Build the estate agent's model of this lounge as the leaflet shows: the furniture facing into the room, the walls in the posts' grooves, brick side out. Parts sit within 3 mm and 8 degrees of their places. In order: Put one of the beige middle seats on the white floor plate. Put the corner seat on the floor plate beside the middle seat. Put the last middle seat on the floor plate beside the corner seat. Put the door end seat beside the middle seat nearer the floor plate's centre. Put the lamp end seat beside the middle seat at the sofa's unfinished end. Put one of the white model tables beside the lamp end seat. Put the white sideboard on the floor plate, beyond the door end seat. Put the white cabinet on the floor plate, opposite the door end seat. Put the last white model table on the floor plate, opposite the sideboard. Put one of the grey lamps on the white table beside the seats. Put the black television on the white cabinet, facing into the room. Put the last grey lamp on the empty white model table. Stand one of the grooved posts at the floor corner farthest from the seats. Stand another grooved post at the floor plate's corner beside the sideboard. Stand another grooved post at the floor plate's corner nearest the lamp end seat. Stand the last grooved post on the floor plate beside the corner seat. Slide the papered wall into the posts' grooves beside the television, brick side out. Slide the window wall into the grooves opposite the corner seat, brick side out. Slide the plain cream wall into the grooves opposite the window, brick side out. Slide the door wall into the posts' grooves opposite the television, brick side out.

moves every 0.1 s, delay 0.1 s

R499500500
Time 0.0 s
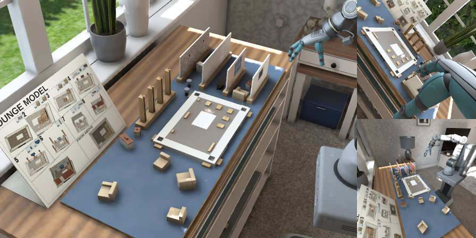C541 R607689543500600500403500525081t513490603i518589604m503590605e672648472

R499498500
R499491501e500491500
R499482501e500482500
R499474501e500474500
R499468500e499472500
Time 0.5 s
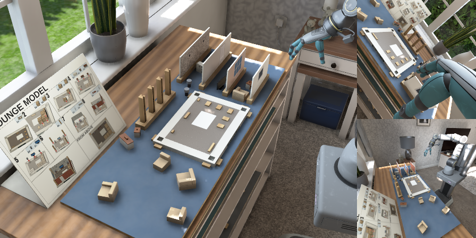C541 R607685543500600500403500525081t513490603i518589604m503590605e672643472

R499467500e499472500
R499469500e499473500
R499473501e500474500
R499475501e500474500
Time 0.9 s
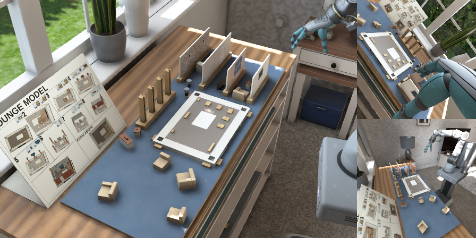C541 R607675543500600500403500525081t513490603i518589604m503590605e672634472

R499475501e500474500
R499478501e501474500
R499485501e501478500
hold
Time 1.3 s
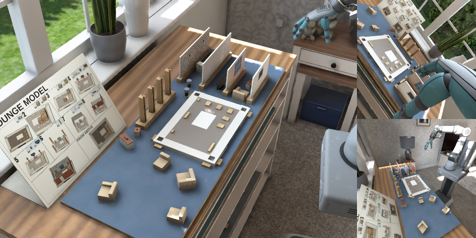C541 R607667543500600500403500525081t513490603i518589604m503590605e672625472

hold
R499499500
hold
hold
hold
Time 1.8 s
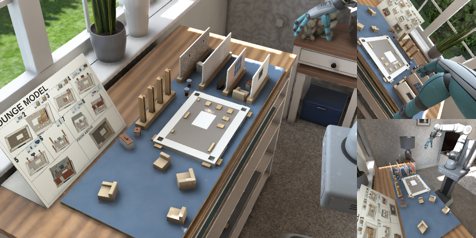C541 R607666543500600500403500525081t513490603i518589604m503590605e672624472

B501501499
B505508493
B511520482
B519533471
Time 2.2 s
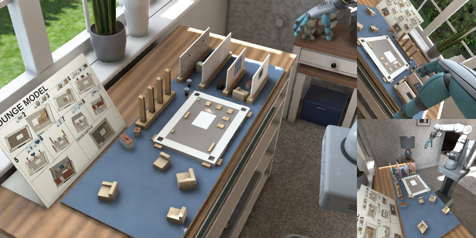C541 R606666542499600500404499528081t513490603i518589604m503590605e669624468

B525543462
B529548457
B529549456
B527545459
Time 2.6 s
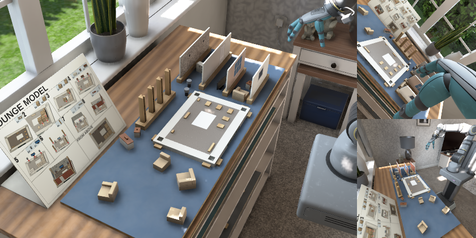C541 R597665531500600500408500539081t513490603i518589604m503590605e652624452

B522537466
B515526476
B507513488
hold
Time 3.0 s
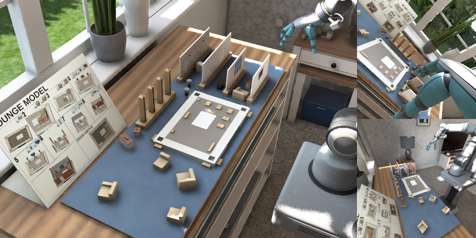C541 R592665526500600500411500546081t513490603i518589604m503590605e641624443

hold
hold
hold
hold
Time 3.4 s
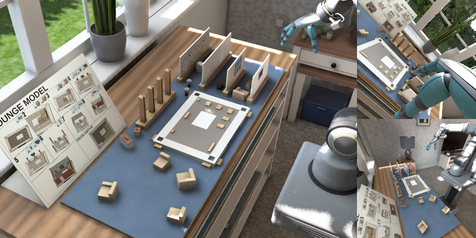C541 R593665526500600500411500546081t513490603i518589604m503590605e641624443

hold
R489504497500501500500t500501501i500499501m500498500
R477509493500503500500t500507501i500493501m500493500
R461517487500506500500t500511501i500488501m500488500
R449522482500507500500t500514501i500490500m500488500
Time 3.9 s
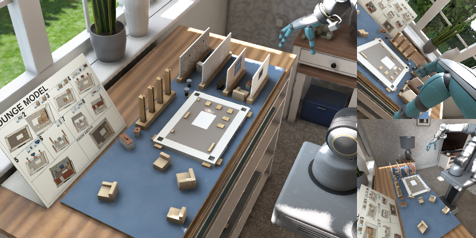C541 R589667525500600500412500548078t513494604i518583606m503585605e640624442

R441526479500509500500t500512500i500494499m500488500
R438527478500509500500t500505500i500493499m500495500
R437528478500509500500t500505500i500497500m500495500
R437527478500509501500i500496500m500496500
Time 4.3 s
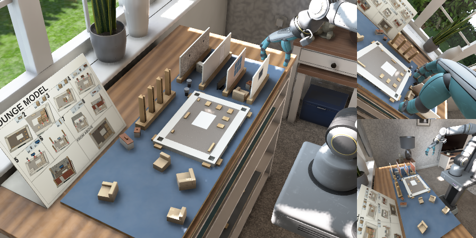C541 R570675518500600500417500556054t513506605i518572606m503573605e635622441

R437527477500509501500t500504500i500499500m500499500
R438528476500510501500t501512499i500492499m500497499
R440528475500510501500t500501500i500499500m500499500
R443529473500511501500
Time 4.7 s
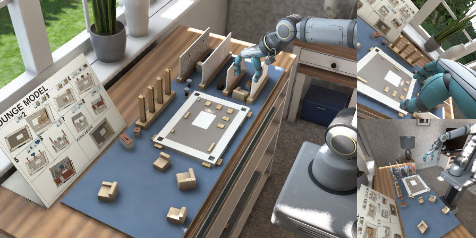C541 R549685510501600500424500565042t513514604i518567605m503569605e625619443

R446528471500512501500i500502500
R450528469500512501500
R453528467500513501500
R456528466500515501500
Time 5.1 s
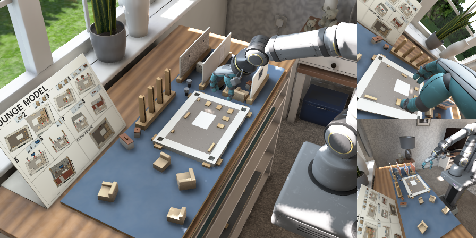C541 R532694499501600500434500575046t513510605i518569605m503569605e613618447

R459529464500516501500
R462528462500517502500
R466528460500518502500
R470528459500519502500
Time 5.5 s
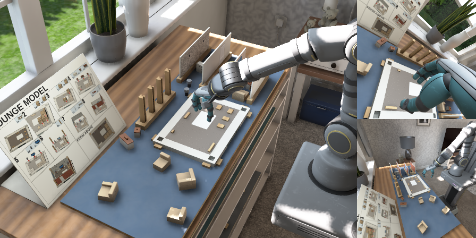C541 R519704487501600500448501586047t513510605i518569605m503569605e600619457

R473529456500520501500
R476530454500521501500
R480531452500522501500
R484531451500522501500
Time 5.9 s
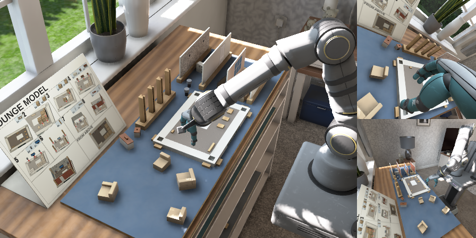C541 R510714472500600500469501595047t513510605i518569605m503569605e583626461

R487531449500523500500
R490531447500524500500
R492531446500524500500
R493531446500524500500
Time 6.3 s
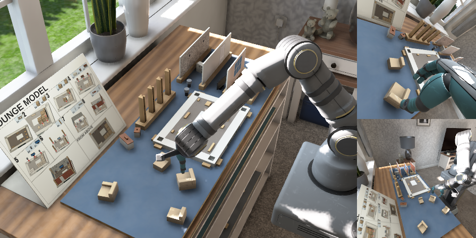C541 R506724454500600500496500600047t513510605i518569605m503569605e567637457

R494529450500523500500
R494526455500521500500
R496520465500516500500
R497514476500511500500
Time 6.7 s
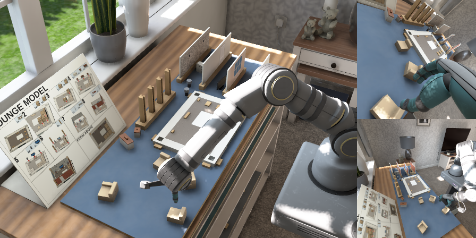C541 R504734437501600500522500597047t513510605i518569605m503569605e557650447

R499508487
hold
R500500499
hold
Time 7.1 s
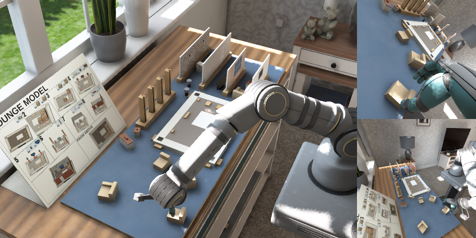C541 R503737432500600500529499596047t513510605i518569605m503569605e556653445

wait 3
R500499502
hold
hold
R501506502
R501514502499500500500
R501522502
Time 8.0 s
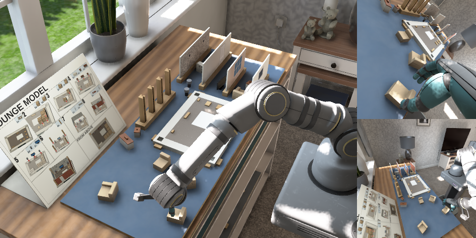C541 R503738433500600500529500596047t513510605i518569605m503569605e555654445

R500525502t500503500i500497500m500497500e493515501
R500523501t500505500i500495500m500495500
R500518501i500495500m500495500
R501510501t500505500i500495500m500495500
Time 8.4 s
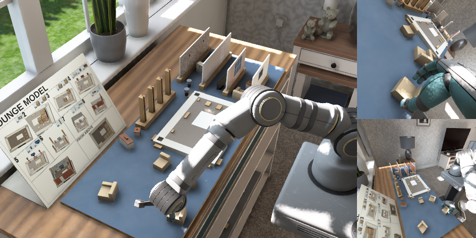C541 R503745433501600500529500596042t513512605i518566605m504567605e554658445

R501504501500500501500t500504500i500495500m500495500
Rt500504500i500495500m500495500
Rt500499500i500501500m500497500
Rt500507498i500496499m500498499
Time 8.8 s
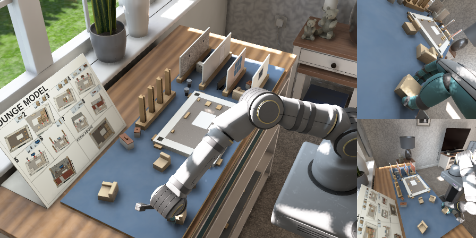C541 R503747433500600500529500596033t513515605i518561605m504561606e553659445

Rt501515496i500492498m500497498
R500494501t501521495i500488497m500495498
R500484501m500494498
R502473506i499488497m500493498
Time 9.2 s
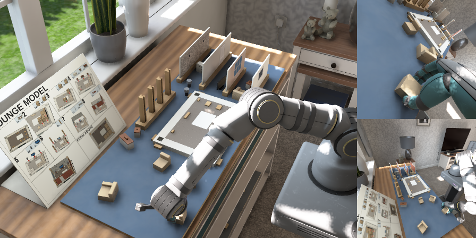C541 R503747433500600500529500596031t513518604i518561605m504562605e554658445

R505464514500501500500
R511465527
R517473540500502500500e519468525
R522483552500503500500e521470530
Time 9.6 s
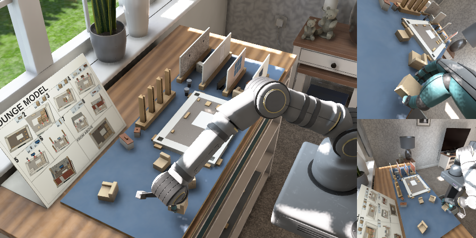C541 R505736438500600500530501596031t513518604i517561605m503561605e558648450

R525491559500503500500
R526495563500503499500
R527497565500503499500
R527497565500503499500
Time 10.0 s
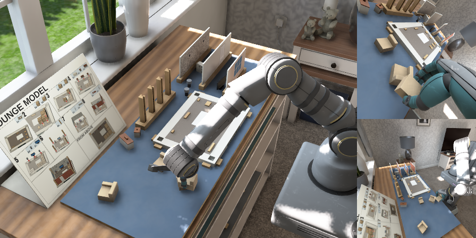C541 R513733457500600499533501595031t513518604i517561605m503561605e566639460

R528497565500504500500
R528497565500504500500e523485521
R527497565500504500500e522487520
R527497565e521490519
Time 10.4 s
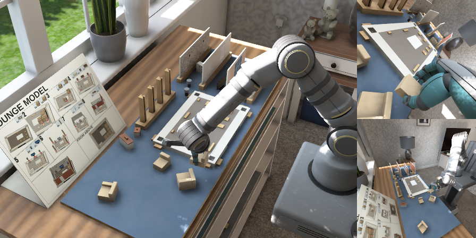C541 R521732476500600499536501593031t513518604i517561605m503561605e572634465

R527497565501503500500
R528497565501503499500
R527497565500504500500
R527498565500503500500
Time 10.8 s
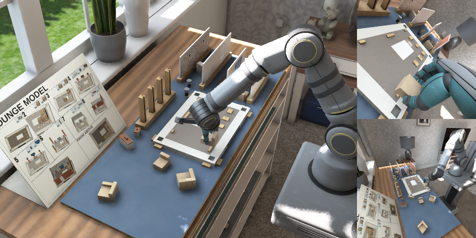C541 R529731498500600499539501592031t513518604i517561605m503561605e579631471

R527498565500503500500
R527499564501503500500
R526500562501503500500e510505520
R523505554501503500500
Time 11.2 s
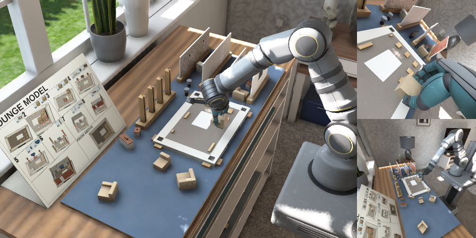C541 R539731523500600499543501590031t513518604i517561605m503561605e584631478

R518514541
R511520527
R506521514
R503517506
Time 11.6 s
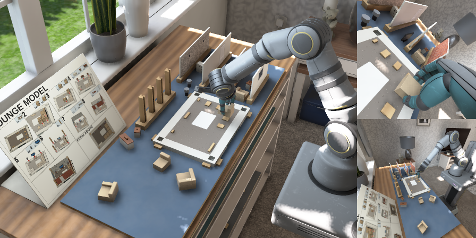C541 R544735535500600500545500589031t513518604i517561605m503561605e584634482

R501510502
hold
hold
hold
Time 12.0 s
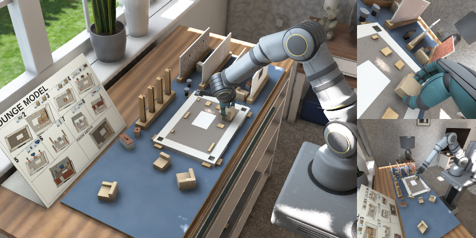C541 R545739537500600500545500589031t513518604i517561605m503561605e583636484

hold
hold
hold
R500500499
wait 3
R499502500
R499504500
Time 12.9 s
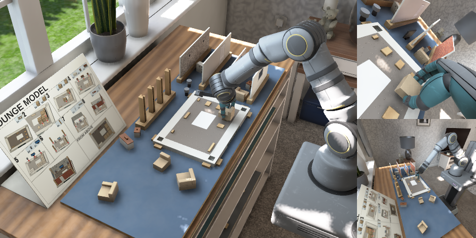C541 R545739537500600500545500589031t513518604i517561605m503561605e583636484

R499505500500499500500
R500505500
R500505500
R500505500
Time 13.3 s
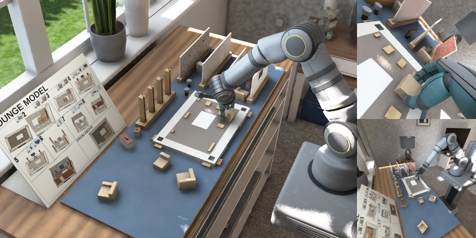C541 R544741537500600500545500590031t513518604i517561605m503561605e582637484

R500506501
R500507501
hold
hold
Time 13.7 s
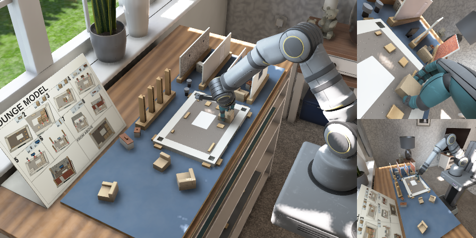C541 R544743537500600500544500590031t513518604i517561605m503561605e581638485

hold
Rt501514497i500491498m500495499
Rt500505500i500497500m500498500
Rt500499500i500501500m500501500
Rt500499500i500501500m500501500
Rt500498500i500502500m500502500
Rt500498500i500502500m500502500
R500500500t500495500i500505500m500504500
Rt500496500i500504500
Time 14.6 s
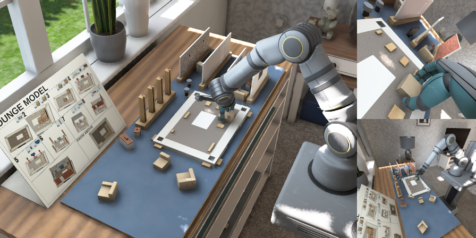C541 R544743537500600500544500590037t512514604i517564605m503564605e581638485

hold
hold
R500498500m500501500
R500489500
R500477500
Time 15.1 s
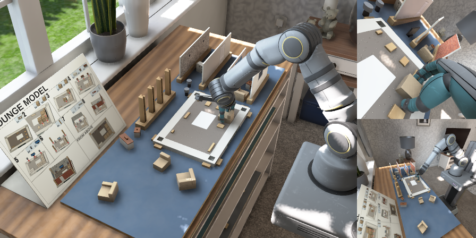C541 R544743537500600500544500590044t512511604i517567605m503567605e581638485

R499462498
R497453494500498500500t500497500i501503500m500503500
R491457483500495500500t500492500i501508500m500508500
R485469471500492500500t500491500i500509500m500509500
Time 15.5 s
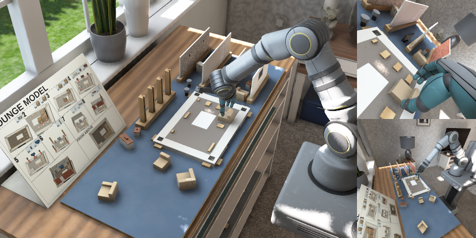C541 R544731535499600500543500590047t512510605i518569605m503569605e586631479

R478486457499488499500e504489483
R472499447499486499500i500503500e498494486
R470508442499484500500
R468511439500483500500
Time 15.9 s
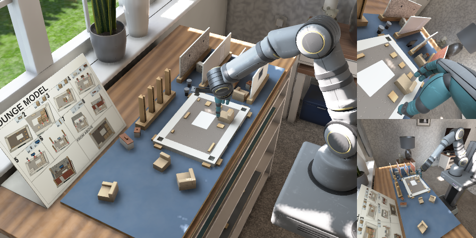C541 R536726521500600500531500595062t512502605i518577605m503577605e587628474

R468512438500483500500
R468512438500483500500
R469512439499483500500
R469511439499483500500
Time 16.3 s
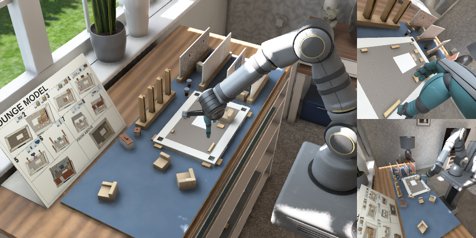C541 R526730500500600500512500599063t512502605i518577605m503577605e582629469

R469511439499483500500
R469511439500483500500e479512490
R471511443500484501500e479513491
R474509450500486501500
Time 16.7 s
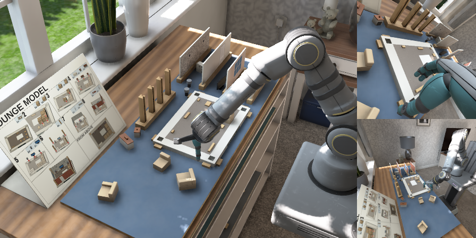C541 R516734479500600500492500600063t512502605i518577605m503577605e575633465

R480507461499490501500
R486505473499493500500
R492503485499496500500
hold
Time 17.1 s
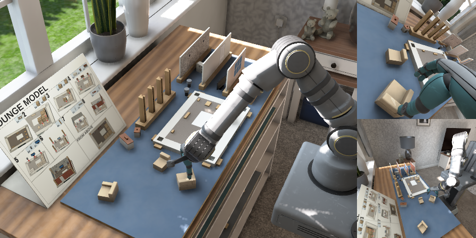C541 R510736466500600500480500598063t512502605i518577605m503577605e570636463

hold
hold
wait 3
R501499502
hold
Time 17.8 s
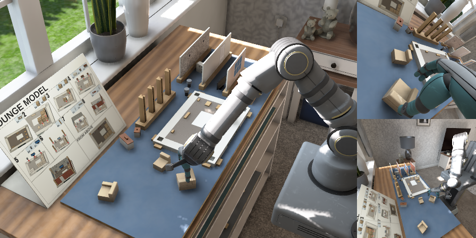C541 R509737465500600499479501598063t512502605i518577605m503577605e570636463

hold
hold
hold
R501507500
R501514500
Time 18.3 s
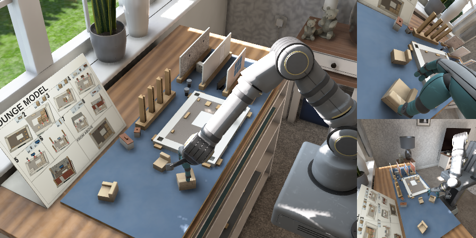C541 R509737465500600499479501598063t512502605i518577605m503577605e570636463

R501522500
R500525501501500500500t500503500i500497500m500497500
R500523501t500505500i500495500m500495500
R500518501i500494500
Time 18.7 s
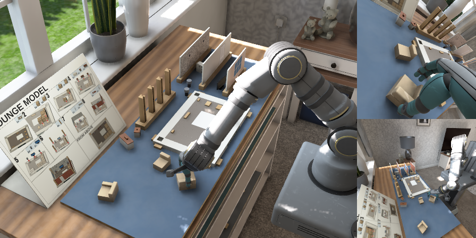C541 R509745465500600500479500598058t512504605i518574605m503575605e566640462

R501511500t500505500i500495500m500495500
Rt500504500i500495500m500495500
Rt500504500i500495500m500495500
Rt501500500i500499500m501500500
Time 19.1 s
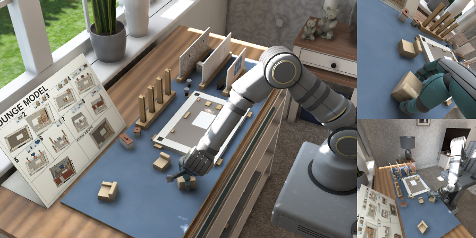C541 R509747465500600500479500598049t512507605i518569605m503569605e565641462

R500500501t501508500i500496500m500499500
Rt501516498i500491499m500496499
R501495503500499500500t501520498i499488499m500494499
R502487507500498500500i499488499m500494499
R504479520500495500500t501520497i499486498m500492499
R508474538500490500500
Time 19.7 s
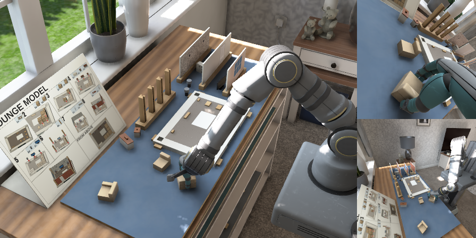C541 R510745467500600500478500598047t513510605i517569605m503570605e567639463

R511473554500486500500e535474518
R514473563500484500500
R515473566500483500500
R517473566500483500500
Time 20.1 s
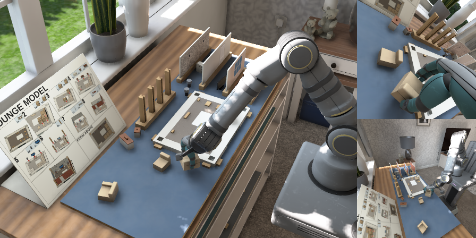C541 R513737484500600500463500593047t513510605i517569605m503569605e579630468

R519473565500483500500
R521473563500482500500
R525473561500482500500
R528472559500482500500
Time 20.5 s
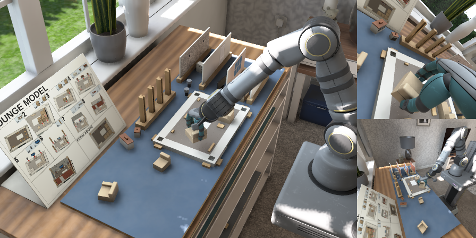C541 R519728505500600500445500583047t513510605i517569605m503569605e591625471

R531472557500482500500
R533473554500483500500
R536474551501483500500t500520497
R539474549501482500500
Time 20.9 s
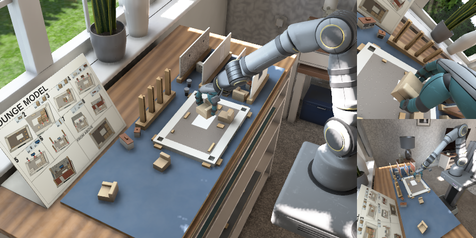C541 R529719524500600499429501571047t513510605i517569605m503569605e603623476

R541473549501482501500
R542475548500482501500e563522533
R540482545500484501500e557527531
R533499536500487501500e542528528
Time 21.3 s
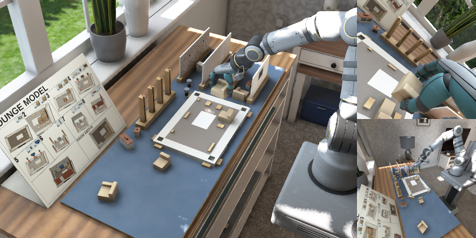C541 R542711540500600500417500555047t512510605i517568605m503569605e623629487

R524520526500490500500
R514543515
R506558507
R501562502
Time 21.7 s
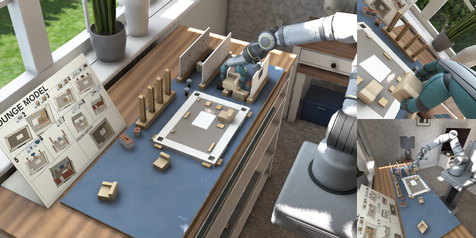C541 R549718548500600499411500546047t512510605i517568605m503569605e629638496

R500557500
R500543499
R500529499
R500515499
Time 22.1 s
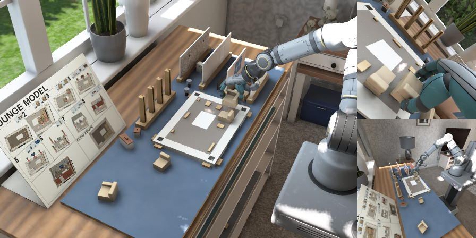C541 R550736548500600499411500546047t512509605i517568605m503569605e625643502

R500507500
hold
hold
hold
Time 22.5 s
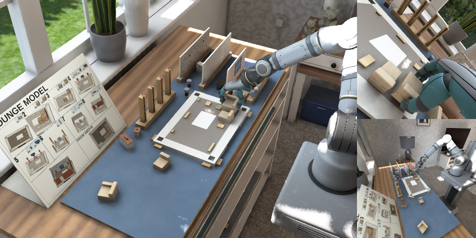C541 R550739548500600500411500546047t512509605i517568605m503569605e624644502

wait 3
R499499499
hold
hold
R500500500
hold
hold
R499501497
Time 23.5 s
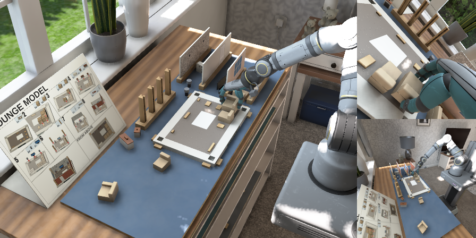C541 R549739548500600500411500546047t512510605i517568605m503569605e624644502

R498502495501499500500
R498503495
R498504496
R499504498
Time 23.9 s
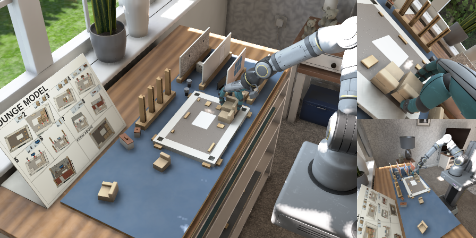C541 R549740547500600501411500545047t512510605i517568605m503569605e623643502

R499504499
R500505500
R500505500
R500506500
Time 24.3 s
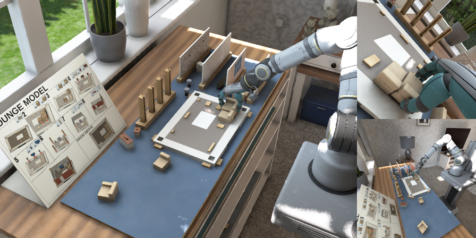C541 R549742546500600501411500545047t512509605i517568605m503569605e622644502

R499506500
R499505501
hold
hold
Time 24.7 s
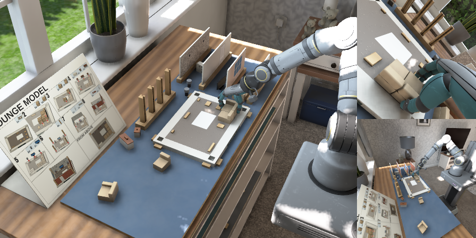C541 R549743546500600501411500545047t512509605i517568605m503569605e622644503

R500501500
hold
hold
R499500501t500520497i501487499
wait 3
Rt500513499i500492499m500496499
Rt500502500i500499500m500499500
Rt500499500i500501500m500501500
Rt500499500i500502500m500502500
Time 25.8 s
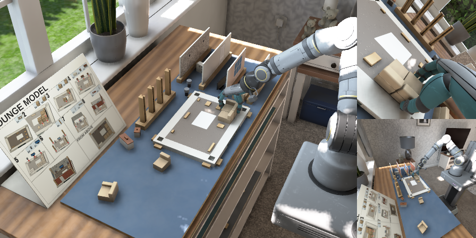C541 R549743547500600501411500545049t512507605i518568605m503569605e622644503

Rt500499500i500502500m500503500
R500500500t500498500i500503500m500503500
Rt500495500i500506500m500505500
Rt500496500
Rt500498500i499503500
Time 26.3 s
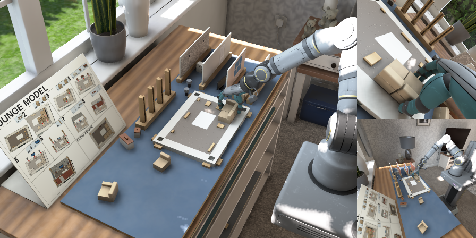C541 R549743547500600501411500545060t512503605i518575606m503574605e622644503

hold
R500496500
R500487500t501501500
R499475499
R497461498500502500500
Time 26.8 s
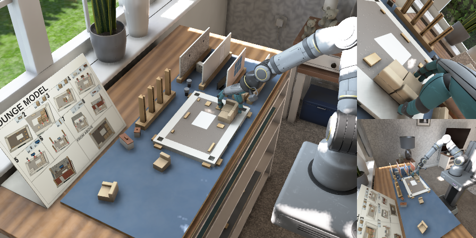C541 R549741547500600501411500545060t513503605i518576606m503575605e623643502

R492455495500504500500t500501500m500499500
R484460490500510500500m501500500
R475472485499514500500
R469487482499518500500
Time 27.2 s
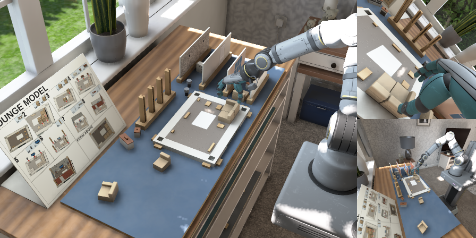C541 R546727544500600501414500551059t513503605i518576606m503575605e618633493

R467496481500520500500e440478466
R467501481500520500500
R467502481501520500500
R467502481501520500500e444496462
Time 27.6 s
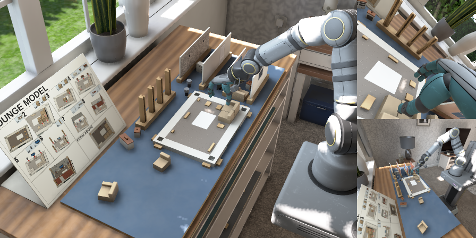C541 R537726539500600500425501566059t513503605i518576606m504575605e603628485

R466502481501520500500e450501463
R463503477501523500500e453507464
R458506471501527500500
R454507465501531500500
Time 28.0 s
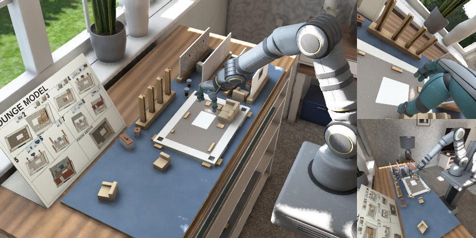C541 R524728531500600499446501584059t513503605i518576606m504575605e582629470

R454508461501533500500
R457509458501534500500
R460509455501533500500
R464510452500533500500
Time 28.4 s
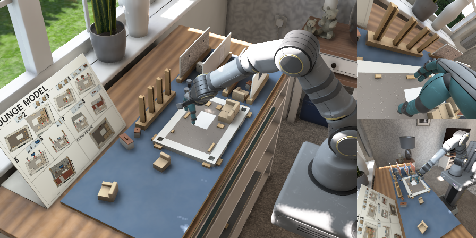C541 R509730518500600500481500598059t513503605i518576606m504575605e569636461

R467510450500533500500
R470510449500534500500
R472509448500534500500
R475509450500532500500
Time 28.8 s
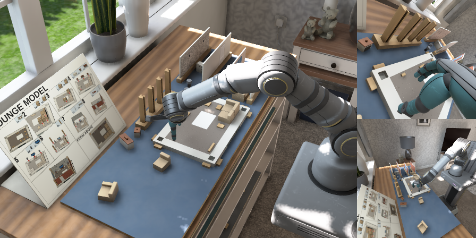C541 R498734501500600500520500598059t513503605i518576606m504575605e559648454

R478508454499528500500
R483507464499523500500
R488505474499517500500
R493503485500510500500
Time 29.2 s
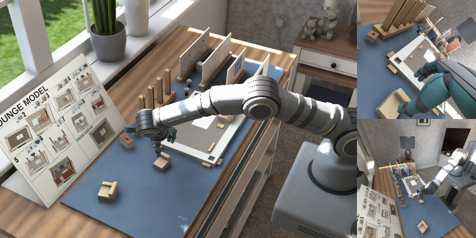C541 R491736486500600500550500586059t513503605i518576606m504575605e552661451

R496501492500505500500
hold
hold
hold
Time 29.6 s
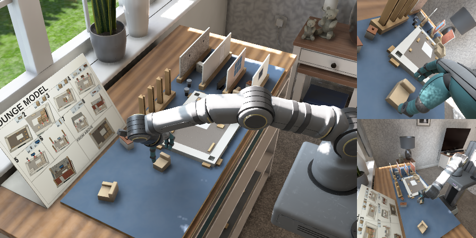C541 R490737483500600500556500583059t513503605i518576606m504575605e551664451

hold
hold
R501499501
R502499502
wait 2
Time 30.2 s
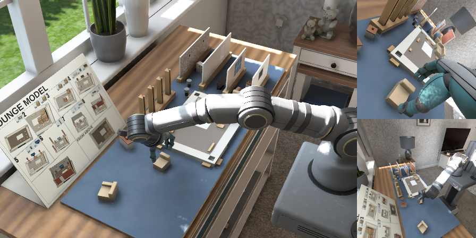C541 R490737483500600500556500583059t513503605i518576606m504575605e551664451

hold
hold
R500507501
R500514501
R500522500
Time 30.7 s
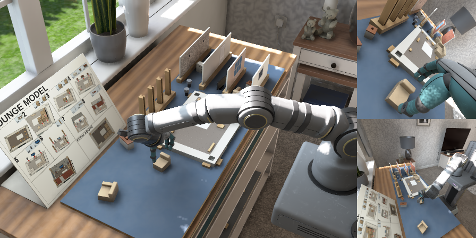C541 R490739483500600500556500583059t513503605i518576606m504575605e551665451

R500524500t500502500i500498500m499497500
R500523500t500504500i500496500m499495500
R501517501t500505500i500496500m500495500
R501511501t500504500i500496500m500495500
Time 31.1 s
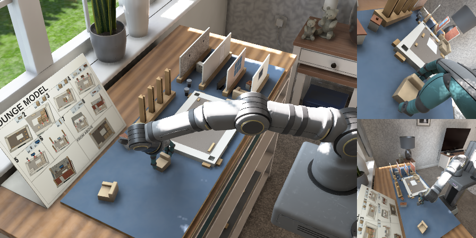C541 R490746483500600500556500583053t513507605i517572605m503571605e550670451

Rt500504500i500496500m500495500
Rt500504500i500496500m500495500
Rt500504500i500495500m500495500
Rt500499500i500495500m500501500
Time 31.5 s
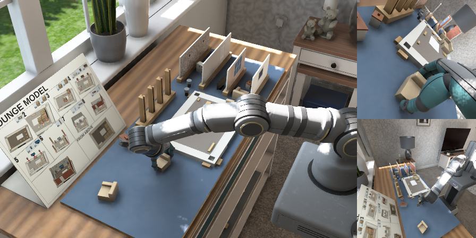C541 R490748483500600500556500583046t513509605i517568606m503567605e550670451

Rt499500500i501500500m500499500
Rt500509499i500496499m500497499
Rt501517498i500492499m500494499
Rt501521496i499489498m500493498
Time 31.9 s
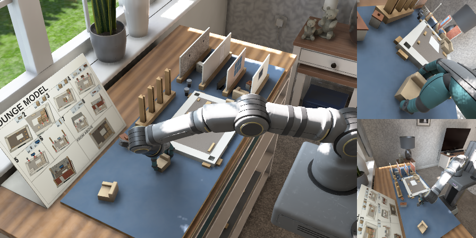C541 R490748483500600500556500583044t513510604i518566605m503567605e550670451

Rt501520497
R501494501t501520497i500487498m500491498
R502484503i500487498
R507475510500499500500
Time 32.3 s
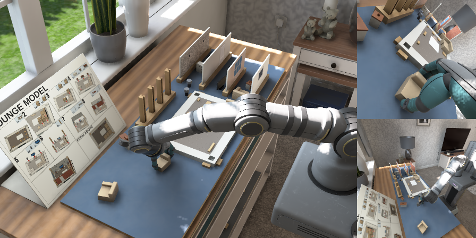C541 R490746483500600500556500583043t513511604i518566605m503566605e550669451

R515469522
R525470535500498500500
R533475546500498500500e519457517
R538481553500497500500e520460520
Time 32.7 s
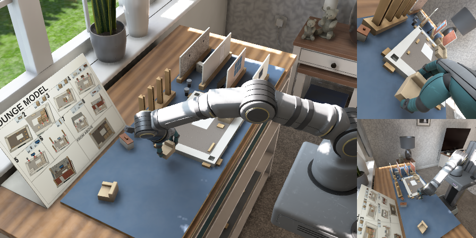C541 R497736493500600500554500584043t513511604i518566605m503566605e554656454

R540484556500497500500
R541484557500497499500
R541484557500497499500
R541484558
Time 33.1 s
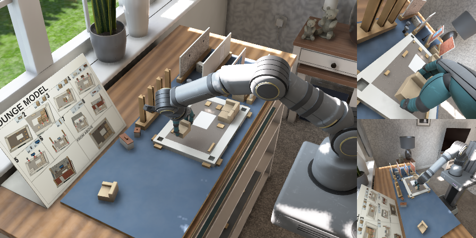C541 R510731512500600500551500586043t513511604i518566605m503566605e561645461

R541485558500497500500
R541485558500497500500
R541485557500497500500
R541485557500498500500
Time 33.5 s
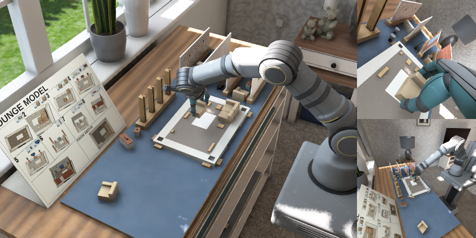C541 R523726532500600500548500588043t513511604i518566605m503566605e567640467

R540487556500498500500
R536494551500498500500
R530508542500498500500
R521523529500498500500
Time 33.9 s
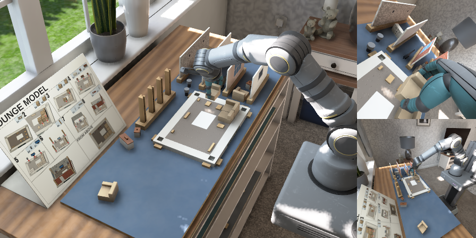C541 R535724549500600499546500589043t513511604i518566605m503566605e571639474

R513537517
R506539508
R502534503
R500523501
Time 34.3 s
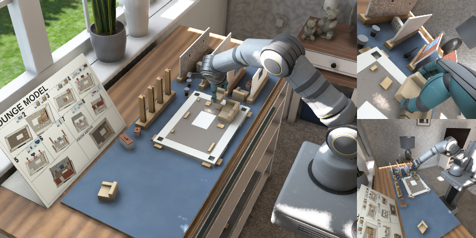C541 R538736553500600499545500589043t513511604i518566605m503566605e568645478

R500512500
hold
hold
hold
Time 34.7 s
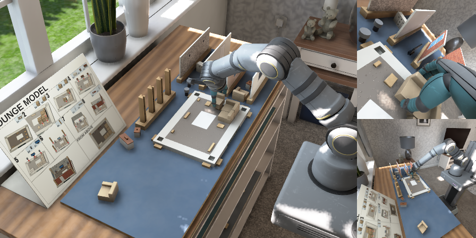C541 R538739553500600500545500589043t513511604i518566605m503566605e567646478

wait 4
R500500500
hold
hold
R503501499500499501500
R505501498
R505502498500499501500
R502502499
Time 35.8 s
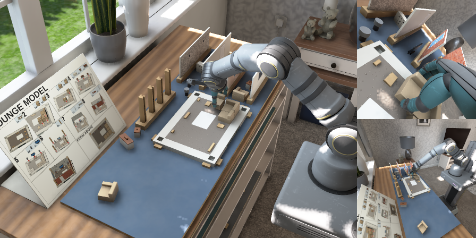C541 R539740553499600500544501590043t513511604i518566605m503566605e567645478

R501503500
R500504500
R500505500
R500505500
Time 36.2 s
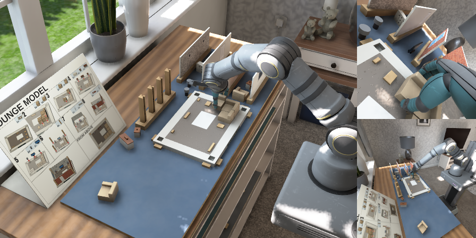C541 R539741553499600500544501590043t513511604i518566605m503566605e567646478

R500506501
R500507501
hold
hold
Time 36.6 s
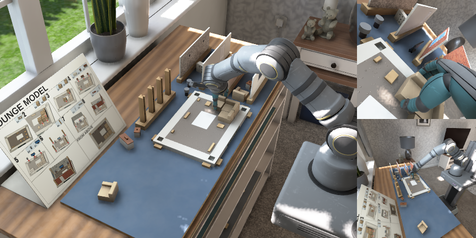C541 R539742553499600500544500590043t513510604i518565605m503565605e567647478

hold
R500502500
R500498500
R500495500500500500500
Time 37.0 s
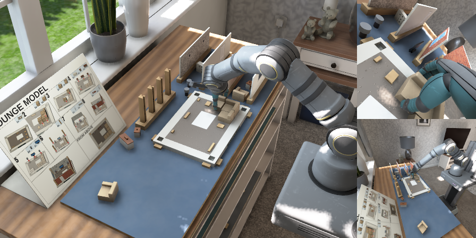C541 R539742553499600500544501590043t513510604i518565605m503566605e567647478

R500493500
R500493500
hold
hold
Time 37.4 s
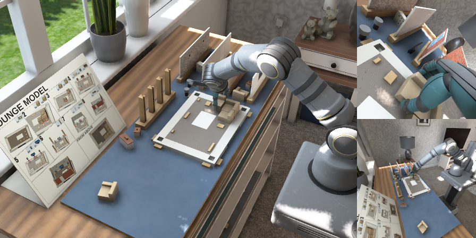C541 R539740553499600500544500590043t513510605i518565605m503566605e567645478

hold
R501500501499500501500
R502501502
R502503502499500501500
R501504501
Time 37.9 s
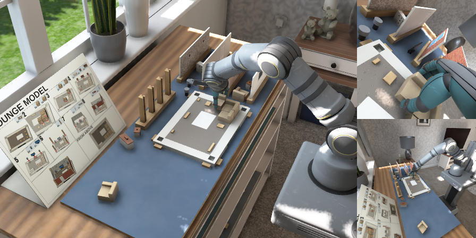C541 R539740553498600499544502590043t513510605i518565605m503566605e568645478

R500505500t502521496i499488498m501493499
R500505500
R500506500
R500506500
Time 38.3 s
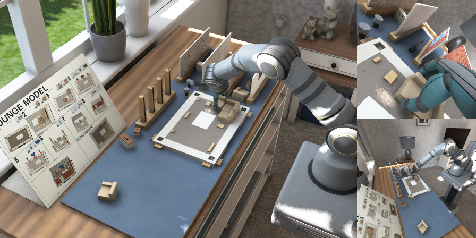C541 R539742553498600499544502590043t513511604i517566605m503566605e567646479

R500505500
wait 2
Rt501516498i500491499m500494499
Rt500505500i500497500m500498500
Rt500499500i500501500m500501500
Rt500499500i500501500m500501500
Rt500499500i500502500m500502500
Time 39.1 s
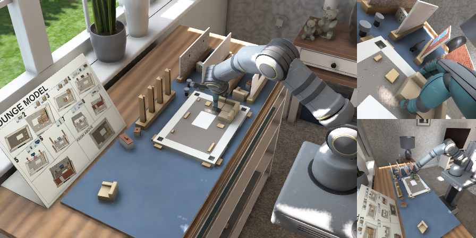C541 R539743553498600499544502590046t513509604i517567605m503567605e567647479

Rt500498500i500502500m500502500
Rt500495500i500505500m500506500
Rt500496500i500505500
Rt500498500
hold
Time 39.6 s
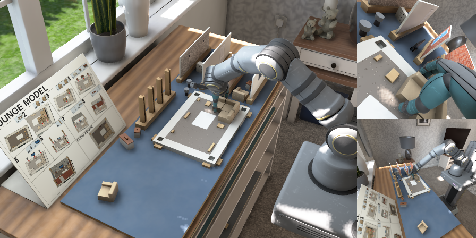C541 R539743553498600499544502590056t513505605i517573605m503573605e567647479

R500498501i501501500
R500490500
R501479501t500499500i500502500m500502500e510488500
R505468504
R511463510500501500500i500501500
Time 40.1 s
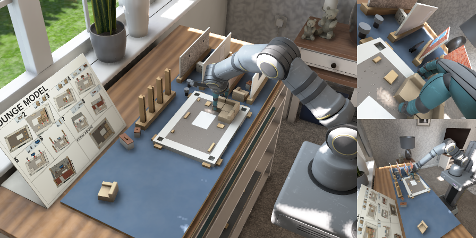C541 R539739553498600499544502590058t513504605i518575605m503574605e569644478

R521470520500502499500
R530482529500503499500
R539495538500504499500
R543504542501505499500
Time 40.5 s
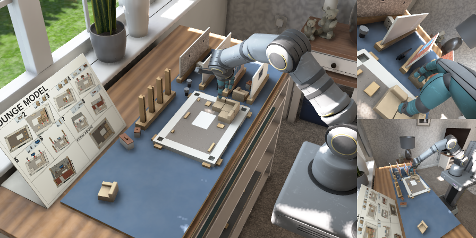C541 R546731560498600499546501589059t513504605i518575605m503575605e574641482

R541509540501505499500
R534512533501504499500
R523514522
R513514512
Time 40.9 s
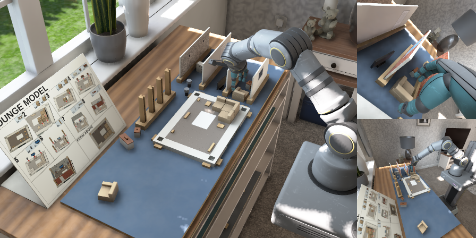C541 R559733573500600500551500586059t513504605i518575605m503575605e576645489

R505510505
hold
hold
hold
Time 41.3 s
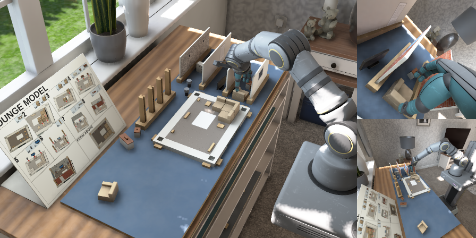C541 R561737575500600500551500586059t513504605i518575605m503575605e576647490

hold
R500507500
R500514500
R500522500
R500525500500501499500t500503500i500497500m500497500
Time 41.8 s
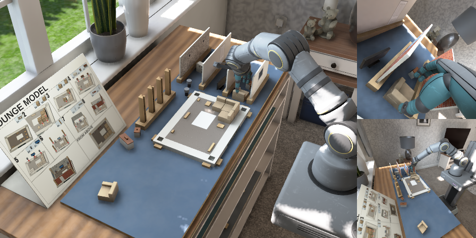C541 R561739575500600500551500586059t513504605i518575605m503575605e575649491

R500523500t500505500i500495500m500495500
R500518500i500495500
R500510500t500505500i500495500m500495500
R500505500t500504500i500495500m500495500
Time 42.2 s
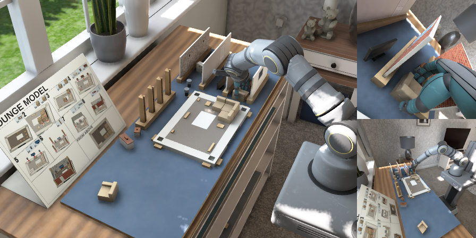C541 R561746575501600500552500586051t513508605i518571605m503571605e573653492

Rt500504500i500495500m500495500
Rt500499500i500499500m500499500
Rt500507499i500496499m500498499
Rt501515498i500492499m500496499
Rt501521497i500488499m500494499
R500498500t501519497
R500489501t501520496i499487498m500492498
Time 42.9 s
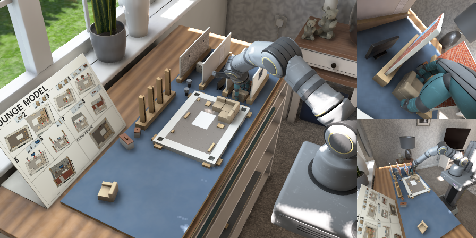C541 R561747575501600500552499586043t513512604i518567605m503567605e573654492

R500476501
R500458500
R500444500
R500437500500499500500
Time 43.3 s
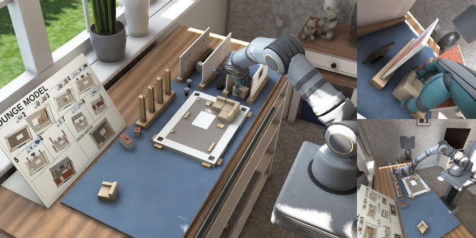C541 R561739575501600500552499586043t513511604i517567605m503567605e575647490

R499436499499497500500e521469487
R495445496499492500500e521472487
R490456492500487500500
R484471487500479500500
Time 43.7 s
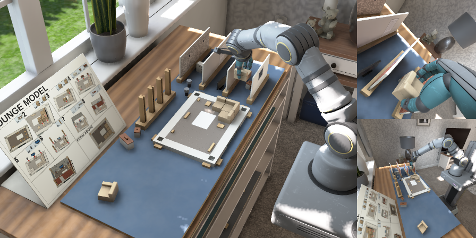C541 R560719574500600500547500588043t513511604i517566605m503567605e582637485

R478483483500473500500
R475492481500468500500
R474495479500466500500
R475497476500466500500
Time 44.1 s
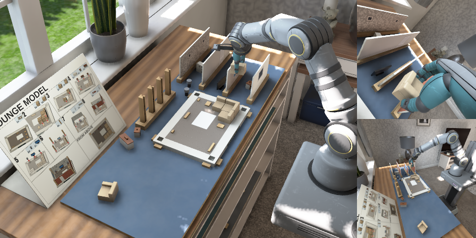C541 R553713569501600500518500598043t513511604i517566605m503567605e587631480

R478497474500466500500
R480497470500466500500
R482496467500465501500
R484497462499465501500
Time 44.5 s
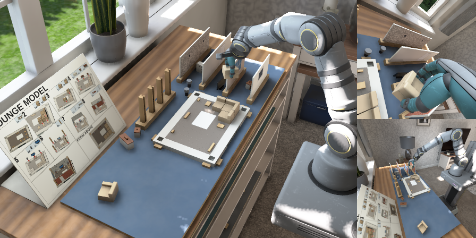C541 R547712561501600501483499599043t513511604i517566605m503567605e591628478

R486497459499465501500
R489497455499466500500
R490497453500466500500
R492498451500466500500
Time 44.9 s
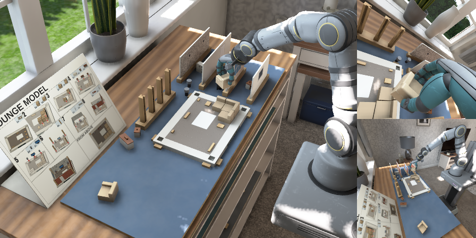C541 R542711547500600500445500584043t513511604i517566605m503567605e601623475

R493500452499467500500
R494509458499471500500
R494520466499476501500
R496537478499484501500
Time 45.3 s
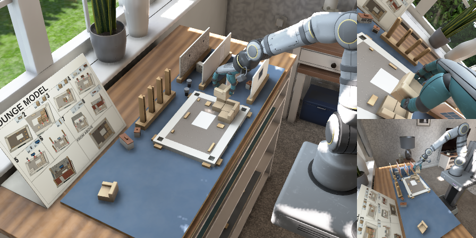C541 R540713530501600501416500555043t513511604i517566605m503567605e611622474

R497550488
R499556494
R499554497
R500543499500499500500
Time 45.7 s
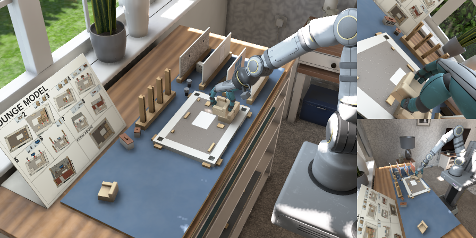C541 R539726526500600501411499546043t513511604i517566605m503567605e611626483

R500531500
R500517500
hold
R500502500
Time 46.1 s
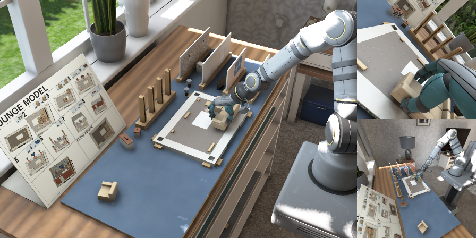C541 R539739525500600500411499545043t513511604i517566605m503567605e608632491

hold
hold
hold
R501500503498500501500t500520497m501493499
R502500505496499503500
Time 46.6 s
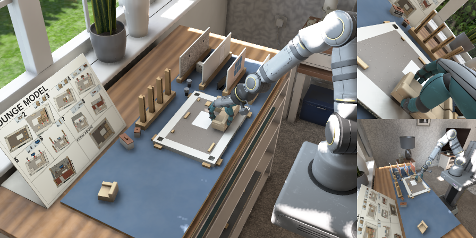C541 R539739525499600500411499545043t513511604i517566605m503567605e608632492

R502501506
R501502504
R500504501
R500505500
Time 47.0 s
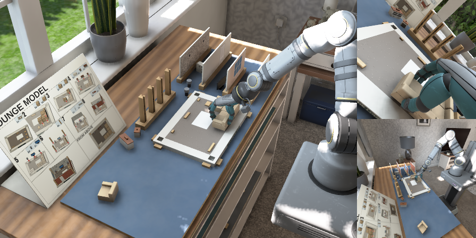C541 R540740527497600497410499544043t512511604i517566605m504567605e612635495

R500506500
R500507500
hold
hold
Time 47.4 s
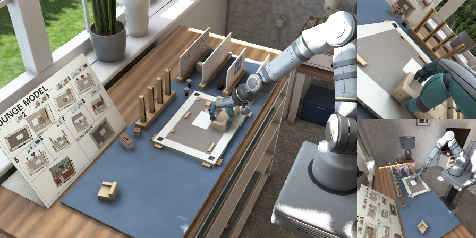C541 R540742526497600497410499544043t512511604i517566605m504567605e611636496

hold
Rt502515498i500490499m500495500
Rt501505500i500497500m500498500
Rt500499500i500501500m500501500
Rt500499500i500501500
Rt500498500i500501500m500502500
Rt500498500i500502500m500502500
Rt500494500i500505500m500506500
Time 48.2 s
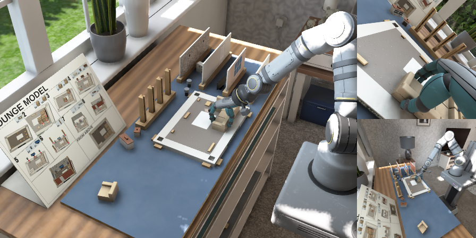C541 R540742526497600497410499544048t512509605i517569605m503570605e611636496

Rt500495500i500505500m500504500
Rt501497500i500503500
hold
R500498500
R500490500
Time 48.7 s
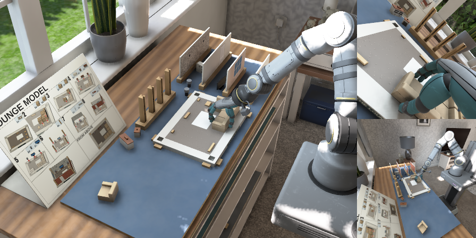C541 R540742526497600497410499544056t513505605i517574606m503574605e611636496

R499479500t500499500i500501500m500501500
R494468496
R488463491500499500500m500501500
R477469481500498500500i500501500
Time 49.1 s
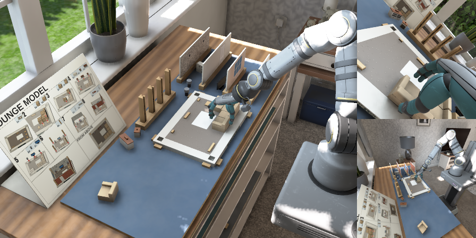C541 R539735526497600497410499544058t513504605i518574606m503574605e612631490

R466479473500497500500
R457492466500496500500
R451499461500496499500
R448503458500496499500
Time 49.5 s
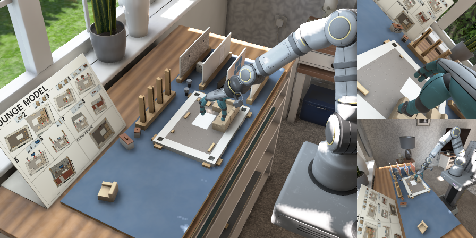C541 R528728517497600497409499541058t513504605i518575606m503575605e602627483

R447505457501495500500
R446505457501495500500
R447505457501495500500
R447505456501495500500
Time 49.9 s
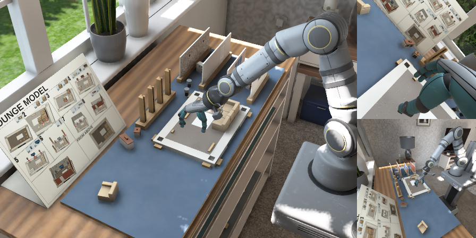C541 R511730502498600497407499536058t513504605i518575606m503575605e587629475

R447505456501495500500
R447505456501496500500
R447505456501496500500
R447505456501495500500
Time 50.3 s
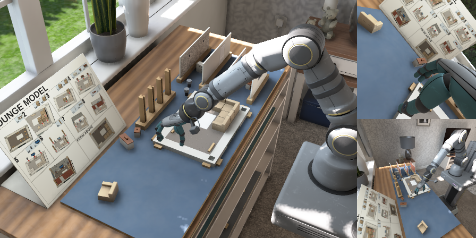C541 R493732488499600498405500532058t513504605i518575606m503575605e573633464

R447505456501495500500
R448505457501495500500
R448505457500495500500
R448506457500496500500
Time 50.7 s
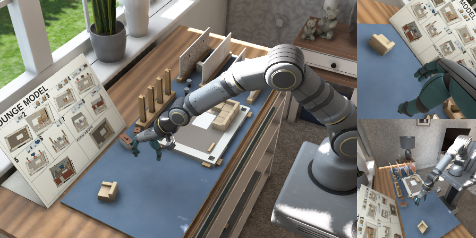C541 R475734473500600499404500526058t513504605i518575606m503575605e562643453

R449506458500496500500
R452505461501496500500
R458504466501496501500
R468503474
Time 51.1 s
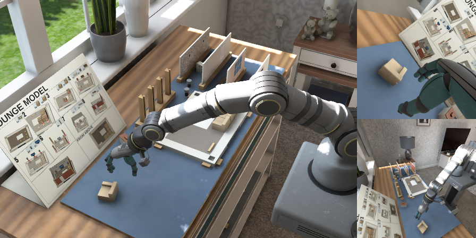C541 R459736459501600499402501522058t513504605i518575606m503575605e554657446

R478502483500498501500
R488501491
hold
hold
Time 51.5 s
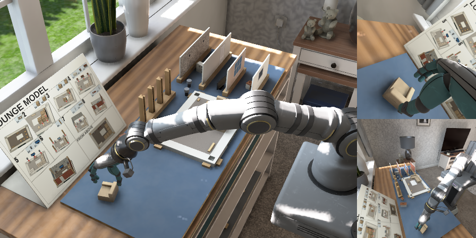C541 R451737452500600500402500519058t513504605i518575606m503575605e551664445

hold
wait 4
R501499502
hold
hold
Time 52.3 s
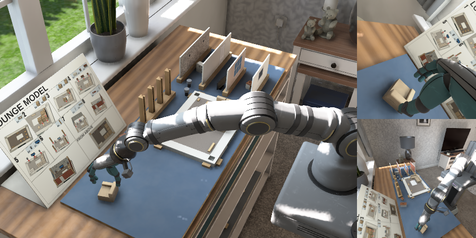C541 R451737453500600500402500519058t513504605i518575606m503575605e551664445

hold
R500506500
R500513500
R500521500
R500524501t500502500i500498500m500497500
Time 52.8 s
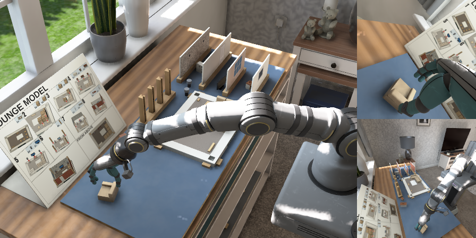C541 R451739452500600500402500519058t513504605i518575606m503575605e551666445

R501523501t500504500i500496500m500495500
R501518501t500504500m500495500
Rt500504500i500496500m500495500
Rt500504500i500496500m500495500
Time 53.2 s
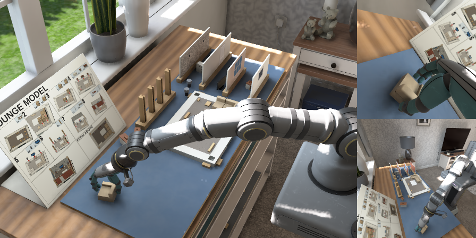C541 R451746453500600500402500519051t513507605i517571606m503570605e550670446

R500501501t500504500i500496500m500495500
Rt500504500i500496500m500499500
Rt500499500i500495500
Ri500499500m500499500
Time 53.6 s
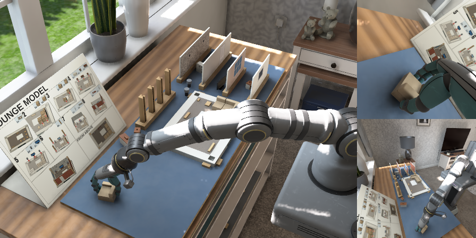C541 R451747453500600500402500519046t513508605i517567606m503567606e550670446

Rt500508499i500496499m500496499
Rt501517498i500492499m500494499
Rt501521497i500488498m500493498
hold
R501494500t501520497i500487498m500491498
R501485500
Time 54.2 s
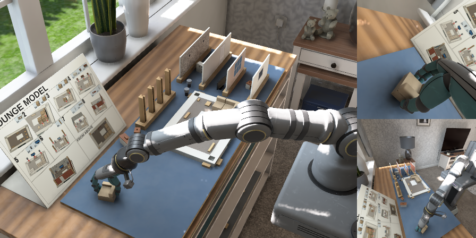C541 R451747453500600500402500519043t513510604i518566605m503566605e550670446

R501470500
R500454501
R500443501
R500437501
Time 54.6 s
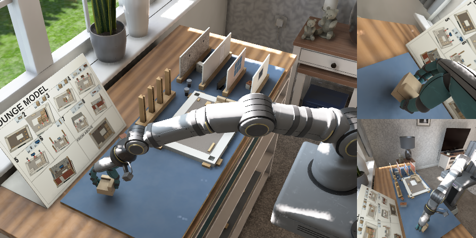C541 R451734452500600500402500519043t513510605i518565605m503565605e552663445

R501438501
R501443501
R501454501
R500466501
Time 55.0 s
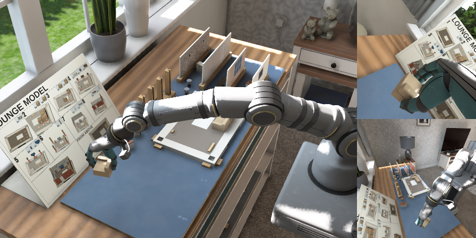C541 R451717452500600500402500519043t513510605i518565605m503565605e554656446

R500478501
hold
hold
hold
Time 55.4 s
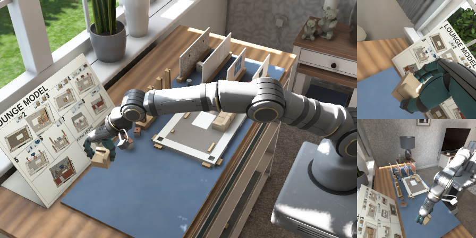C541 R451710452500600500402500519043t513510605i518565605m503565605e555654446

hold
hold
B501495500
B502487500
B503478501
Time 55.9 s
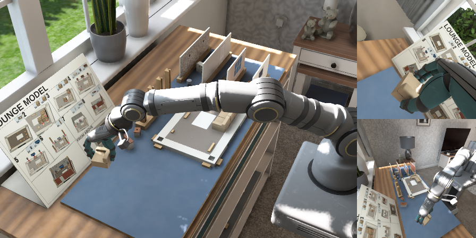C541 R451710453500600500402500519043t513510605i518565605m503565605e555654447

B504469501
B505461501
B506453501
B507446501
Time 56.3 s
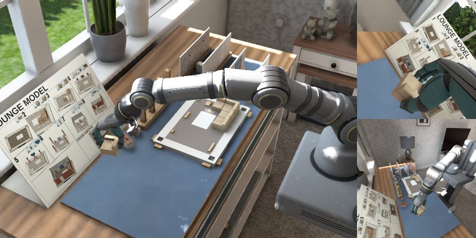C541 R457710469500600500402500519043t513510605i518565605m503565605e561654463

B508441501
B509437501
B509433501
B509430502
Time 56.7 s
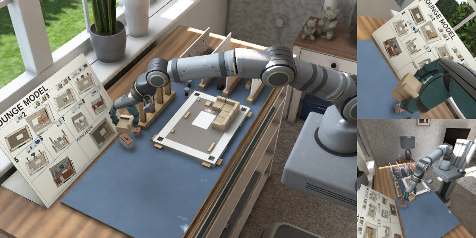C541 R466710494500600500402500519043t513510605i518565605m503565605e570654489

B509430502
B509430501
R500499500 B509432501
B509435502
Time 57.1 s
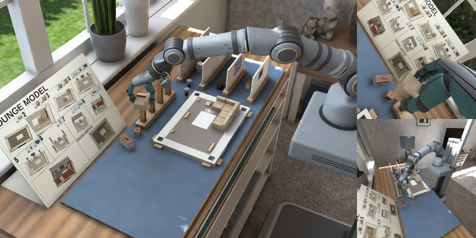C541 R476710522500600500402500518043t513510605i518565605m503565605e580654517

B509439502
B508444501
B506451501
B505458501
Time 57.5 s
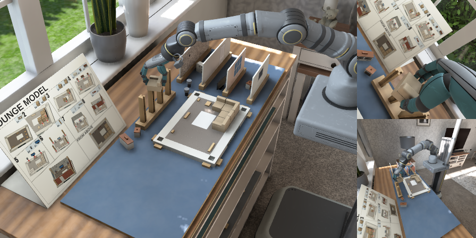C541 R484710545500600499402500518043t513510605i518565605m503565605e588654539

B505466500
Rt502521497i499488498m501493499 B504474500
B502484501
B501493501
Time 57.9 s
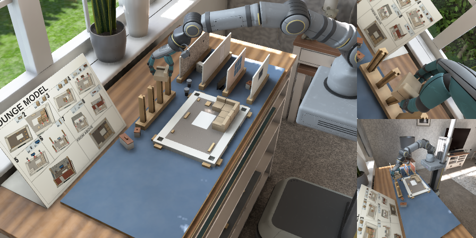C541 R488710555500600499402500518043t513510605i517565605m504566606e592654550

hold
hold
hold
hold
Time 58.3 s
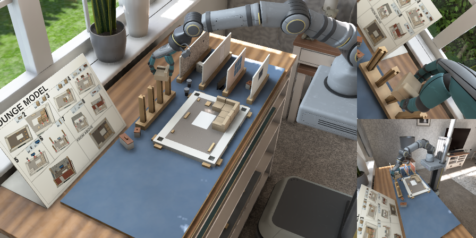C541 R488710555500600500402500518043t513510605i517565605m504566606e592654551

R501491501500499500500
R503484501500498500500
R508480501500493500500
R515485502500487500500
R523500503500480500500
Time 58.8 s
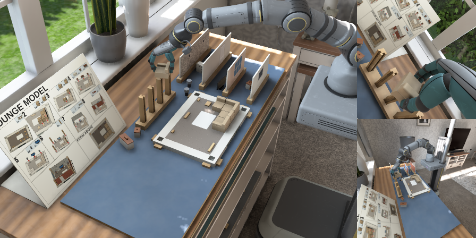C541 R489706555500600500401500513043t513510605i517565605m504566606e594650552

R530515503499473500500
R535527503499469500500
R537531502499467500500
R538533502500467500500
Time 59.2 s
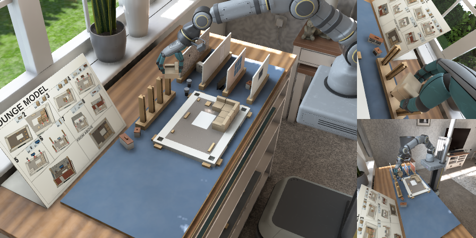C541 R499711556500600499401500483043t513510605i517565605m504566606e600642562

R538533502500466500500
R538533503500466500500
R538534503499466500500
R537534503499466500500
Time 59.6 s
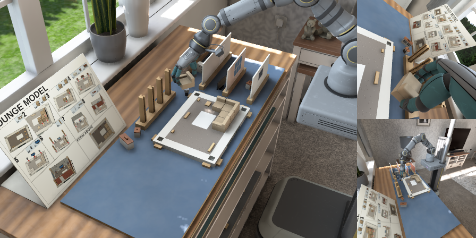C541 R510721557500600500413500451043t513510605i517565605m504566606e603641571

R537534502499467500500
R534531502499469500500
R530527502499473500500
R523520502499479499500
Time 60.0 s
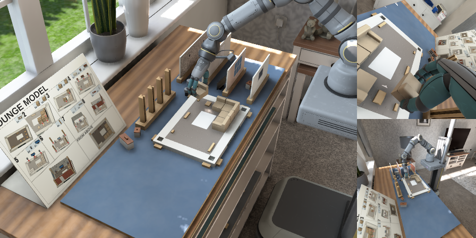C541 R523734558500600500440500420043t513510605i517565605m504566606e604647584

R516514502499486499500
R509508501500492499500
R504503501500496500500
hold
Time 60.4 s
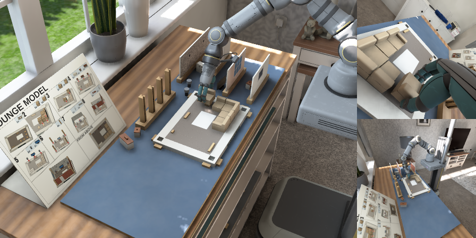C541 R528738558500600500454500411043t513510605i517565605m504566606e603649586

hold
hold
R503501499501500500500
R505502497502499501500t500521496m500492498
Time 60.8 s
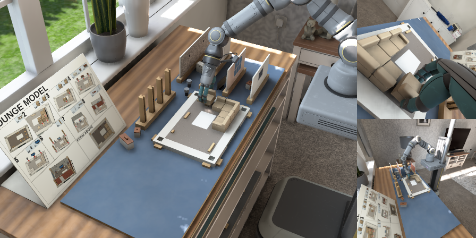C541 R529739558500600500455500411043t513510605i517565605m504566606e603649586

R505503497
R503504498
R501504500500500500500
R500505500
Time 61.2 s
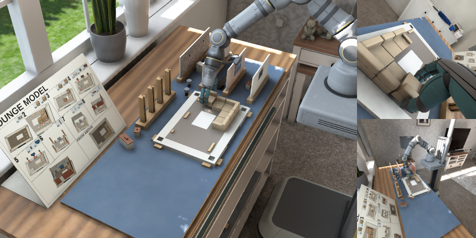C541 R530740557499600501456501410043t513510605i517565605m504566606e604649586

R500504501
R500505501
R501506501
R501507500
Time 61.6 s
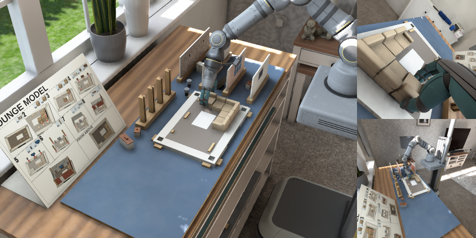C541 R530742557500600501456501410043t513510605i517565605m504566606e603650587

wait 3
R500501501t501510499i500494499m500496499
Rt501500500i500499500m500499500
Rt500499500i500501500m500501500
Rt500499500i500502500m500502500
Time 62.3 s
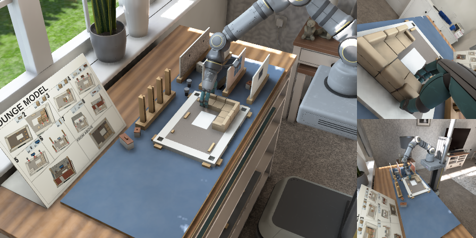C541 R530743557500600501456501410046t513508605i517567605m504567606e603651587

Rt500499500i500502500m500502500
Rt500498500i500503500m500503500
Rt500495500i500506500m500506500
Rt500497500i500505500
hold
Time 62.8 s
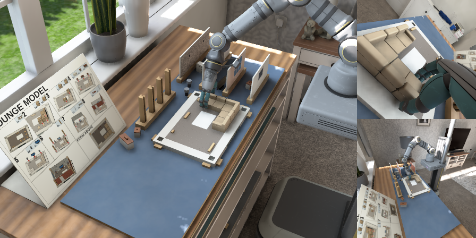C541 R530743557500600501456501410054t513505605i518572605m504572606e603651587

hold
R500493500
R500482500
R500465500
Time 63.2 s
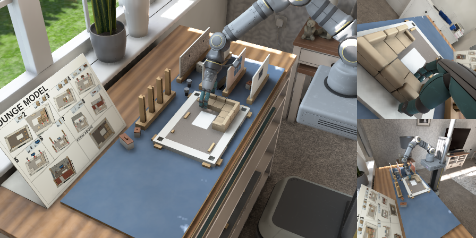C541 R530742557500600501456501410056t513505605i518573605m504574606e603651587

R501449501
R503440503
R507439505500501500500
R516450511500503499500t500506500i500495500m500494500
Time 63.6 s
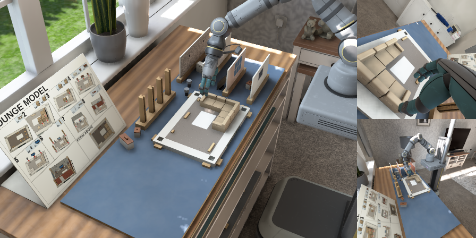C541 R530723558499600501456501410056t513505605i518573605m504574606e609640584

R527466520500505499500t500510500m500490500
R539482530499507499500t500505500i500495500m500495500
R548495537499509500500t500504500i500495500m500495500
R554504542499510500500t500503500i500495500e540477497
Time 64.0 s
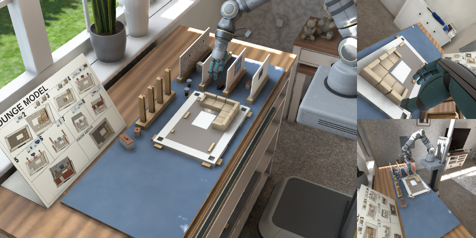C541 R541715566500600501449500414043t513512605i517567605m504566606e621631584

R556508543500511499500t500502500i500499500e538480494
R556509543500511499500t500509499i500495500m500496499
R556510542500510499500t500501500i500499500m500499500
R551516539499509499500t500507499i500494499m500497499
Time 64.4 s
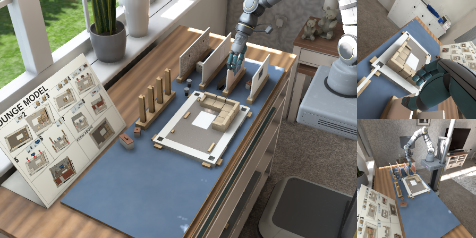C541 R560718581499600501439500421033t513518604i517563605m504562605e634625582

R542525532499508499500t500498500i500501500m500501500
R530536523499506499500i500501500
R517544514
R508544507
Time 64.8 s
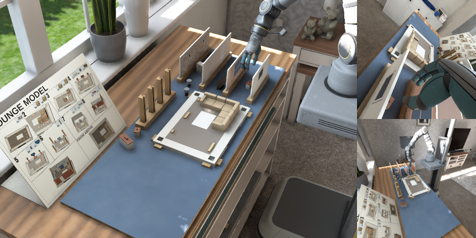C541 R571728590500600499433500426034t513516604i517563605m504563605e637627587

R503536503
R501524501
hold
hold
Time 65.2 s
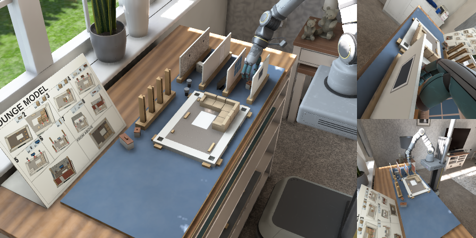C541 R572738590500600500433500426035t513516604i517563605m504563605e635631593

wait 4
R499500500
hold
hold
hold
R501509500
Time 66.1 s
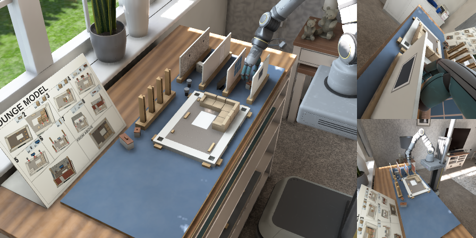C541 R572738590500600500433500426035t513516604i517563605m504563605e634632593

R502518500t500502500i500498500m500497500
R501524500t500505500i500495500m500495500
R501522500
R500515500t500504500i500495500m500495500
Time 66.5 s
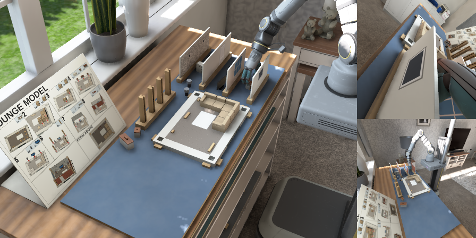C541 R572745590501600500433500426027t513520604i517559605m504559605e633636598

R500507500501501501500t500503500i500496500m500495500
R500502500t500503500i500496500m500495500
Rt500499500i500495500m499500500
R500500500500500500500t500504499i500498499m500499499
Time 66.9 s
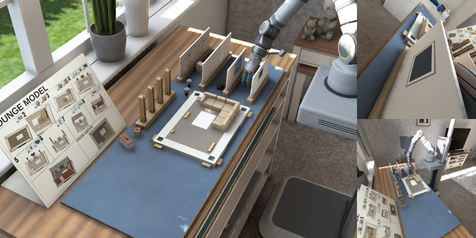C541 R573747590500600500432500427023t513521605i517556605m504555606e633637599

Rt501510498i500496499m500498499
R500495501t501515496i500494497m500496498
R500484501t501513497i500493498
R500469501t501513497i500492498m500495499
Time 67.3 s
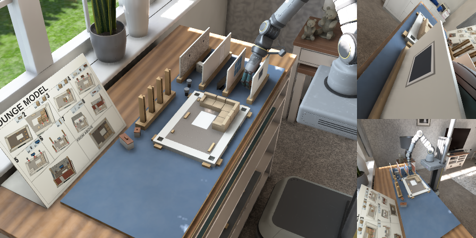C541 R573745590500600500432500427021t513522604i518556605m503556605e633636598

R500452500
R499441499
R498436498
R492441496500499499500
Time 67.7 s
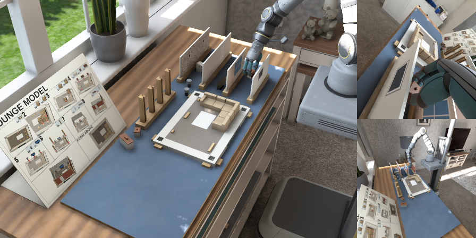C541 R572727590499600501432500427020t513523604i518555605m503555605e638626586

R483450491500497499500
R471463485499495500500
R457476479499493500500
R448486474499492500500
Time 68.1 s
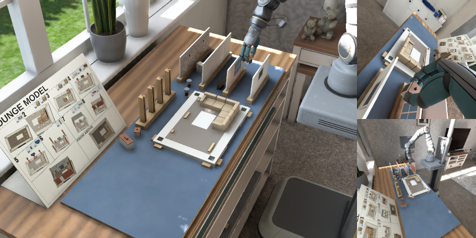C541 R564713586500600501436500424020t513523604i518555605m503555605e637623579

R442493471500491500500
R440495470500491500500
R439496469500491501500
R439497469500492501500
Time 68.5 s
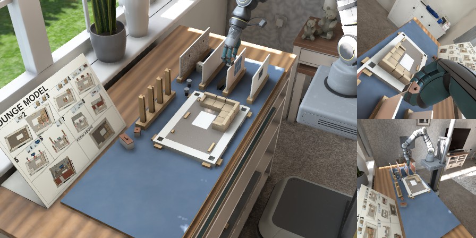C541 R545711575501600500444501417020t513523604i518555605m503555605e625630584

R440498470500492501500
R446505473500492501500
R455516477500493501500
R468531484500495501500
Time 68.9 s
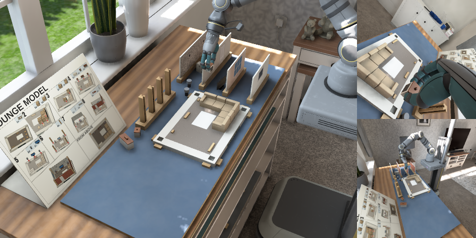C541 R528711567501600500451501413020t513523604i518555605m503555605e613637585

R481546491
R491554496
R497555499
R500547500
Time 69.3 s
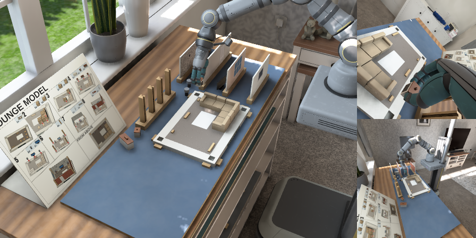C541 R521729563500600500454500411020t513523604i518555605m503555605e602650586

R500535500
R500522500m501494498
R500511500
R501504501
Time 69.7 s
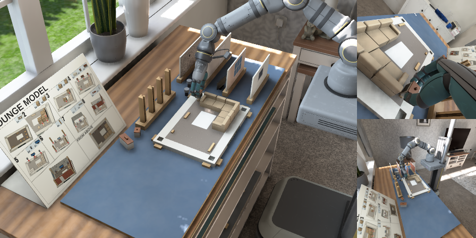C541 R521738563500600500454500411020t513522604i518555605m504555605e600655587

hold
hold
hold
R500501500500499502500
R500503500500498503500
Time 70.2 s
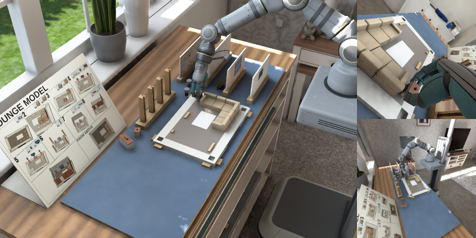C541 R521739563500600500454500411020t513522604i518555605m504555605e600655587

R501504500500498503500
R501504501
R500505501
R500505501
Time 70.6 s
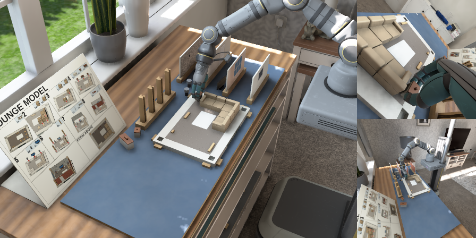C541 R521740563497600500456499410020t513522604i518555605m504555605e600656588

R500506501
R500506501
hold
R500503500
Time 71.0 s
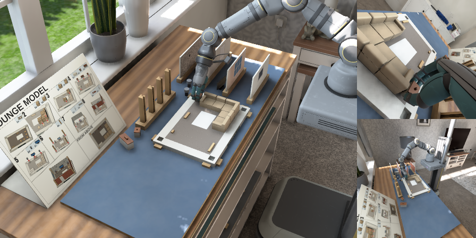C541 R521742563497600500456499410020t513522604i518555605m504555605e600657588

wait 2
Rt501510497i499494498m500496498
Rt500503499i500498499m500499499
Rt500499500i500501500m500501500
Rt500499500i500502500m500502500
Rt500499500i500502500m500502500
Rt500498500i500503500m500503500
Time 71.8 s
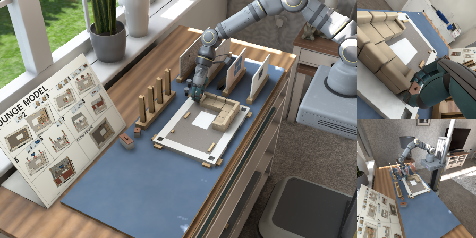C541 R521743563497600500456499410024t513520604i518557605m504557605e600657588

Rt500496500i500504500m500505500
Ri500504500
Rt500498500
hold
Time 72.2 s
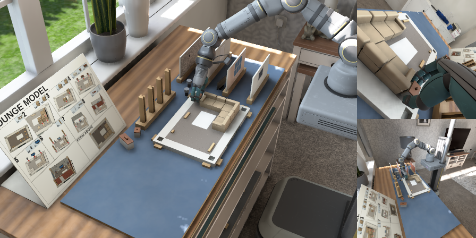C541 R521743563497600500456499410032t513517604i518561605m504562605e600657588

R501497501
R501488501
R500475501
R500457501
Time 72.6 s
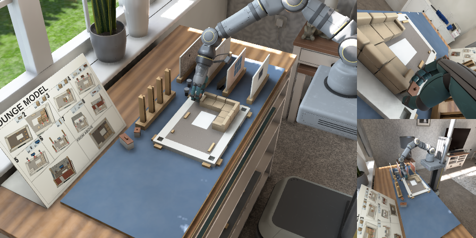C541 R521740563497600500456499410033t513517604i518562605m504562605e601655588

R500445503
R502443511500501500500
R503450521500503499500
R505463538500506499500
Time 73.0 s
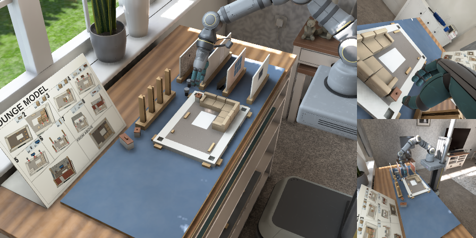C541 R522722566497600501455499411033t513517604i518562605m504562605e605647586

R506476552499508499500
R507485563499510499500
R508490569499511498500
R508493571500511498500
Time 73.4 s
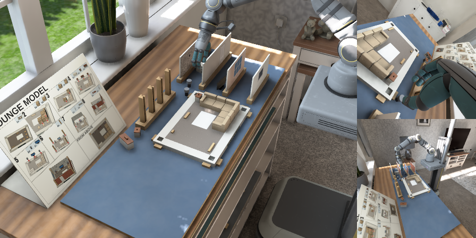C541 R523715582498600500447499415033t513517604i518562605m504562605e608646590

R509495571500511498500
R508498567500511499500
R508505560500510499500
R506520546500507499500
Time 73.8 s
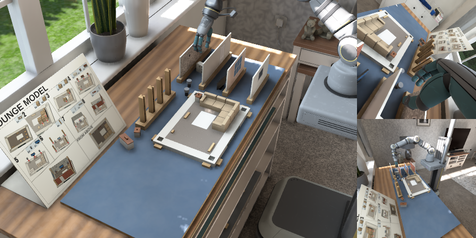C541 R525714605500600500437500423033t513517604i518562605m504562605e610650596

R504536533500505499500
R502547518
R501550508
R501542502
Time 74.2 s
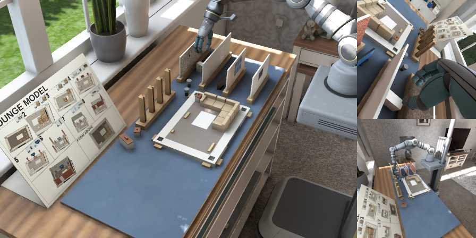C541 R526728616501600499432500426033t513517604i518562605m504562605e608661601

R500531500
R500518500
hold
hold
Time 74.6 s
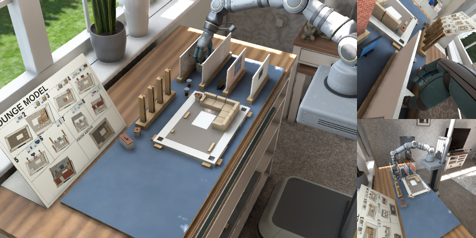C541 R526736616501600500432500426033t513517604i518562605m504562605e607665602

hold
hold
R501508501500499501500
R502516501501498501500t500503500i500498500m499497500
R502520501t500505500i500496500m499495500
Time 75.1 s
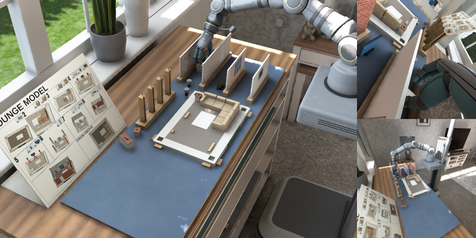C541 R527737616500600500433500426032t513517604i518562605m504562605e607666602

R501518500t500505500m500495500
R501512500500499500500t500504500i500496500m500495500
R500506500t500504500i500496500m500495500
Rt500504500m500495500
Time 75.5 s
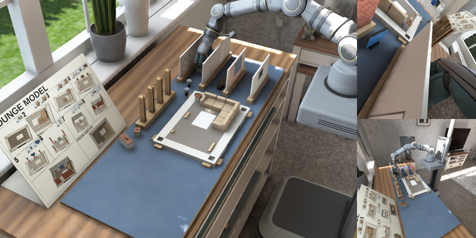C541 R527743616500600500434500425022t513522604i518557605m503556605e606669602

Ri500496500m500495500
Rt499499500i500496500m500501500
Ri500498501
Rt500508498i500497499m500496498
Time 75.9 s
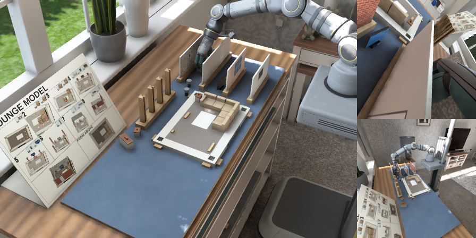C541 R527743616500600500434500425019t513522605i518554605m503554606e606669602

Rt501517496i499493498m500493498
Rt502521493i499490496m500492497
hold
R500494500i500489496m501492497
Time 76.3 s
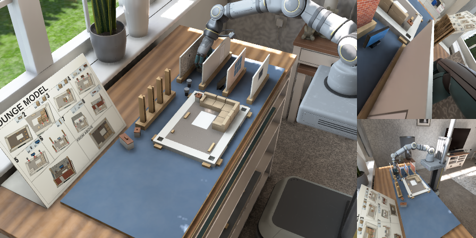C541 R527743616500600500434500425016t513525604i517553605m503553605e606669602

R500483500i500488496
R500467500
R500450500
R500439500
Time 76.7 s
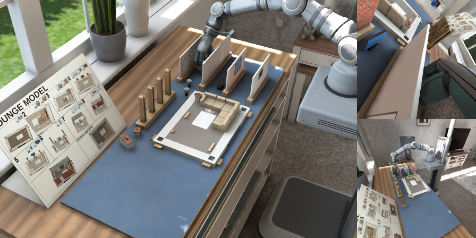C541 R527739616500600501434500425016t513525604i518553605m503553605e607667602

R500432500
R500432499
R500435496500501500500
R498446487500504500500
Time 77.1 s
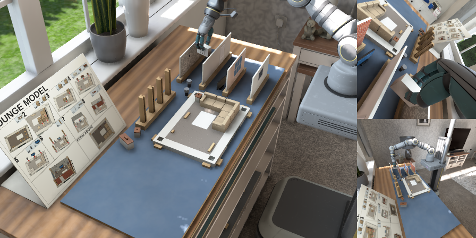C541 R527718616499600501434500425016t513525604i518553605m504553605e609657600

R495461476500508500500
R492480461499513500500
R490497449499517500500
R489509440499520500500
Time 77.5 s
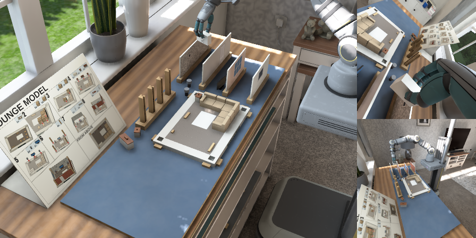C541 R525703607500600501427500432016t513525604i518553605m504553605e613644593

R488515436500521500500
R488517434500521500500
R489518434500521500500
R491518434500522500500
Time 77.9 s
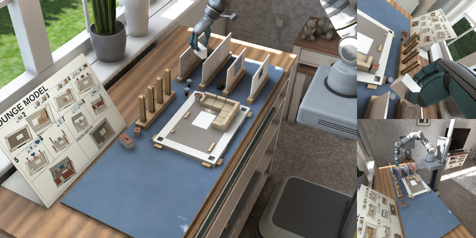C541 R521708586500600500412500452016t513525604i518553605m504553605e615635582

R494518434500522500500
R497517434500522500500
R499517434500522500500
R501517434500522500500
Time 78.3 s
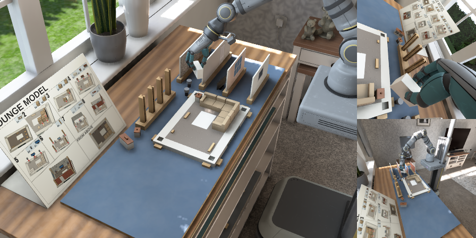C541 R519714563501600500403501475016t513525604i518553605m504553605e613631567

R504517434500521500500
R507517434500521501500
R509516434500522501500
R511516434501522501500
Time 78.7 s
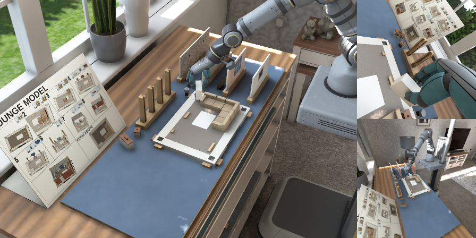C541 R521721541501600500400501500016t513525604i518553605m504553605e613631545

R513515433501522500500e517523417
R514515433501522501500
R515515433501521501500
R515516437501520501500
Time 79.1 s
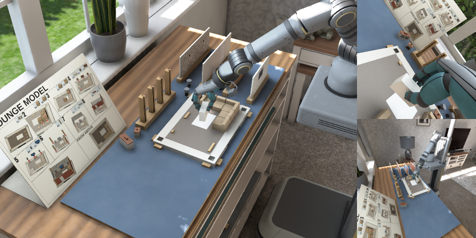C541 R525726522501600500403501522016t513525604i518553605m504553605e617637525

R514517445500518501500
R510517458500514501500
R506517475
R503514489500504500500
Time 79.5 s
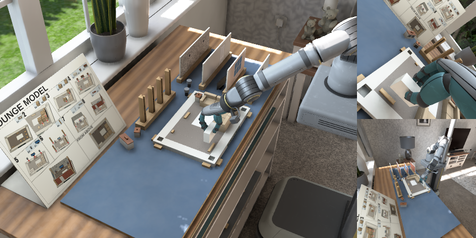C541 R529731503500600500409500542016t513525604i518553605m504553605e623648508

hold
hold
hold
R500500501
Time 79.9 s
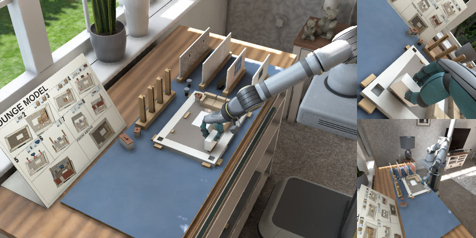C541 R530735500500600500411500546016t513525604i518553605m504553605e623652506

hold
R500500501
R501501501502498501500t502518495m500491497
R501503500503496501500
R501504500
R500505501
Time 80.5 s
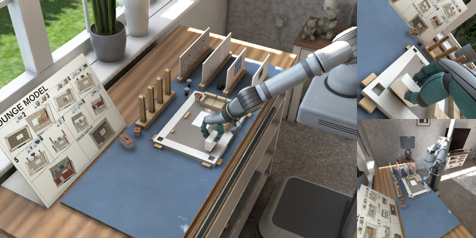C541 R531736500499600502410498543016t514525605i518553605m503552606e623652505

R500505501
R500505501
R500505501
R500506501
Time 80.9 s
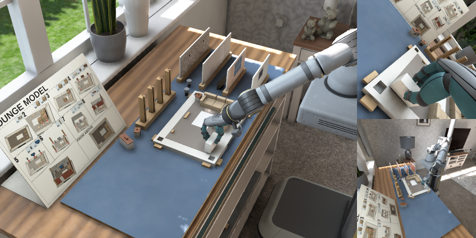C541 R531737499499600503409498542016t514524605i518553605m503552606e623653505

hold
R500503501
hold
hold
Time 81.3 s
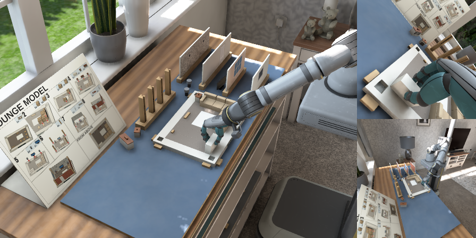C541 R531739500499600503409498542016t514524605i518553605m503552606e623654504

Rt500510497i500494498m500496498
Rt501500500i500499500m500499500
Rt500499500i500501500m500501500
Rt500499500i500502500m500502500
Rt500498500i500502500m500502500
Rt500497500i500503500m500503500
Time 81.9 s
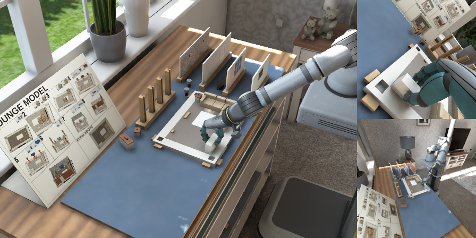C541 R531739499499600503409498542021t513522605i518555605m503555606e623654504

Rt500495500i500506500m500506500
Rt500497500
Ri500502500
hold
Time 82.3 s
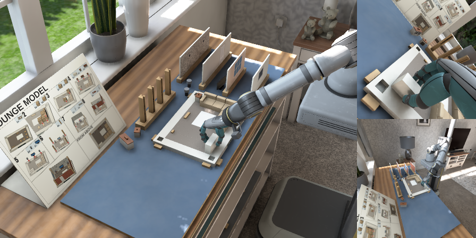C541 R531739499499600503409498542030t513518605i518560605m503561606e623654504

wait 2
R500494501t499500500
R500483501
R500476501
R500474501
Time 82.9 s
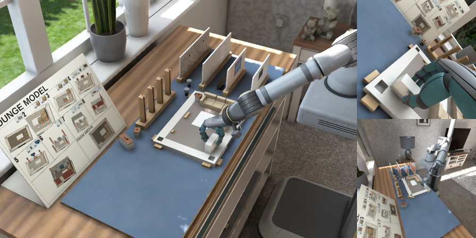C541 R531737499499600503409498542030t513518605i518560605m503561606e623653505

R500480501
R500488501
hold
hold
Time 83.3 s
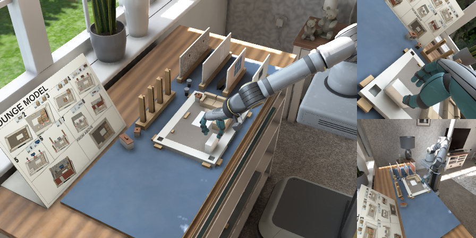C541 R531730500499600503409498542030t512518605i518560605m503561606e624649506

hold
hold
R500499501 B501507500
B503518500
B506531500
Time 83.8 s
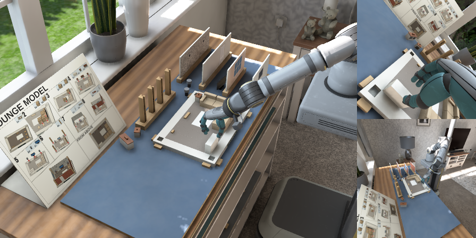C541 R530730498499600503409498542030t512518605i518560605m503561606e623649503

B508543499
B510552499
B511558499
B511562499
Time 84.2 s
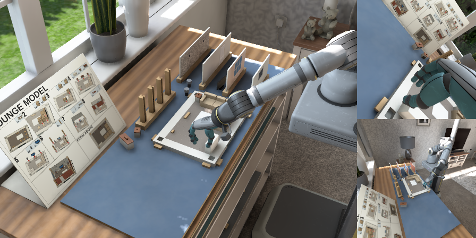C541 R518730483499600503409498542030t512518605i518560605m503561606e610649487

B511563499
B511560499
B510554500
B509545500
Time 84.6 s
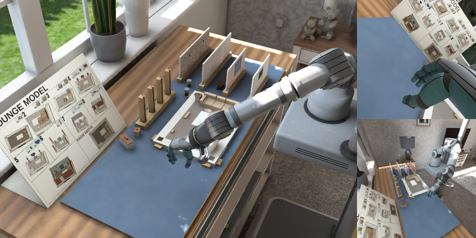C541 R501730462499600503410498543030t512518605i518560605m503561606e594649466

B507535499
B504523499
hold
hold
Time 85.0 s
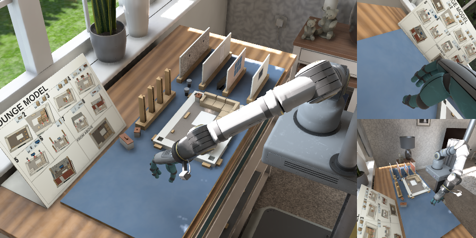C541 R493730451500600503410498543030t512518605i518560605m503561606e588649458

hold
hold
hold
hold
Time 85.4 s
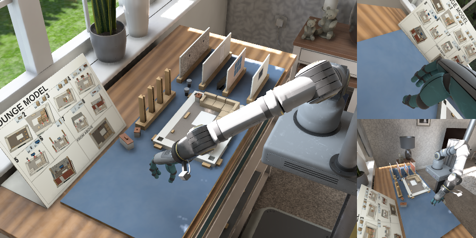C541 R494730452499600503410498543030t512518605i518560605m503561606e588649458

hold
R494501511500494500500t500498500i500503500m501502500
R488502522500488500500
R478505538499479499500
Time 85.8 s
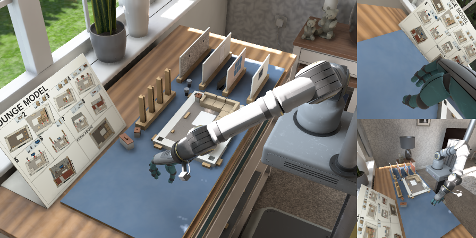C541 R493730453499600503408498540031t512517605i518561605m503562606e586648459

R472507549499472499500
R467507556498468499500
R466506558498466500500
R465504558498466500500e455495595
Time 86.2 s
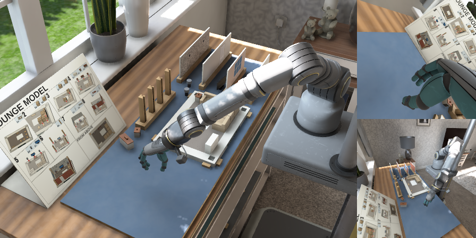C541 R485733466501600503401500515034t512516605i518563605m504563606e576643472

R464503558498466501500e461509599
R463502559498465501500
R462502561498465501500
R464501559497467501500
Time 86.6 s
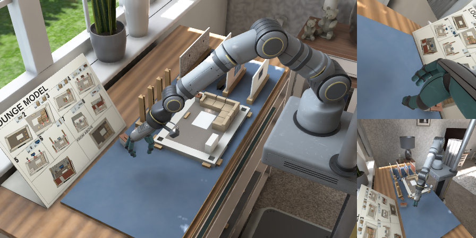C541 R472736487501600503404502470034t512516605i518563605m504563606e559647510

R467502556497470501500
R475503546497476500500
R483503534498483500500
R491502520499490500500
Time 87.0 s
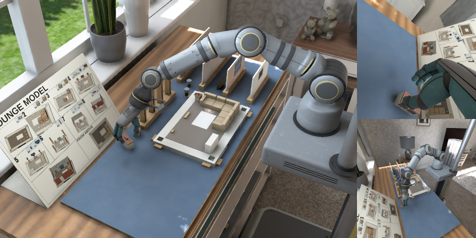C541 R461737503501600501419501441034t512516605i518563605m504563606e554665525

R497501510
hold
hold
hold
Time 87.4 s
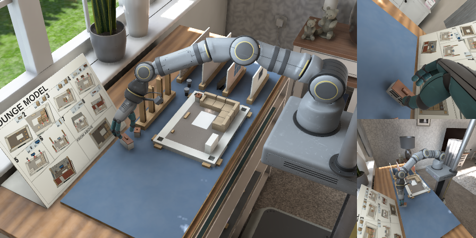C541 R459737507500600500423500436034t512516605i518563605m504563606e553669526

hold
hold
R500509500
R500518499t500505500i500497500m500496500
R500524499t500507500i500495500m500494500
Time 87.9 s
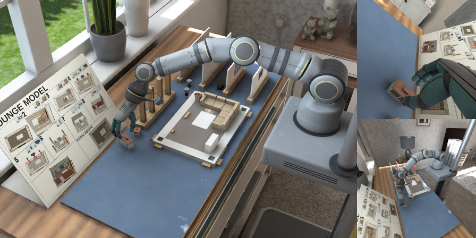C541 R459740507501600500423500436032t512517605i518562605m504562606e552670526

R500522499500499501500t500507499i500495500m500494499
R501515500t500506499i500495500m500494499
Rt500505500i500495500m500494500
Rt500499500i500495500m499500500
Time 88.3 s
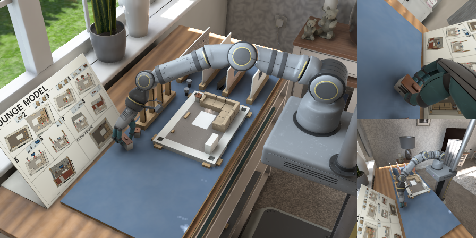C541 R459746506500600500424500435020t512523605i518557606m504556606e552674526

Rt501504499i499497499m500499499
Rt501512496i499494498m500497498
R500500501t502519494i499490497m500495498
Rt502519494i500489497m500494498
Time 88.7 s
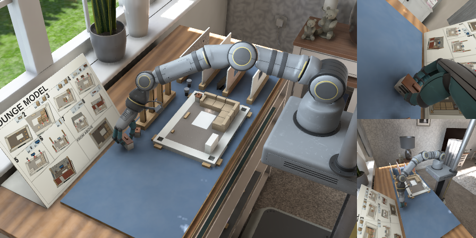C541 R459746506500600500424500435019t513524604i517555605m504555605e552674526

Ri500488496m500493498
hold
R500494500
R501484501
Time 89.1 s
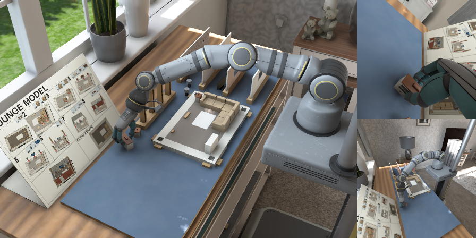C541 R459746506500600500424500435018t513524604i518555605m503555605e552674526

R504471503500503500500
R511460507500507500500
R520456514500514500500
R532459521500520500500
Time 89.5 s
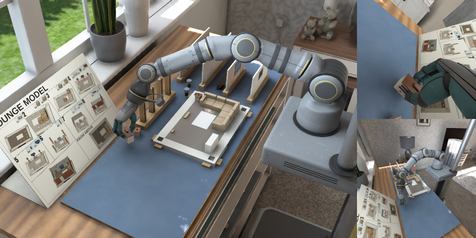C541 R462734508499600500419500441018t513524604i518555605m503555605e556662528

R542466527500527499500
R549471531500531499500
R553474534500533499500
R554476535500534499500
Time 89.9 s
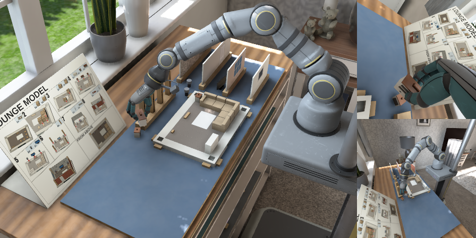C541 R476724518500600500405500470018t513524604i518555605m503555605e570639528

R554476535500535499500
R553476535500535500500
R552476534500534500500
R552477534500534500500
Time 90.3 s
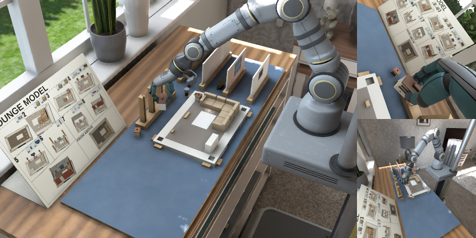C541 R494716530499600501400499510018t513524604i518555605m503555605e584625518

R547485531500531499500
R539498526499526499500
R528518519500519499500
R516538512500512499500
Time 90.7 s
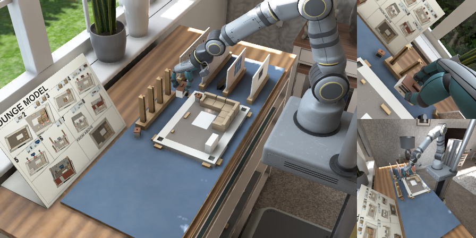C541 R508714539499600500409499541018t513524604i518555605m503555605e593621510

R508551506
R503555503
R502548502
R501536501
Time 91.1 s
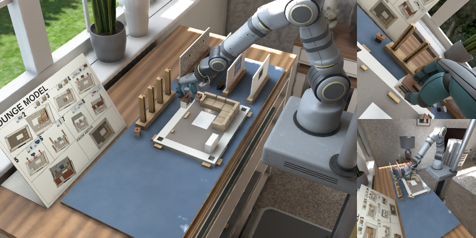C541 R510731540500600500411500545018t513524604i518555605m503555605e582626509

R501523501
hold
hold
R500501500
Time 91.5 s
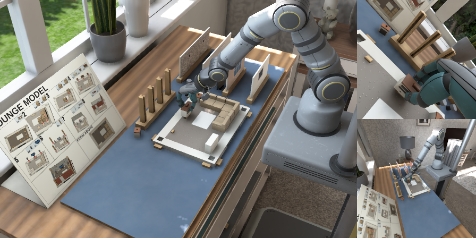C541 R510737540500600500411500545018t513524604i518555605m503555605e578629509

hold
hold
R500502501501499500500
R500504501501497501500
R500505501
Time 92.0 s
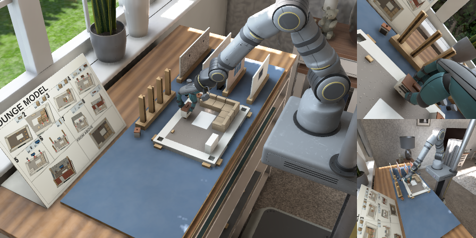C541 R510738540500600501411500545018t513524604i518555605m503555605e577629509

R500505501501498500500
R500505501
R500505501
R500506501
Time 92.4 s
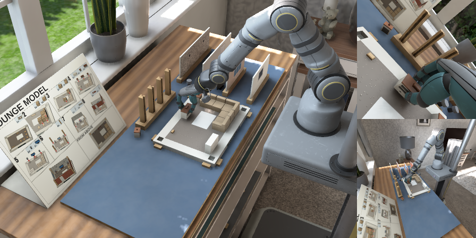C541 R510739540500600502409499543018t513524604i518555605m503555605e576630509

R500506501
R500505500
hold
hold
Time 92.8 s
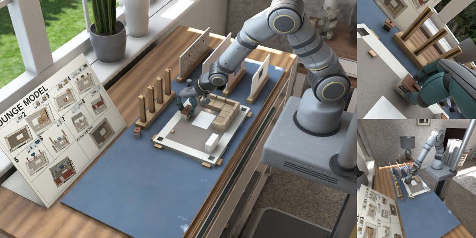C541 R510741540500600502409499543018t512524604i518555605m503555605e575631509

hold
Rt501510498i500494499m500497499
Rt501500500i500499500m500499500
Rt500499500i500501500m500501500
Rt500499500i500502500m500502500
Rt500498500i500502500m500502500
Rt500498500i500503500m500503500
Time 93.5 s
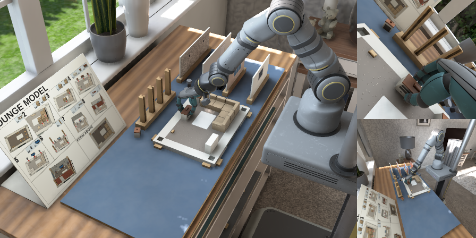C541 R510742540500600502409499542023t512522605i518558605m503557605e574631509

Rt500495500i500504500m500504500
Ri500503500
hold
hold
R500494501
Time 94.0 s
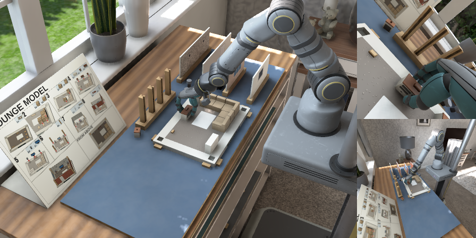C541 R510742540500600502409499542031t512517605i518561605m503561605e574631509

R500483501
R499469501
R497454499500499500500t501500500
R489449495500497500500t501501500
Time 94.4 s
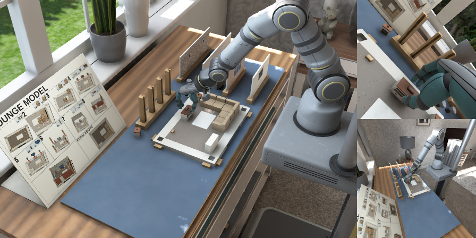C541 R510733540500600502409499542031t512517605i518561605m503561605e580627509

R479452490500495500500
R466461485499491500500
R454471478499488500500
R445477475499486500500
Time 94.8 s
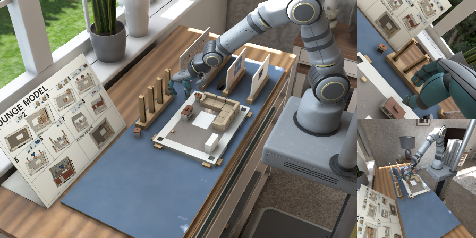C541 R500719535500600501406499534030t513518605i518561605m503561605e585624511

R441482472499485500500
R440483471499484500500
R441485472499484500500
R446493474499486501500
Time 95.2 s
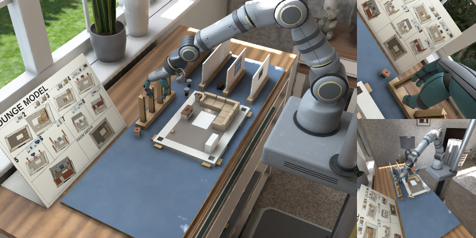C541 R480713525501600501401500517030t513518605i518561605m503561605e576630514

R455505479499488501500
R468523484499491501500
R481541491
R491552496
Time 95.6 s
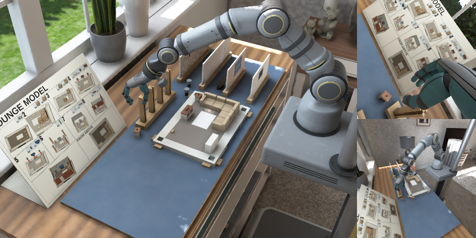C541 R468717519501600500400501506030t513518605i518561605m503561605e568638516

R497555499
R499548500
R500537501
R500523500
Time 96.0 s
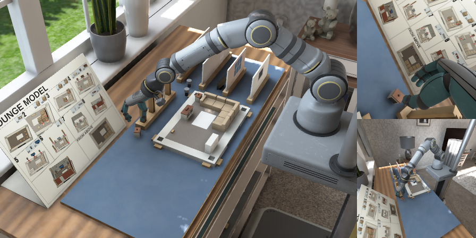C541 R467735519500600500400500505030t513518605i518561605m503561605e560647517

R501512500
hold
R501501501
hold
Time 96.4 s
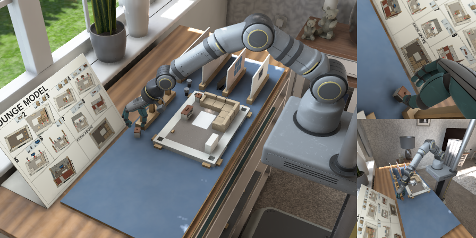C541 R467738518500600500400500505030t513518605i518561605m503561605e559649517

hold
R501509501
R501518501t500503500i499497500m500497500
R501524501t500505500i499495500m500495500
R500522501t500505500i500495500m500495500
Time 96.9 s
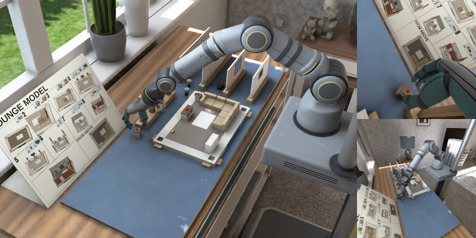C541 R467743519500600500400500505025t513521605i518559605m503558605e558651517

R501515500t500505500i500494500m500495500
Rt500504500i500494500m500494500
Rt500504500i500494500m500494500
Rt500501500i500498500m500499500
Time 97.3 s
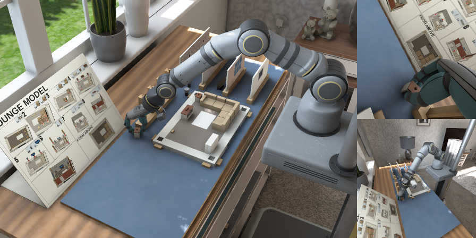C541 R467747518500600500400500505016t513524605i518553606m503553606e556653517

Rt500506498i500496499m500499499
R500501501t501512496i500494497m501498498
Rt501515495i499491497m501496498
R500500501
R501494501m500495498
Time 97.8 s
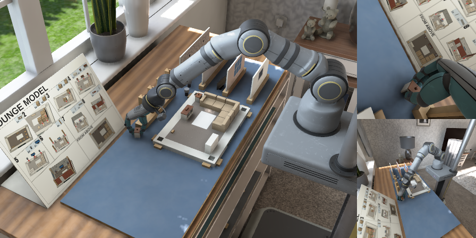C541 R467747518500600500400500505014t513526604i518552605m504553605e556653517

R501484501i500491497
R505473501500502500500t501513496
R512465500500505500500
R523467499500509500500
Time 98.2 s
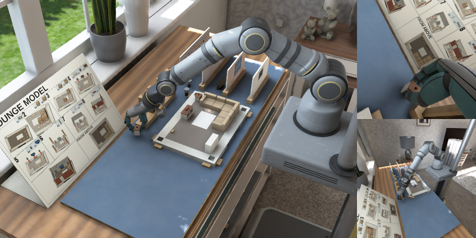C541 R468742519500600500400500506014t513526604i518552605m504553605e559648516

R537476499500514499500
R548488499500519499500
R556496500500522499500
R556501500500522500500
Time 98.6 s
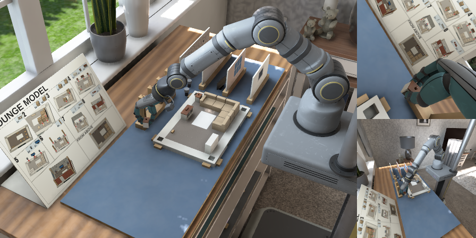C541 R480734518500600500403500522014t513526604i518552605m504553605e568637504

R551504501500520500500
R538507501500516500500
R524511501
R512511501
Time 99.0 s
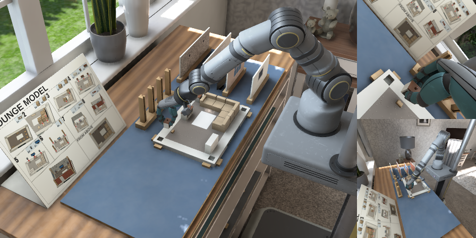C541 R496736518500600499410500543014t513526604i518552605m504553605e574634492

hold
hold
hold
hold
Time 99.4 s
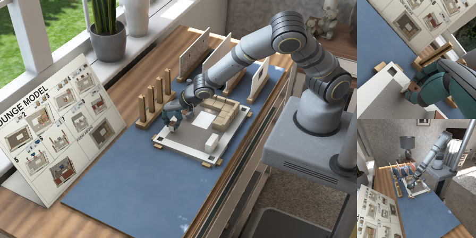C541 R498738518500600500410500545014t513526604i518552605m504553605e573635491

R500502501500501501500
R500504502500502502500
R500505502
R500505501
R500505501
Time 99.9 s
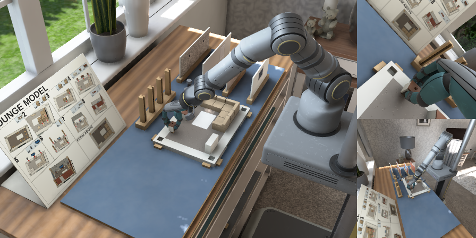C541 R498739519499600500411499546014t513526604i518552605m504553605e573635490

R500505500
R500506501
R500507501
hold
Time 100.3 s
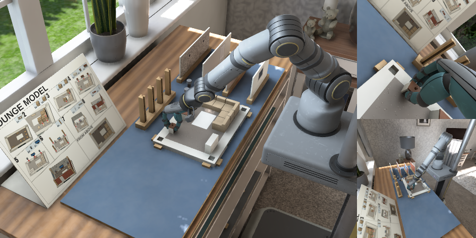C541 R498741519498600500411499546014t513526604i518552605m504553605e571637490

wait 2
Rt501510497i500493498m500497499
Rt500503499i500498499m500499499
Rt500499500i500501500m500501500
Rt500499500i500501500m500501500
Rt500498500i500502500m500502500
Rt500498500i500502500m500503500
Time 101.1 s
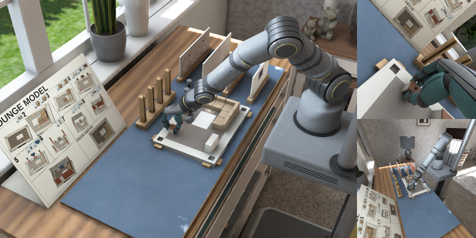C541 R497742519498600500411499546018t513523604i518554605m503554605e571637490

Rt500496500i500506500m500505500
Rt500497500i500505500
hold
hold
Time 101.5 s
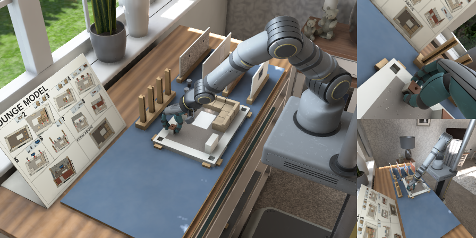C541 R497743519498600500411499546026t513520604i518559605m503559605e571637490

R500498500
R500492500
R500485501
R500482501
R500483501
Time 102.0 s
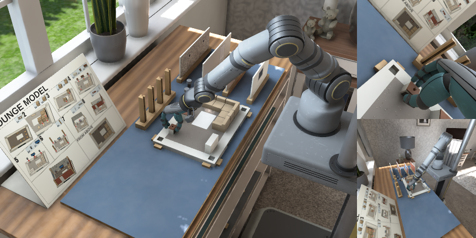C541 R497740519498600500411498546027t513520604i518560605m503559605e573635490

R500489501
R500494501
hold
hold
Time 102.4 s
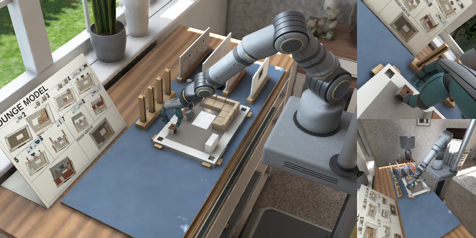C541 R497736519498600500411499546027t513520604i518560605m503559605e574634490

hold
Rt500499500i499501500m500499500
Rt500492501i499508501m500493497
Rt500482501i497518501m501480481
Rt500476500i496522500m501480468
Rt500479498i496520497m502488467
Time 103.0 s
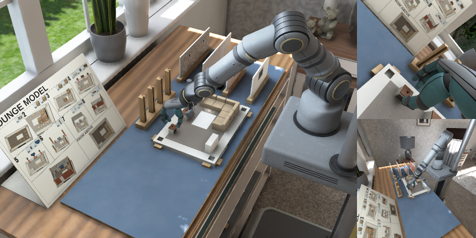C541 R497736519498600500411499546037t513508606i516573607m503544593e574634490

Rt500485498i497512497m501497479
Ri499505498m500498491
Rm500499495
hold
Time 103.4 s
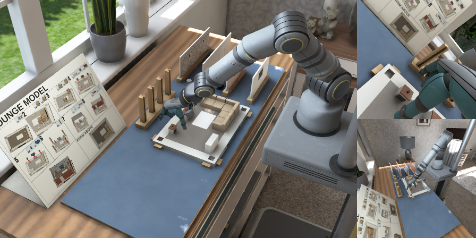C541 R497736519498600500411499546059t513490603i513586605m505537566e574634490

Ri500503499
Rm500500499
hold
hold
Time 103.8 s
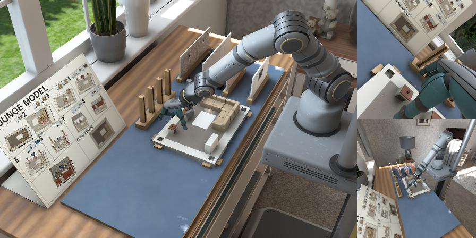C541 R497736519498600500411499546060t513489603i513587604m505536563e574634490

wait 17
R500488501
R500474501
R500456502
R500445504t500507501i500497501
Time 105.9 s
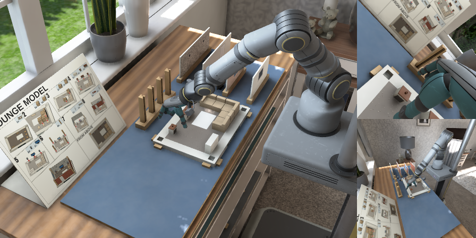C541 R497733519498600500411499546060t513489603i513588604m505536563e576632490

R499445513500498500500t500513501i500491501
R498453524500496500500t500515501i500488501
R497470541500493499500t500513500i500490500
R496483555500490499500t500513500
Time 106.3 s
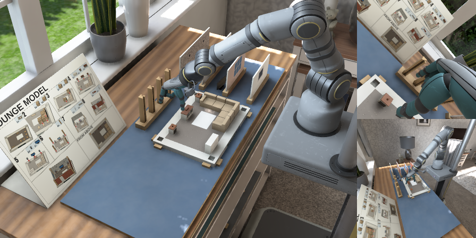C541 R497714523498600500410498544041t513503604i513576607m505536563e586625499

R495493565500488499500t500514500i500494499
R496497570500487500500t500506500i500490499
R500500572500487501500t500503500i500489500
R505501572500487501500t500502500i500495500
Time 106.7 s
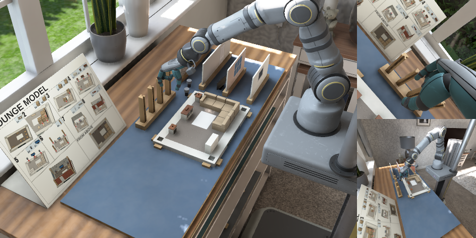C541 R495712544500600500405500531024t513515604i513567605m505536563e584626516

R512501570500486501500i500495500
R518501568500486500500t500501500i500498500
R526501566500485500500t500505499i500493499m500500499
R531502564500485500500t500501500i500499500
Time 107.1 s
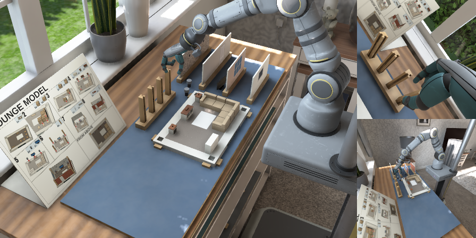C541 R498713566500600500401500516020t513517604i513561605m505536563e585630532

R533506560500486500500t500506499i500494499
R532513554500487500500t500499500i500502500m500500501e508518533
R525526542500490500500
R518539529500493500500
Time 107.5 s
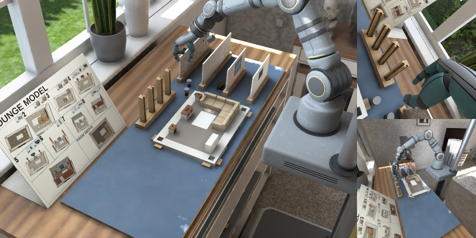C541 R509715586500600500400500500015t513520604i513559605m505536562e588636544

R510549516
R505551507
R502543502
R500532500
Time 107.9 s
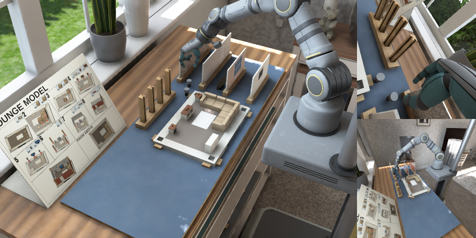C541 R512729592500600500400500495018t513518604i513561605m505536563e587642551

R500518500
hold
hold
hold
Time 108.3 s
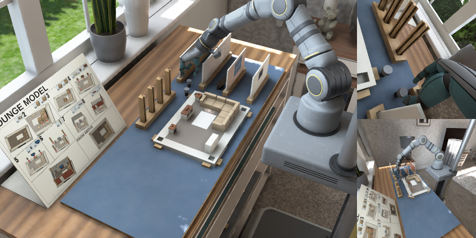C541 R512737592500600500400500495018t513518604i513561605m505536563e586646554

hold
R500508500
R500517499t500502500i500499500
R500522499t500504500i500496500
R500520500
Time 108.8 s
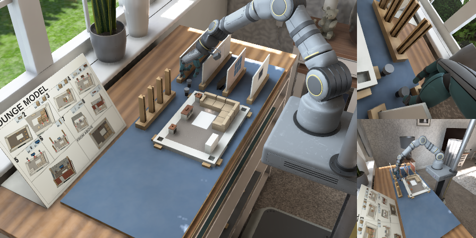C541 R512740592500600500400500495017t513519604i513560605m505536563e586648555

R500513501t500504500i500496500
R500506500i500496500
Rt500503500
Rt500503500i500496500
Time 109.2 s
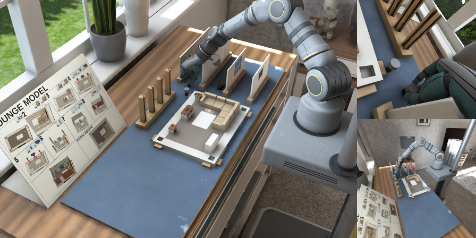C541 R512745592500600500400500495010t513523604i513555605m505536563e586650556

Ri500496500
Rt500501500i500499500
Rt500504499i500495499m500500498
Rt501509497i501492497m500500497
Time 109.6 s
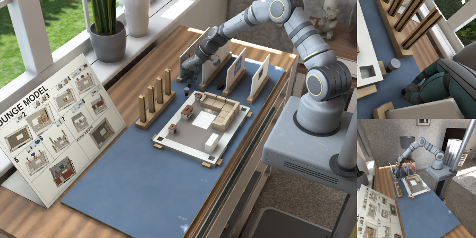C541 R512745591500600500400500495009t513524604i513554606m505536563e586650556

Rt501510497i501491497
Rt501511497i502490497m500500497
R500494500
R500484500i501490497m500500497
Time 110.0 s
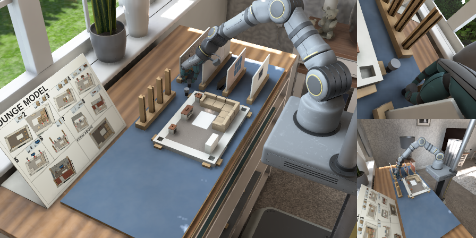C541 R512745591500600500400500495007t513526604i514553605m505536559e586650556

R500469500t501510498
R501455499
R503448494500498500500m500500497
R505451486500496500500
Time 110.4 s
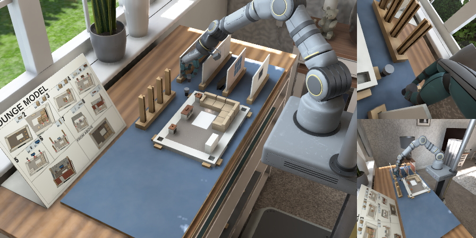C541 R512734591500600500400500495007t513526604i513553605m505536557e588643552

R509462473500492500500
R512476459499489500500m500501498
R516489449499486500500
R517499443499484500500
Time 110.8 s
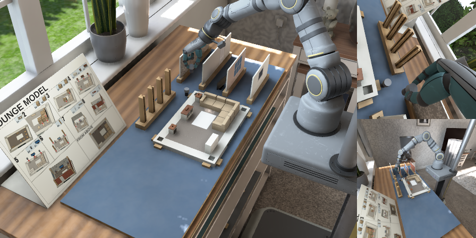C541 R515722582500600500401500486007t513526604i513553605m505537553e593633545

R516509449500485499500
R512518460500489499500
R508523475500493499500
R504523487499496500500
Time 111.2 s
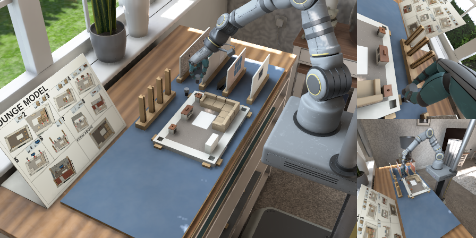C541 R520725566500600501404500471007t513526604i513553605m505538553e596630542

R502517494
hold
hold
R500501500
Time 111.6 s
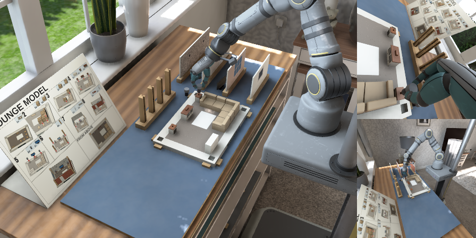C541 R521731563500600500405500469007t513526604i513553605m505538553e595632544

hold
hold
R500501501500500499500
R499502501500501498500
R499503501t500510497
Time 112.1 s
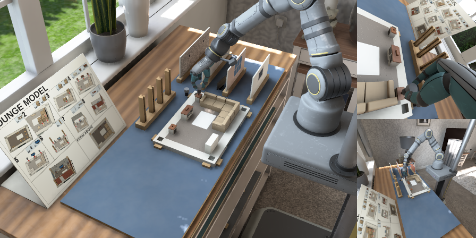C541 R521731564501600500405500469007t513526604i513553605m505538553e595632544

R499503501
R500503501
R500503501
R500503500
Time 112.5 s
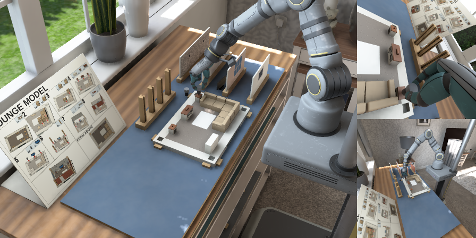C541 R521732564502600500405502469007t512526604i513553605m505538553e594633545

R500503500
hold
hold
hold
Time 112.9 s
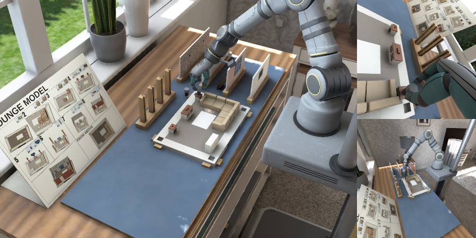C541 R521733564502600500405502469007t512526604i513553605m505538553e594633545

hold
R500501501
R500503501499499500500
hold
R500502500
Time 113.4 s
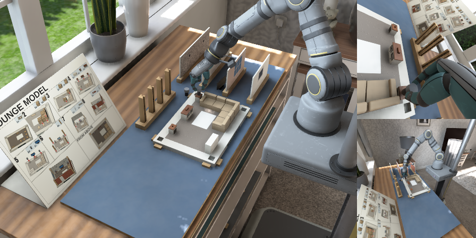C541 R521734564502600499405502469007t512526604i513553605m505538553e594634546

hold
hold
hold
hold
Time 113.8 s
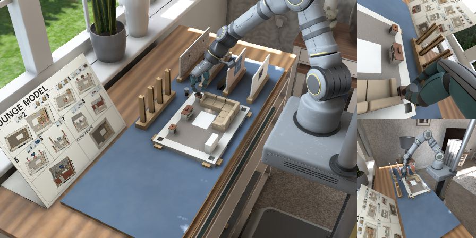C541 R521734564502600499405501469007t512526604i513553605m505538553e594634546

R500501500
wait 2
Rt501505499i501495499
R500501500t501500500i500499500
Rt500499500i500501500
Rt500498500i500502500
Rt500498500i500502500
Rt500497500i500503500
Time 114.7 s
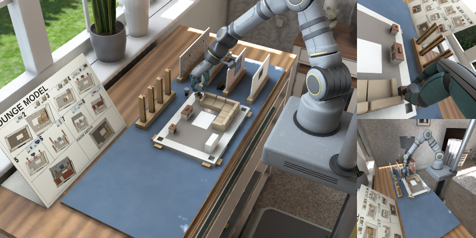C541 R521734563502600499405501469011t512523605i513556605m505538553e594634546

Rt500497500m500500501
Ri500502500m500499505
Rm500500505
Ri500501500m500500505
R501495501t501499500m500500502
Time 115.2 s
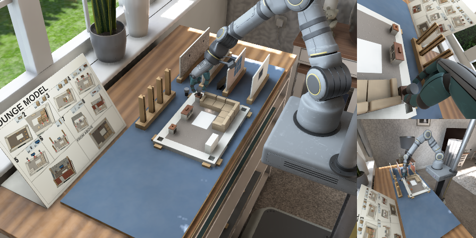C541 R521734563502600499405501469015t512521604i513559605m505537558e594634546

R501486502500499500500m500500502
R505477506500496500500t501495500i500505500m500500502
R511471513500491500500t500489500i500510500
R521473523500484500500t500485500i500515500m500500502
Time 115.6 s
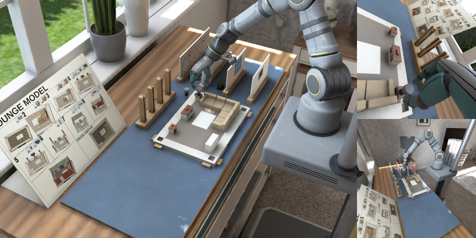C541 R522728565502600499406501465022t513516605i513564605m505537560e596632544

R530481533500476501500t500482500i500517500m500500502
R536489541500471501500i500513500
R539494545500468501500
R538500543500470500500e500524527
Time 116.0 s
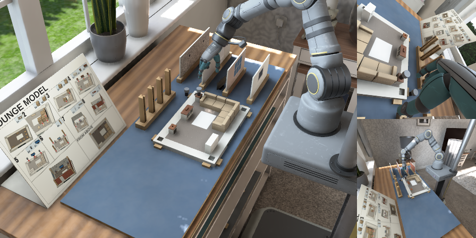C541 R533723577500600500421500438048t513499605i513581606m505537562e599635549

R534509538500473500500
R526519529500479500500
R517528519500486500500
R510530511500492500500
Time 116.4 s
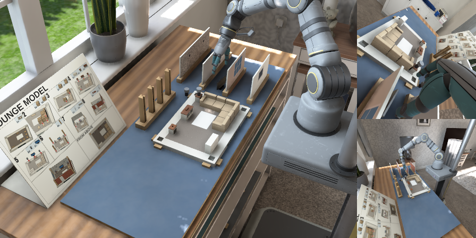C541 R542728588500600500440500420049t513498605i513581605m505537562e598644557

R504527505
R501519501
hold
R500504499
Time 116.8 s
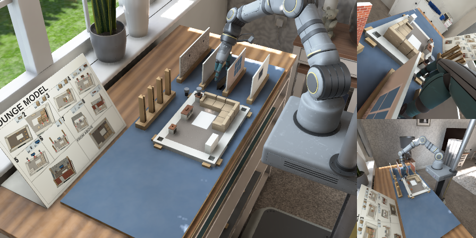C541 R544735590500600500443500418049t513498605i513581605m505537562e597648560

R500501500
hold
hold
R500508500
R499516501t500503500i500498500
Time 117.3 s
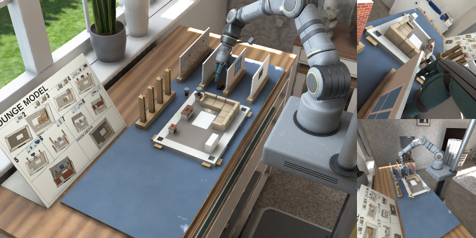C541 R544736590500600500443500418049t513498605i513581605m505537562e597648560

R499521501t500505500i500496500
R500520500i500496500
R500513500t500504500i500496500
Rt500504500i500496500
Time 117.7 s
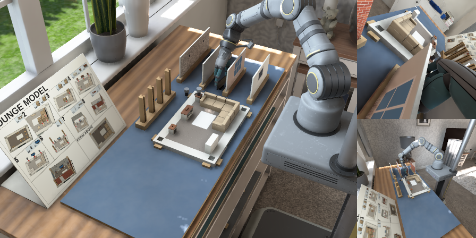C541 R543742590500600500443500418042t513502605i513577606m505537562e596652562

R500502500t500504500i500496500
Rt500504500i500496500
Rt500502500i500498500
Rt500506500i500494500m500500499
R500494500t501510500i501490500m500500497
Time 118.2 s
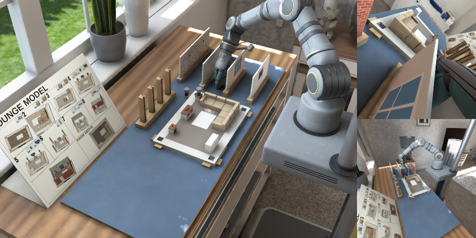C541 R544743590500600500443500418038t513505604i513574605m505537562e596652562

R500483500i501490500
R500467500t501512500i501488500m500500497
R499451500t500512500m500500497
R499440500
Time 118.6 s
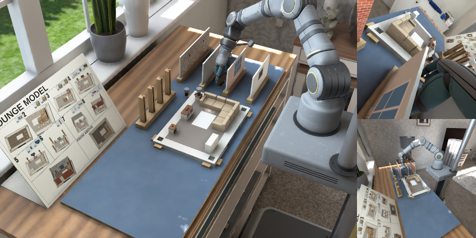C541 R544734590500600500443500418037t513506605i513573605m505537558e597647560

R499433500m500500497
R498435499500502499500
R495442498500506499500
R490457497500512500500m500500498
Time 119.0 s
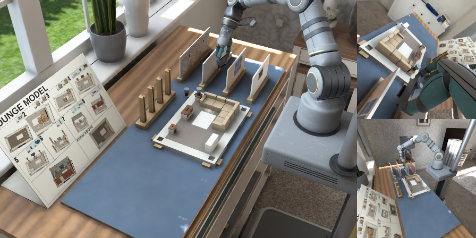C541 R543715590500600501442501419037t513506605i513573605m505537555e599641555

R483473496499519500500
R477488494499525500500
R473498493500530500500m500501499
R471504492500533500500
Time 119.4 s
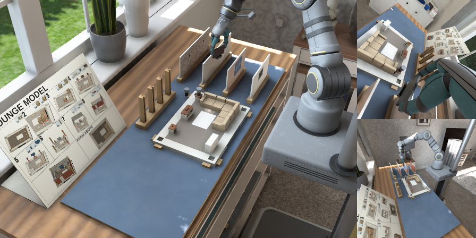C541 R536706588501600500422501437037t513506605i513573605m505537554e600634548

R471506492500534501500
R470507492500535501500
R470508492501535501500
R471508491501535500500
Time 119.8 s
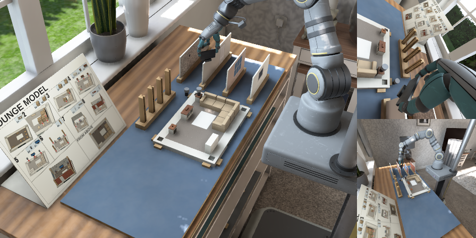C541 R526709585500600500404500472037t513506605i513573605m505538553e599630542

R472507490501535500500
R474507489500535500500
R476508488500535500500
R478508486501534500500
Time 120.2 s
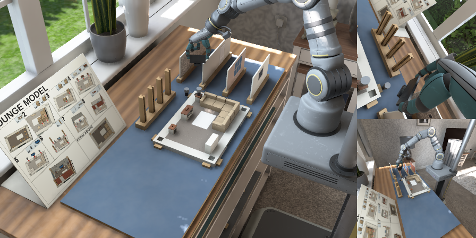C541 R517711581501600500401501513037t513506605i513573605m505538553e595627535

R480508485501534500500
R482507483501534500500
R484507481501535501500
R486507480501535501500
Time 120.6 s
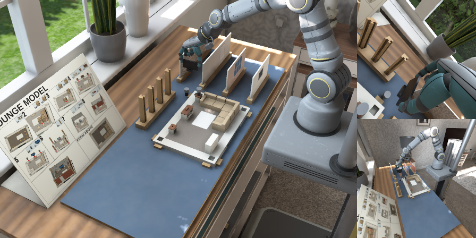C541 R511714575501600499414502550037t513506605i513573605m505538553e588626525

R489507479501535501500
R491506478501535500500
R494505477501535499500t502512499
R496505475502535499500e471524436
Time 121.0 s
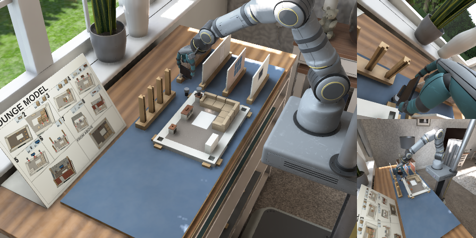C541 R508717568501600499440501580037t513506605i513573605m505538553e577629507

R498505473502535499500e475528439
R499505472502535500500
R501505471502535500500
R503506470501535500500
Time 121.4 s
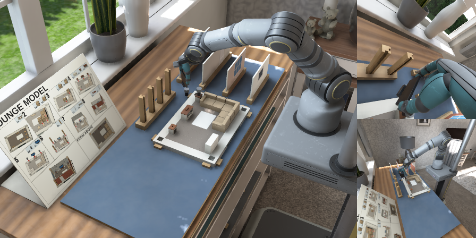C541 R508719558500600500476500597037t514506605i513574605m505538553e571638488

R503507470501535499500
R503507470501535499500t499511500
R503508470501535499500
R503509471500533500500
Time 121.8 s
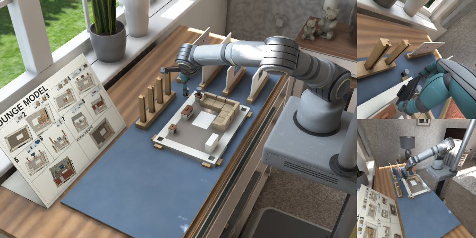C541 R509721548500600501517499599037t513506605i513573605m505538553e567647479

R503510475500529500500
R502511482500522500500
R502513490500513499500
R501512496499506499500
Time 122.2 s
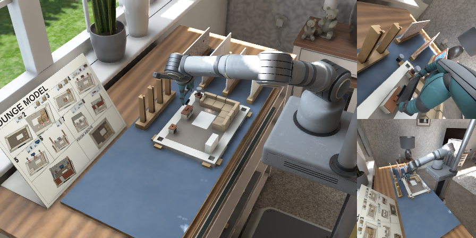C541 R510725541500600501543499590037t513506605i513573605m505538553e564654477

R501508499
R500503500499501500500
hold
hold
hold
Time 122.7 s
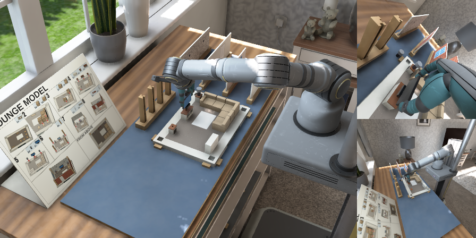C541 R510727540501600500545500589037t513506605i513573605m505538553e563655477

hold
hold
R501499502
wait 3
Rt501512500
hold
hold
R501501501501500501500
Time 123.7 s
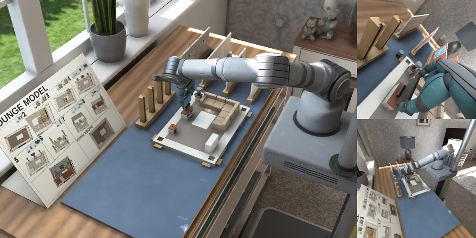C541 R510727540501600500545500589037t513506605i513573605m505538553e563655477

R501503501501500502500
R501504500501500502500
R501505501
R501505501
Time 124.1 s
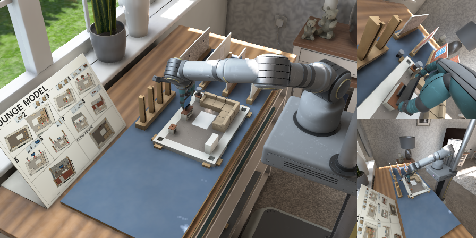C541 R510728540499600501545499589037t513506605i513573605m505538553e564655476

R501506501
R501506501
R500507501
hold
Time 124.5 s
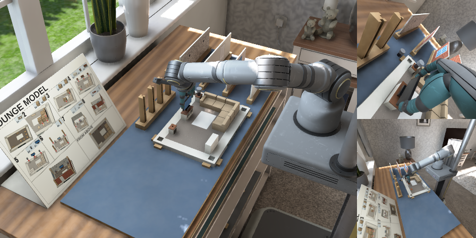C541 R510730540499600501545499589037t513506605i513573605m505538553e563656476

R500503501
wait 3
Rt501506500i500494500
Rt500499500i500499500
Ri500501500
Rt500499500i500502500
Rt500498500i500502500
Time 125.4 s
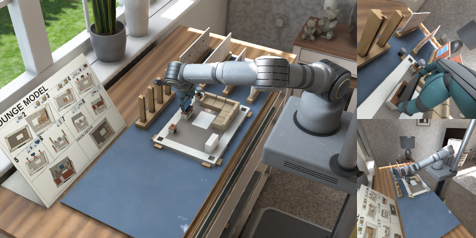C541 R510731540499600501545499589040t513504605i513575605m505538553e563656476

Rt500497500i500503500
Rt500497500i500503500
Rm500499504
R500494501t500498500m500498506
R500485501i500501500m500499506
R500475504500499500500t500504500i500495500m500500506
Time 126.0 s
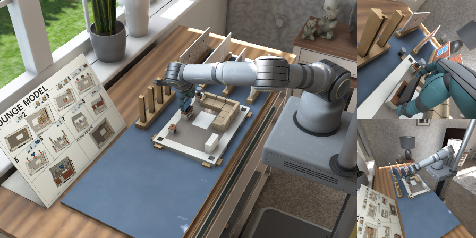C541 R510730540499600501545499589045t513500605i513579605m505536558e563655476

R500468509500497500500t500510500i500489500
R500473518500493500500t500510500i500488500
R500486528500489500500t500509500i500489500
R500502539500485499500t500508500i500495500
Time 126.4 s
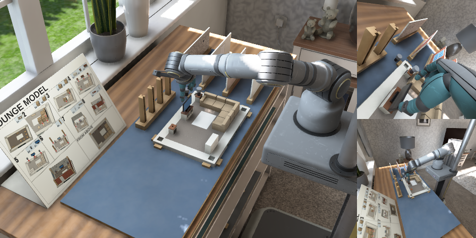C541 R510721544499600501541499591031t513509605i513568605m505537562e565651478

R500517547500481499500t500508500i500495500
R500526553499479499500t500498500
R501530555499478500500t500502499i501491499m500500499
R501530553500479500500t500503500i500498500m499500500
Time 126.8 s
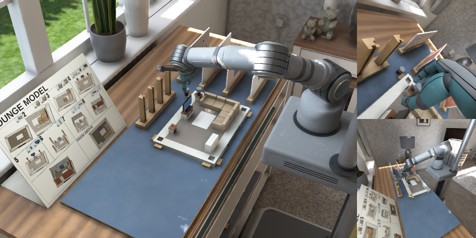C541 R509726559500600500521500598023t513514605i513562605m505537562e561650487

R501527548500480501500t500505499i500497499m500500499
R500522539500484501500t499501500i499502500m500500501
R500516529500488501500t499501500
R500510518500492500500t500501500
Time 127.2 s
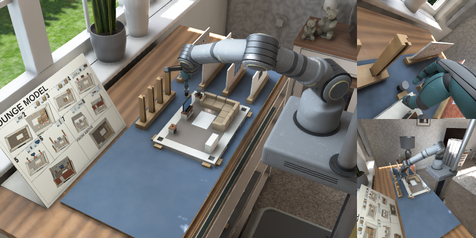C541 R509735574500600500500500600018t513517604i513559605m505537562e558651497

R500505510t500501500
R500502504
hold
hold
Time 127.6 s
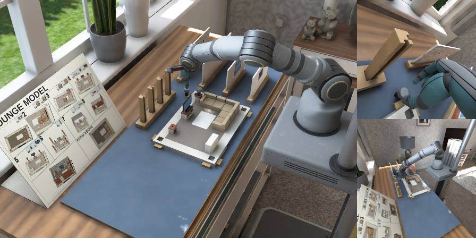C541 R509737577501600500494500600018t513518604i513560605m505537563e557651499

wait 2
R501508501
R501517501t500503500i500498500
R501521501t500505500i500496500
R500520500i500496500
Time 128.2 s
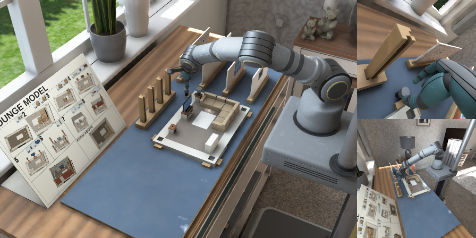C541 R509740578500600500495500600016t513519604i513559605m505537563e556654500

R501513500500500501500t500504500i500496500
Rt500504500i500496500
Rt500504500i500496500
Rt500502500i500495500
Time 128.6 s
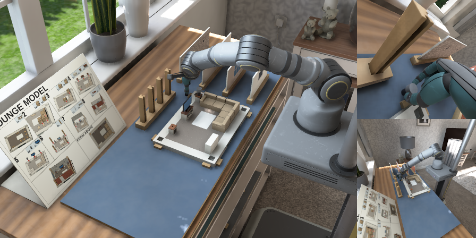C541 R510745577500600500495500600009t513524605i513555605m505537563e555655500

Rt500502499i500497499m500500499
Rt500507498i501494498m500500498
R500495501t501511497i502490497m500500497
R500485500
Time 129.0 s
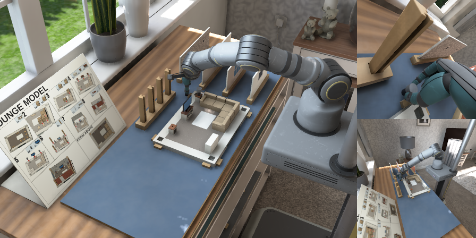C541 R510745577500600500495500600008t513525604i513553605m505537561e555655500

R499472496500498500500t501511497m500500497
R498461489500494500500
R495459478500488500500i501490497m500500497
R493463465500482500500
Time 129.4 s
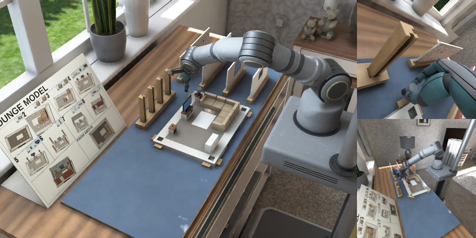C541 R509735575499600500491500600007t513526604i513553605m505537558e560648497

R490469453500476500500
R488475444500471500500m500500498
R487478440500469500500
R487479439499468499500
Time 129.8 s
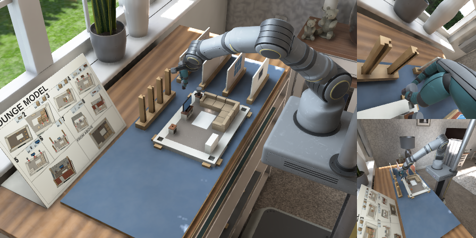C541 R506725559499600501463499593007t513526604i513553605m505537556e570637491

R487479439499468499500m500500498
R487479438499468500500
R487481439499468500500
R488484441500469500500m500501499
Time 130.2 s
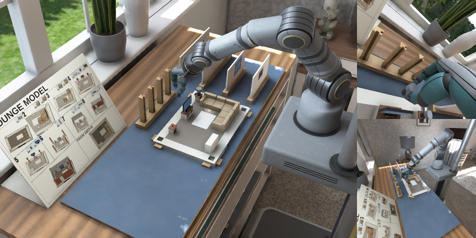C541 R502718538500600500432500573007t513526604i513553605m505537554e582628491

R489494449500473500500
R491509459500479500500
R494524473499486500500
R497536485499492500500
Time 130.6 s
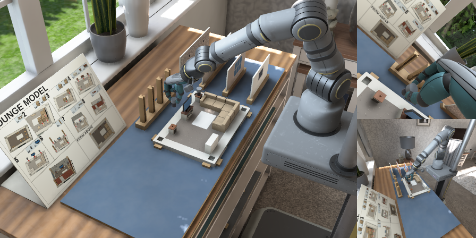C541 R498717522500600501413499550007t513526604i513553605m505538553e584627492

R499537494499496500500
R500531499
R501521501
R501511501
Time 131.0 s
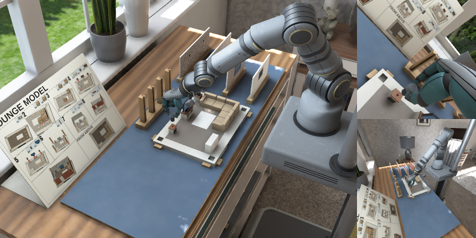C541 R498729519500600500411500546007t513526604i513553605m505538553e578630492

hold
hold
hold
R500501501501500501500
R500502501502500502500
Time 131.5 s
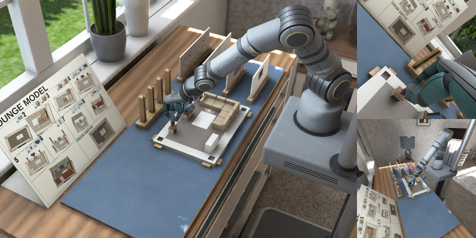C541 R498731519500600500411500546007t513526604i513553605m505538553e577631491

R500503501
R500503501
R500502501
R500502501
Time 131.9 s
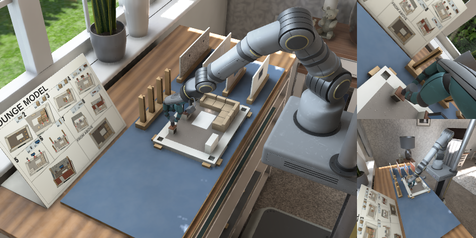C541 R498732519498600501411498545007t513526604i513553605m505538553e577632490

R500503501
R500503501
hold
hold
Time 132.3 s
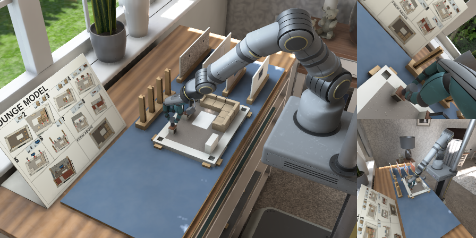C541 R498733519498600501411498546007t513526604i513553605m505538553e576632490

hold
R500502501t502510497
R500503501
R500503501
hold
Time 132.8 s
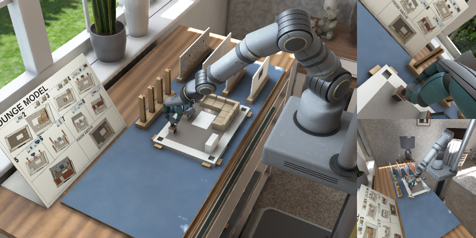C541 R498734519498600502411498546007t513526604i513553605m505538553e576633489

hold
Rt501508498i501492498
Rt500503499i500497499
Rt500499500i500501500
Rt500499500i500501500
Rt500498500i500502500
Rt500498500i500502500
Rt500496500i500503500
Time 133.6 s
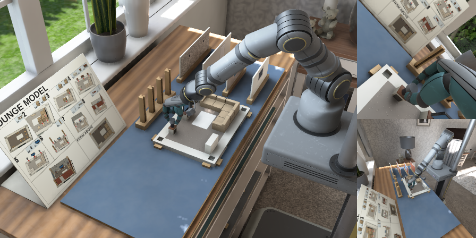C541 R498734519498600501411498545011t513523604i513556605m505538553e576633489

R500500501t500497500i500503500m500499502
Rm500500505
Rm500500505
R500498501m500500505
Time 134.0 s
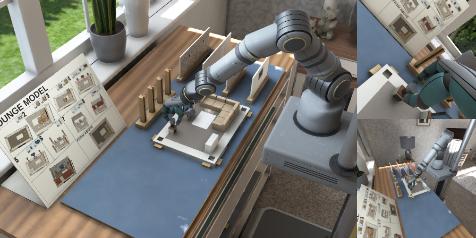C541 R498734519498600501411497545015t513520604i513559605m505537557e576633489

R500490501m500500502
R499479501t500498500i500501500m500500502
R495466504m500500502
R488458508
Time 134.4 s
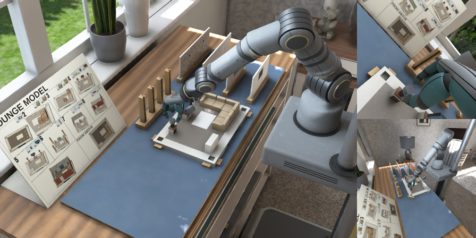C541 R497728519498600501411497545017t513519604i513560605m505537560e579630490

R476458515499500500500m500500502
R465464521499500499500
R455471526
R449478528499499499500
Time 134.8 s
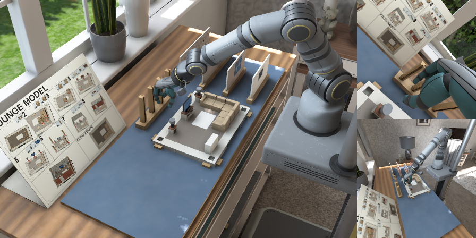C541 R487716525499600501411499546017t513519604i513560605m505537562e577630497

R452484526
R460491523499500499500
R474500516499500500500
R486506509
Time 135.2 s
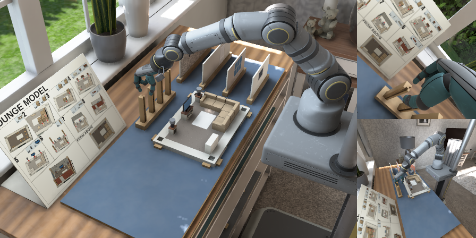C541 R473712532500600500411500545017t513519604i513560605m505537562e568637503

R494507504
hold
R500501501
hold
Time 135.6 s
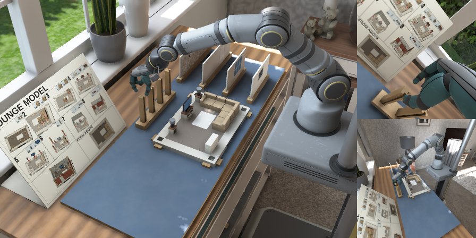C541 R471714533500600500411500545017t513519604i513560605m505537562e566638504

hold
R500506501500501500500
R500512501
R500519501
R501522501500501500500t500502500i500497500
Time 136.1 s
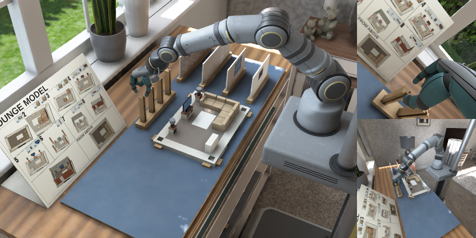C541 R471716533500600500411500546017t513519604i513560605m505537562e565639504

R501520501t500504500i500495500
R501516501t500504500i500495500
R500509501t500504500i500494500
Rt500503500i500494500
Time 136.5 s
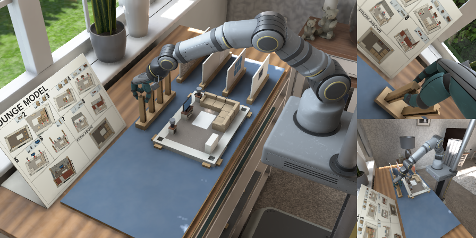C541 R471723533500600500411500546012t513522604i513555606m505537562e563642503

Rt500503500i501494500
Rt500503500i501494500
Ri501496498
Rt500508498i501491497m500500498
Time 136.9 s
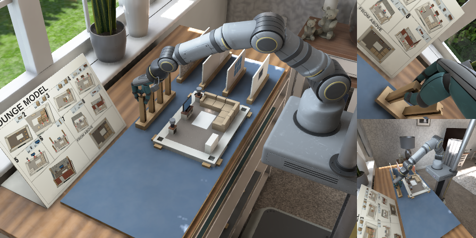C541 R471723533500600500411500546008t513524605i513551606m505537562e563642503

R501496500t501513496i502488495m500500497
R501489501t501514496
R500479501t501514496i502487495m500500497
R500470501
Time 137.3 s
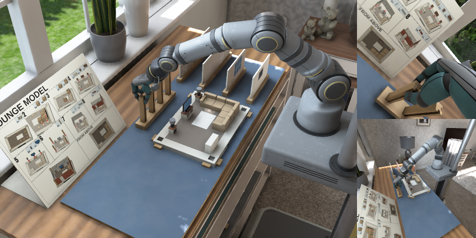C541 R471722533500600500411500546006t513525604i514550605m505537559e564641503

R504469494m500500497
R512476484e516485486
R521488471
R528501461500499500500t502514496m500500498
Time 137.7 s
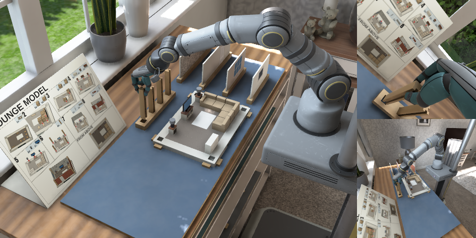C541 R473713530500600500411500546006t513525604i513549605m506537556e569636500

R531510457
R530514458
R525512466m500500498
R518509475
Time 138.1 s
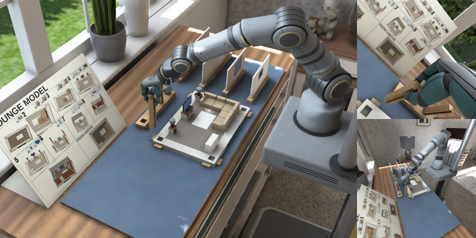C541 R483716516499600500411499545006t513525604i513549605m506537555e576632491

R512505485
R506503493
hold
hold
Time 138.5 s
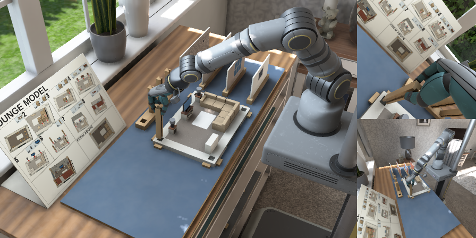C541 R487717511499600500411500546006t513525604i513549605m506537553e578631489

hold
hold
R500501501499500499500
R500501501498501498500
R500502501
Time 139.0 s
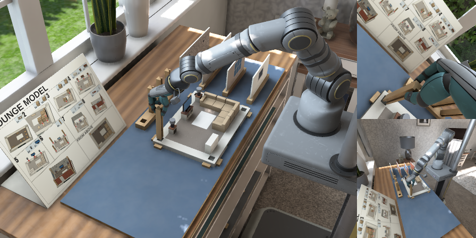C541 R487718510500600499411501546006t513525604i513549605m506537553e578631489

R500502501
hold
hold
hold
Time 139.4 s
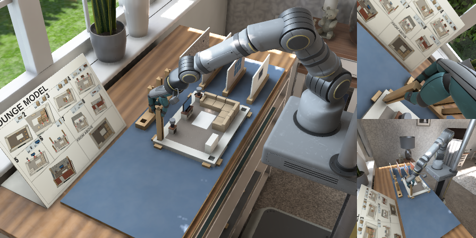C541 R487719510502600498411502546006t513525604i513549605m506537553e577631490

hold
R499500501
R499501501
R500502501
R500502501
R501503501
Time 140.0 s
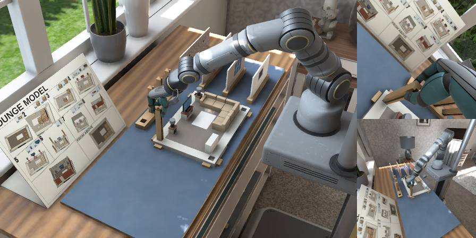C541 R487719510501600498411502546006t513525604i513549605m506537553e577632490

R500502501
hold
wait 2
R501501501
R501503501500499500500
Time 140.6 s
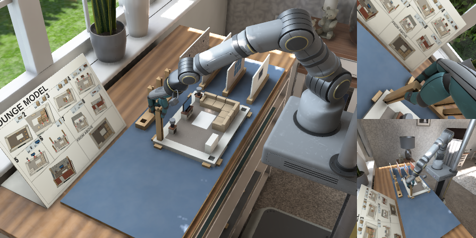C541 R487720510501600498411502546006t513525604i513549605m506537553e577632489

R501505501
R500506501
R500505501
R500503501
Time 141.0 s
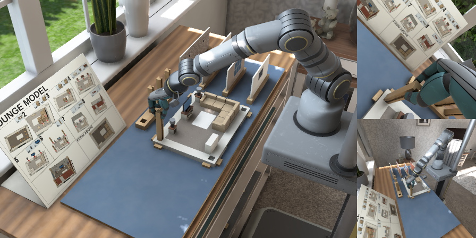C541 R487722511502600498411502546006t513525604i513549605m506537553e576633489

hold
hold
hold
Rt502511497i501491497
Rt501504499i501497499
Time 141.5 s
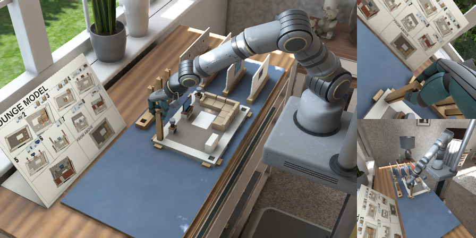C541 R487722511501600498411502546006t513525604i513550605m506537553e576633489

Rt500499500i500501500
Ri500501500
R500501501t500498500i500501500
Rt500498500i500502500
Rt500495500i500507500m500500501
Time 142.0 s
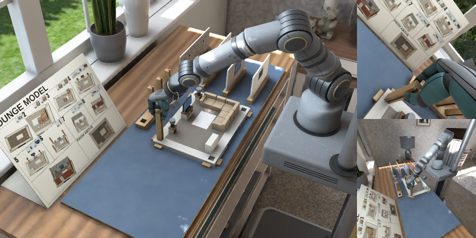C541 R487722511502600498411502546010t513522604i513552605m506537553e576633489

Rm500498503
Rt500498500m500499506
Rt500501500m500500507
R501498501t500501500m500500505
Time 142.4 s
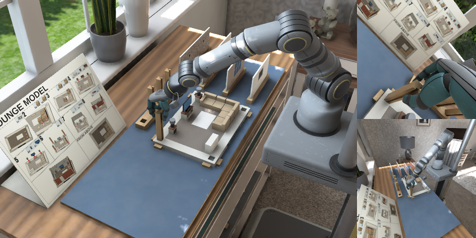C541 R487722511502600498411502546016t513519604i513559605m506536559e576633489

R501490501m500501503
R500479501m500500502
R500465503
R499456506t500499500i500501500
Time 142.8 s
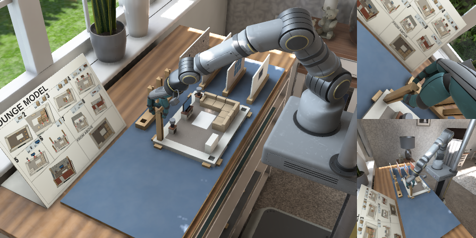C541 R487717511501600498411502546015t513520604i513559605m506536562e578631490

R497459515
R495470525
R491487538501500500500
R489502548
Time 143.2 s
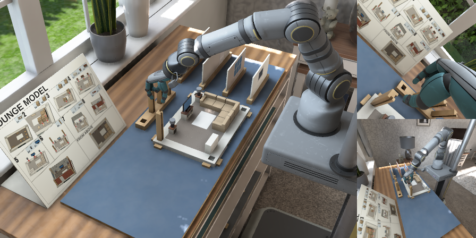C541 R485706517501600498411502545016t513519604i513560605m506536562e580628495

R487512556501500501500
R487517559
R488516555
R490515548
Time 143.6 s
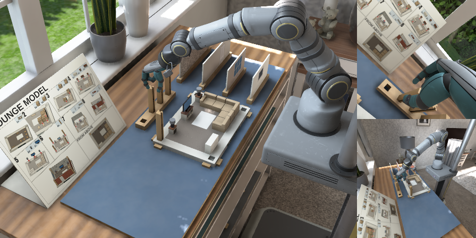C541 R481711536501600499411501546016t513519604i513560606m506536562e573632504

R493511537501500501500
R495508526
R497504515
hold
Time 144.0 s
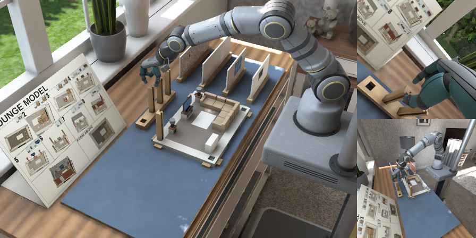C541 R478714546501600500411500546016t513519604i513560606m506536562e569635509

hold
hold
R501506500
R501513500500501501500
R500520500
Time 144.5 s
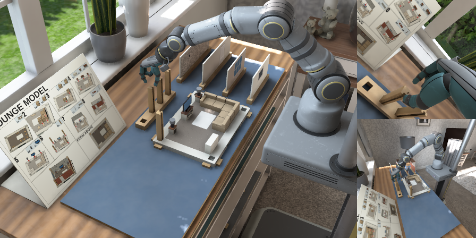C541 R478715546500600500411500546016t513519604i513560606m506536562e569636509

R500523501t500503500i500497500
R500520501t500505500i500495500
R501515501t500505500i500495500
R500509501t500505500i500494500
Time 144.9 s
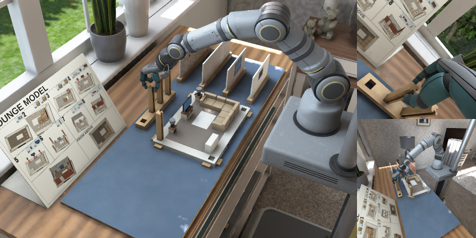C541 R478722546500600500411500546012t513522604i513556606m506536562e566638510

Rt500504500i500494500
Rt500504500i500494500
Rt500502499i500497499
R501500500t500507498i501492497m500500499
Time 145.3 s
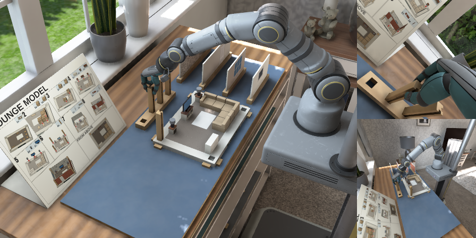C541 R478723546499600500411499546007t513525605i513552606m506536562e566639510

Rt501512496i502488495m500500497
Rt501514495i502487495
R500495501t501514496m500500497
R500487501m500500497
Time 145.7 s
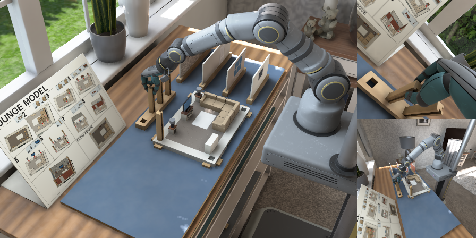C541 R478724546499600500411499546005t513526604i513551605m506536560e566638510

R500477501
R501466500m500500497
R506461494500495500500
R515462483500486500500
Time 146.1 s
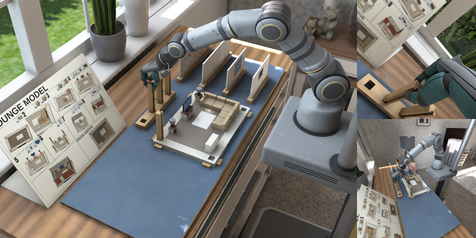C541 R478716546499600500411499546005t513526604i513551605m506536556e570635509

R525468471500477500500m500500498
R533474463499471500500
R537477458499468500500
R538479456500466499500m500501499
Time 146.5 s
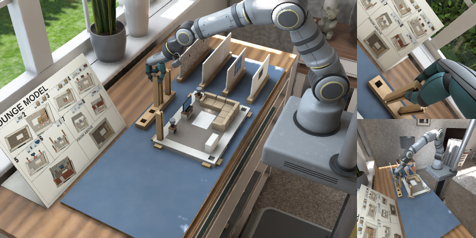C541 R486705537499600500403499523005t513526604i513551605m506537554e583625513

R538479455500465499500
R538480455500465499500
R538480455499465500500
R539480455499465500500
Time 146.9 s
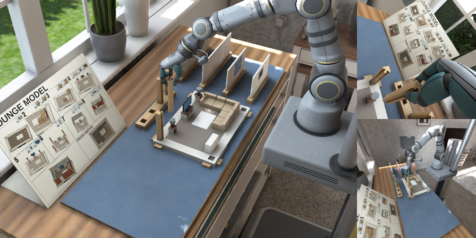C541 R499699522500600500401500483006t513526604i513551605m506537553e596620513

R539481455499465500500
R539481455499464499500
R538481455499465499500
R538480455499465499500
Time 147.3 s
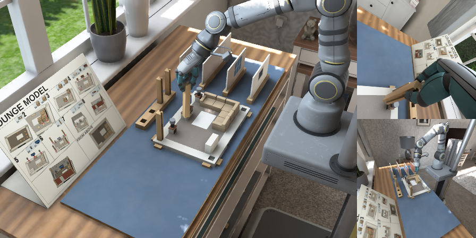C541 R512692507499600500416499446006t513526604i513551605m506537553e606618509

R537483456499466499500
R535489460499468499500
R529502466499473499500
R522518475499480499500
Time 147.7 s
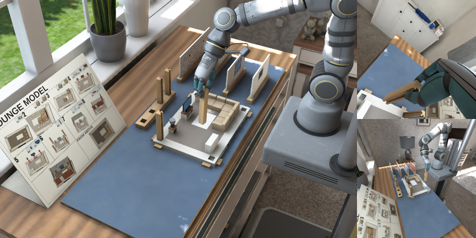C541 R525687493499600500442500419006t513526604i513551605m506537553e612617506

R514537484499487499500
R507552492
R503559497
R501558500500499500500
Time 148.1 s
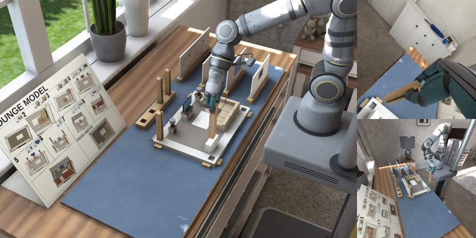C541 R529700487500600499454499411006t513526604i513551605m506537553e607618508

R501548501
R500536501
R501523501
hold
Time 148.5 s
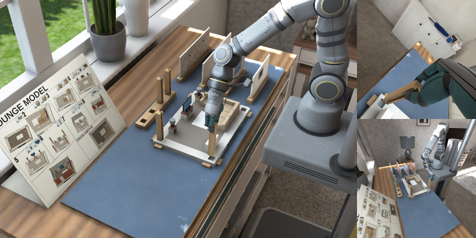C541 R530715487500600499455499411006t513526604i513551605m506537553e598619510

hold
hold
hold
R501500503500501500500
R502501505
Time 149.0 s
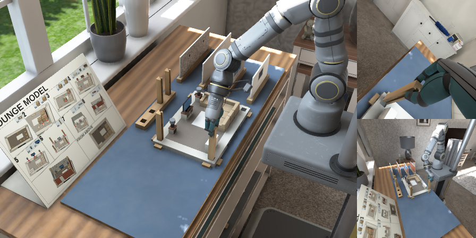C541 R530717487500600499455500411006t513526604i513551605m506537553e598619511

R502502505500502500500
R501503504
hold
hold
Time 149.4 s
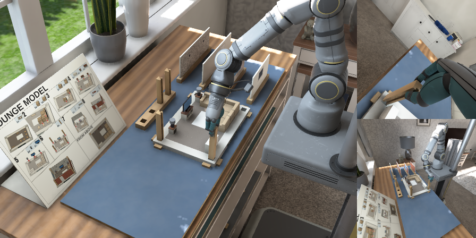C541 R530718488500600499453500412006t513526604i513551605m506537553e598619511

hold
hold
R500501501
hold
R500502501
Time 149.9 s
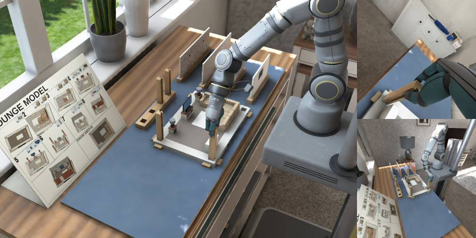C541 R530719488500600500453500412006t513526604i513551605m506537553e598619511

R500502501
R500503500
R500503500
R500502500500499500500
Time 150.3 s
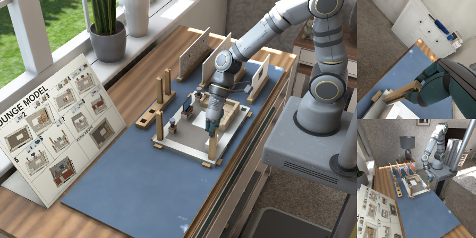C541 R530720488500600500453500412006t513526604i513551605m506537553e597620511

hold
hold
hold
R499501501
R499503501500500499500
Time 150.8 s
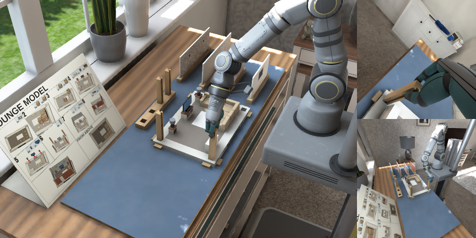C541 R530720488500600500454500411006t513526604i513551605m506537553e597620511

R499505501
R499506501
hold
R500503501
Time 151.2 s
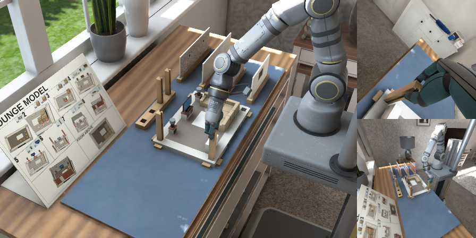C541 R530722488501600500454500411006t513526604i513551605m506537553e595620512

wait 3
Rt501507498i501494498
Rt501500500i500499500
Rt500499500i500501500
Rt500498500i500501500
Rt500498500i500502500
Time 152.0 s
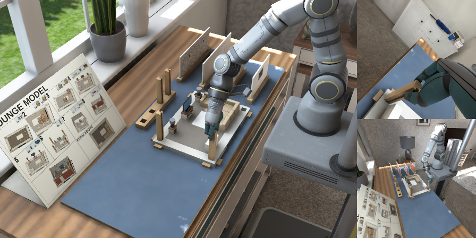C541 R530722488501600500454500411009t513524604i513553605m506537553e595620512

Rt500497500i500502500
Rt500496500i500505500m500500502
Rt500497500m500498504
Rm499499506
Ri500502500m499499506
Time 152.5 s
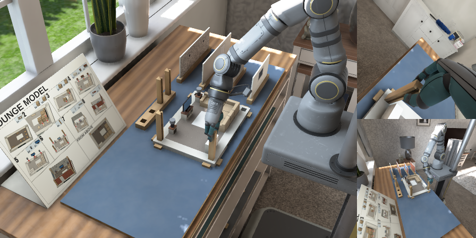C541 R530722488501600500454500411014t513520604i513557605m506536556e595620512

R500494501m500501505
R500483501m500500502
R499469502500501500500m500501501
R497455505500503500500m500500501
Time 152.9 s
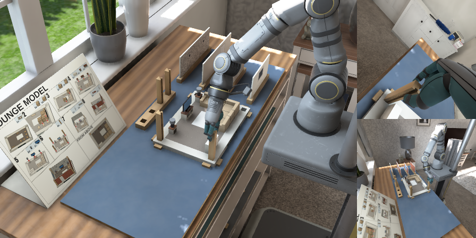C541 R530719488501600500454500411015t513520604i513559605m505536561e598619511

R493453512500507500500t500499500i500501500
R487461523500514500500
R479476535500521500500
R472490546500528500500t500499500
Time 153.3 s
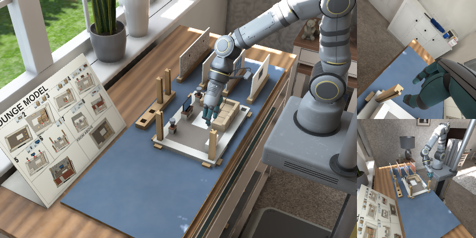C541 R527705493501600500445500417016t513519604i513560605m505536562e605618509

R468500553500532500500
R466504556500535500500
R465506558500535500500
R465506558501536500500
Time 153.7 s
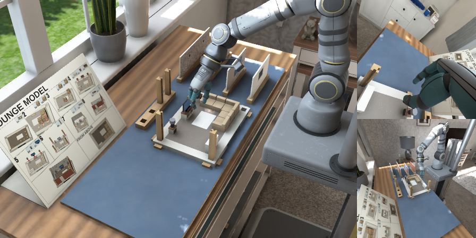C541 R516705510501600499419500442017t512519604i513560605m505536562e600619512

R465506558501536500500
R465506558501536501500
R465506558501536501500
R465507558501536501500e469513503
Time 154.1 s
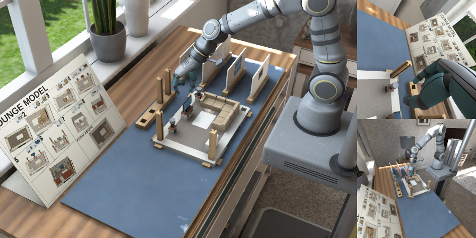C541 R504707529501600499402501479017t512519604i513560605m505536562e592622516

R465507557501536501500
R464507557501536501500
R466507554501534501500
R470508548502530501500
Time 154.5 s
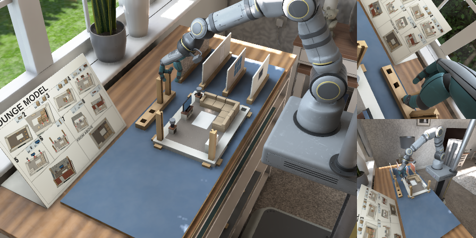C541 R493709547501600499402501521017t512519604i513560605m505536562e580628516

R477510536502523501500
R486513523502514501500
R493512512501507500500
R498508505
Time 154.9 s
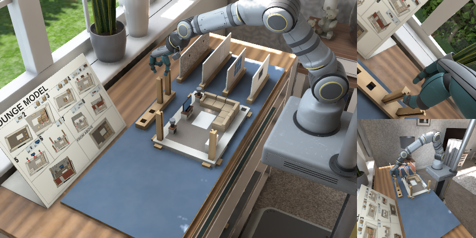C541 R485713559500600500410500544017t512519604i513560605m505536562e571634514

hold
hold
hold
hold
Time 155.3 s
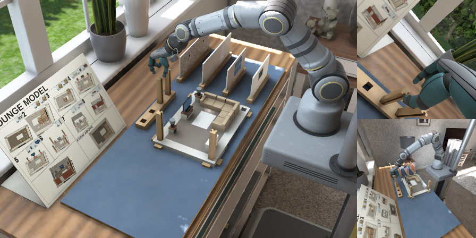C541 R485714559500600500411500545017t512519604i513560605m505536562e571634514

hold
R500506501500501501500
R500513501
R500520501
R500522501500501500500t500503500i500497500
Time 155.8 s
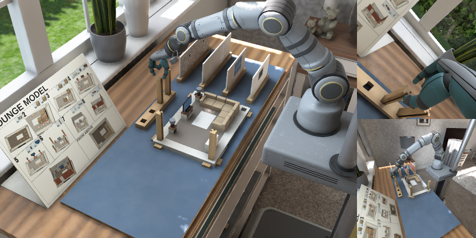C541 R485717560500600500411500546017t512519604i513560605m505536562e570635515

R501520500t500505500i500495500
R501516500i500495500
Rt500504500i500495500
R500504501t500504500i500495500
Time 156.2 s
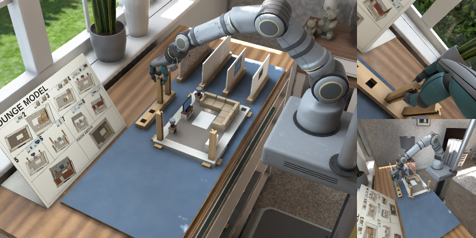C541 R485723560500600500412500547010t513523604i513555605m505536562e568637515

Ri500495500
hold
Rt501504499i501495498
Rt501510497i502490496m500500498
Rt501514495i502487495m500500497
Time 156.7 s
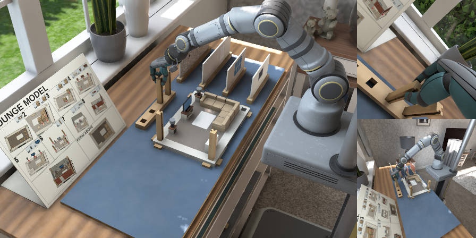C541 R485723560500600500412500547006t513525605i513551605m505536562e568637516

R501499500t501513496
R501491500t501513496m500500497
R500482500
R500469501m500500497
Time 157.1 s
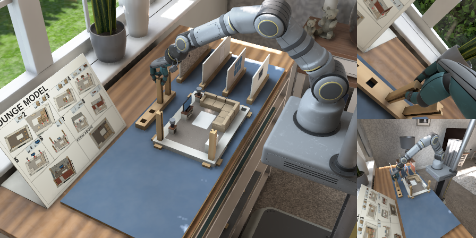C541 R485722559500600500412500547005t513526604i513551605m506536559e569637515

R500457501
R500445501
R501437502500501500500m500500497
R504438502500505500500
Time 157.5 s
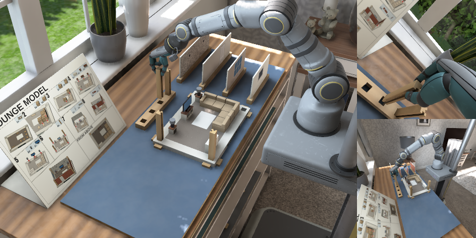C541 R485708560500600500411500547005t513526604i513551605m506537556e573632513

R508446504500510500500
R514460506500517500500
R520474508500524500500m500501499
R524485510500530499500e503497476
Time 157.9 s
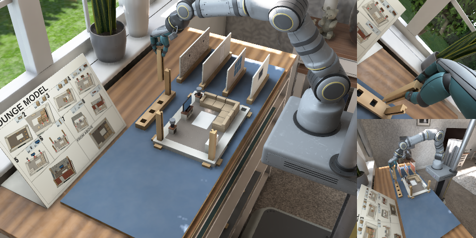C541 R487692560500600500416500555005t513526604i513551605m506537554e577629510

R527492511500534499500e500500475
R528495511500535499500e497503475
R528496511500536500500
R528495511500536500500
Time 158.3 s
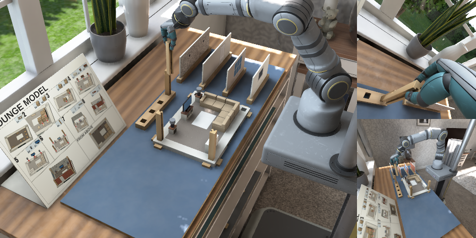C541 R496688564500600499445500584006t513526604i513551605m506538553e578629500

R528495512501536499500
R529496512501536499500
R528496511501536499500
R529496511500536499500
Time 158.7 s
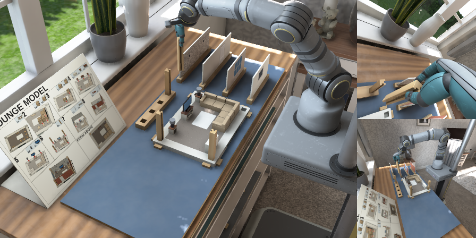C541 R505686568500600500479500598006t513526604i513551605m506538553e576631496

R528496511500536499500
R528499512500535499500
R526504511500532499500
R521517508500526499500
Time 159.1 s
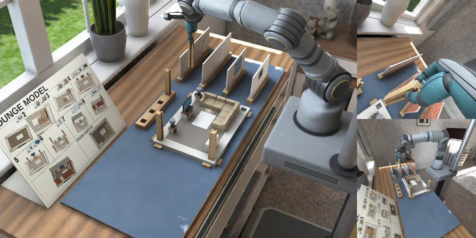C541 R515685572500600500525500597006t513526604i513551605m506538553e570636495

R515531506500519500500
R509548504500511500500
R504559502
R502562501
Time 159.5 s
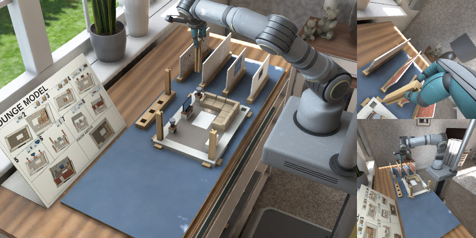C541 R520696573500600500545500589006t513526604i513551605m506538553e566641494

R501558500
R501545500
R501532501500500500500
R501518501
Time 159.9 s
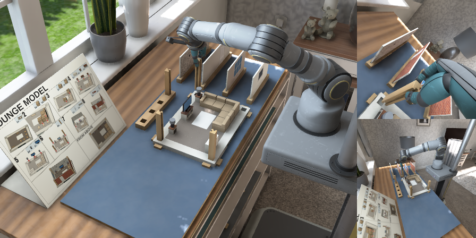C541 R520715573500600500545500589006t513526604i513551605m506538553e561646494

hold
hold
hold
hold
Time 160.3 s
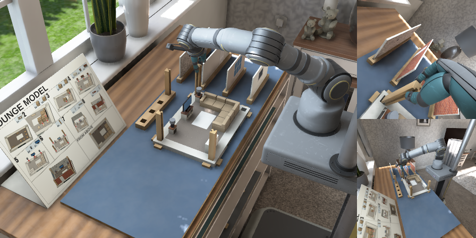C541 R520718573500600500545500589006t513526604i513551605m506538553e561647494

R499500500501501500500
R498500499503501500500
hold
hold
hold
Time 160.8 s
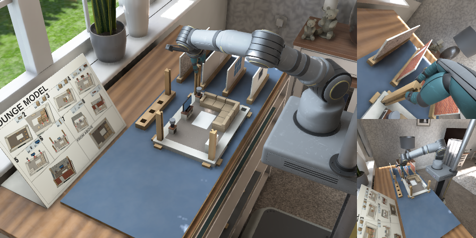C541 R520718573500600503546498589006t513526604i513551605m506538553e561648493

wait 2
R500501501
hold
R501502501
R501503501
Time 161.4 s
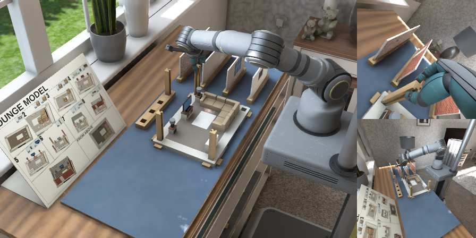C541 R520718573500600503546497589006t513526604i513551605m506538553e560648493

R501503501
R500502501500501500500
hold
hold
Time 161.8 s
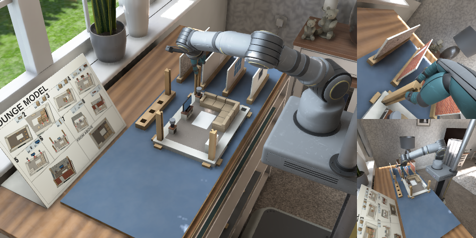C541 R520719573500600503547497588006t513526604i513551605m506538553e560649493

hold
R500502500
R500504500
R500506500
R501506500
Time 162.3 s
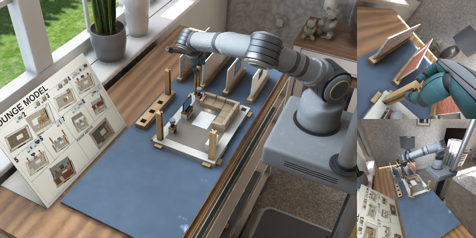C541 R519720573501600503547497588006t513526604i513551605m506538553e560649493

R501505501
hold
R500501501
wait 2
Rt501506498i501494498
Rt500499500i500499500
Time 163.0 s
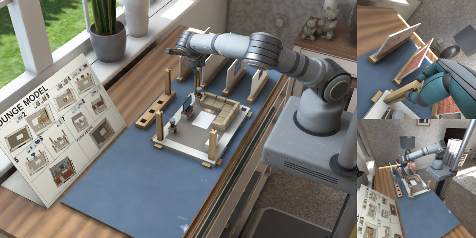C541 R520722573500600503547497588007t512525604i513551605m506538553e559650493

Ri500501500
Rt500499500i500502500
Rt500498500i500502500
Rt500497500i500502500
Rt500496500i500503500
Rt500498500i500504500m500500502
Rm500500505
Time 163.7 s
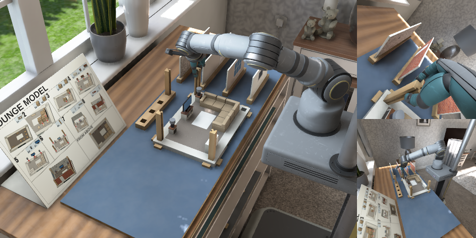C541 R520722573500600503547497588013t512521604i513555605m506538553e559650493

Ri500502500
R500495501t501499500i500501500m500500505
R500487501m500500502
R498477501m500500502e504494498
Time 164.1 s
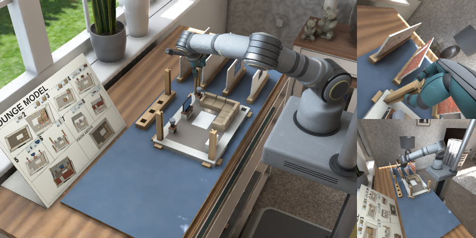C541 R520721573500600503547497588015t513521604i513558605m506537559e560649493

R494468501m499500502
R485468500t500498500i500502500
R475475500499499500500
R463488501m500500501
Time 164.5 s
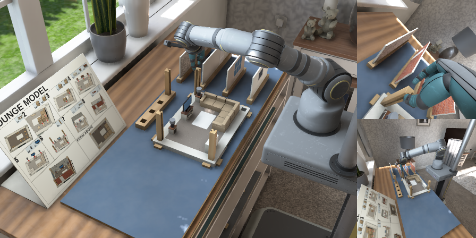C541 R517711573500600503547497588016t513519604i513559605m505537561e560648494

R453501502498499500500
R450508502
R453511501498499501500m500499501
R462510500
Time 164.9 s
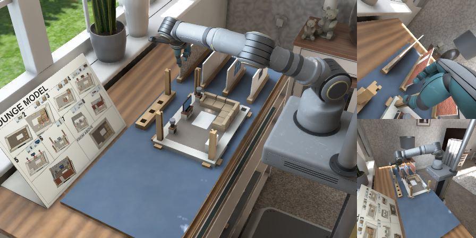C541 R503711573501600501546498589018t513519604i513560605m505537562e555654501

R472508500
R483505501
R491503501
hold
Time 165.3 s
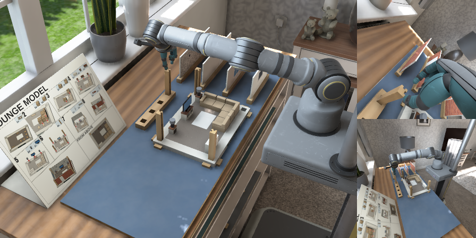C541 R492714573500600500546500589017t513518604i513560605m505536563e551664511

hold
hold
hold
R501505501500499500500
R501512501500498500500
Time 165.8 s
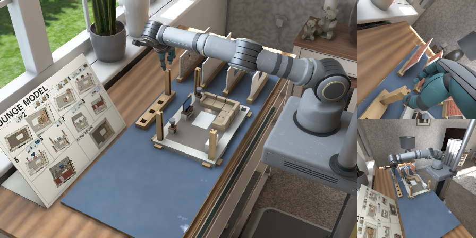C541 R492714573500600500545500589017t513518604i513560605m505536563e551664511

R501519500
R500522500t500502500i500498500
R500520500t500504500i500496500
R500516501i500496500
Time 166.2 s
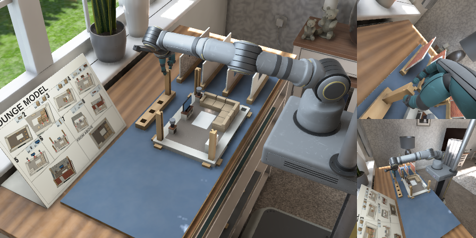C541 R492721573500600500544500590015t513520604i513559605m505536562e551666510

R501510501t500503500i500496500
Rt500503500i500495500
hold
Rt500503500i500495500
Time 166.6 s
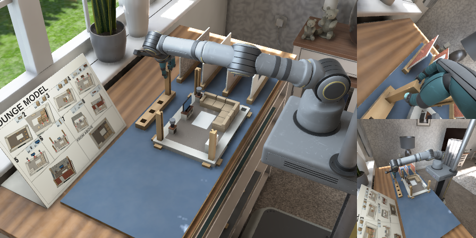C541 R492724573500600500544500590009t513523604i513554605m505536562e550667509

Rt499503500i500495500
Rt500499500i500499500
Rt500504499i500495498m500500499
Rt501510497i501490496m500500497
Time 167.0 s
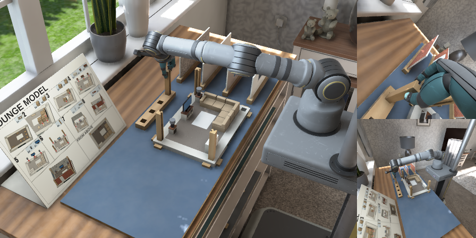C541 R492723573500600500544500590008t513524604i513551605m505536562e550667509

Rt501514496i502488495
Ri502489496m500500497
R500495501m500500497
R500487501
R501475501m500500497
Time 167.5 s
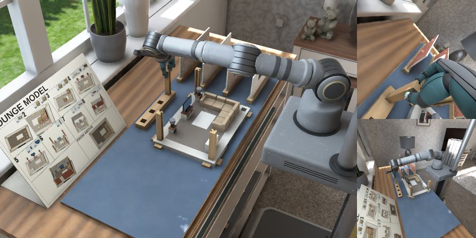C541 R492723573500600500544500590005t513525604i513550605m505536558e551667510

R501463500
R501451500
R501440501m500500498
R501437501499498500500
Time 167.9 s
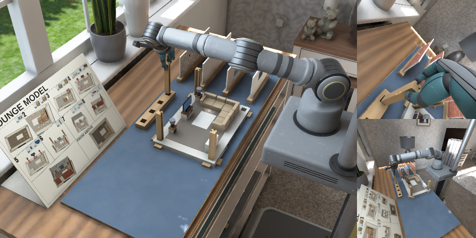C541 R492710573500600500544500590005t513526604i513550605m505537556e552661511

R503441501499494500500
R505453502500487500500t502512496m500501498
R508467502500479500500e514469476
R509480502500472500500e519464468
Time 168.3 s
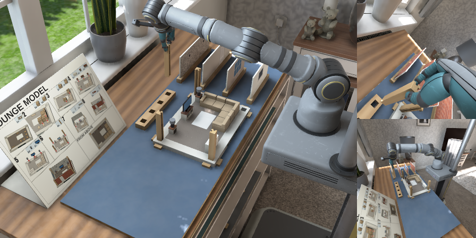C541 R492692573500600500536500593005t513526604i513550605m505537554e556653510

R511489502500468500500
R512493502500466500500
R513496502500465500500
R513496501500464500500
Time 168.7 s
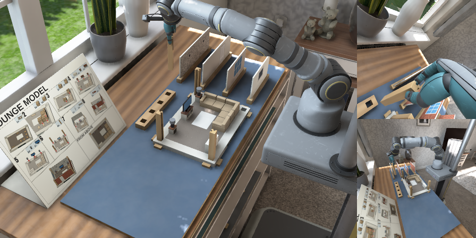C541 R496688574500600499500501600005t513526604i513550605m505538553e564640502

R512496501500464500500
R513495501500464500500
R514495500500464500500
R516495500500465501500
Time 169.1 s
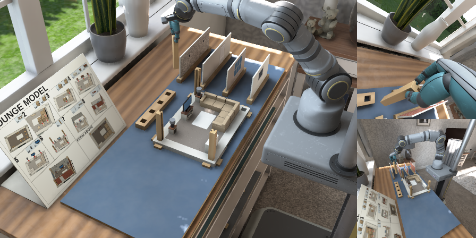C541 R499687574500600499464501593005t513526604i513550605m505538553e573632503

R518495499500465501500
R520495497500464501500
R522495495500464500500
R525494494500464500500
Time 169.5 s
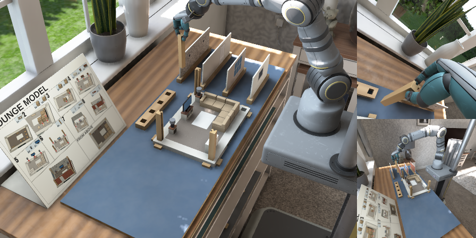C541 R506685573500600499426500567005t513526604i513550605m505538553e589622511

R527494493500464500500
R529495491500464500500
R530495490500464500500
R533495488499464501500
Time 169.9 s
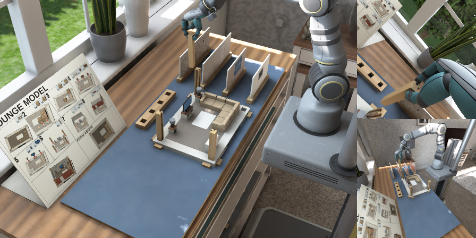C541 R515684571500600500405500532005t513526604i513550605m505538553e599619515

R535495487499464501500
R538495485499464500500
R540495484500464500500
R542496483500464499500
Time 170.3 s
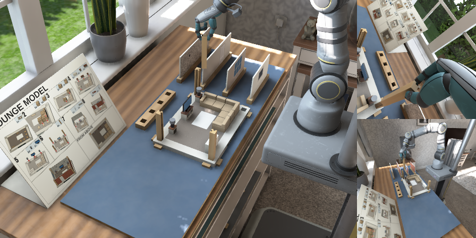C541 R525682567499600500400499496005t513526604i513550605m505538553e604618515

R543495482499464499500
R544496481499464499500
R545496481499464499500
R546496481499464499500
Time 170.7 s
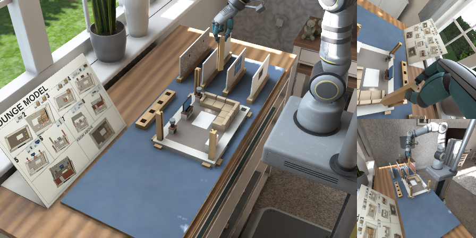C541 R541681560499600500412499452005t513526604i513550605m505538553e610618514

R546496481499464499500
R543500482499466499500
R538508484499469499500
R530522488499476498500
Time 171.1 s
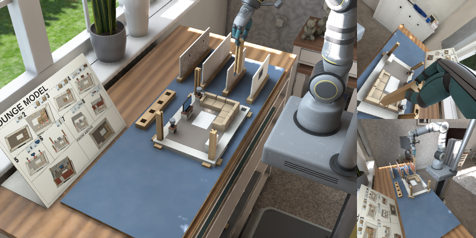C541 R556680554498600500438499421005t513526604i513550605m505538553e613617513

R520538492499483498500
R511552496
R505562498
R502565499500498499500
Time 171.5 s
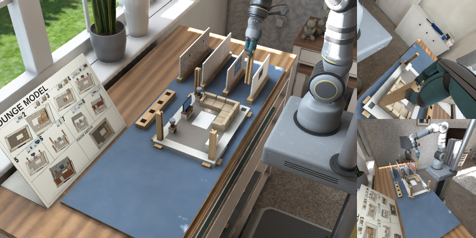C541 R563693551499600499454499411005t513526604i513550605m505538553e609618515

R501562500
R501552500
R500539500e475508510
R500524500e483506506
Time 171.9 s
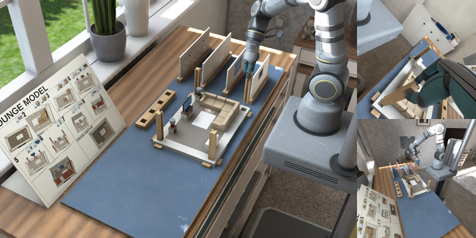C541 R563713551500600499455499411005t513526604i513550605m505538553e599620520

R500512500
hold
hold
hold
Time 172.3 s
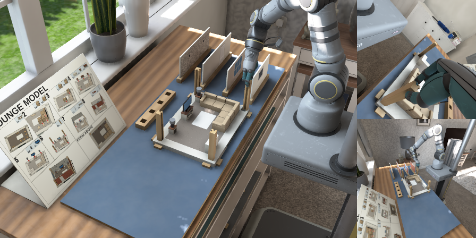C541 R563717551500600499455499411005t513526604i513550605m505538553e596621521

hold
R497498502498500501500
R496497503497499502500
R496498503497499502500
hold
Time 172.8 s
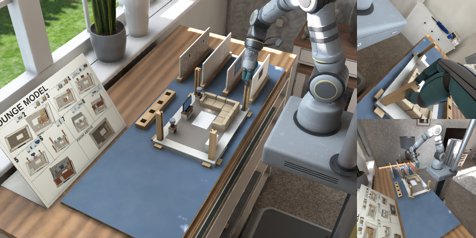C541 R563717551499600498455498411005t513526604i513550605m505538553e595622521

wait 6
R499500500
hold
hold
R500500500
R500501500
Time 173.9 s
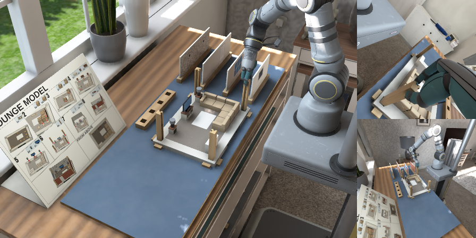C541 R562717551498600496456496410005t513526604i513550605m505538553e594622522

hold
R500502500
R500503500
hold
R500502501
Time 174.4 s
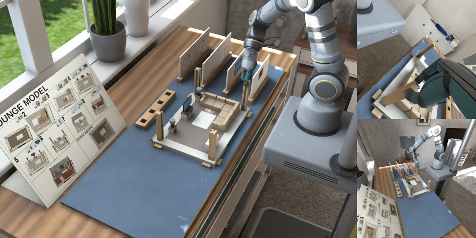C541 R562718551498600496456496410005t513526604i513550605m505538553e594622522

hold
hold
hold
R500502501
R499504501499500500500
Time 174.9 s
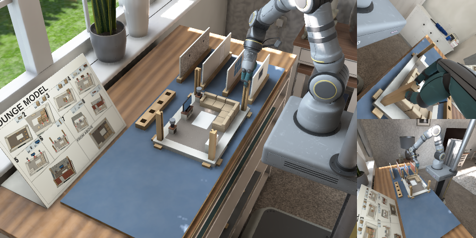C541 R562718551498600496456496410005t513526604i513550605m505538553e594622522

R499505501
R500506500
R500505500
hold
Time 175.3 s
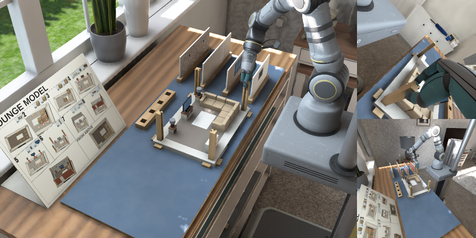C541 R562720551498600496456495410005t513526604i513550605m505538553e592623523

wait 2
Rt501511497i502488496
Rt500507498i501493497m500500502
Rt500499500i500502500m500500504
Rt499495501i499508501m500498507
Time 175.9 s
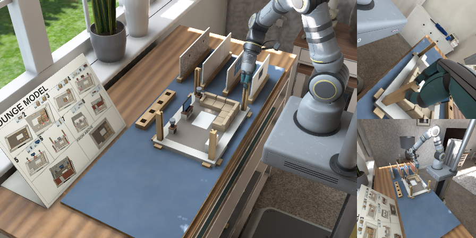C541 R562720551498600496456495410006t513526604i513551605m505537555e592623524

Rt499494501i499508501m500499507
Ri499507500
Ri500503500
Rt500499500m500500502
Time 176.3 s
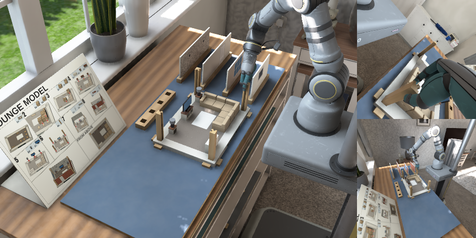C541 R562721551498600496456495410015t512520605i513559605m505536561e592623524

R500499501i500499500m500500501
R500493501
R500486501
R500482500
R500484500
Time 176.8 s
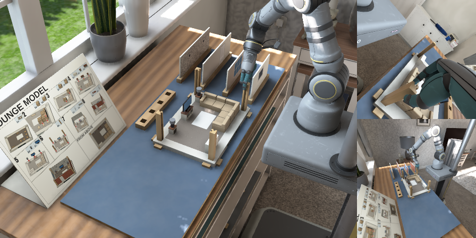C541 R562719551498600496456495410015t512520605i513559605m505536562e593623523

R500489500
hold
hold
hold
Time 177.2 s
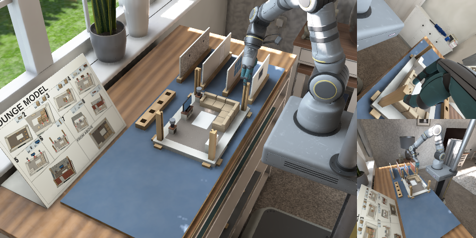C541 R562714551498600496456495410015t512520605i513559605m505536562e596621521

hold
Rt500499500i500501500m500500501
Rt500493501i500509501m499501508
Rt500482501i502519501m498512529
Rt501476500i505525499m499531539
Rt501477498i506520498m499549532
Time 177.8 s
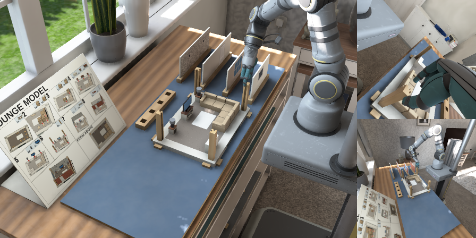C541 R562714551498600496456495410035t512509606i514573607m504540582e596621521

Ri505511498m501537514
Rt500493498i503505499m502525502
Rm502511499
hold
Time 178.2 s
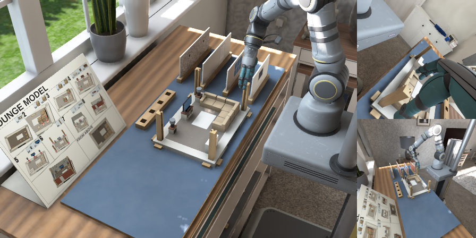C541 R562714551498600496456495410081t513490604i520589604m505586605e596621521

hold
R499490502500501500500m500501500
R497481505500502500500t500507501i500497501m500497500
R492474514500507500500t500513501i500492501m500491500
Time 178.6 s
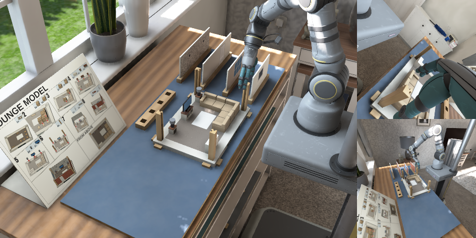C541 R562713551498600496456495411081t513490603i520589605m506589605e597621521

R487474524500514500500t500515501i500488501m500487500
R479482538500522500500t500512500m500487500
R473491549500528501500t500512500i500495498m500488500
R469498556500532501500t500514500i500494499m500488500
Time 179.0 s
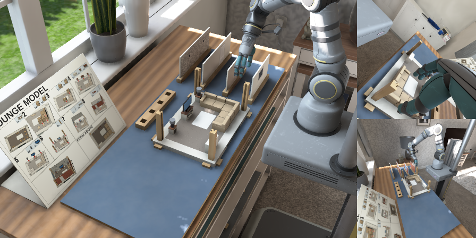C541 R557705560498600496441495419057t513506605i520575606m506575605e595622523

R468502559500534501500t500515500i500491499m500488500e473517521
R468503560500535501500t500512500i500488500m500488500e474518520
R467503560501535501500t500506500i500488500m500488500
R467503561501535501500t500503500i500488500m500495500
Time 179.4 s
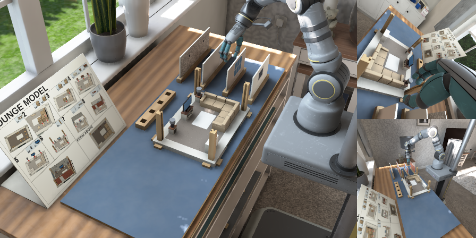C541 R547705577496600497418495443031t513521605i520567605m506562605e588626528

R467503561501535501500t500502500i500495500m500495500
R467503560501535501500t500502500i500495500
R467503560501535501500t500502499i500499499
R467503560501535501500t500507498i500496499m500496499
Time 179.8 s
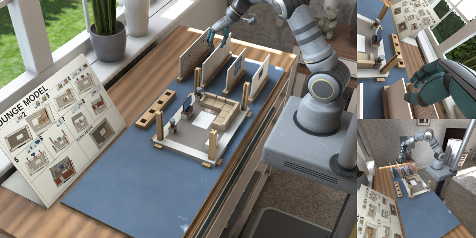C541 R535706599495600499401495485018t513524605i520556605m506554605e580635536

R467504560501535501500t500501500i500499500m500499500
R468505559501535501500t500504499i500498500m500498499
R470508555501533501500t501508498i500496499m499497498e480536518
R476515545501527501500t500498501i500500501m500502501
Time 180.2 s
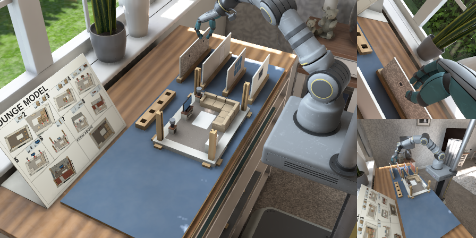C541 R524708619495600501403495524012t513528604i520553605m506552604e574645543

R482522532501519501500i500501501m500503501
R489523519501511501500
R495521509
R498514504
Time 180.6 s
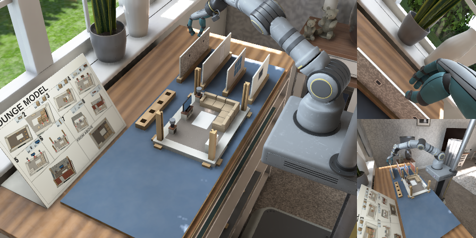C541 R518714629495600502410494544015t513526605i520553606m505554605e571654547

R500507501501501501500t500499500
hold
R500500500
hold
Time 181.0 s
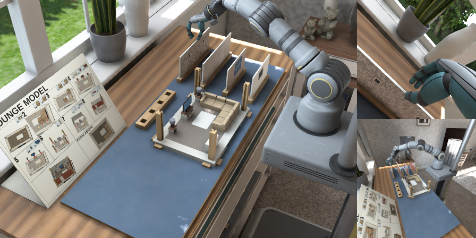C541 R518717629494600503411493545016t513525605i520553606m505554605e570654547

hold
R500509501500500499500
R501518501t500503500i500497500m500498500
R501523501t500506500i500494500m500495500
R501521501
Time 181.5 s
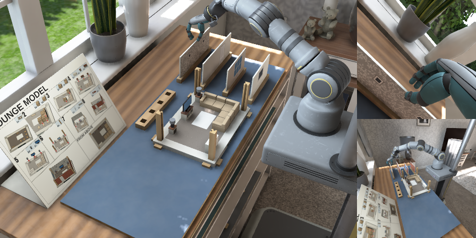C541 R518720630495600503411494545013t513527605i520552606m505553605e570656548

R500514500t500505500i500494500m500495500
Rt500505500i500494500m500495500
Rt500505500i500494500m500495500
Rt500500499i500499499m500495500
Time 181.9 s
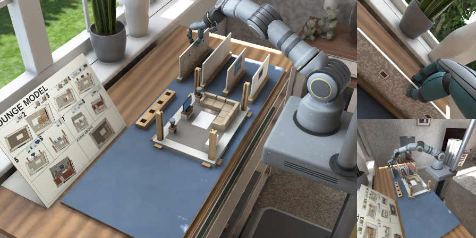C541 R518725630495600503411494545003t513532605i520546606m505547605e570657549

Rt500505498i499496498m500499499
Rt501510496i499495498m500498498
R500497500t501515495i499495498
R500490500i499496498
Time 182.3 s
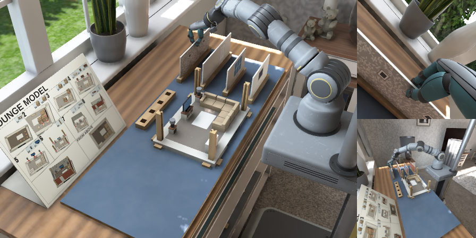C541 R518725630495600503411494545001t513530605i520543606m506545605e570657549

R500481500t501513496m499498499
R500472500
R500463500
R500453500
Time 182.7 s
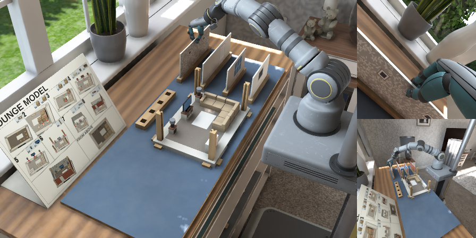C541 R518719630495600503411494545001t513531605i520544606m505545605e571654547

R500445500e504488495
R500441500
R500444500
R500449500
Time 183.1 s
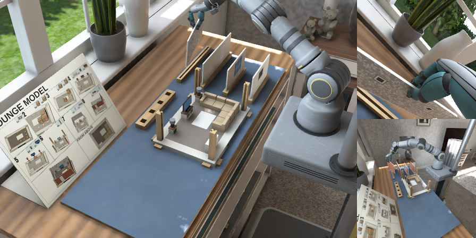C541 R517701630495600503411494545001t511531605i520542606m505546605e572650546

R501460500
R501471500
R500481500t504513496i500498499m500496498
hold
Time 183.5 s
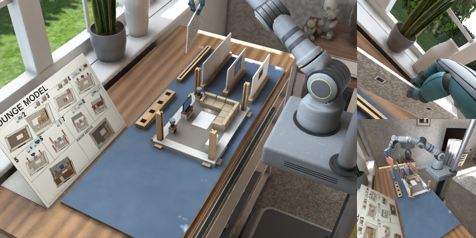C541 R518688630495600503411494545001t511531605i520542606m505546605e574649547

hold
hold
hold
B498503500
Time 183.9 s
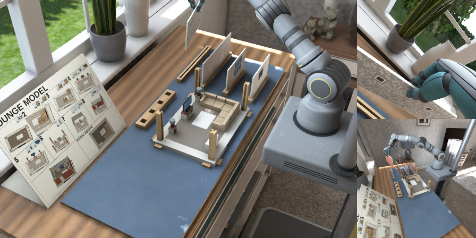C541 R517686630495600503411494545001t512531605i520542606m505546605e575649547

B493512500
B485524499
B477535499
B472543499
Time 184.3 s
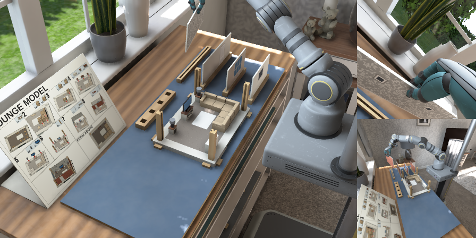C541 R518687622495600503411494545001t512531605i520542606m505546605e576649537

B468549499
B467551499
B468549499
B472544499
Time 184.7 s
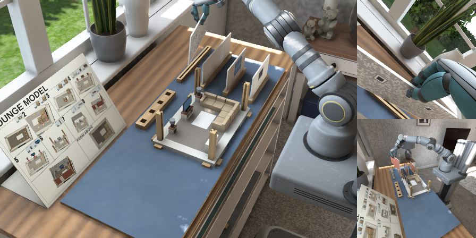C541 R521686597495600503411494545001t512531605i520543606m505546605e579649512

B477536499
B484525500
B492512500
hold
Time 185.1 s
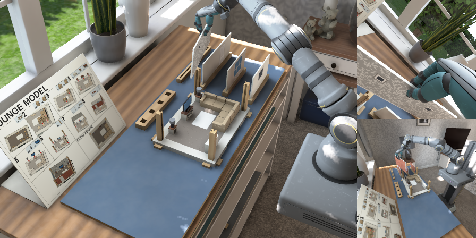C541 R523686581495600503411494545001t512531605i520543606m505546605e580649499

hold
Rt505513495
hold
hold
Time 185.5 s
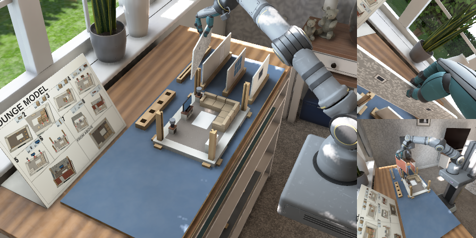C541 R523686582495600503411494546001t513531605i520543606m505546605e580649499

Rt504513496i499496498
hold
hold
R499492497
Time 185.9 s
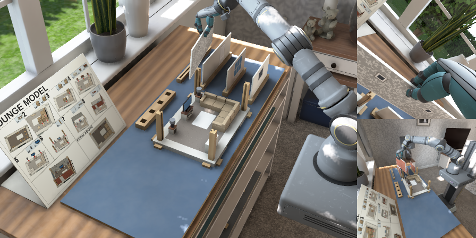C541 R523686582495600503411494546001t513531605i520543606m505546605e580649499

R496485492
R487484476
R479490460
R472497446
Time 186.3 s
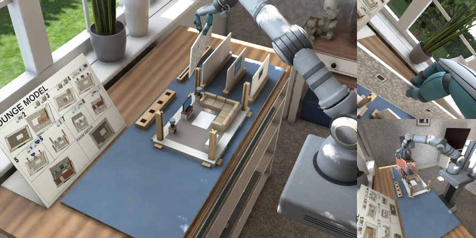C541 R522683579495600503411494546001t513531605i521543606m505546605e580647497

R470501439
R469503437e494478449
R469503438e496482453
R472505444500499500500e498487460
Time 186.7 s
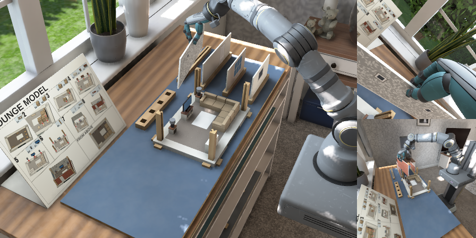C541 R511683557494600503411493546001t513531605i521543606m505546605e577637476

R476507453
R484510468
R491512482
R497509493
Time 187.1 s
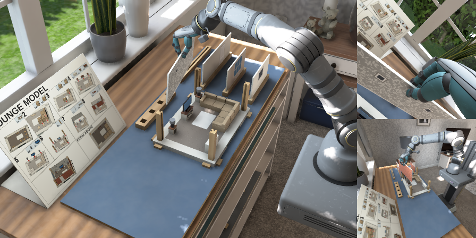C541 R504685542494600504411493545001t513531605i521543606m505546605e577634468

R499505498
hold
hold
hold
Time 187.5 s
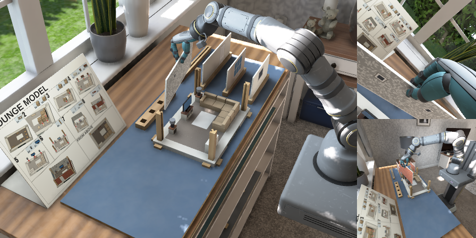C541 R503687541494600503411493545001t513531605i521543606m505546605e577634468

R500500501500502499500
R500501501500504499500
R500501501500505498500
R499501501500506498500
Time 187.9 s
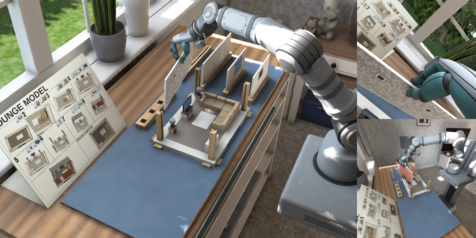C541 R503688541495600503412494548001t513531605i521543606m505546605e576635467

R500501502499506498500
R500501502499506498500
R499501501500506498500
R499501501500506498500
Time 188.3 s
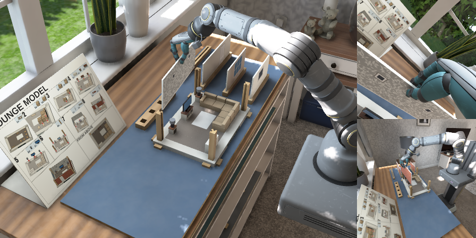C541 R503688542498600503416497554001t513531605i521543606m505546605e574636466

R499501501500506498500
R500502501500505498500
R500502501
hold
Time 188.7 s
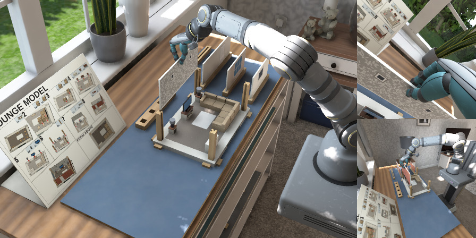C541 R503689542500600503419498559001t513531605i521543606m505546605e573637465

R500501501500501500500
hold
hold
hold
R501500500
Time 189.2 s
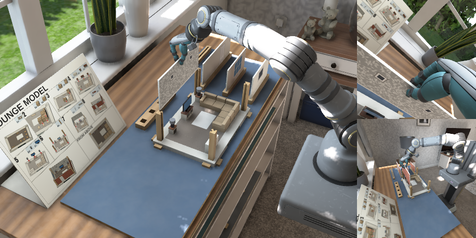C541 R503689542501600503420498559001t513531605i521543606m505546605e572638465

R501501500499499500500
R500502500
R500503500
R500503500
R501503500
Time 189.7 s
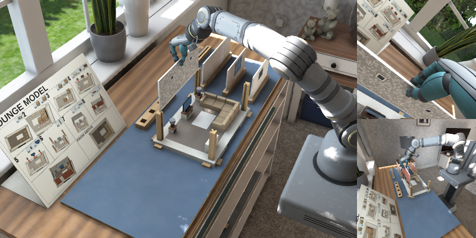C541 R503691542501600502419499559001t513531605i521543606m505546605e572638465

R500503500
R500503501
hold
R501501501
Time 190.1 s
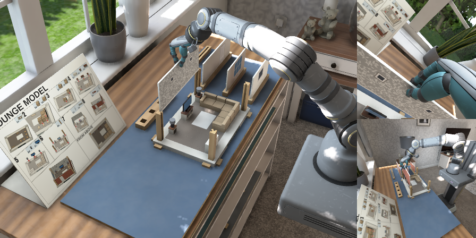C541 R503692542501600502419499559001t513531605i521543606m505546605e572638465

hold
hold
Rt503514495i498496498m500497499
hold
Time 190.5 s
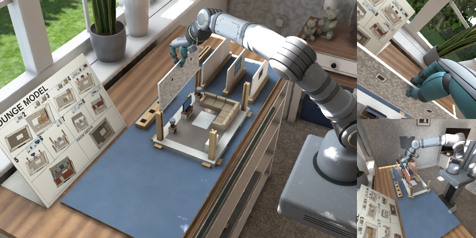C541 R503692542501600503419499559001t513531605i521543606m505546605e572638465

R500496500
R500491500
R500489501
R501493501499499502500
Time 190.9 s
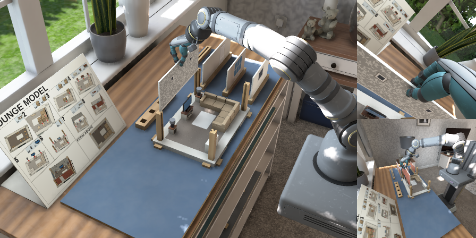C541 R503690542501600503419499559001t513532605i520543606m505546605e572638465

R501497502498499502500
R502501502498499503500
hold
hold
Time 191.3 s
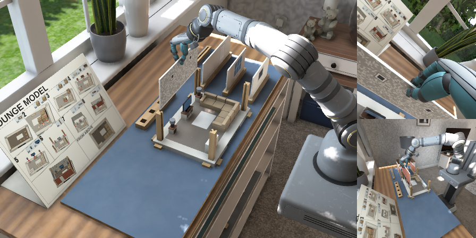C541 R503689542498600501418498558001t513532605i520543606m505546605e573637466

hold
R500500500499500500500
hold
hold
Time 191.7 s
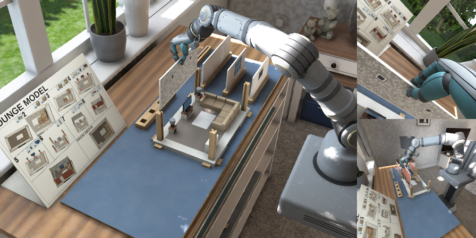C541 R503690542498600500418498558001t513532605i520543606m505546605e573637466

R500498501
R501497501
R501498500502501499500
R501500498503502499500
R500501498
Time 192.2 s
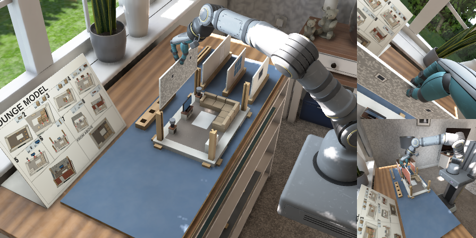C541 R503689542498600501419498558001t513532605i520543606m505546605e573637466

hold
hold
hold
R500501501500500499500
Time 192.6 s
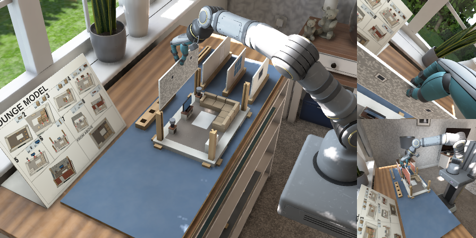C541 R503690542499600503419497559001t513532605i520543606m505546605e573637465

R499501501500500498500
R499502501
R499502501
R500502501
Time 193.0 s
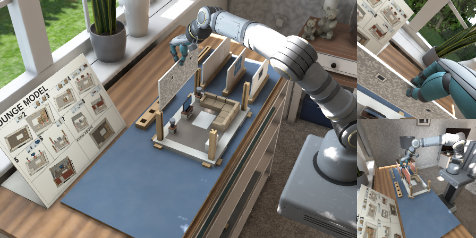C541 R503690542500600503419499559001t513532605i520543606m505546605e573637465

R500503501
R501503500
R501504500
hold
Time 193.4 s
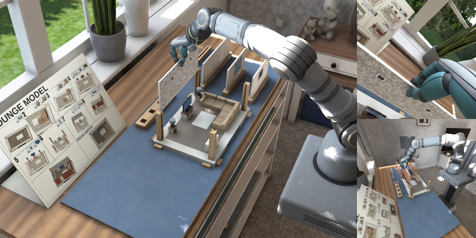C541 R503691542500600503419499559001t513532605i520543606m505546605e572638465

hold
hold
hold
R500505501
R500510501
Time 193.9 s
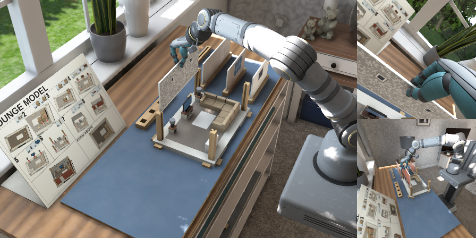C541 R503692542500600503419499559001t513532605i520543606m505546605e572638465

R500515501e496504498
R500516501
R501517500
R501517500
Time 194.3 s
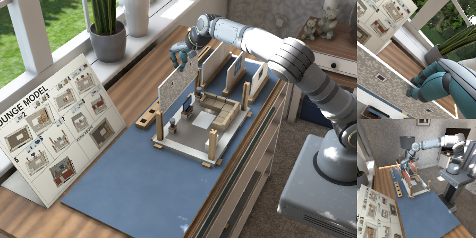C541 R503698542501600503419499559001t513532605i520543606m505546605e571639465

R500517501
R500517501
R500517501
R501516500
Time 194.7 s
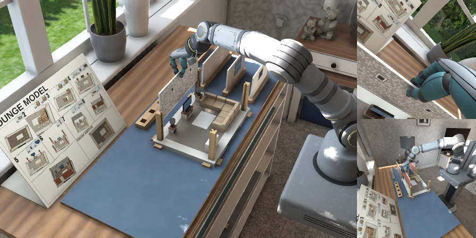C541 R503704542501600503419499559001t513532605i520543606m505546605e570640466

R500515500
R500514500
hold
hold
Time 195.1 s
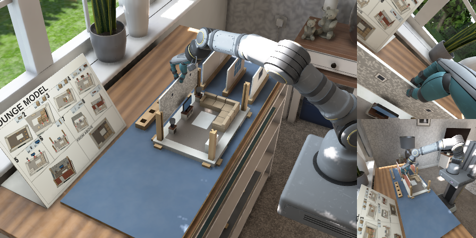C541 R503708542501600503419499559001t513532605i520543606m505546605e569641466

hold
hold
R501506500
R501512500
R501518501500500501500
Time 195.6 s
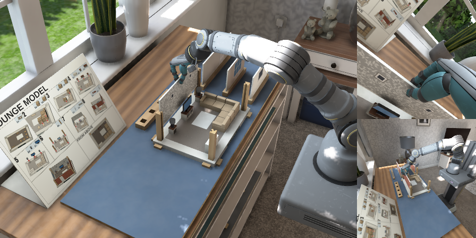C541 R503710542500600503419499559001t513532605i520543606m505546605e569641466

R501519501
R501520501
R500519500500499501500
R500517501
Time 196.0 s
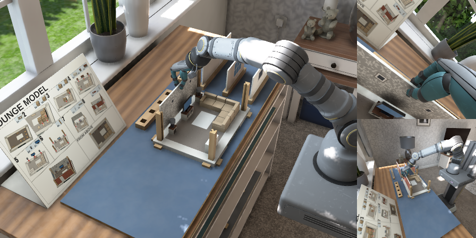C541 R503716542500600503419498559001t513532605i520543606m505546605e569642468

R500513501e497505502
hold
R501503500
hold
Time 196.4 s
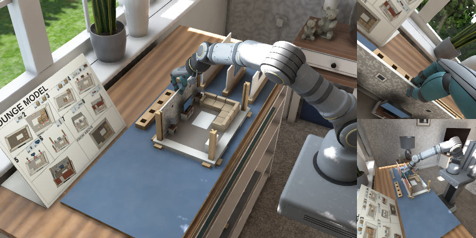C541 R503720542499600503419498558001t513532605i520544606m505546605e568644469

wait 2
Rt502510497i500499500
Rt501503499m500499500
Rt500499500i500501500m500501500
Rt500498500m500501500
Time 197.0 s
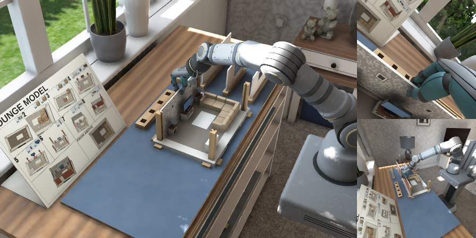C541 R503720542499600503419498558002t512531605i520544606m506547606e568643469

Rt500498500i500502501m500502500
Rt501498500i500505501m500503500
Rt501496500i500508500m500506500
R500500501t500495500i499507499m500506500
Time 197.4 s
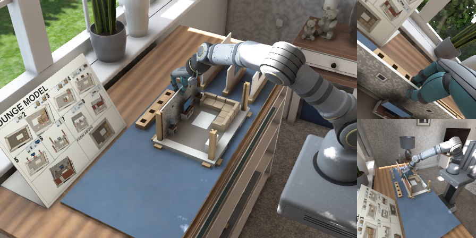C541 R503720542499600503419498558009t513528605i520548607m506550605e568644469

Rt500497500i500509500m500503500
Ri500504500m500501500
hold
Rt500500499i500499499
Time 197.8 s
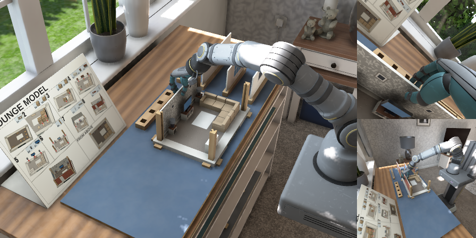C541 R503721542499600503419498558016t513525605i519554606m506554605e568644469

R500498500
R501491501
R503482503
R509475509500499500500
R517473517
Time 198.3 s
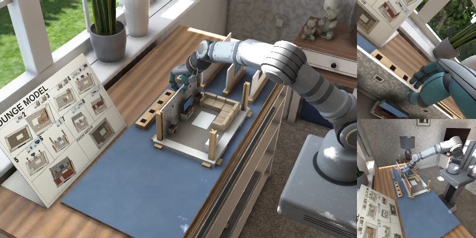C541 R504716543499600503419498558016t513525604i519553605m506554605e569642468

R528479528500498501500
R537488537500497501500
R543496543500496501500
R546500545500496501500e513499531
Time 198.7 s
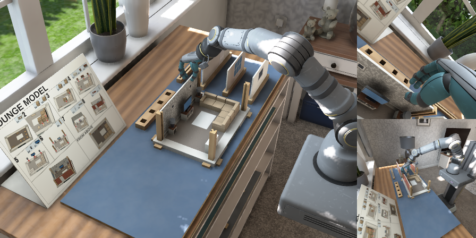C541 R514711554498600503417497556016t513525604i519553605m506554605e574639475

R547502546501496501500e512503532
R547502547501496501500e512507533
R547502547500496501500
R547502547500497501500
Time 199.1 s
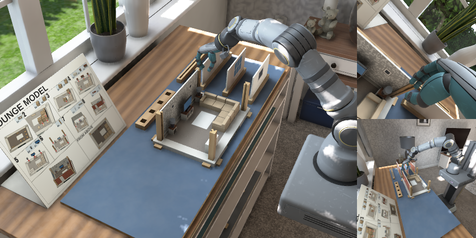C541 R530712569497600503414496552016t513525604i519553605m506554605e578640487

R547502546500497502500
R547502546501497501500
R547502546501496501500
R545502545500496501500
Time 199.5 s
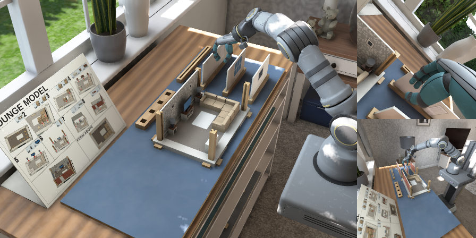C541 R543712583496600503413495549016t513525604i519553605m506554605e582644496

R540504540500497501500
R533507532500498501500
R522510521
R512511511
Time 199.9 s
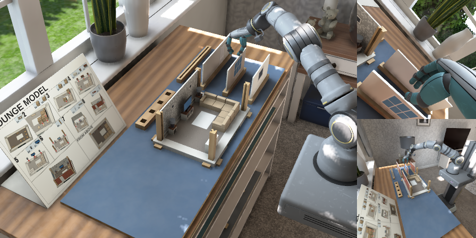C541 R557714597495600503411494546016t513525604i519553605m506554605e591654510

R505509505
hold
hold
hold
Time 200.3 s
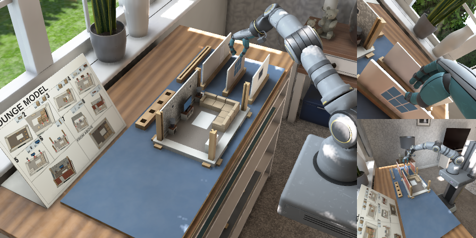C541 R558717598494600503411494545016t513525604i519553605m506554605e591656511

hold
R499508499e495505501
R498517499500499500500t500502500i501498500m500497500
R499523499t500504500i501496500m500495500
R499522500i500495500m500495500
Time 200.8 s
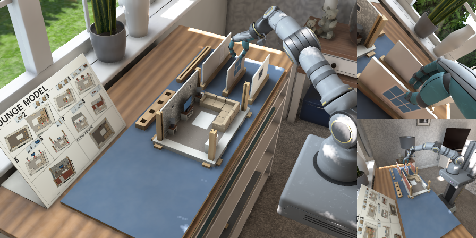C541 R558721598494600503411494545013t513526604i520552605m506551606e590658512

R500514500t500504500i500495500m500494500
Rt500503500i500495500m500494500
Rt500503501i500495500m500494500
Rt500503501i500495500
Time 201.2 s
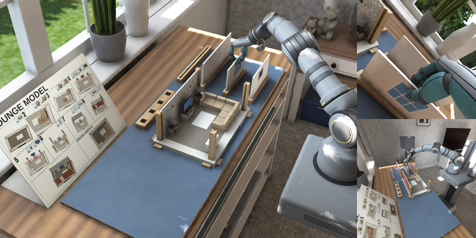C541 R558725598494600503411494545004t513530604i520546605m506545606e590659512

R500500500t500502499i499499499m500498499
Rt501507497i499498499m499497498
R500496500t501510496i499498498m499496497
R500488500
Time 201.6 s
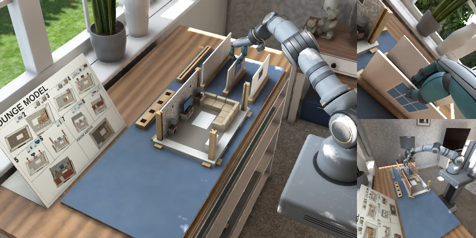C541 R558725598494600503411494545001t513530604i520545605m505544606e590659512

R500477500t501510497i499496499m500494498
R499466500
R499455500
R499443500m499494497
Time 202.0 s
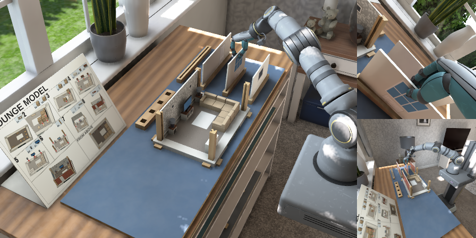C541 R558715598494600503411494545001t513531604i520545606m506544606e591656511

R499439497500499500500
R497440493500497500500
R492450484500493500500
R487463474500488500500
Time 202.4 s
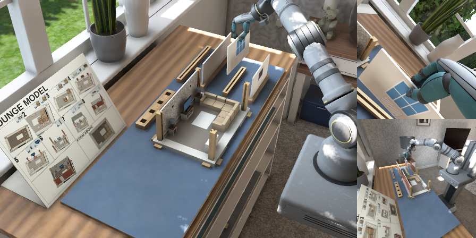C541 R557696596494600503409493542001t513531604i520545606m506543606e593650509

R481475463500483500500e492480481
R477485455500479500500
R475490451499477500500
R474493449499477500500
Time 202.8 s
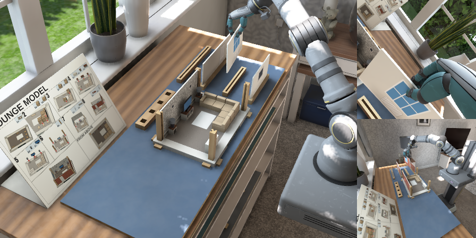C541 R551689585494600502403493525001t513531604i520545606m506543606e591645504

R473494448499476500500
R473494448500476500500
R473494448500476500500
R474493448499476500500
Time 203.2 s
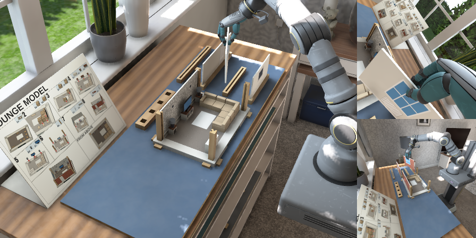C541 R541687565493600500400493494001t513531604i520545606m506543606e589637494

R474493448499476500500
R474493449499476500500e494492482
R473494449499476500500t499509497m499495497e493494482
R473494449499476500500
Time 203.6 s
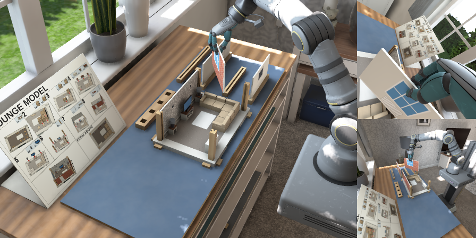C541 R533685547493600498406493467001t513531604i520545606m505543606e588633487

R473494449500476500500
R474494449500476500500
R474494448500476500500
R474494448499476500500
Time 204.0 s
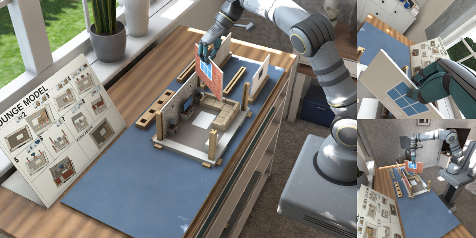C541 R525683532494600497417493445001t513531604i520545606m505543606e586632484

R474493448499476500500
R474494449499476500500
R474495450500477500500
R474497451500477500500
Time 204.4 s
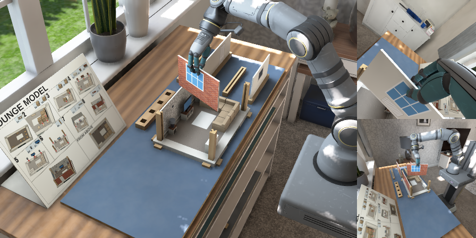C541 R515681512496600495437493422001t513531604i520545606m505543606e583632479

R478503458500480500500e485508490
R484512468499485500500
R490519480499491500500
R495520490499495500500
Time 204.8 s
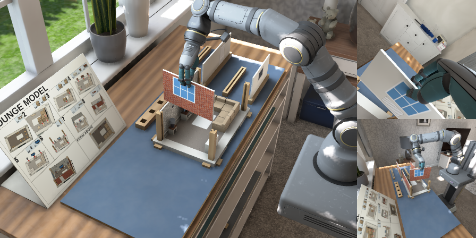C541 R509684500497600494453493412001t513531604i520545606m505543606e579635476

R498516496
hold
R500504500
hold
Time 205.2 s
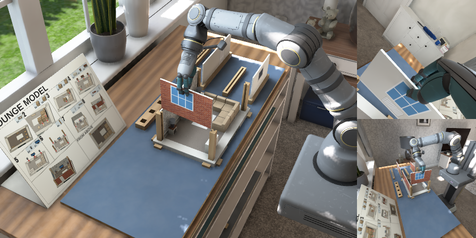C541 R509688499497600494455493411001t513531604i520545606m505543606e578635476

hold
hold
R500500501500499500500
R500500501499498500500
R500500501498496501500
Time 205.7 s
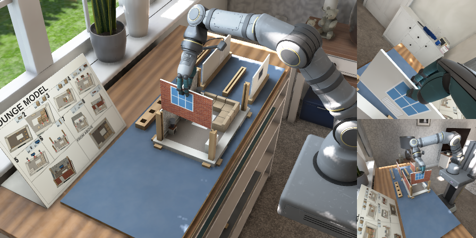C541 R509689499497600493456493411001t513531604i520545606m505543606e578635476

R500501500497496501500
R500501501497496501500
R500501501497496500500
R500501501
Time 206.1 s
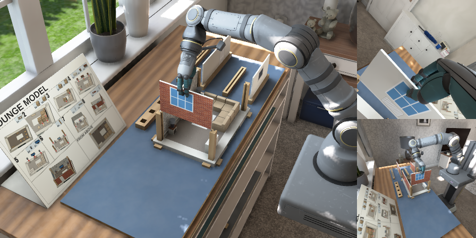C541 R509689499497599490460489409001t513531604i520545606m505543606e576637478

R500501500
hold
hold
hold
R501501500
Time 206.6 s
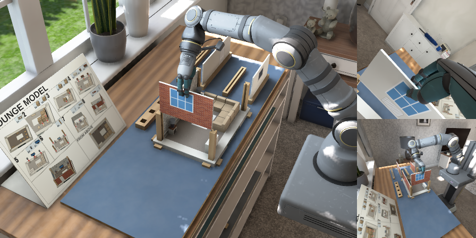C541 R509689499497599489462489408001t513531604i520545606m505543606e576638479

R501502500
R501503500
R500503500
R500503500
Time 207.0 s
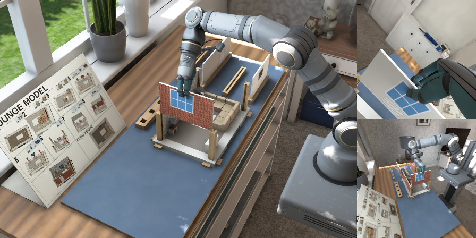C541 R509690499497599489462489408001t513531604i520545606m505543606e576638478

R500503500
R500503501t499509497m500496498
R500503501
hold
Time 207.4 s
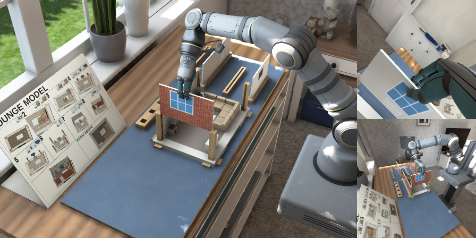C541 R509692499497599489462489408001t512531604i520545606m505544606e576638479

hold
R501500500
hold
hold
hold
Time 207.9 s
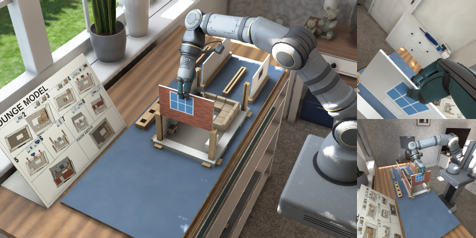C541 R509692499497599489462489408001t512531604i520545606m505544606e576638478

R500505501
R500510501
R500515501500501500500
R500516501
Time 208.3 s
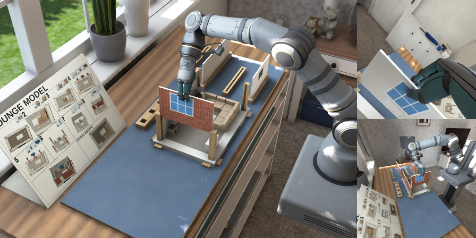C541 R509695499497599489461489408001t512531604i520545606m505544606e575639479

R501517500
R501517500500501501500
R501517500
R500517501
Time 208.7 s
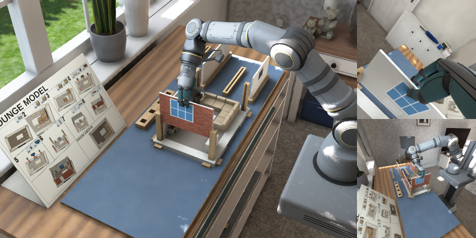C541 R509701499496599489460488409001t512531604i520545606m505544606e575639479

R500517501
R500517501500501500500
R500516501
R501514501
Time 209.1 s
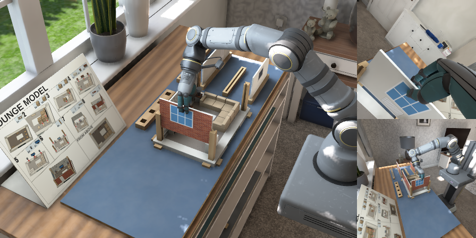C541 R509707499496599489460488409001t512531604i520545606m505544606e574640479

R500509501
hold
hold
hold
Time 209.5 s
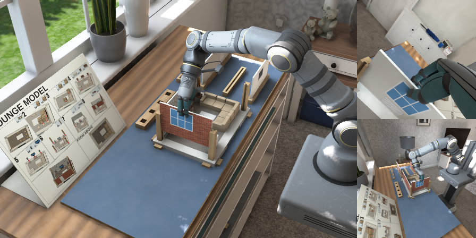C541 R509709499496599489460488409001t512531604i520545606m505544606e573641480

R501505500
R501512500
R501517500
R500519501e494507500
R500519501e494508500
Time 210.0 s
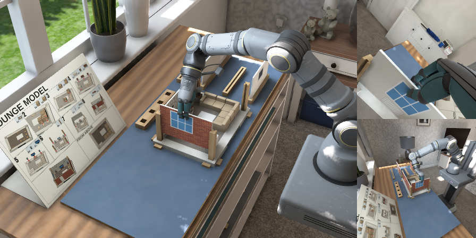C541 R509713499496599489460488409001t512531604i520545606m505544606e572643480

R500519500e494507500
R501516500e496506501
R501513500500500501500
hold
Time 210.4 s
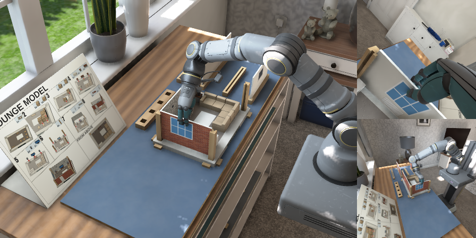C541 R509719499496599489460488409001t512531604i520545606m505544606e571645480

R500503500
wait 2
Rt500505499i500498499m500498499
Rt499500500i500499500m500499500
Rt500499500i500501500m500501500
Rt500498500i500502500m500502500
Rt500498500i500503500m500503500
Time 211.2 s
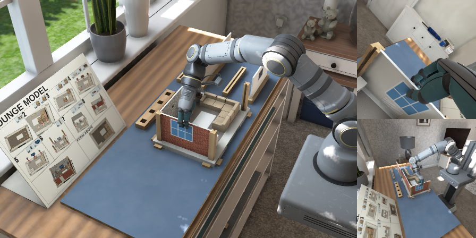C541 R509720499495599489460488409003t512529605i520545606m505544606e571645480

Rt500498500i500503500m500503500
Rt500495500i500507500m500508500
Rt501497500
hold
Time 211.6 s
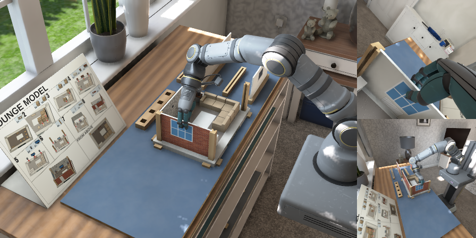C541 R509720499495599489460488409012t512526605i520551606m505551606e571645480

hold
hold
Rm500500499
R500495501
R501485501
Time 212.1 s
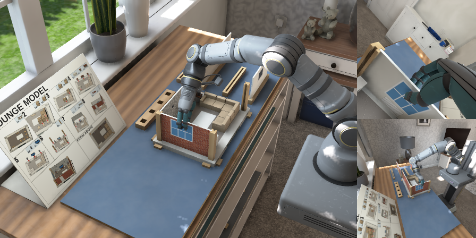C541 R509720499495599489460488409016t513525605i520554606m505554605e571645480

R503473504500502500500
R508463508500505500500
R515465518500510499500
R524473529500515499500
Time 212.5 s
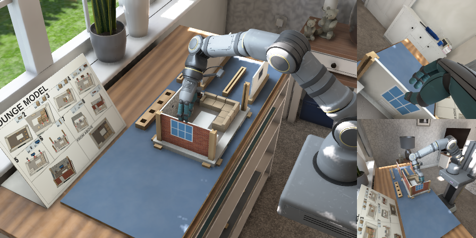C541 R511710501495599489455488411016t513525605i520554606m505554605e575640480

R533486539500520499500
R539495546500524499500e519485505
R543501550500527499500e518488506
R544503552500528499500
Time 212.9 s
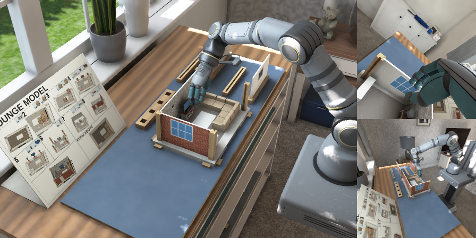C541 R521707513494599491437489423016t513525605i520554606m505554605e580636481

R544504553500528499500
R545505552500528499500
R545505552501528498500
R544504552501528498500
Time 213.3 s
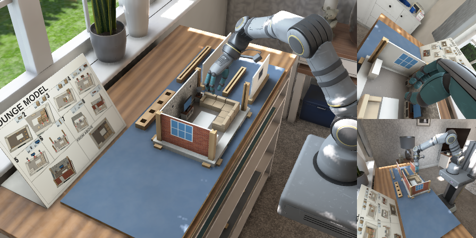C541 R537709533492599493413489451016t513525605i520554606m505554605e587633485

R544504552501528498500
R544505552501529499500e507504514
R544505552501529499500
R544505552501528499500
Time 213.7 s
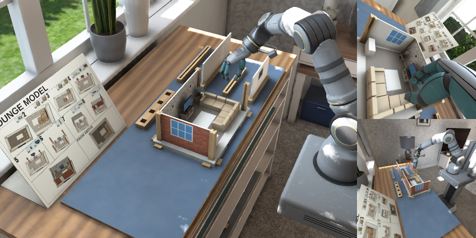C541 R551710551492600497402491482016t513525605i520554606m505554605e590634490

R544504553501528499500
R544504553501528499500
R544505552501528499500
R544504552501528499500
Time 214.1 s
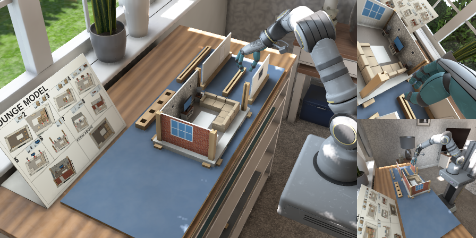C541 R566712569492600500401492514016t513525605i520554606m505554605e592637497

R541506548501527499500e504515520
R536507542501524499500
R526510532501518499500
R516512520501511499500
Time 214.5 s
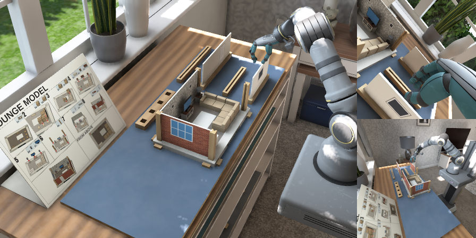C541 R578714584494600502409493541016t513525605i520554606m505554605e594642503

R507511510
R502507503
hold
hold
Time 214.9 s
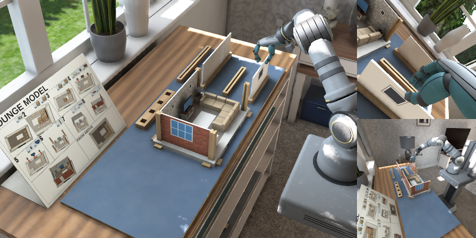C541 R580717587494600503411494545016t513525605i520554606m505554605e594644505

hold
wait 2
R499509500499500500500
R499518500t500503500i500496500m500498500
R500523501t500505500i500494500m500496500
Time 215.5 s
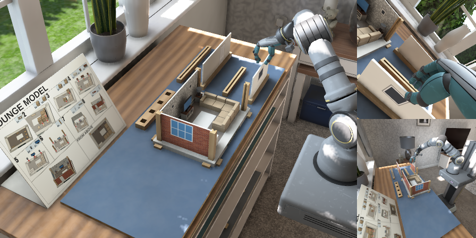C541 R580719586494600502411494545015t513525605i520553606m505553605e594645505

R500521501t500505500i500494500m500496500
R500514500t500505500i500493499m500495500
Rt500505500i500493500m500495500
Rt500505500m500495500
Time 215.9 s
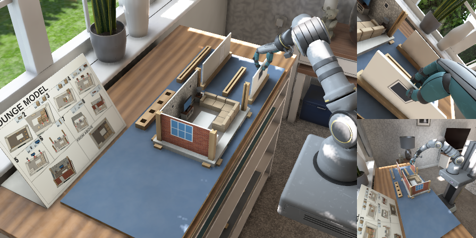C541 R580725587494600502411494545005t513530605i520546606m505548605e594647507

Rt500500499i499500499m500495500
Rt500503499i499496499m500499500
Rt500508497i499495498m500499498
R500496500t501513496i499493498m500498498
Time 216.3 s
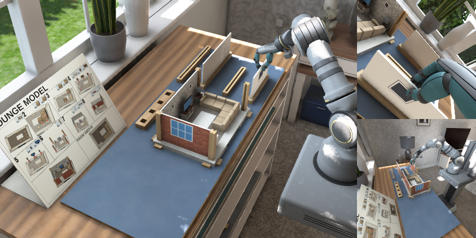C541 R580725587494600502411494545002t513531605i521545606m506545605e594647507

R500488500m499497498
R500476500
R499465500i497492497
R496462498500504500500
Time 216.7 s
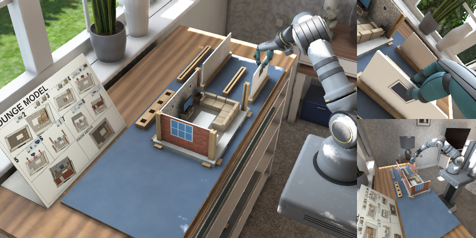C541 R580719587494600502411494545001t513532605i521544606m505546605e594644505

R491464495500510500500
R485470491500516500500e489479471
R481476489500521499500
R479481487500523499500
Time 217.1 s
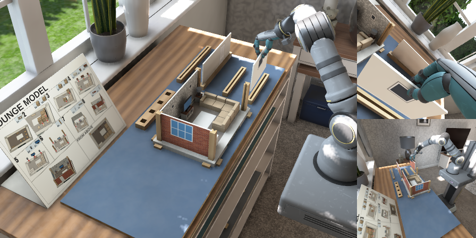C541 R576708584495600503419494558001t512532604i520544606m505546605e592637497

R478482487500524500500
R478483487500524500500
R478483487500524500500
R478483487500524500500
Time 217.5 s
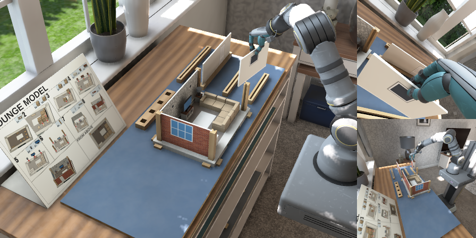C541 R569702580496600504438494579001t512532604i520544606m505546605e588632485

R478483487500524500500
R478484487500524499500e475504467
R478484488501524499500e469511468
R478484488501524500500e465518468
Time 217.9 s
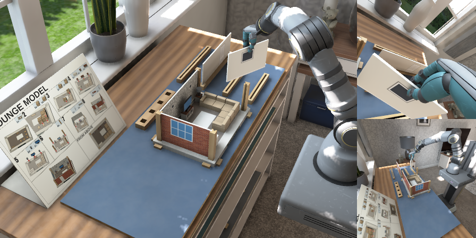C541 R562697575498600505462494592000t512532604i520544606m505546605e581632474

R478483488501525500500e465523470
R478482487501525500500e465528473
R478482487501525500500e467531477
R478483487500524500500
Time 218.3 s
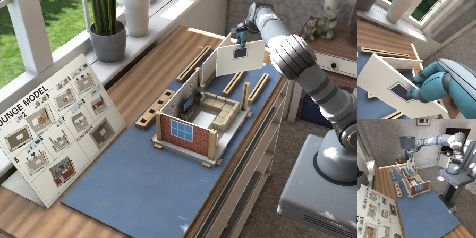C541 R556692571499600507486493599000t512532604i520544606m505546605e573638467

R479484488500524500500
R479484488500525500500
R479483488500525500500t503511497i499494498m500495498
R479484488500524500500
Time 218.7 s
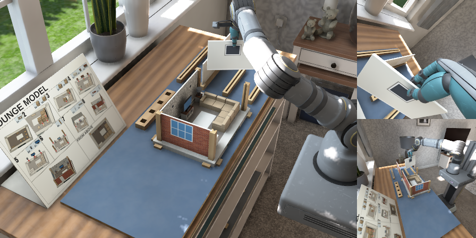C541 R548686566501600507518493598001t512532605i520544606m505546605e562650461

R480486489500523500500
R482494490500521499500
R487506492500516499500
R492515495500510500500
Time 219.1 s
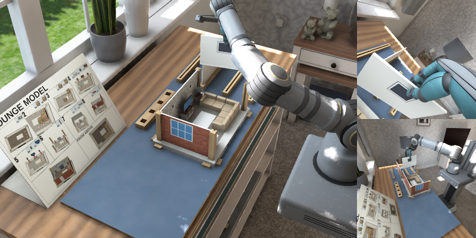C541 R542683563503600506541493591001t512532605i521544606m505546605e559657464

R496519498500505500500
R498515499
R500509500500501500500
hold
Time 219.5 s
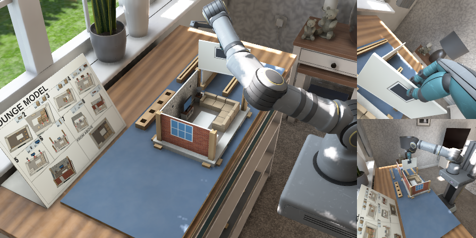C541 R540688562503600506545493589001t512532605i521544606m505546605e558659463

hold
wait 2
R500500501500502500500
R500500501500503500500
R500500501500505500500t503511496i497493497
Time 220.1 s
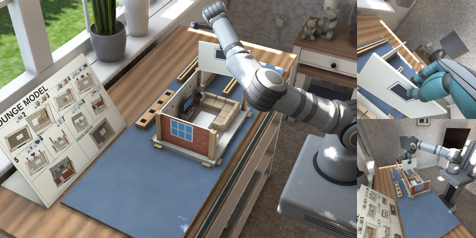C541 R541689562503600506546493588001t512532605i521544606m505546605e558660464

R500500501500505500500
R500500501500505501500e498507505
R501501501500506501500
R500500501501505500500
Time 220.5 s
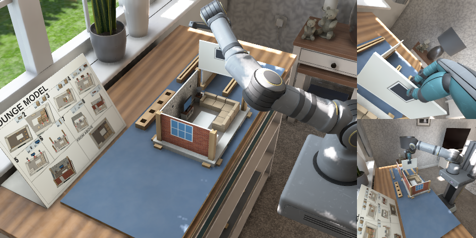C541 R540689562503600506551493586001t513532605i520544606m505546605e558662465

R500501501500505500500
hold
R501501501
R501501500
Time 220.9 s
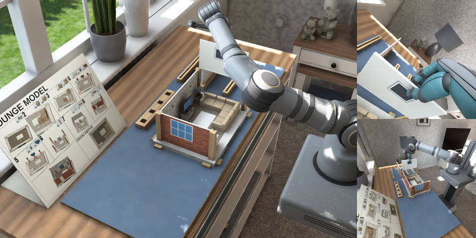C541 R540689562504600506555493583001t513532605i520544606m505546605e557663466

hold
R500500500
hold
hold
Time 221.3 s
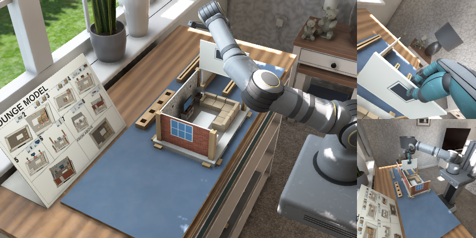C541 R540690562504600506556493583001t513532605i520544606m505546605e557663466

R500501501500499500500
R500502501500498499500
hold
R500502500
R500503500
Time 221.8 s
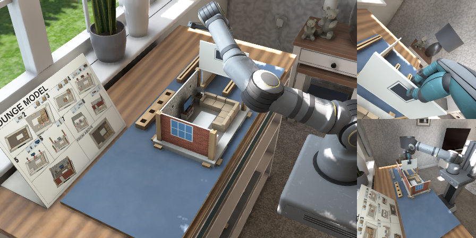C541 R540690562504600506554492584001t513532605i520544606m505546605e557663466

R500503500
R501503500
R501503500
hold
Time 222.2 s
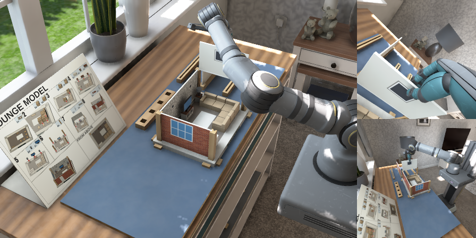C541 R540691562504600506554492584001t513532605i520544606m505546605e557663466

R500501501
hold
hold
hold
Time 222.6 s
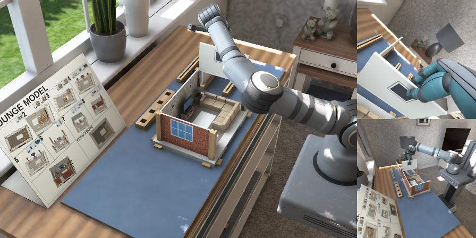C541 R540692562504600506554492584001t513532605i520544606m505546605e557663466

R501505500
R501511500
R501515500
R500516501
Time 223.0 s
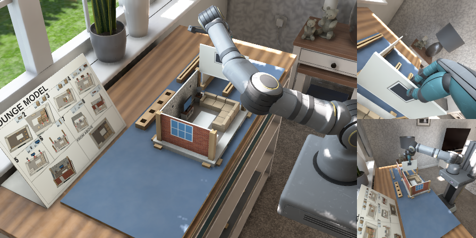C541 R540695562504600506554492584001t513532605i520544606m505546605e557664465

R500517501
R501518501
R501518500
R501517500500500501500
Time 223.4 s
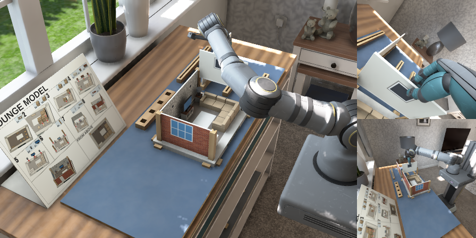C541 R541701562504600506554492584001t513532605i520544606m505546605e556667464

R500517500
R500517501t502510497i499494498m500494497
R500516501
R501514501499500500500
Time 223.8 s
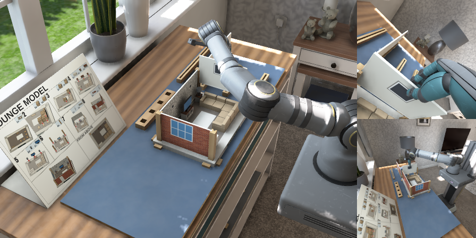C541 R541707562504600506554493584001t512532605i521544606m505546605e555669463

R500509500
hold
hold
hold
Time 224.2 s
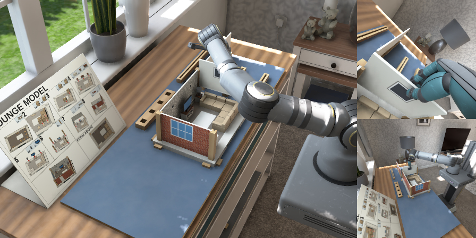C541 R540709562504600505554494584001t513532605i521544606m506546605e555669464

R501506501
R501512501
R501517501500500501500
R501519500
R501519500e498511498
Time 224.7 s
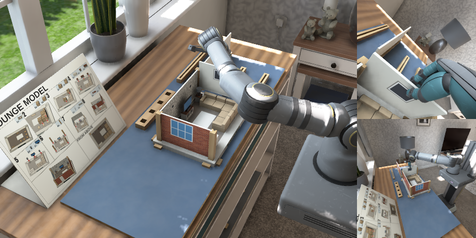C541 R541713562503600505554494584001t513532605i521544606m506546605e555671463

R501519500500500501500
R501516501
R500513501
hold
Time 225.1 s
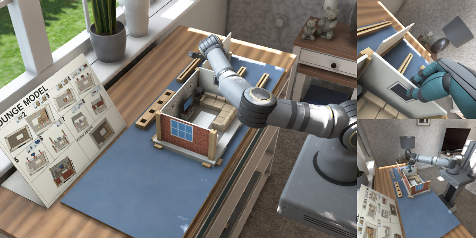C541 R541719562502600505554494584001t513532605i521544606m506546605e554674463

R501504500
hold
hold
hold
R500500501
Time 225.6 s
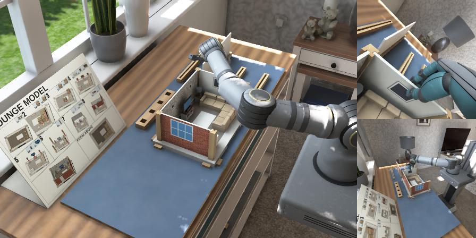C541 R541720562502600505554494584001t513531605i521544606m506545605e554674463

hold
Rt503511496
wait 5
Rt502508498i498496499m499496498
Rt501502500i500499500m500499500
Rt500499500i500501500m500501500
Rt500499500i500502500m500501500
Rt500498500i501505501m500502500
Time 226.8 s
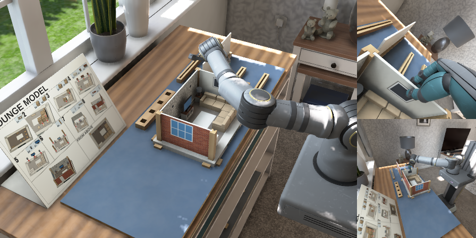C541 R541720562502600505554494584003t512530605i521544606m505546605e554674463

Ri501505501m500503500
Rt501495499i501510499m500506500
Rt500495499i499508499
Rt500497499i499508499m500504500
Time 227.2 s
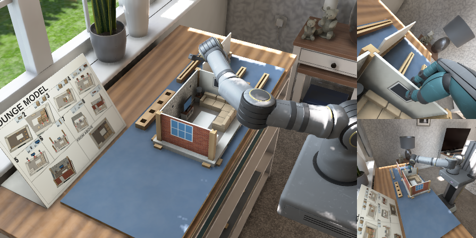C541 R541720562502600505554494584011t513527605i521549607m505551605e554674463

Rt500499500i499504499
R500498500i500501500
R500493500
R501486500
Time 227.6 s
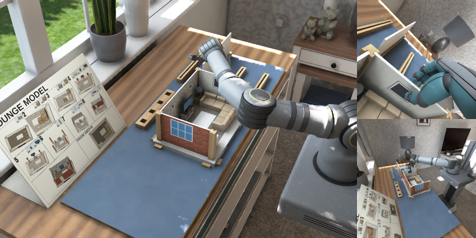C541 R541720562502600505554494584017t513525604i520554605m505553605e554674463

R501479500
R501476500
R500478500
R500483501
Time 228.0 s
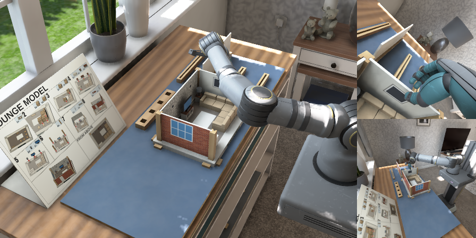C541 R541714562502600505554494584016t513525604i520554606m505553605e555671463

R500490501
hold
hold
hold
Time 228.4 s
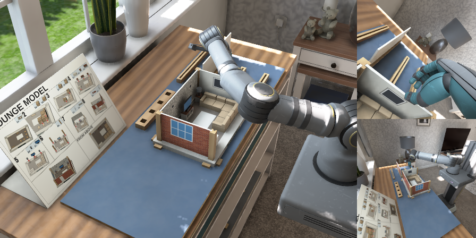C541 R541710562502600505554494584016t513525604i520554606m505553605e555670463

B500499500
B503493500
B508483500
B514472500
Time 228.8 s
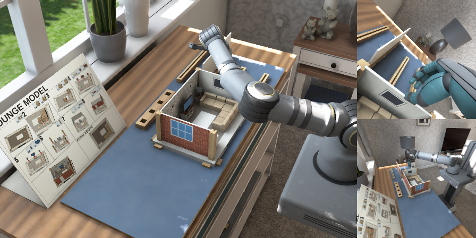C541 R541710565502600506554494584016t513525604i520554606m505553605e555670467

B518461500
B522453500
B525446500
B526443500
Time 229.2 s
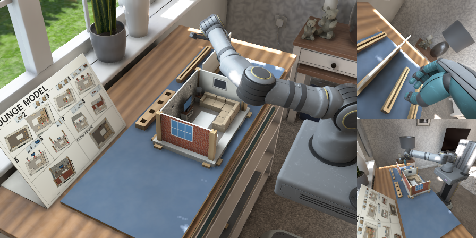C541 R542710587502600505554494584016t513525604i520554606m505553605e556670488

B527441500
B527442500
B525446500
B522452500
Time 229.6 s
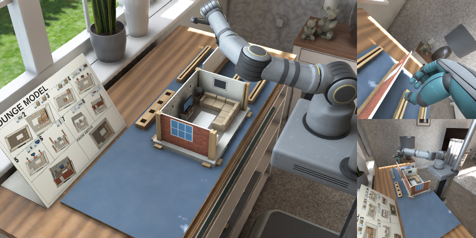C541 R543710611502600505554494584016t513525604i520554606m505553605e557670509

B519459500
B514469500
B509480500
hold
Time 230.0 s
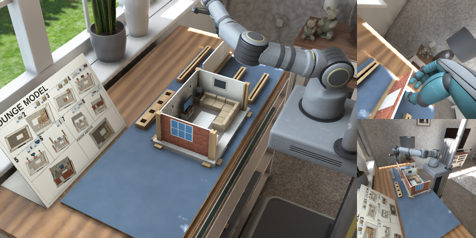C541 R543711630502600505554495584016t513525604i520554606m505553605e558670530

hold
hold
hold
R501500501
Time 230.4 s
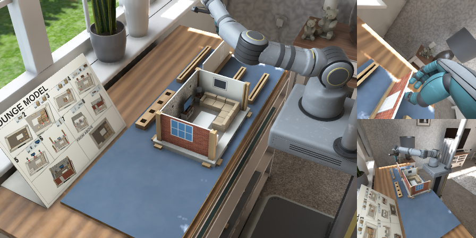C541 R543710629502600505554494584016t513525604i520554606m505553605e558670530

hold
hold
hold
R500500499500495500500
R500501498500488500500
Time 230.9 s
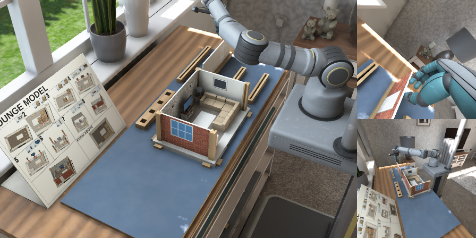C541 R543710629502600505553494584016t513525604i520554606m505553605e558669530

R499501495500479500500
R498501493500472500500
R498501492500468500500
R498502492500466500500
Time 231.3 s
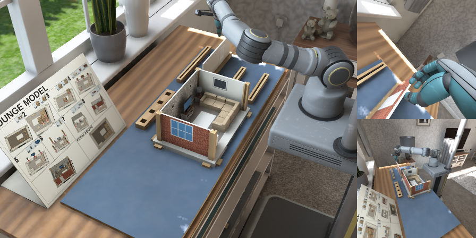C541 R543711627500600506527494596016t513525604i520554606m505553605e560663524

R498502492501465500500e518459491
R498502492501465500500e524454499
R499502492500465500500e530449509
R499502492500465500500e538447519
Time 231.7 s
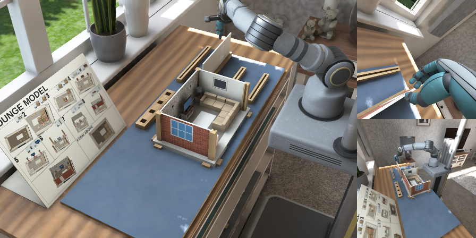C541 R542712624498600506487494599016t513525604i520554606m505554605e567648523

R498501492500465500500
R498501492500464500500
R497500493501464500500
R497499493501464500500
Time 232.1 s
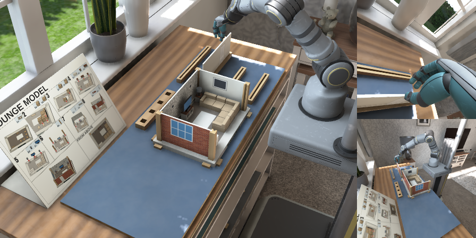C541 R542713622497600504449494586016t513525604i520554606m505554605e582632533

R497498493501465500500
R497499493501465500500
R498502493501468501500e509499519
R498505495500473501500
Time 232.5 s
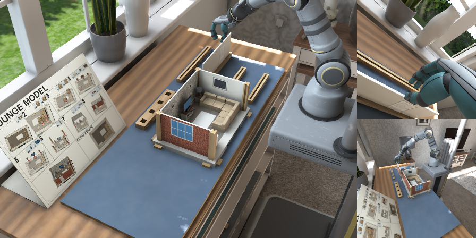C541 R541713619495600504420494560016t513525604i520554606m505554605e590628542

R499509496500482501500
R500512498500490500500
R500510499
hold
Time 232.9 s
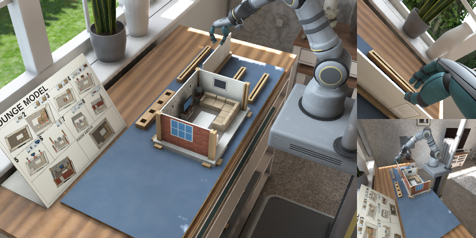C541 R540716618494600503411493546016t513525604i520554606m505554605e589629545

hold
hold
hold
R500510501499499500500
R500519501t500503500i500496500m500498500
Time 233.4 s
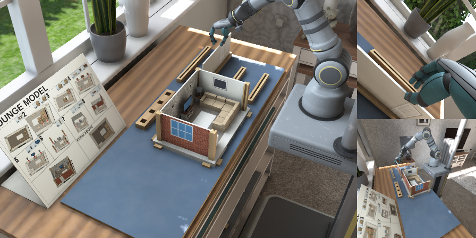C541 R540717618494600503411493545016t513525604i520554606m505554605e589630545

R500524501t500505500i500494500m500495500
R500521501t500505500i500494500
R500514500t500505500i500494500m500495500
Rt500505500i500494500m500495500
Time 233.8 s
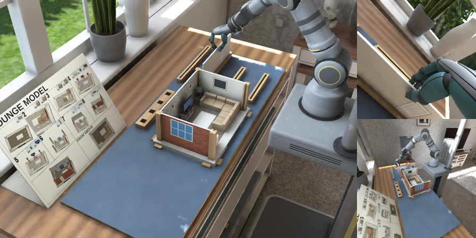C541 R540724618494600502411494545006t513530605i520547606m505549605e587633548

Rt500505500i500494499m500495500
Rt499500500i499498499m500495500
Rt500504498i499496498m500499499
Rt501510496i498495498m500499498
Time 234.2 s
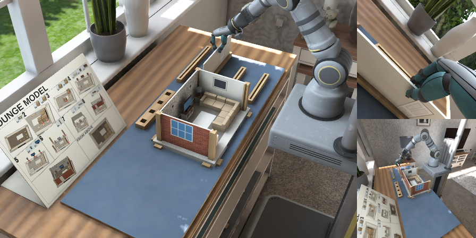C541 R540725618494600503411494545002t513530605i520545606m506545606e586633548

R500496500t501513496i499494499m499498498
R500487500t501511496
R500475500t501510497i498493498
R500463501m500496498
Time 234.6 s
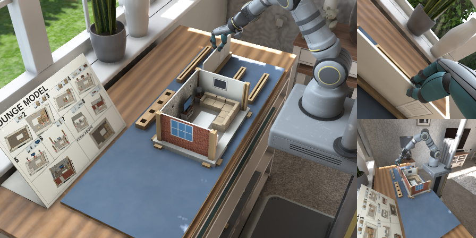C541 R540722618494600502411494545001t513532604i521545606m505546605e588631547

R500450501i498493497
R500439500
R500434500
R501434499500498499500
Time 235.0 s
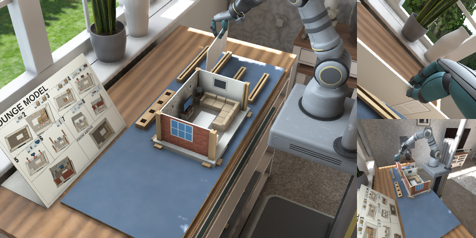C541 R540706618494600503411493545001t513531605i521544606m505546605e592627543

R501444495500495499500e515491487
R501457490500490499500
R501473484499485500500
R501485479499480500500
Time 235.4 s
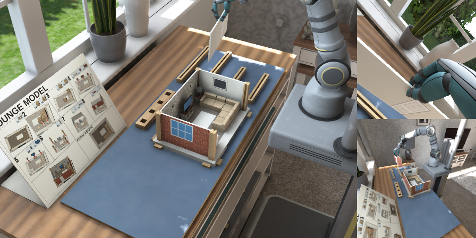C541 R540687615494600502407494536001t513532605i521544606m505546605e599623538

R501494476499477500500
R501498474500475500500
R501499473500475500500
R501499473500475500500
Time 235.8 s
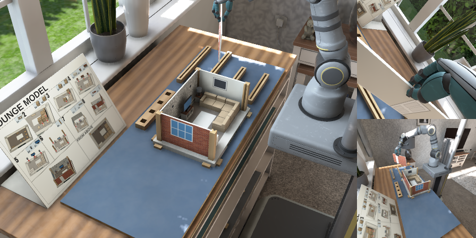C541 R541686606494600501401494509001t513532605i521544606m505546605e602622538

R501499474499475500500
R501499474499475500500
R501499474499475500500
R501499474500475500500
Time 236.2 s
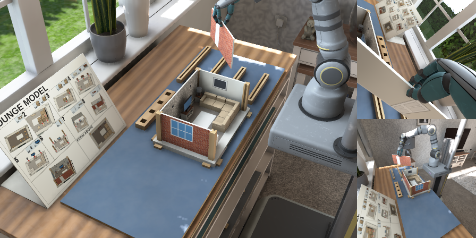C541 R541686599494600499401494484001t513532605i521544606m505546605e603622538

R501498473499475500500
R501498473499475500500
R501499474499475500500
R501500474499475500500
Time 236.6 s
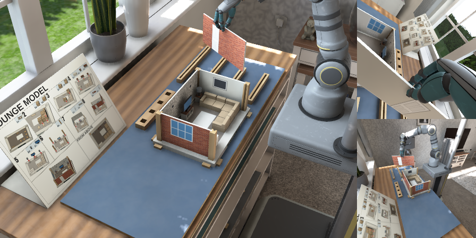C541 R542685588495600497412494453001t513532605i521544606m505546605e603622538

R501499474500475500500
R501499474500475500500
R501499474500475500500
R501499474499475500500
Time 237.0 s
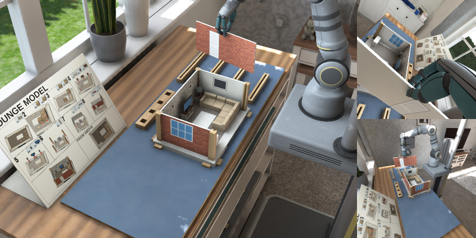C541 R542685580495600496426494433001t513532605i521544606m505546605e602622538

R501499474499475500500
R501499473499475500500
R501499473500475499500
R501499473500475499500
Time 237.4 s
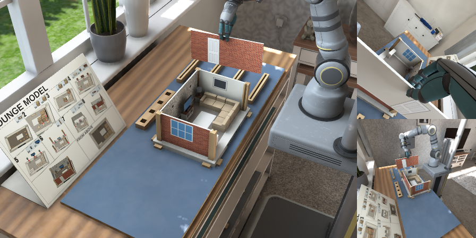C541 R543685570497600494452493412001t513532605i521544606m505546605e601622537

R501499474500475500500
R501499474499475500500e493501494
R501499474499475500500
R501499473499475500500t503511496i498495498
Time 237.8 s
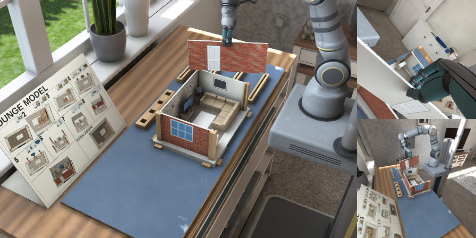C541 R544685561499600494480494402001t513532605i521544606m505546605e599623536

R501499473500475500500
R501499474500475500500
R501499474500475500500
R501499474500476500500
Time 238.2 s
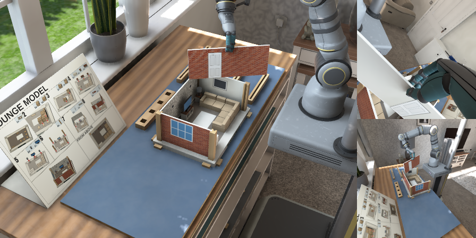C541 R544685552501600494509494401001t513532604i520545606m505546605e598623534

R501499473500476500500
R501499473500475499500
R501499473499475499500t501510497i498493498
R501499474499475499500
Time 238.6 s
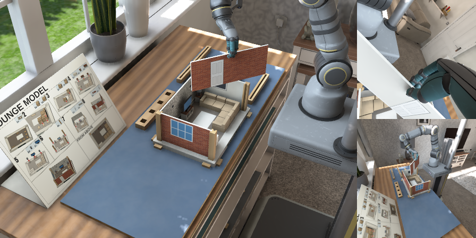C541 R545684543503600494536494407001t513532604i520545606m505546605e597623531

R501499474499475500500
R501499474500475500500
R501499474500475500500
R501499473500475500500
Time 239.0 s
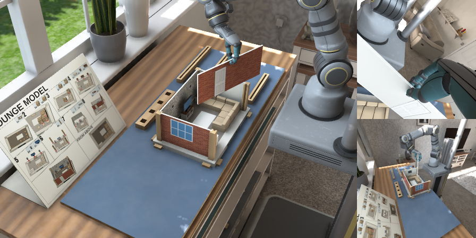C541 R545684534505600495562493422001t513532605i520545606m505546605e596623529

R501499473499476500500
R501498473499476500500
R501500475500477500500
R501502478500479500500
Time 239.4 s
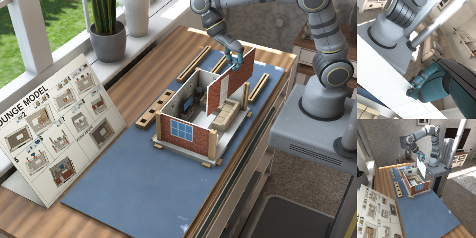C541 R546684526506600496579493439001t513532605i520545606m505546605e595623527

R501506483500484500500
R501510490500490500500
R501510496500495500500
hold
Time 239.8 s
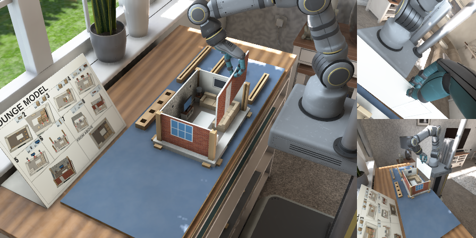C541 R546687520507600498589493455001t513532605i520545606m505546605e594624524

hold
hold
R500500501
hold
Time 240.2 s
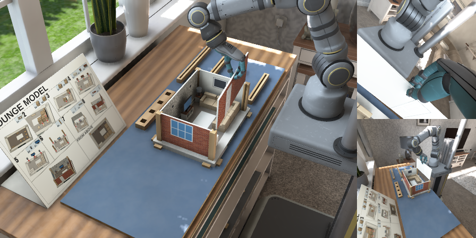C541 R546688520507600498589493455001t513532605i520545606m505546605e594624524

hold
R501500501499501500500
R501499501498503501500
R501499501498504501500
R501499501498504501500
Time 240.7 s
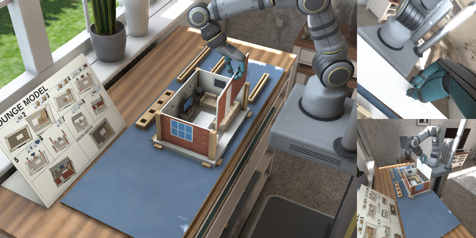C541 R546688520506600496588493453001t513532605i520545606m505546605e594624525

R501500501
R501501501499502500500
hold
hold
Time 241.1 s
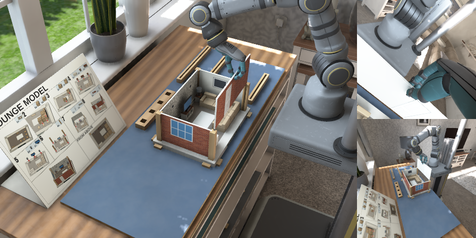C541 R547688520505600495587493451001t513532605i520545606m505546605e595624525

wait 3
R500500501
R500501501
R500502501
R500502501
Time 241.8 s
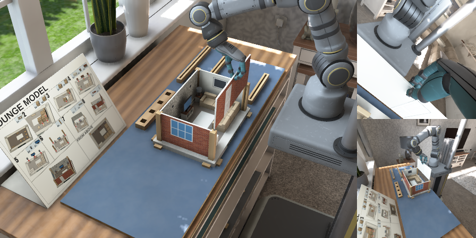C541 R547688520506600495587493450001t513532605i520545606m505546605e595624525

R500503501
R500503500
R500503500
R500503501
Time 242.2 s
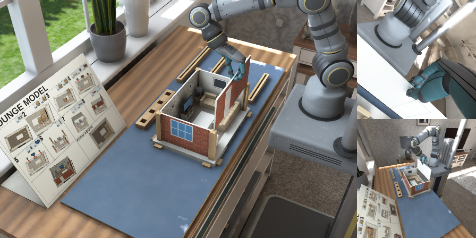C541 R546690520506600495587493450001t513532605i520545606m505546605e594624525

hold
Rt500510497i499494498
hold
hold
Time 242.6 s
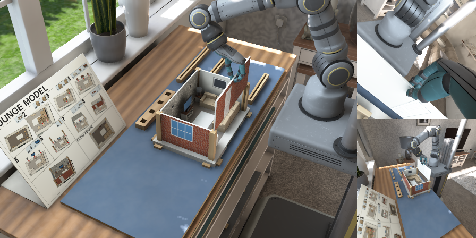C541 R546690520506600495587493450001t513532605i520545606m505546605e594624525

hold
hold
hold
R501499501
hold
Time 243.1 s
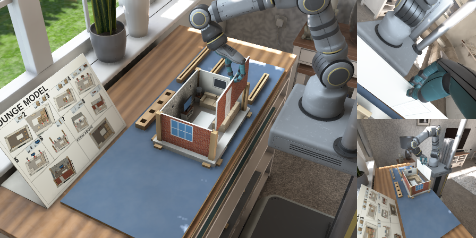C541 R547690520506600495587493450001t513532605i521544606m505546605e594624525

hold
hold
R500505501
R500510501
R500515501
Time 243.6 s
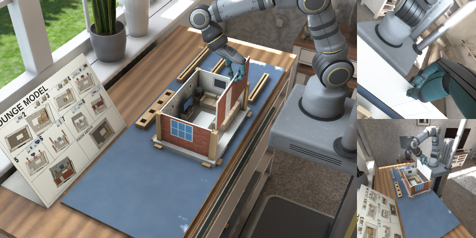C541 R547692520506600495587492451001t513532605i521544606m505546605e594624525

R500516501500500501500e496502496
R500517501500501501500
R500517501
R500517501
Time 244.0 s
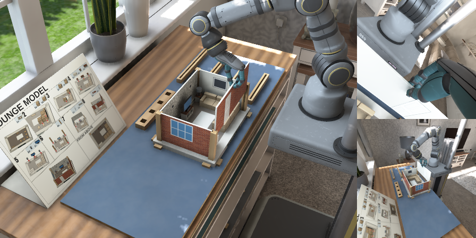C541 R547697520505600495586493450001t513532605i521544606m505546605e592625524

R500517501
R500517501500501501500
R500517501t502510496
R500516501
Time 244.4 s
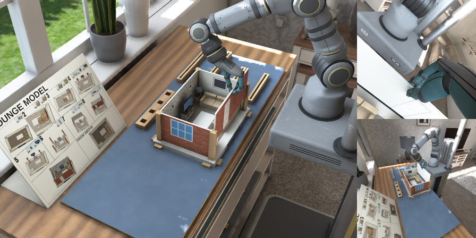C541 R546704520504600495586494449001t513532605i521544606m505546605e591626524

R500513501
R500509501
hold
hold
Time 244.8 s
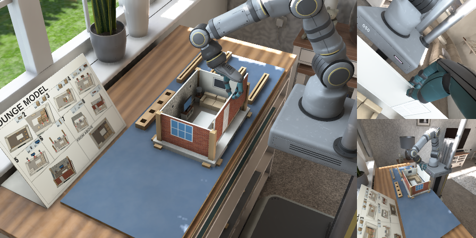C541 R546707520504600495586494449001t513532604i521544606m505546605e589626524

hold
hold
R500505501
R500511501
R500517501
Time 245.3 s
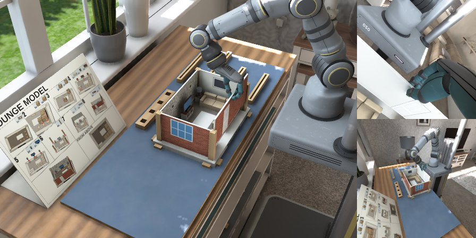C541 R546709520504600495586494449001t513532604i521544606m505546605e589627524

R500519501
R501519500
R501519500
R501516501
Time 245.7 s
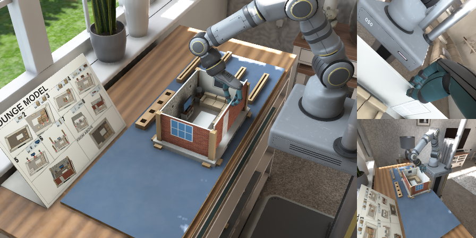C541 R546715520504600495586494449001t513532604i521544606m505546605e586628524

R500513501
R500507501
hold
hold
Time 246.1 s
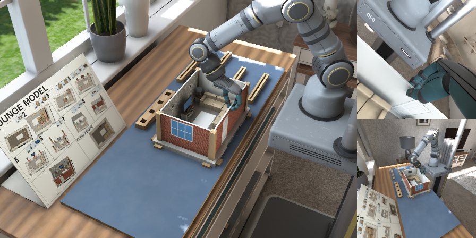C541 R547719520504600495586494449001t513532604i521544606m505546605e584630524

hold
R500500501t501505499i499497499m500498499
Rt500501500i500499500m500499500
Rt500499500i500501500m500501500
Rt500499500i500502500m500502500
Rt500498500i500505501m500503500
Rt500498500i500505501m500503500
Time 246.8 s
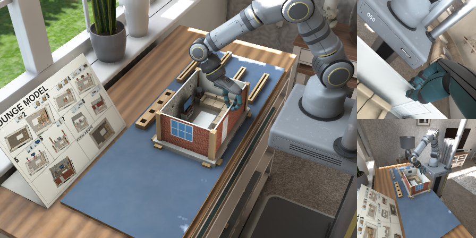C541 R547719520504600495586494449005t513529605i520545606m505548605e584630524

Rt500493499i500508498m500506500
Rt500495500i499506499
Rt500498500i500506498
hold
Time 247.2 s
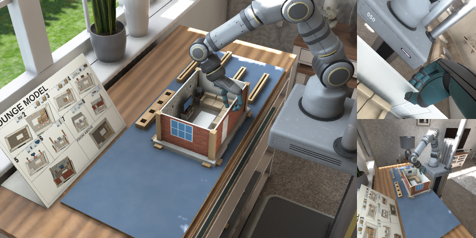C541 R547719520504600495586494449016t513524605i520551605m505553605e584630524

R500495501
R500487501
R500476501t500495500i500506500m500505500
R500466501t500489500i500511500m500511500
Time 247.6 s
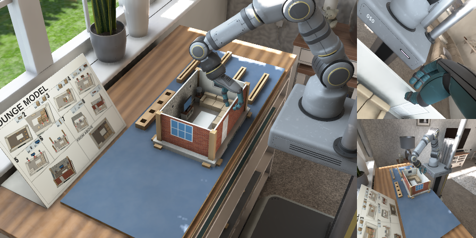C541 R546715520504600495586494449018t513524605i520555605m506555605e586628524

R503459501t500484500i500515500m500515500
R508453501t500482500i500517500m500517500
R519455502
R534461503
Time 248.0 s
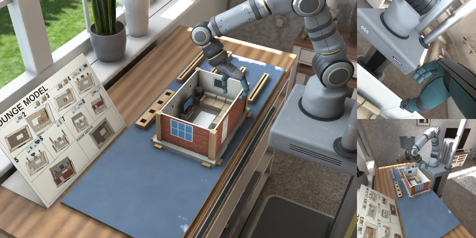C541 R549701520503600495586494449055t512506605i520573605m506573605e594624525

R546469504
R553473505
R553477505
R548480504
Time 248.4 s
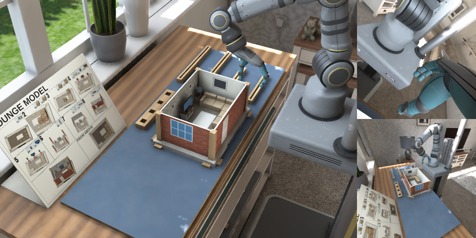C541 R563692521503600495586495449060t513503605i520575605m506575605e607619526

R538485504
R528489503
R517493502
R509496501
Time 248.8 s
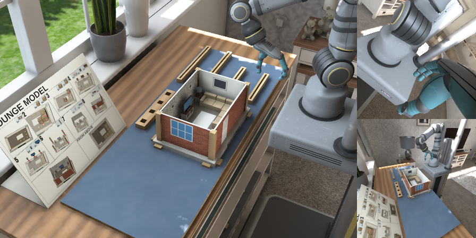C541 R575687522503600494586494449060t512503605i520575605m506575605e622618528

hold
hold
hold
hold
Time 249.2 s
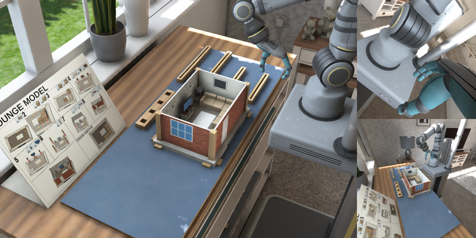C541 R577686522504600494586494449060t512503605i520575605m506575605e625618528

hold
hold
hold
hold
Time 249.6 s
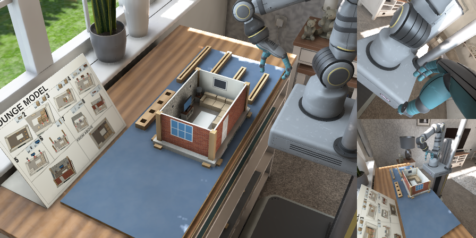C541 R577686522504600494586494449060t512503605i520575605m506575605e624618528

hold
hold
hold
hold
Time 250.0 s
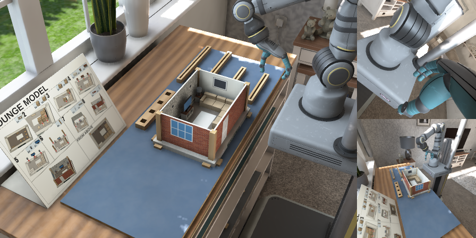C541 R577686522504600494586494449060t512503605i520575605m506575605e624618528

done
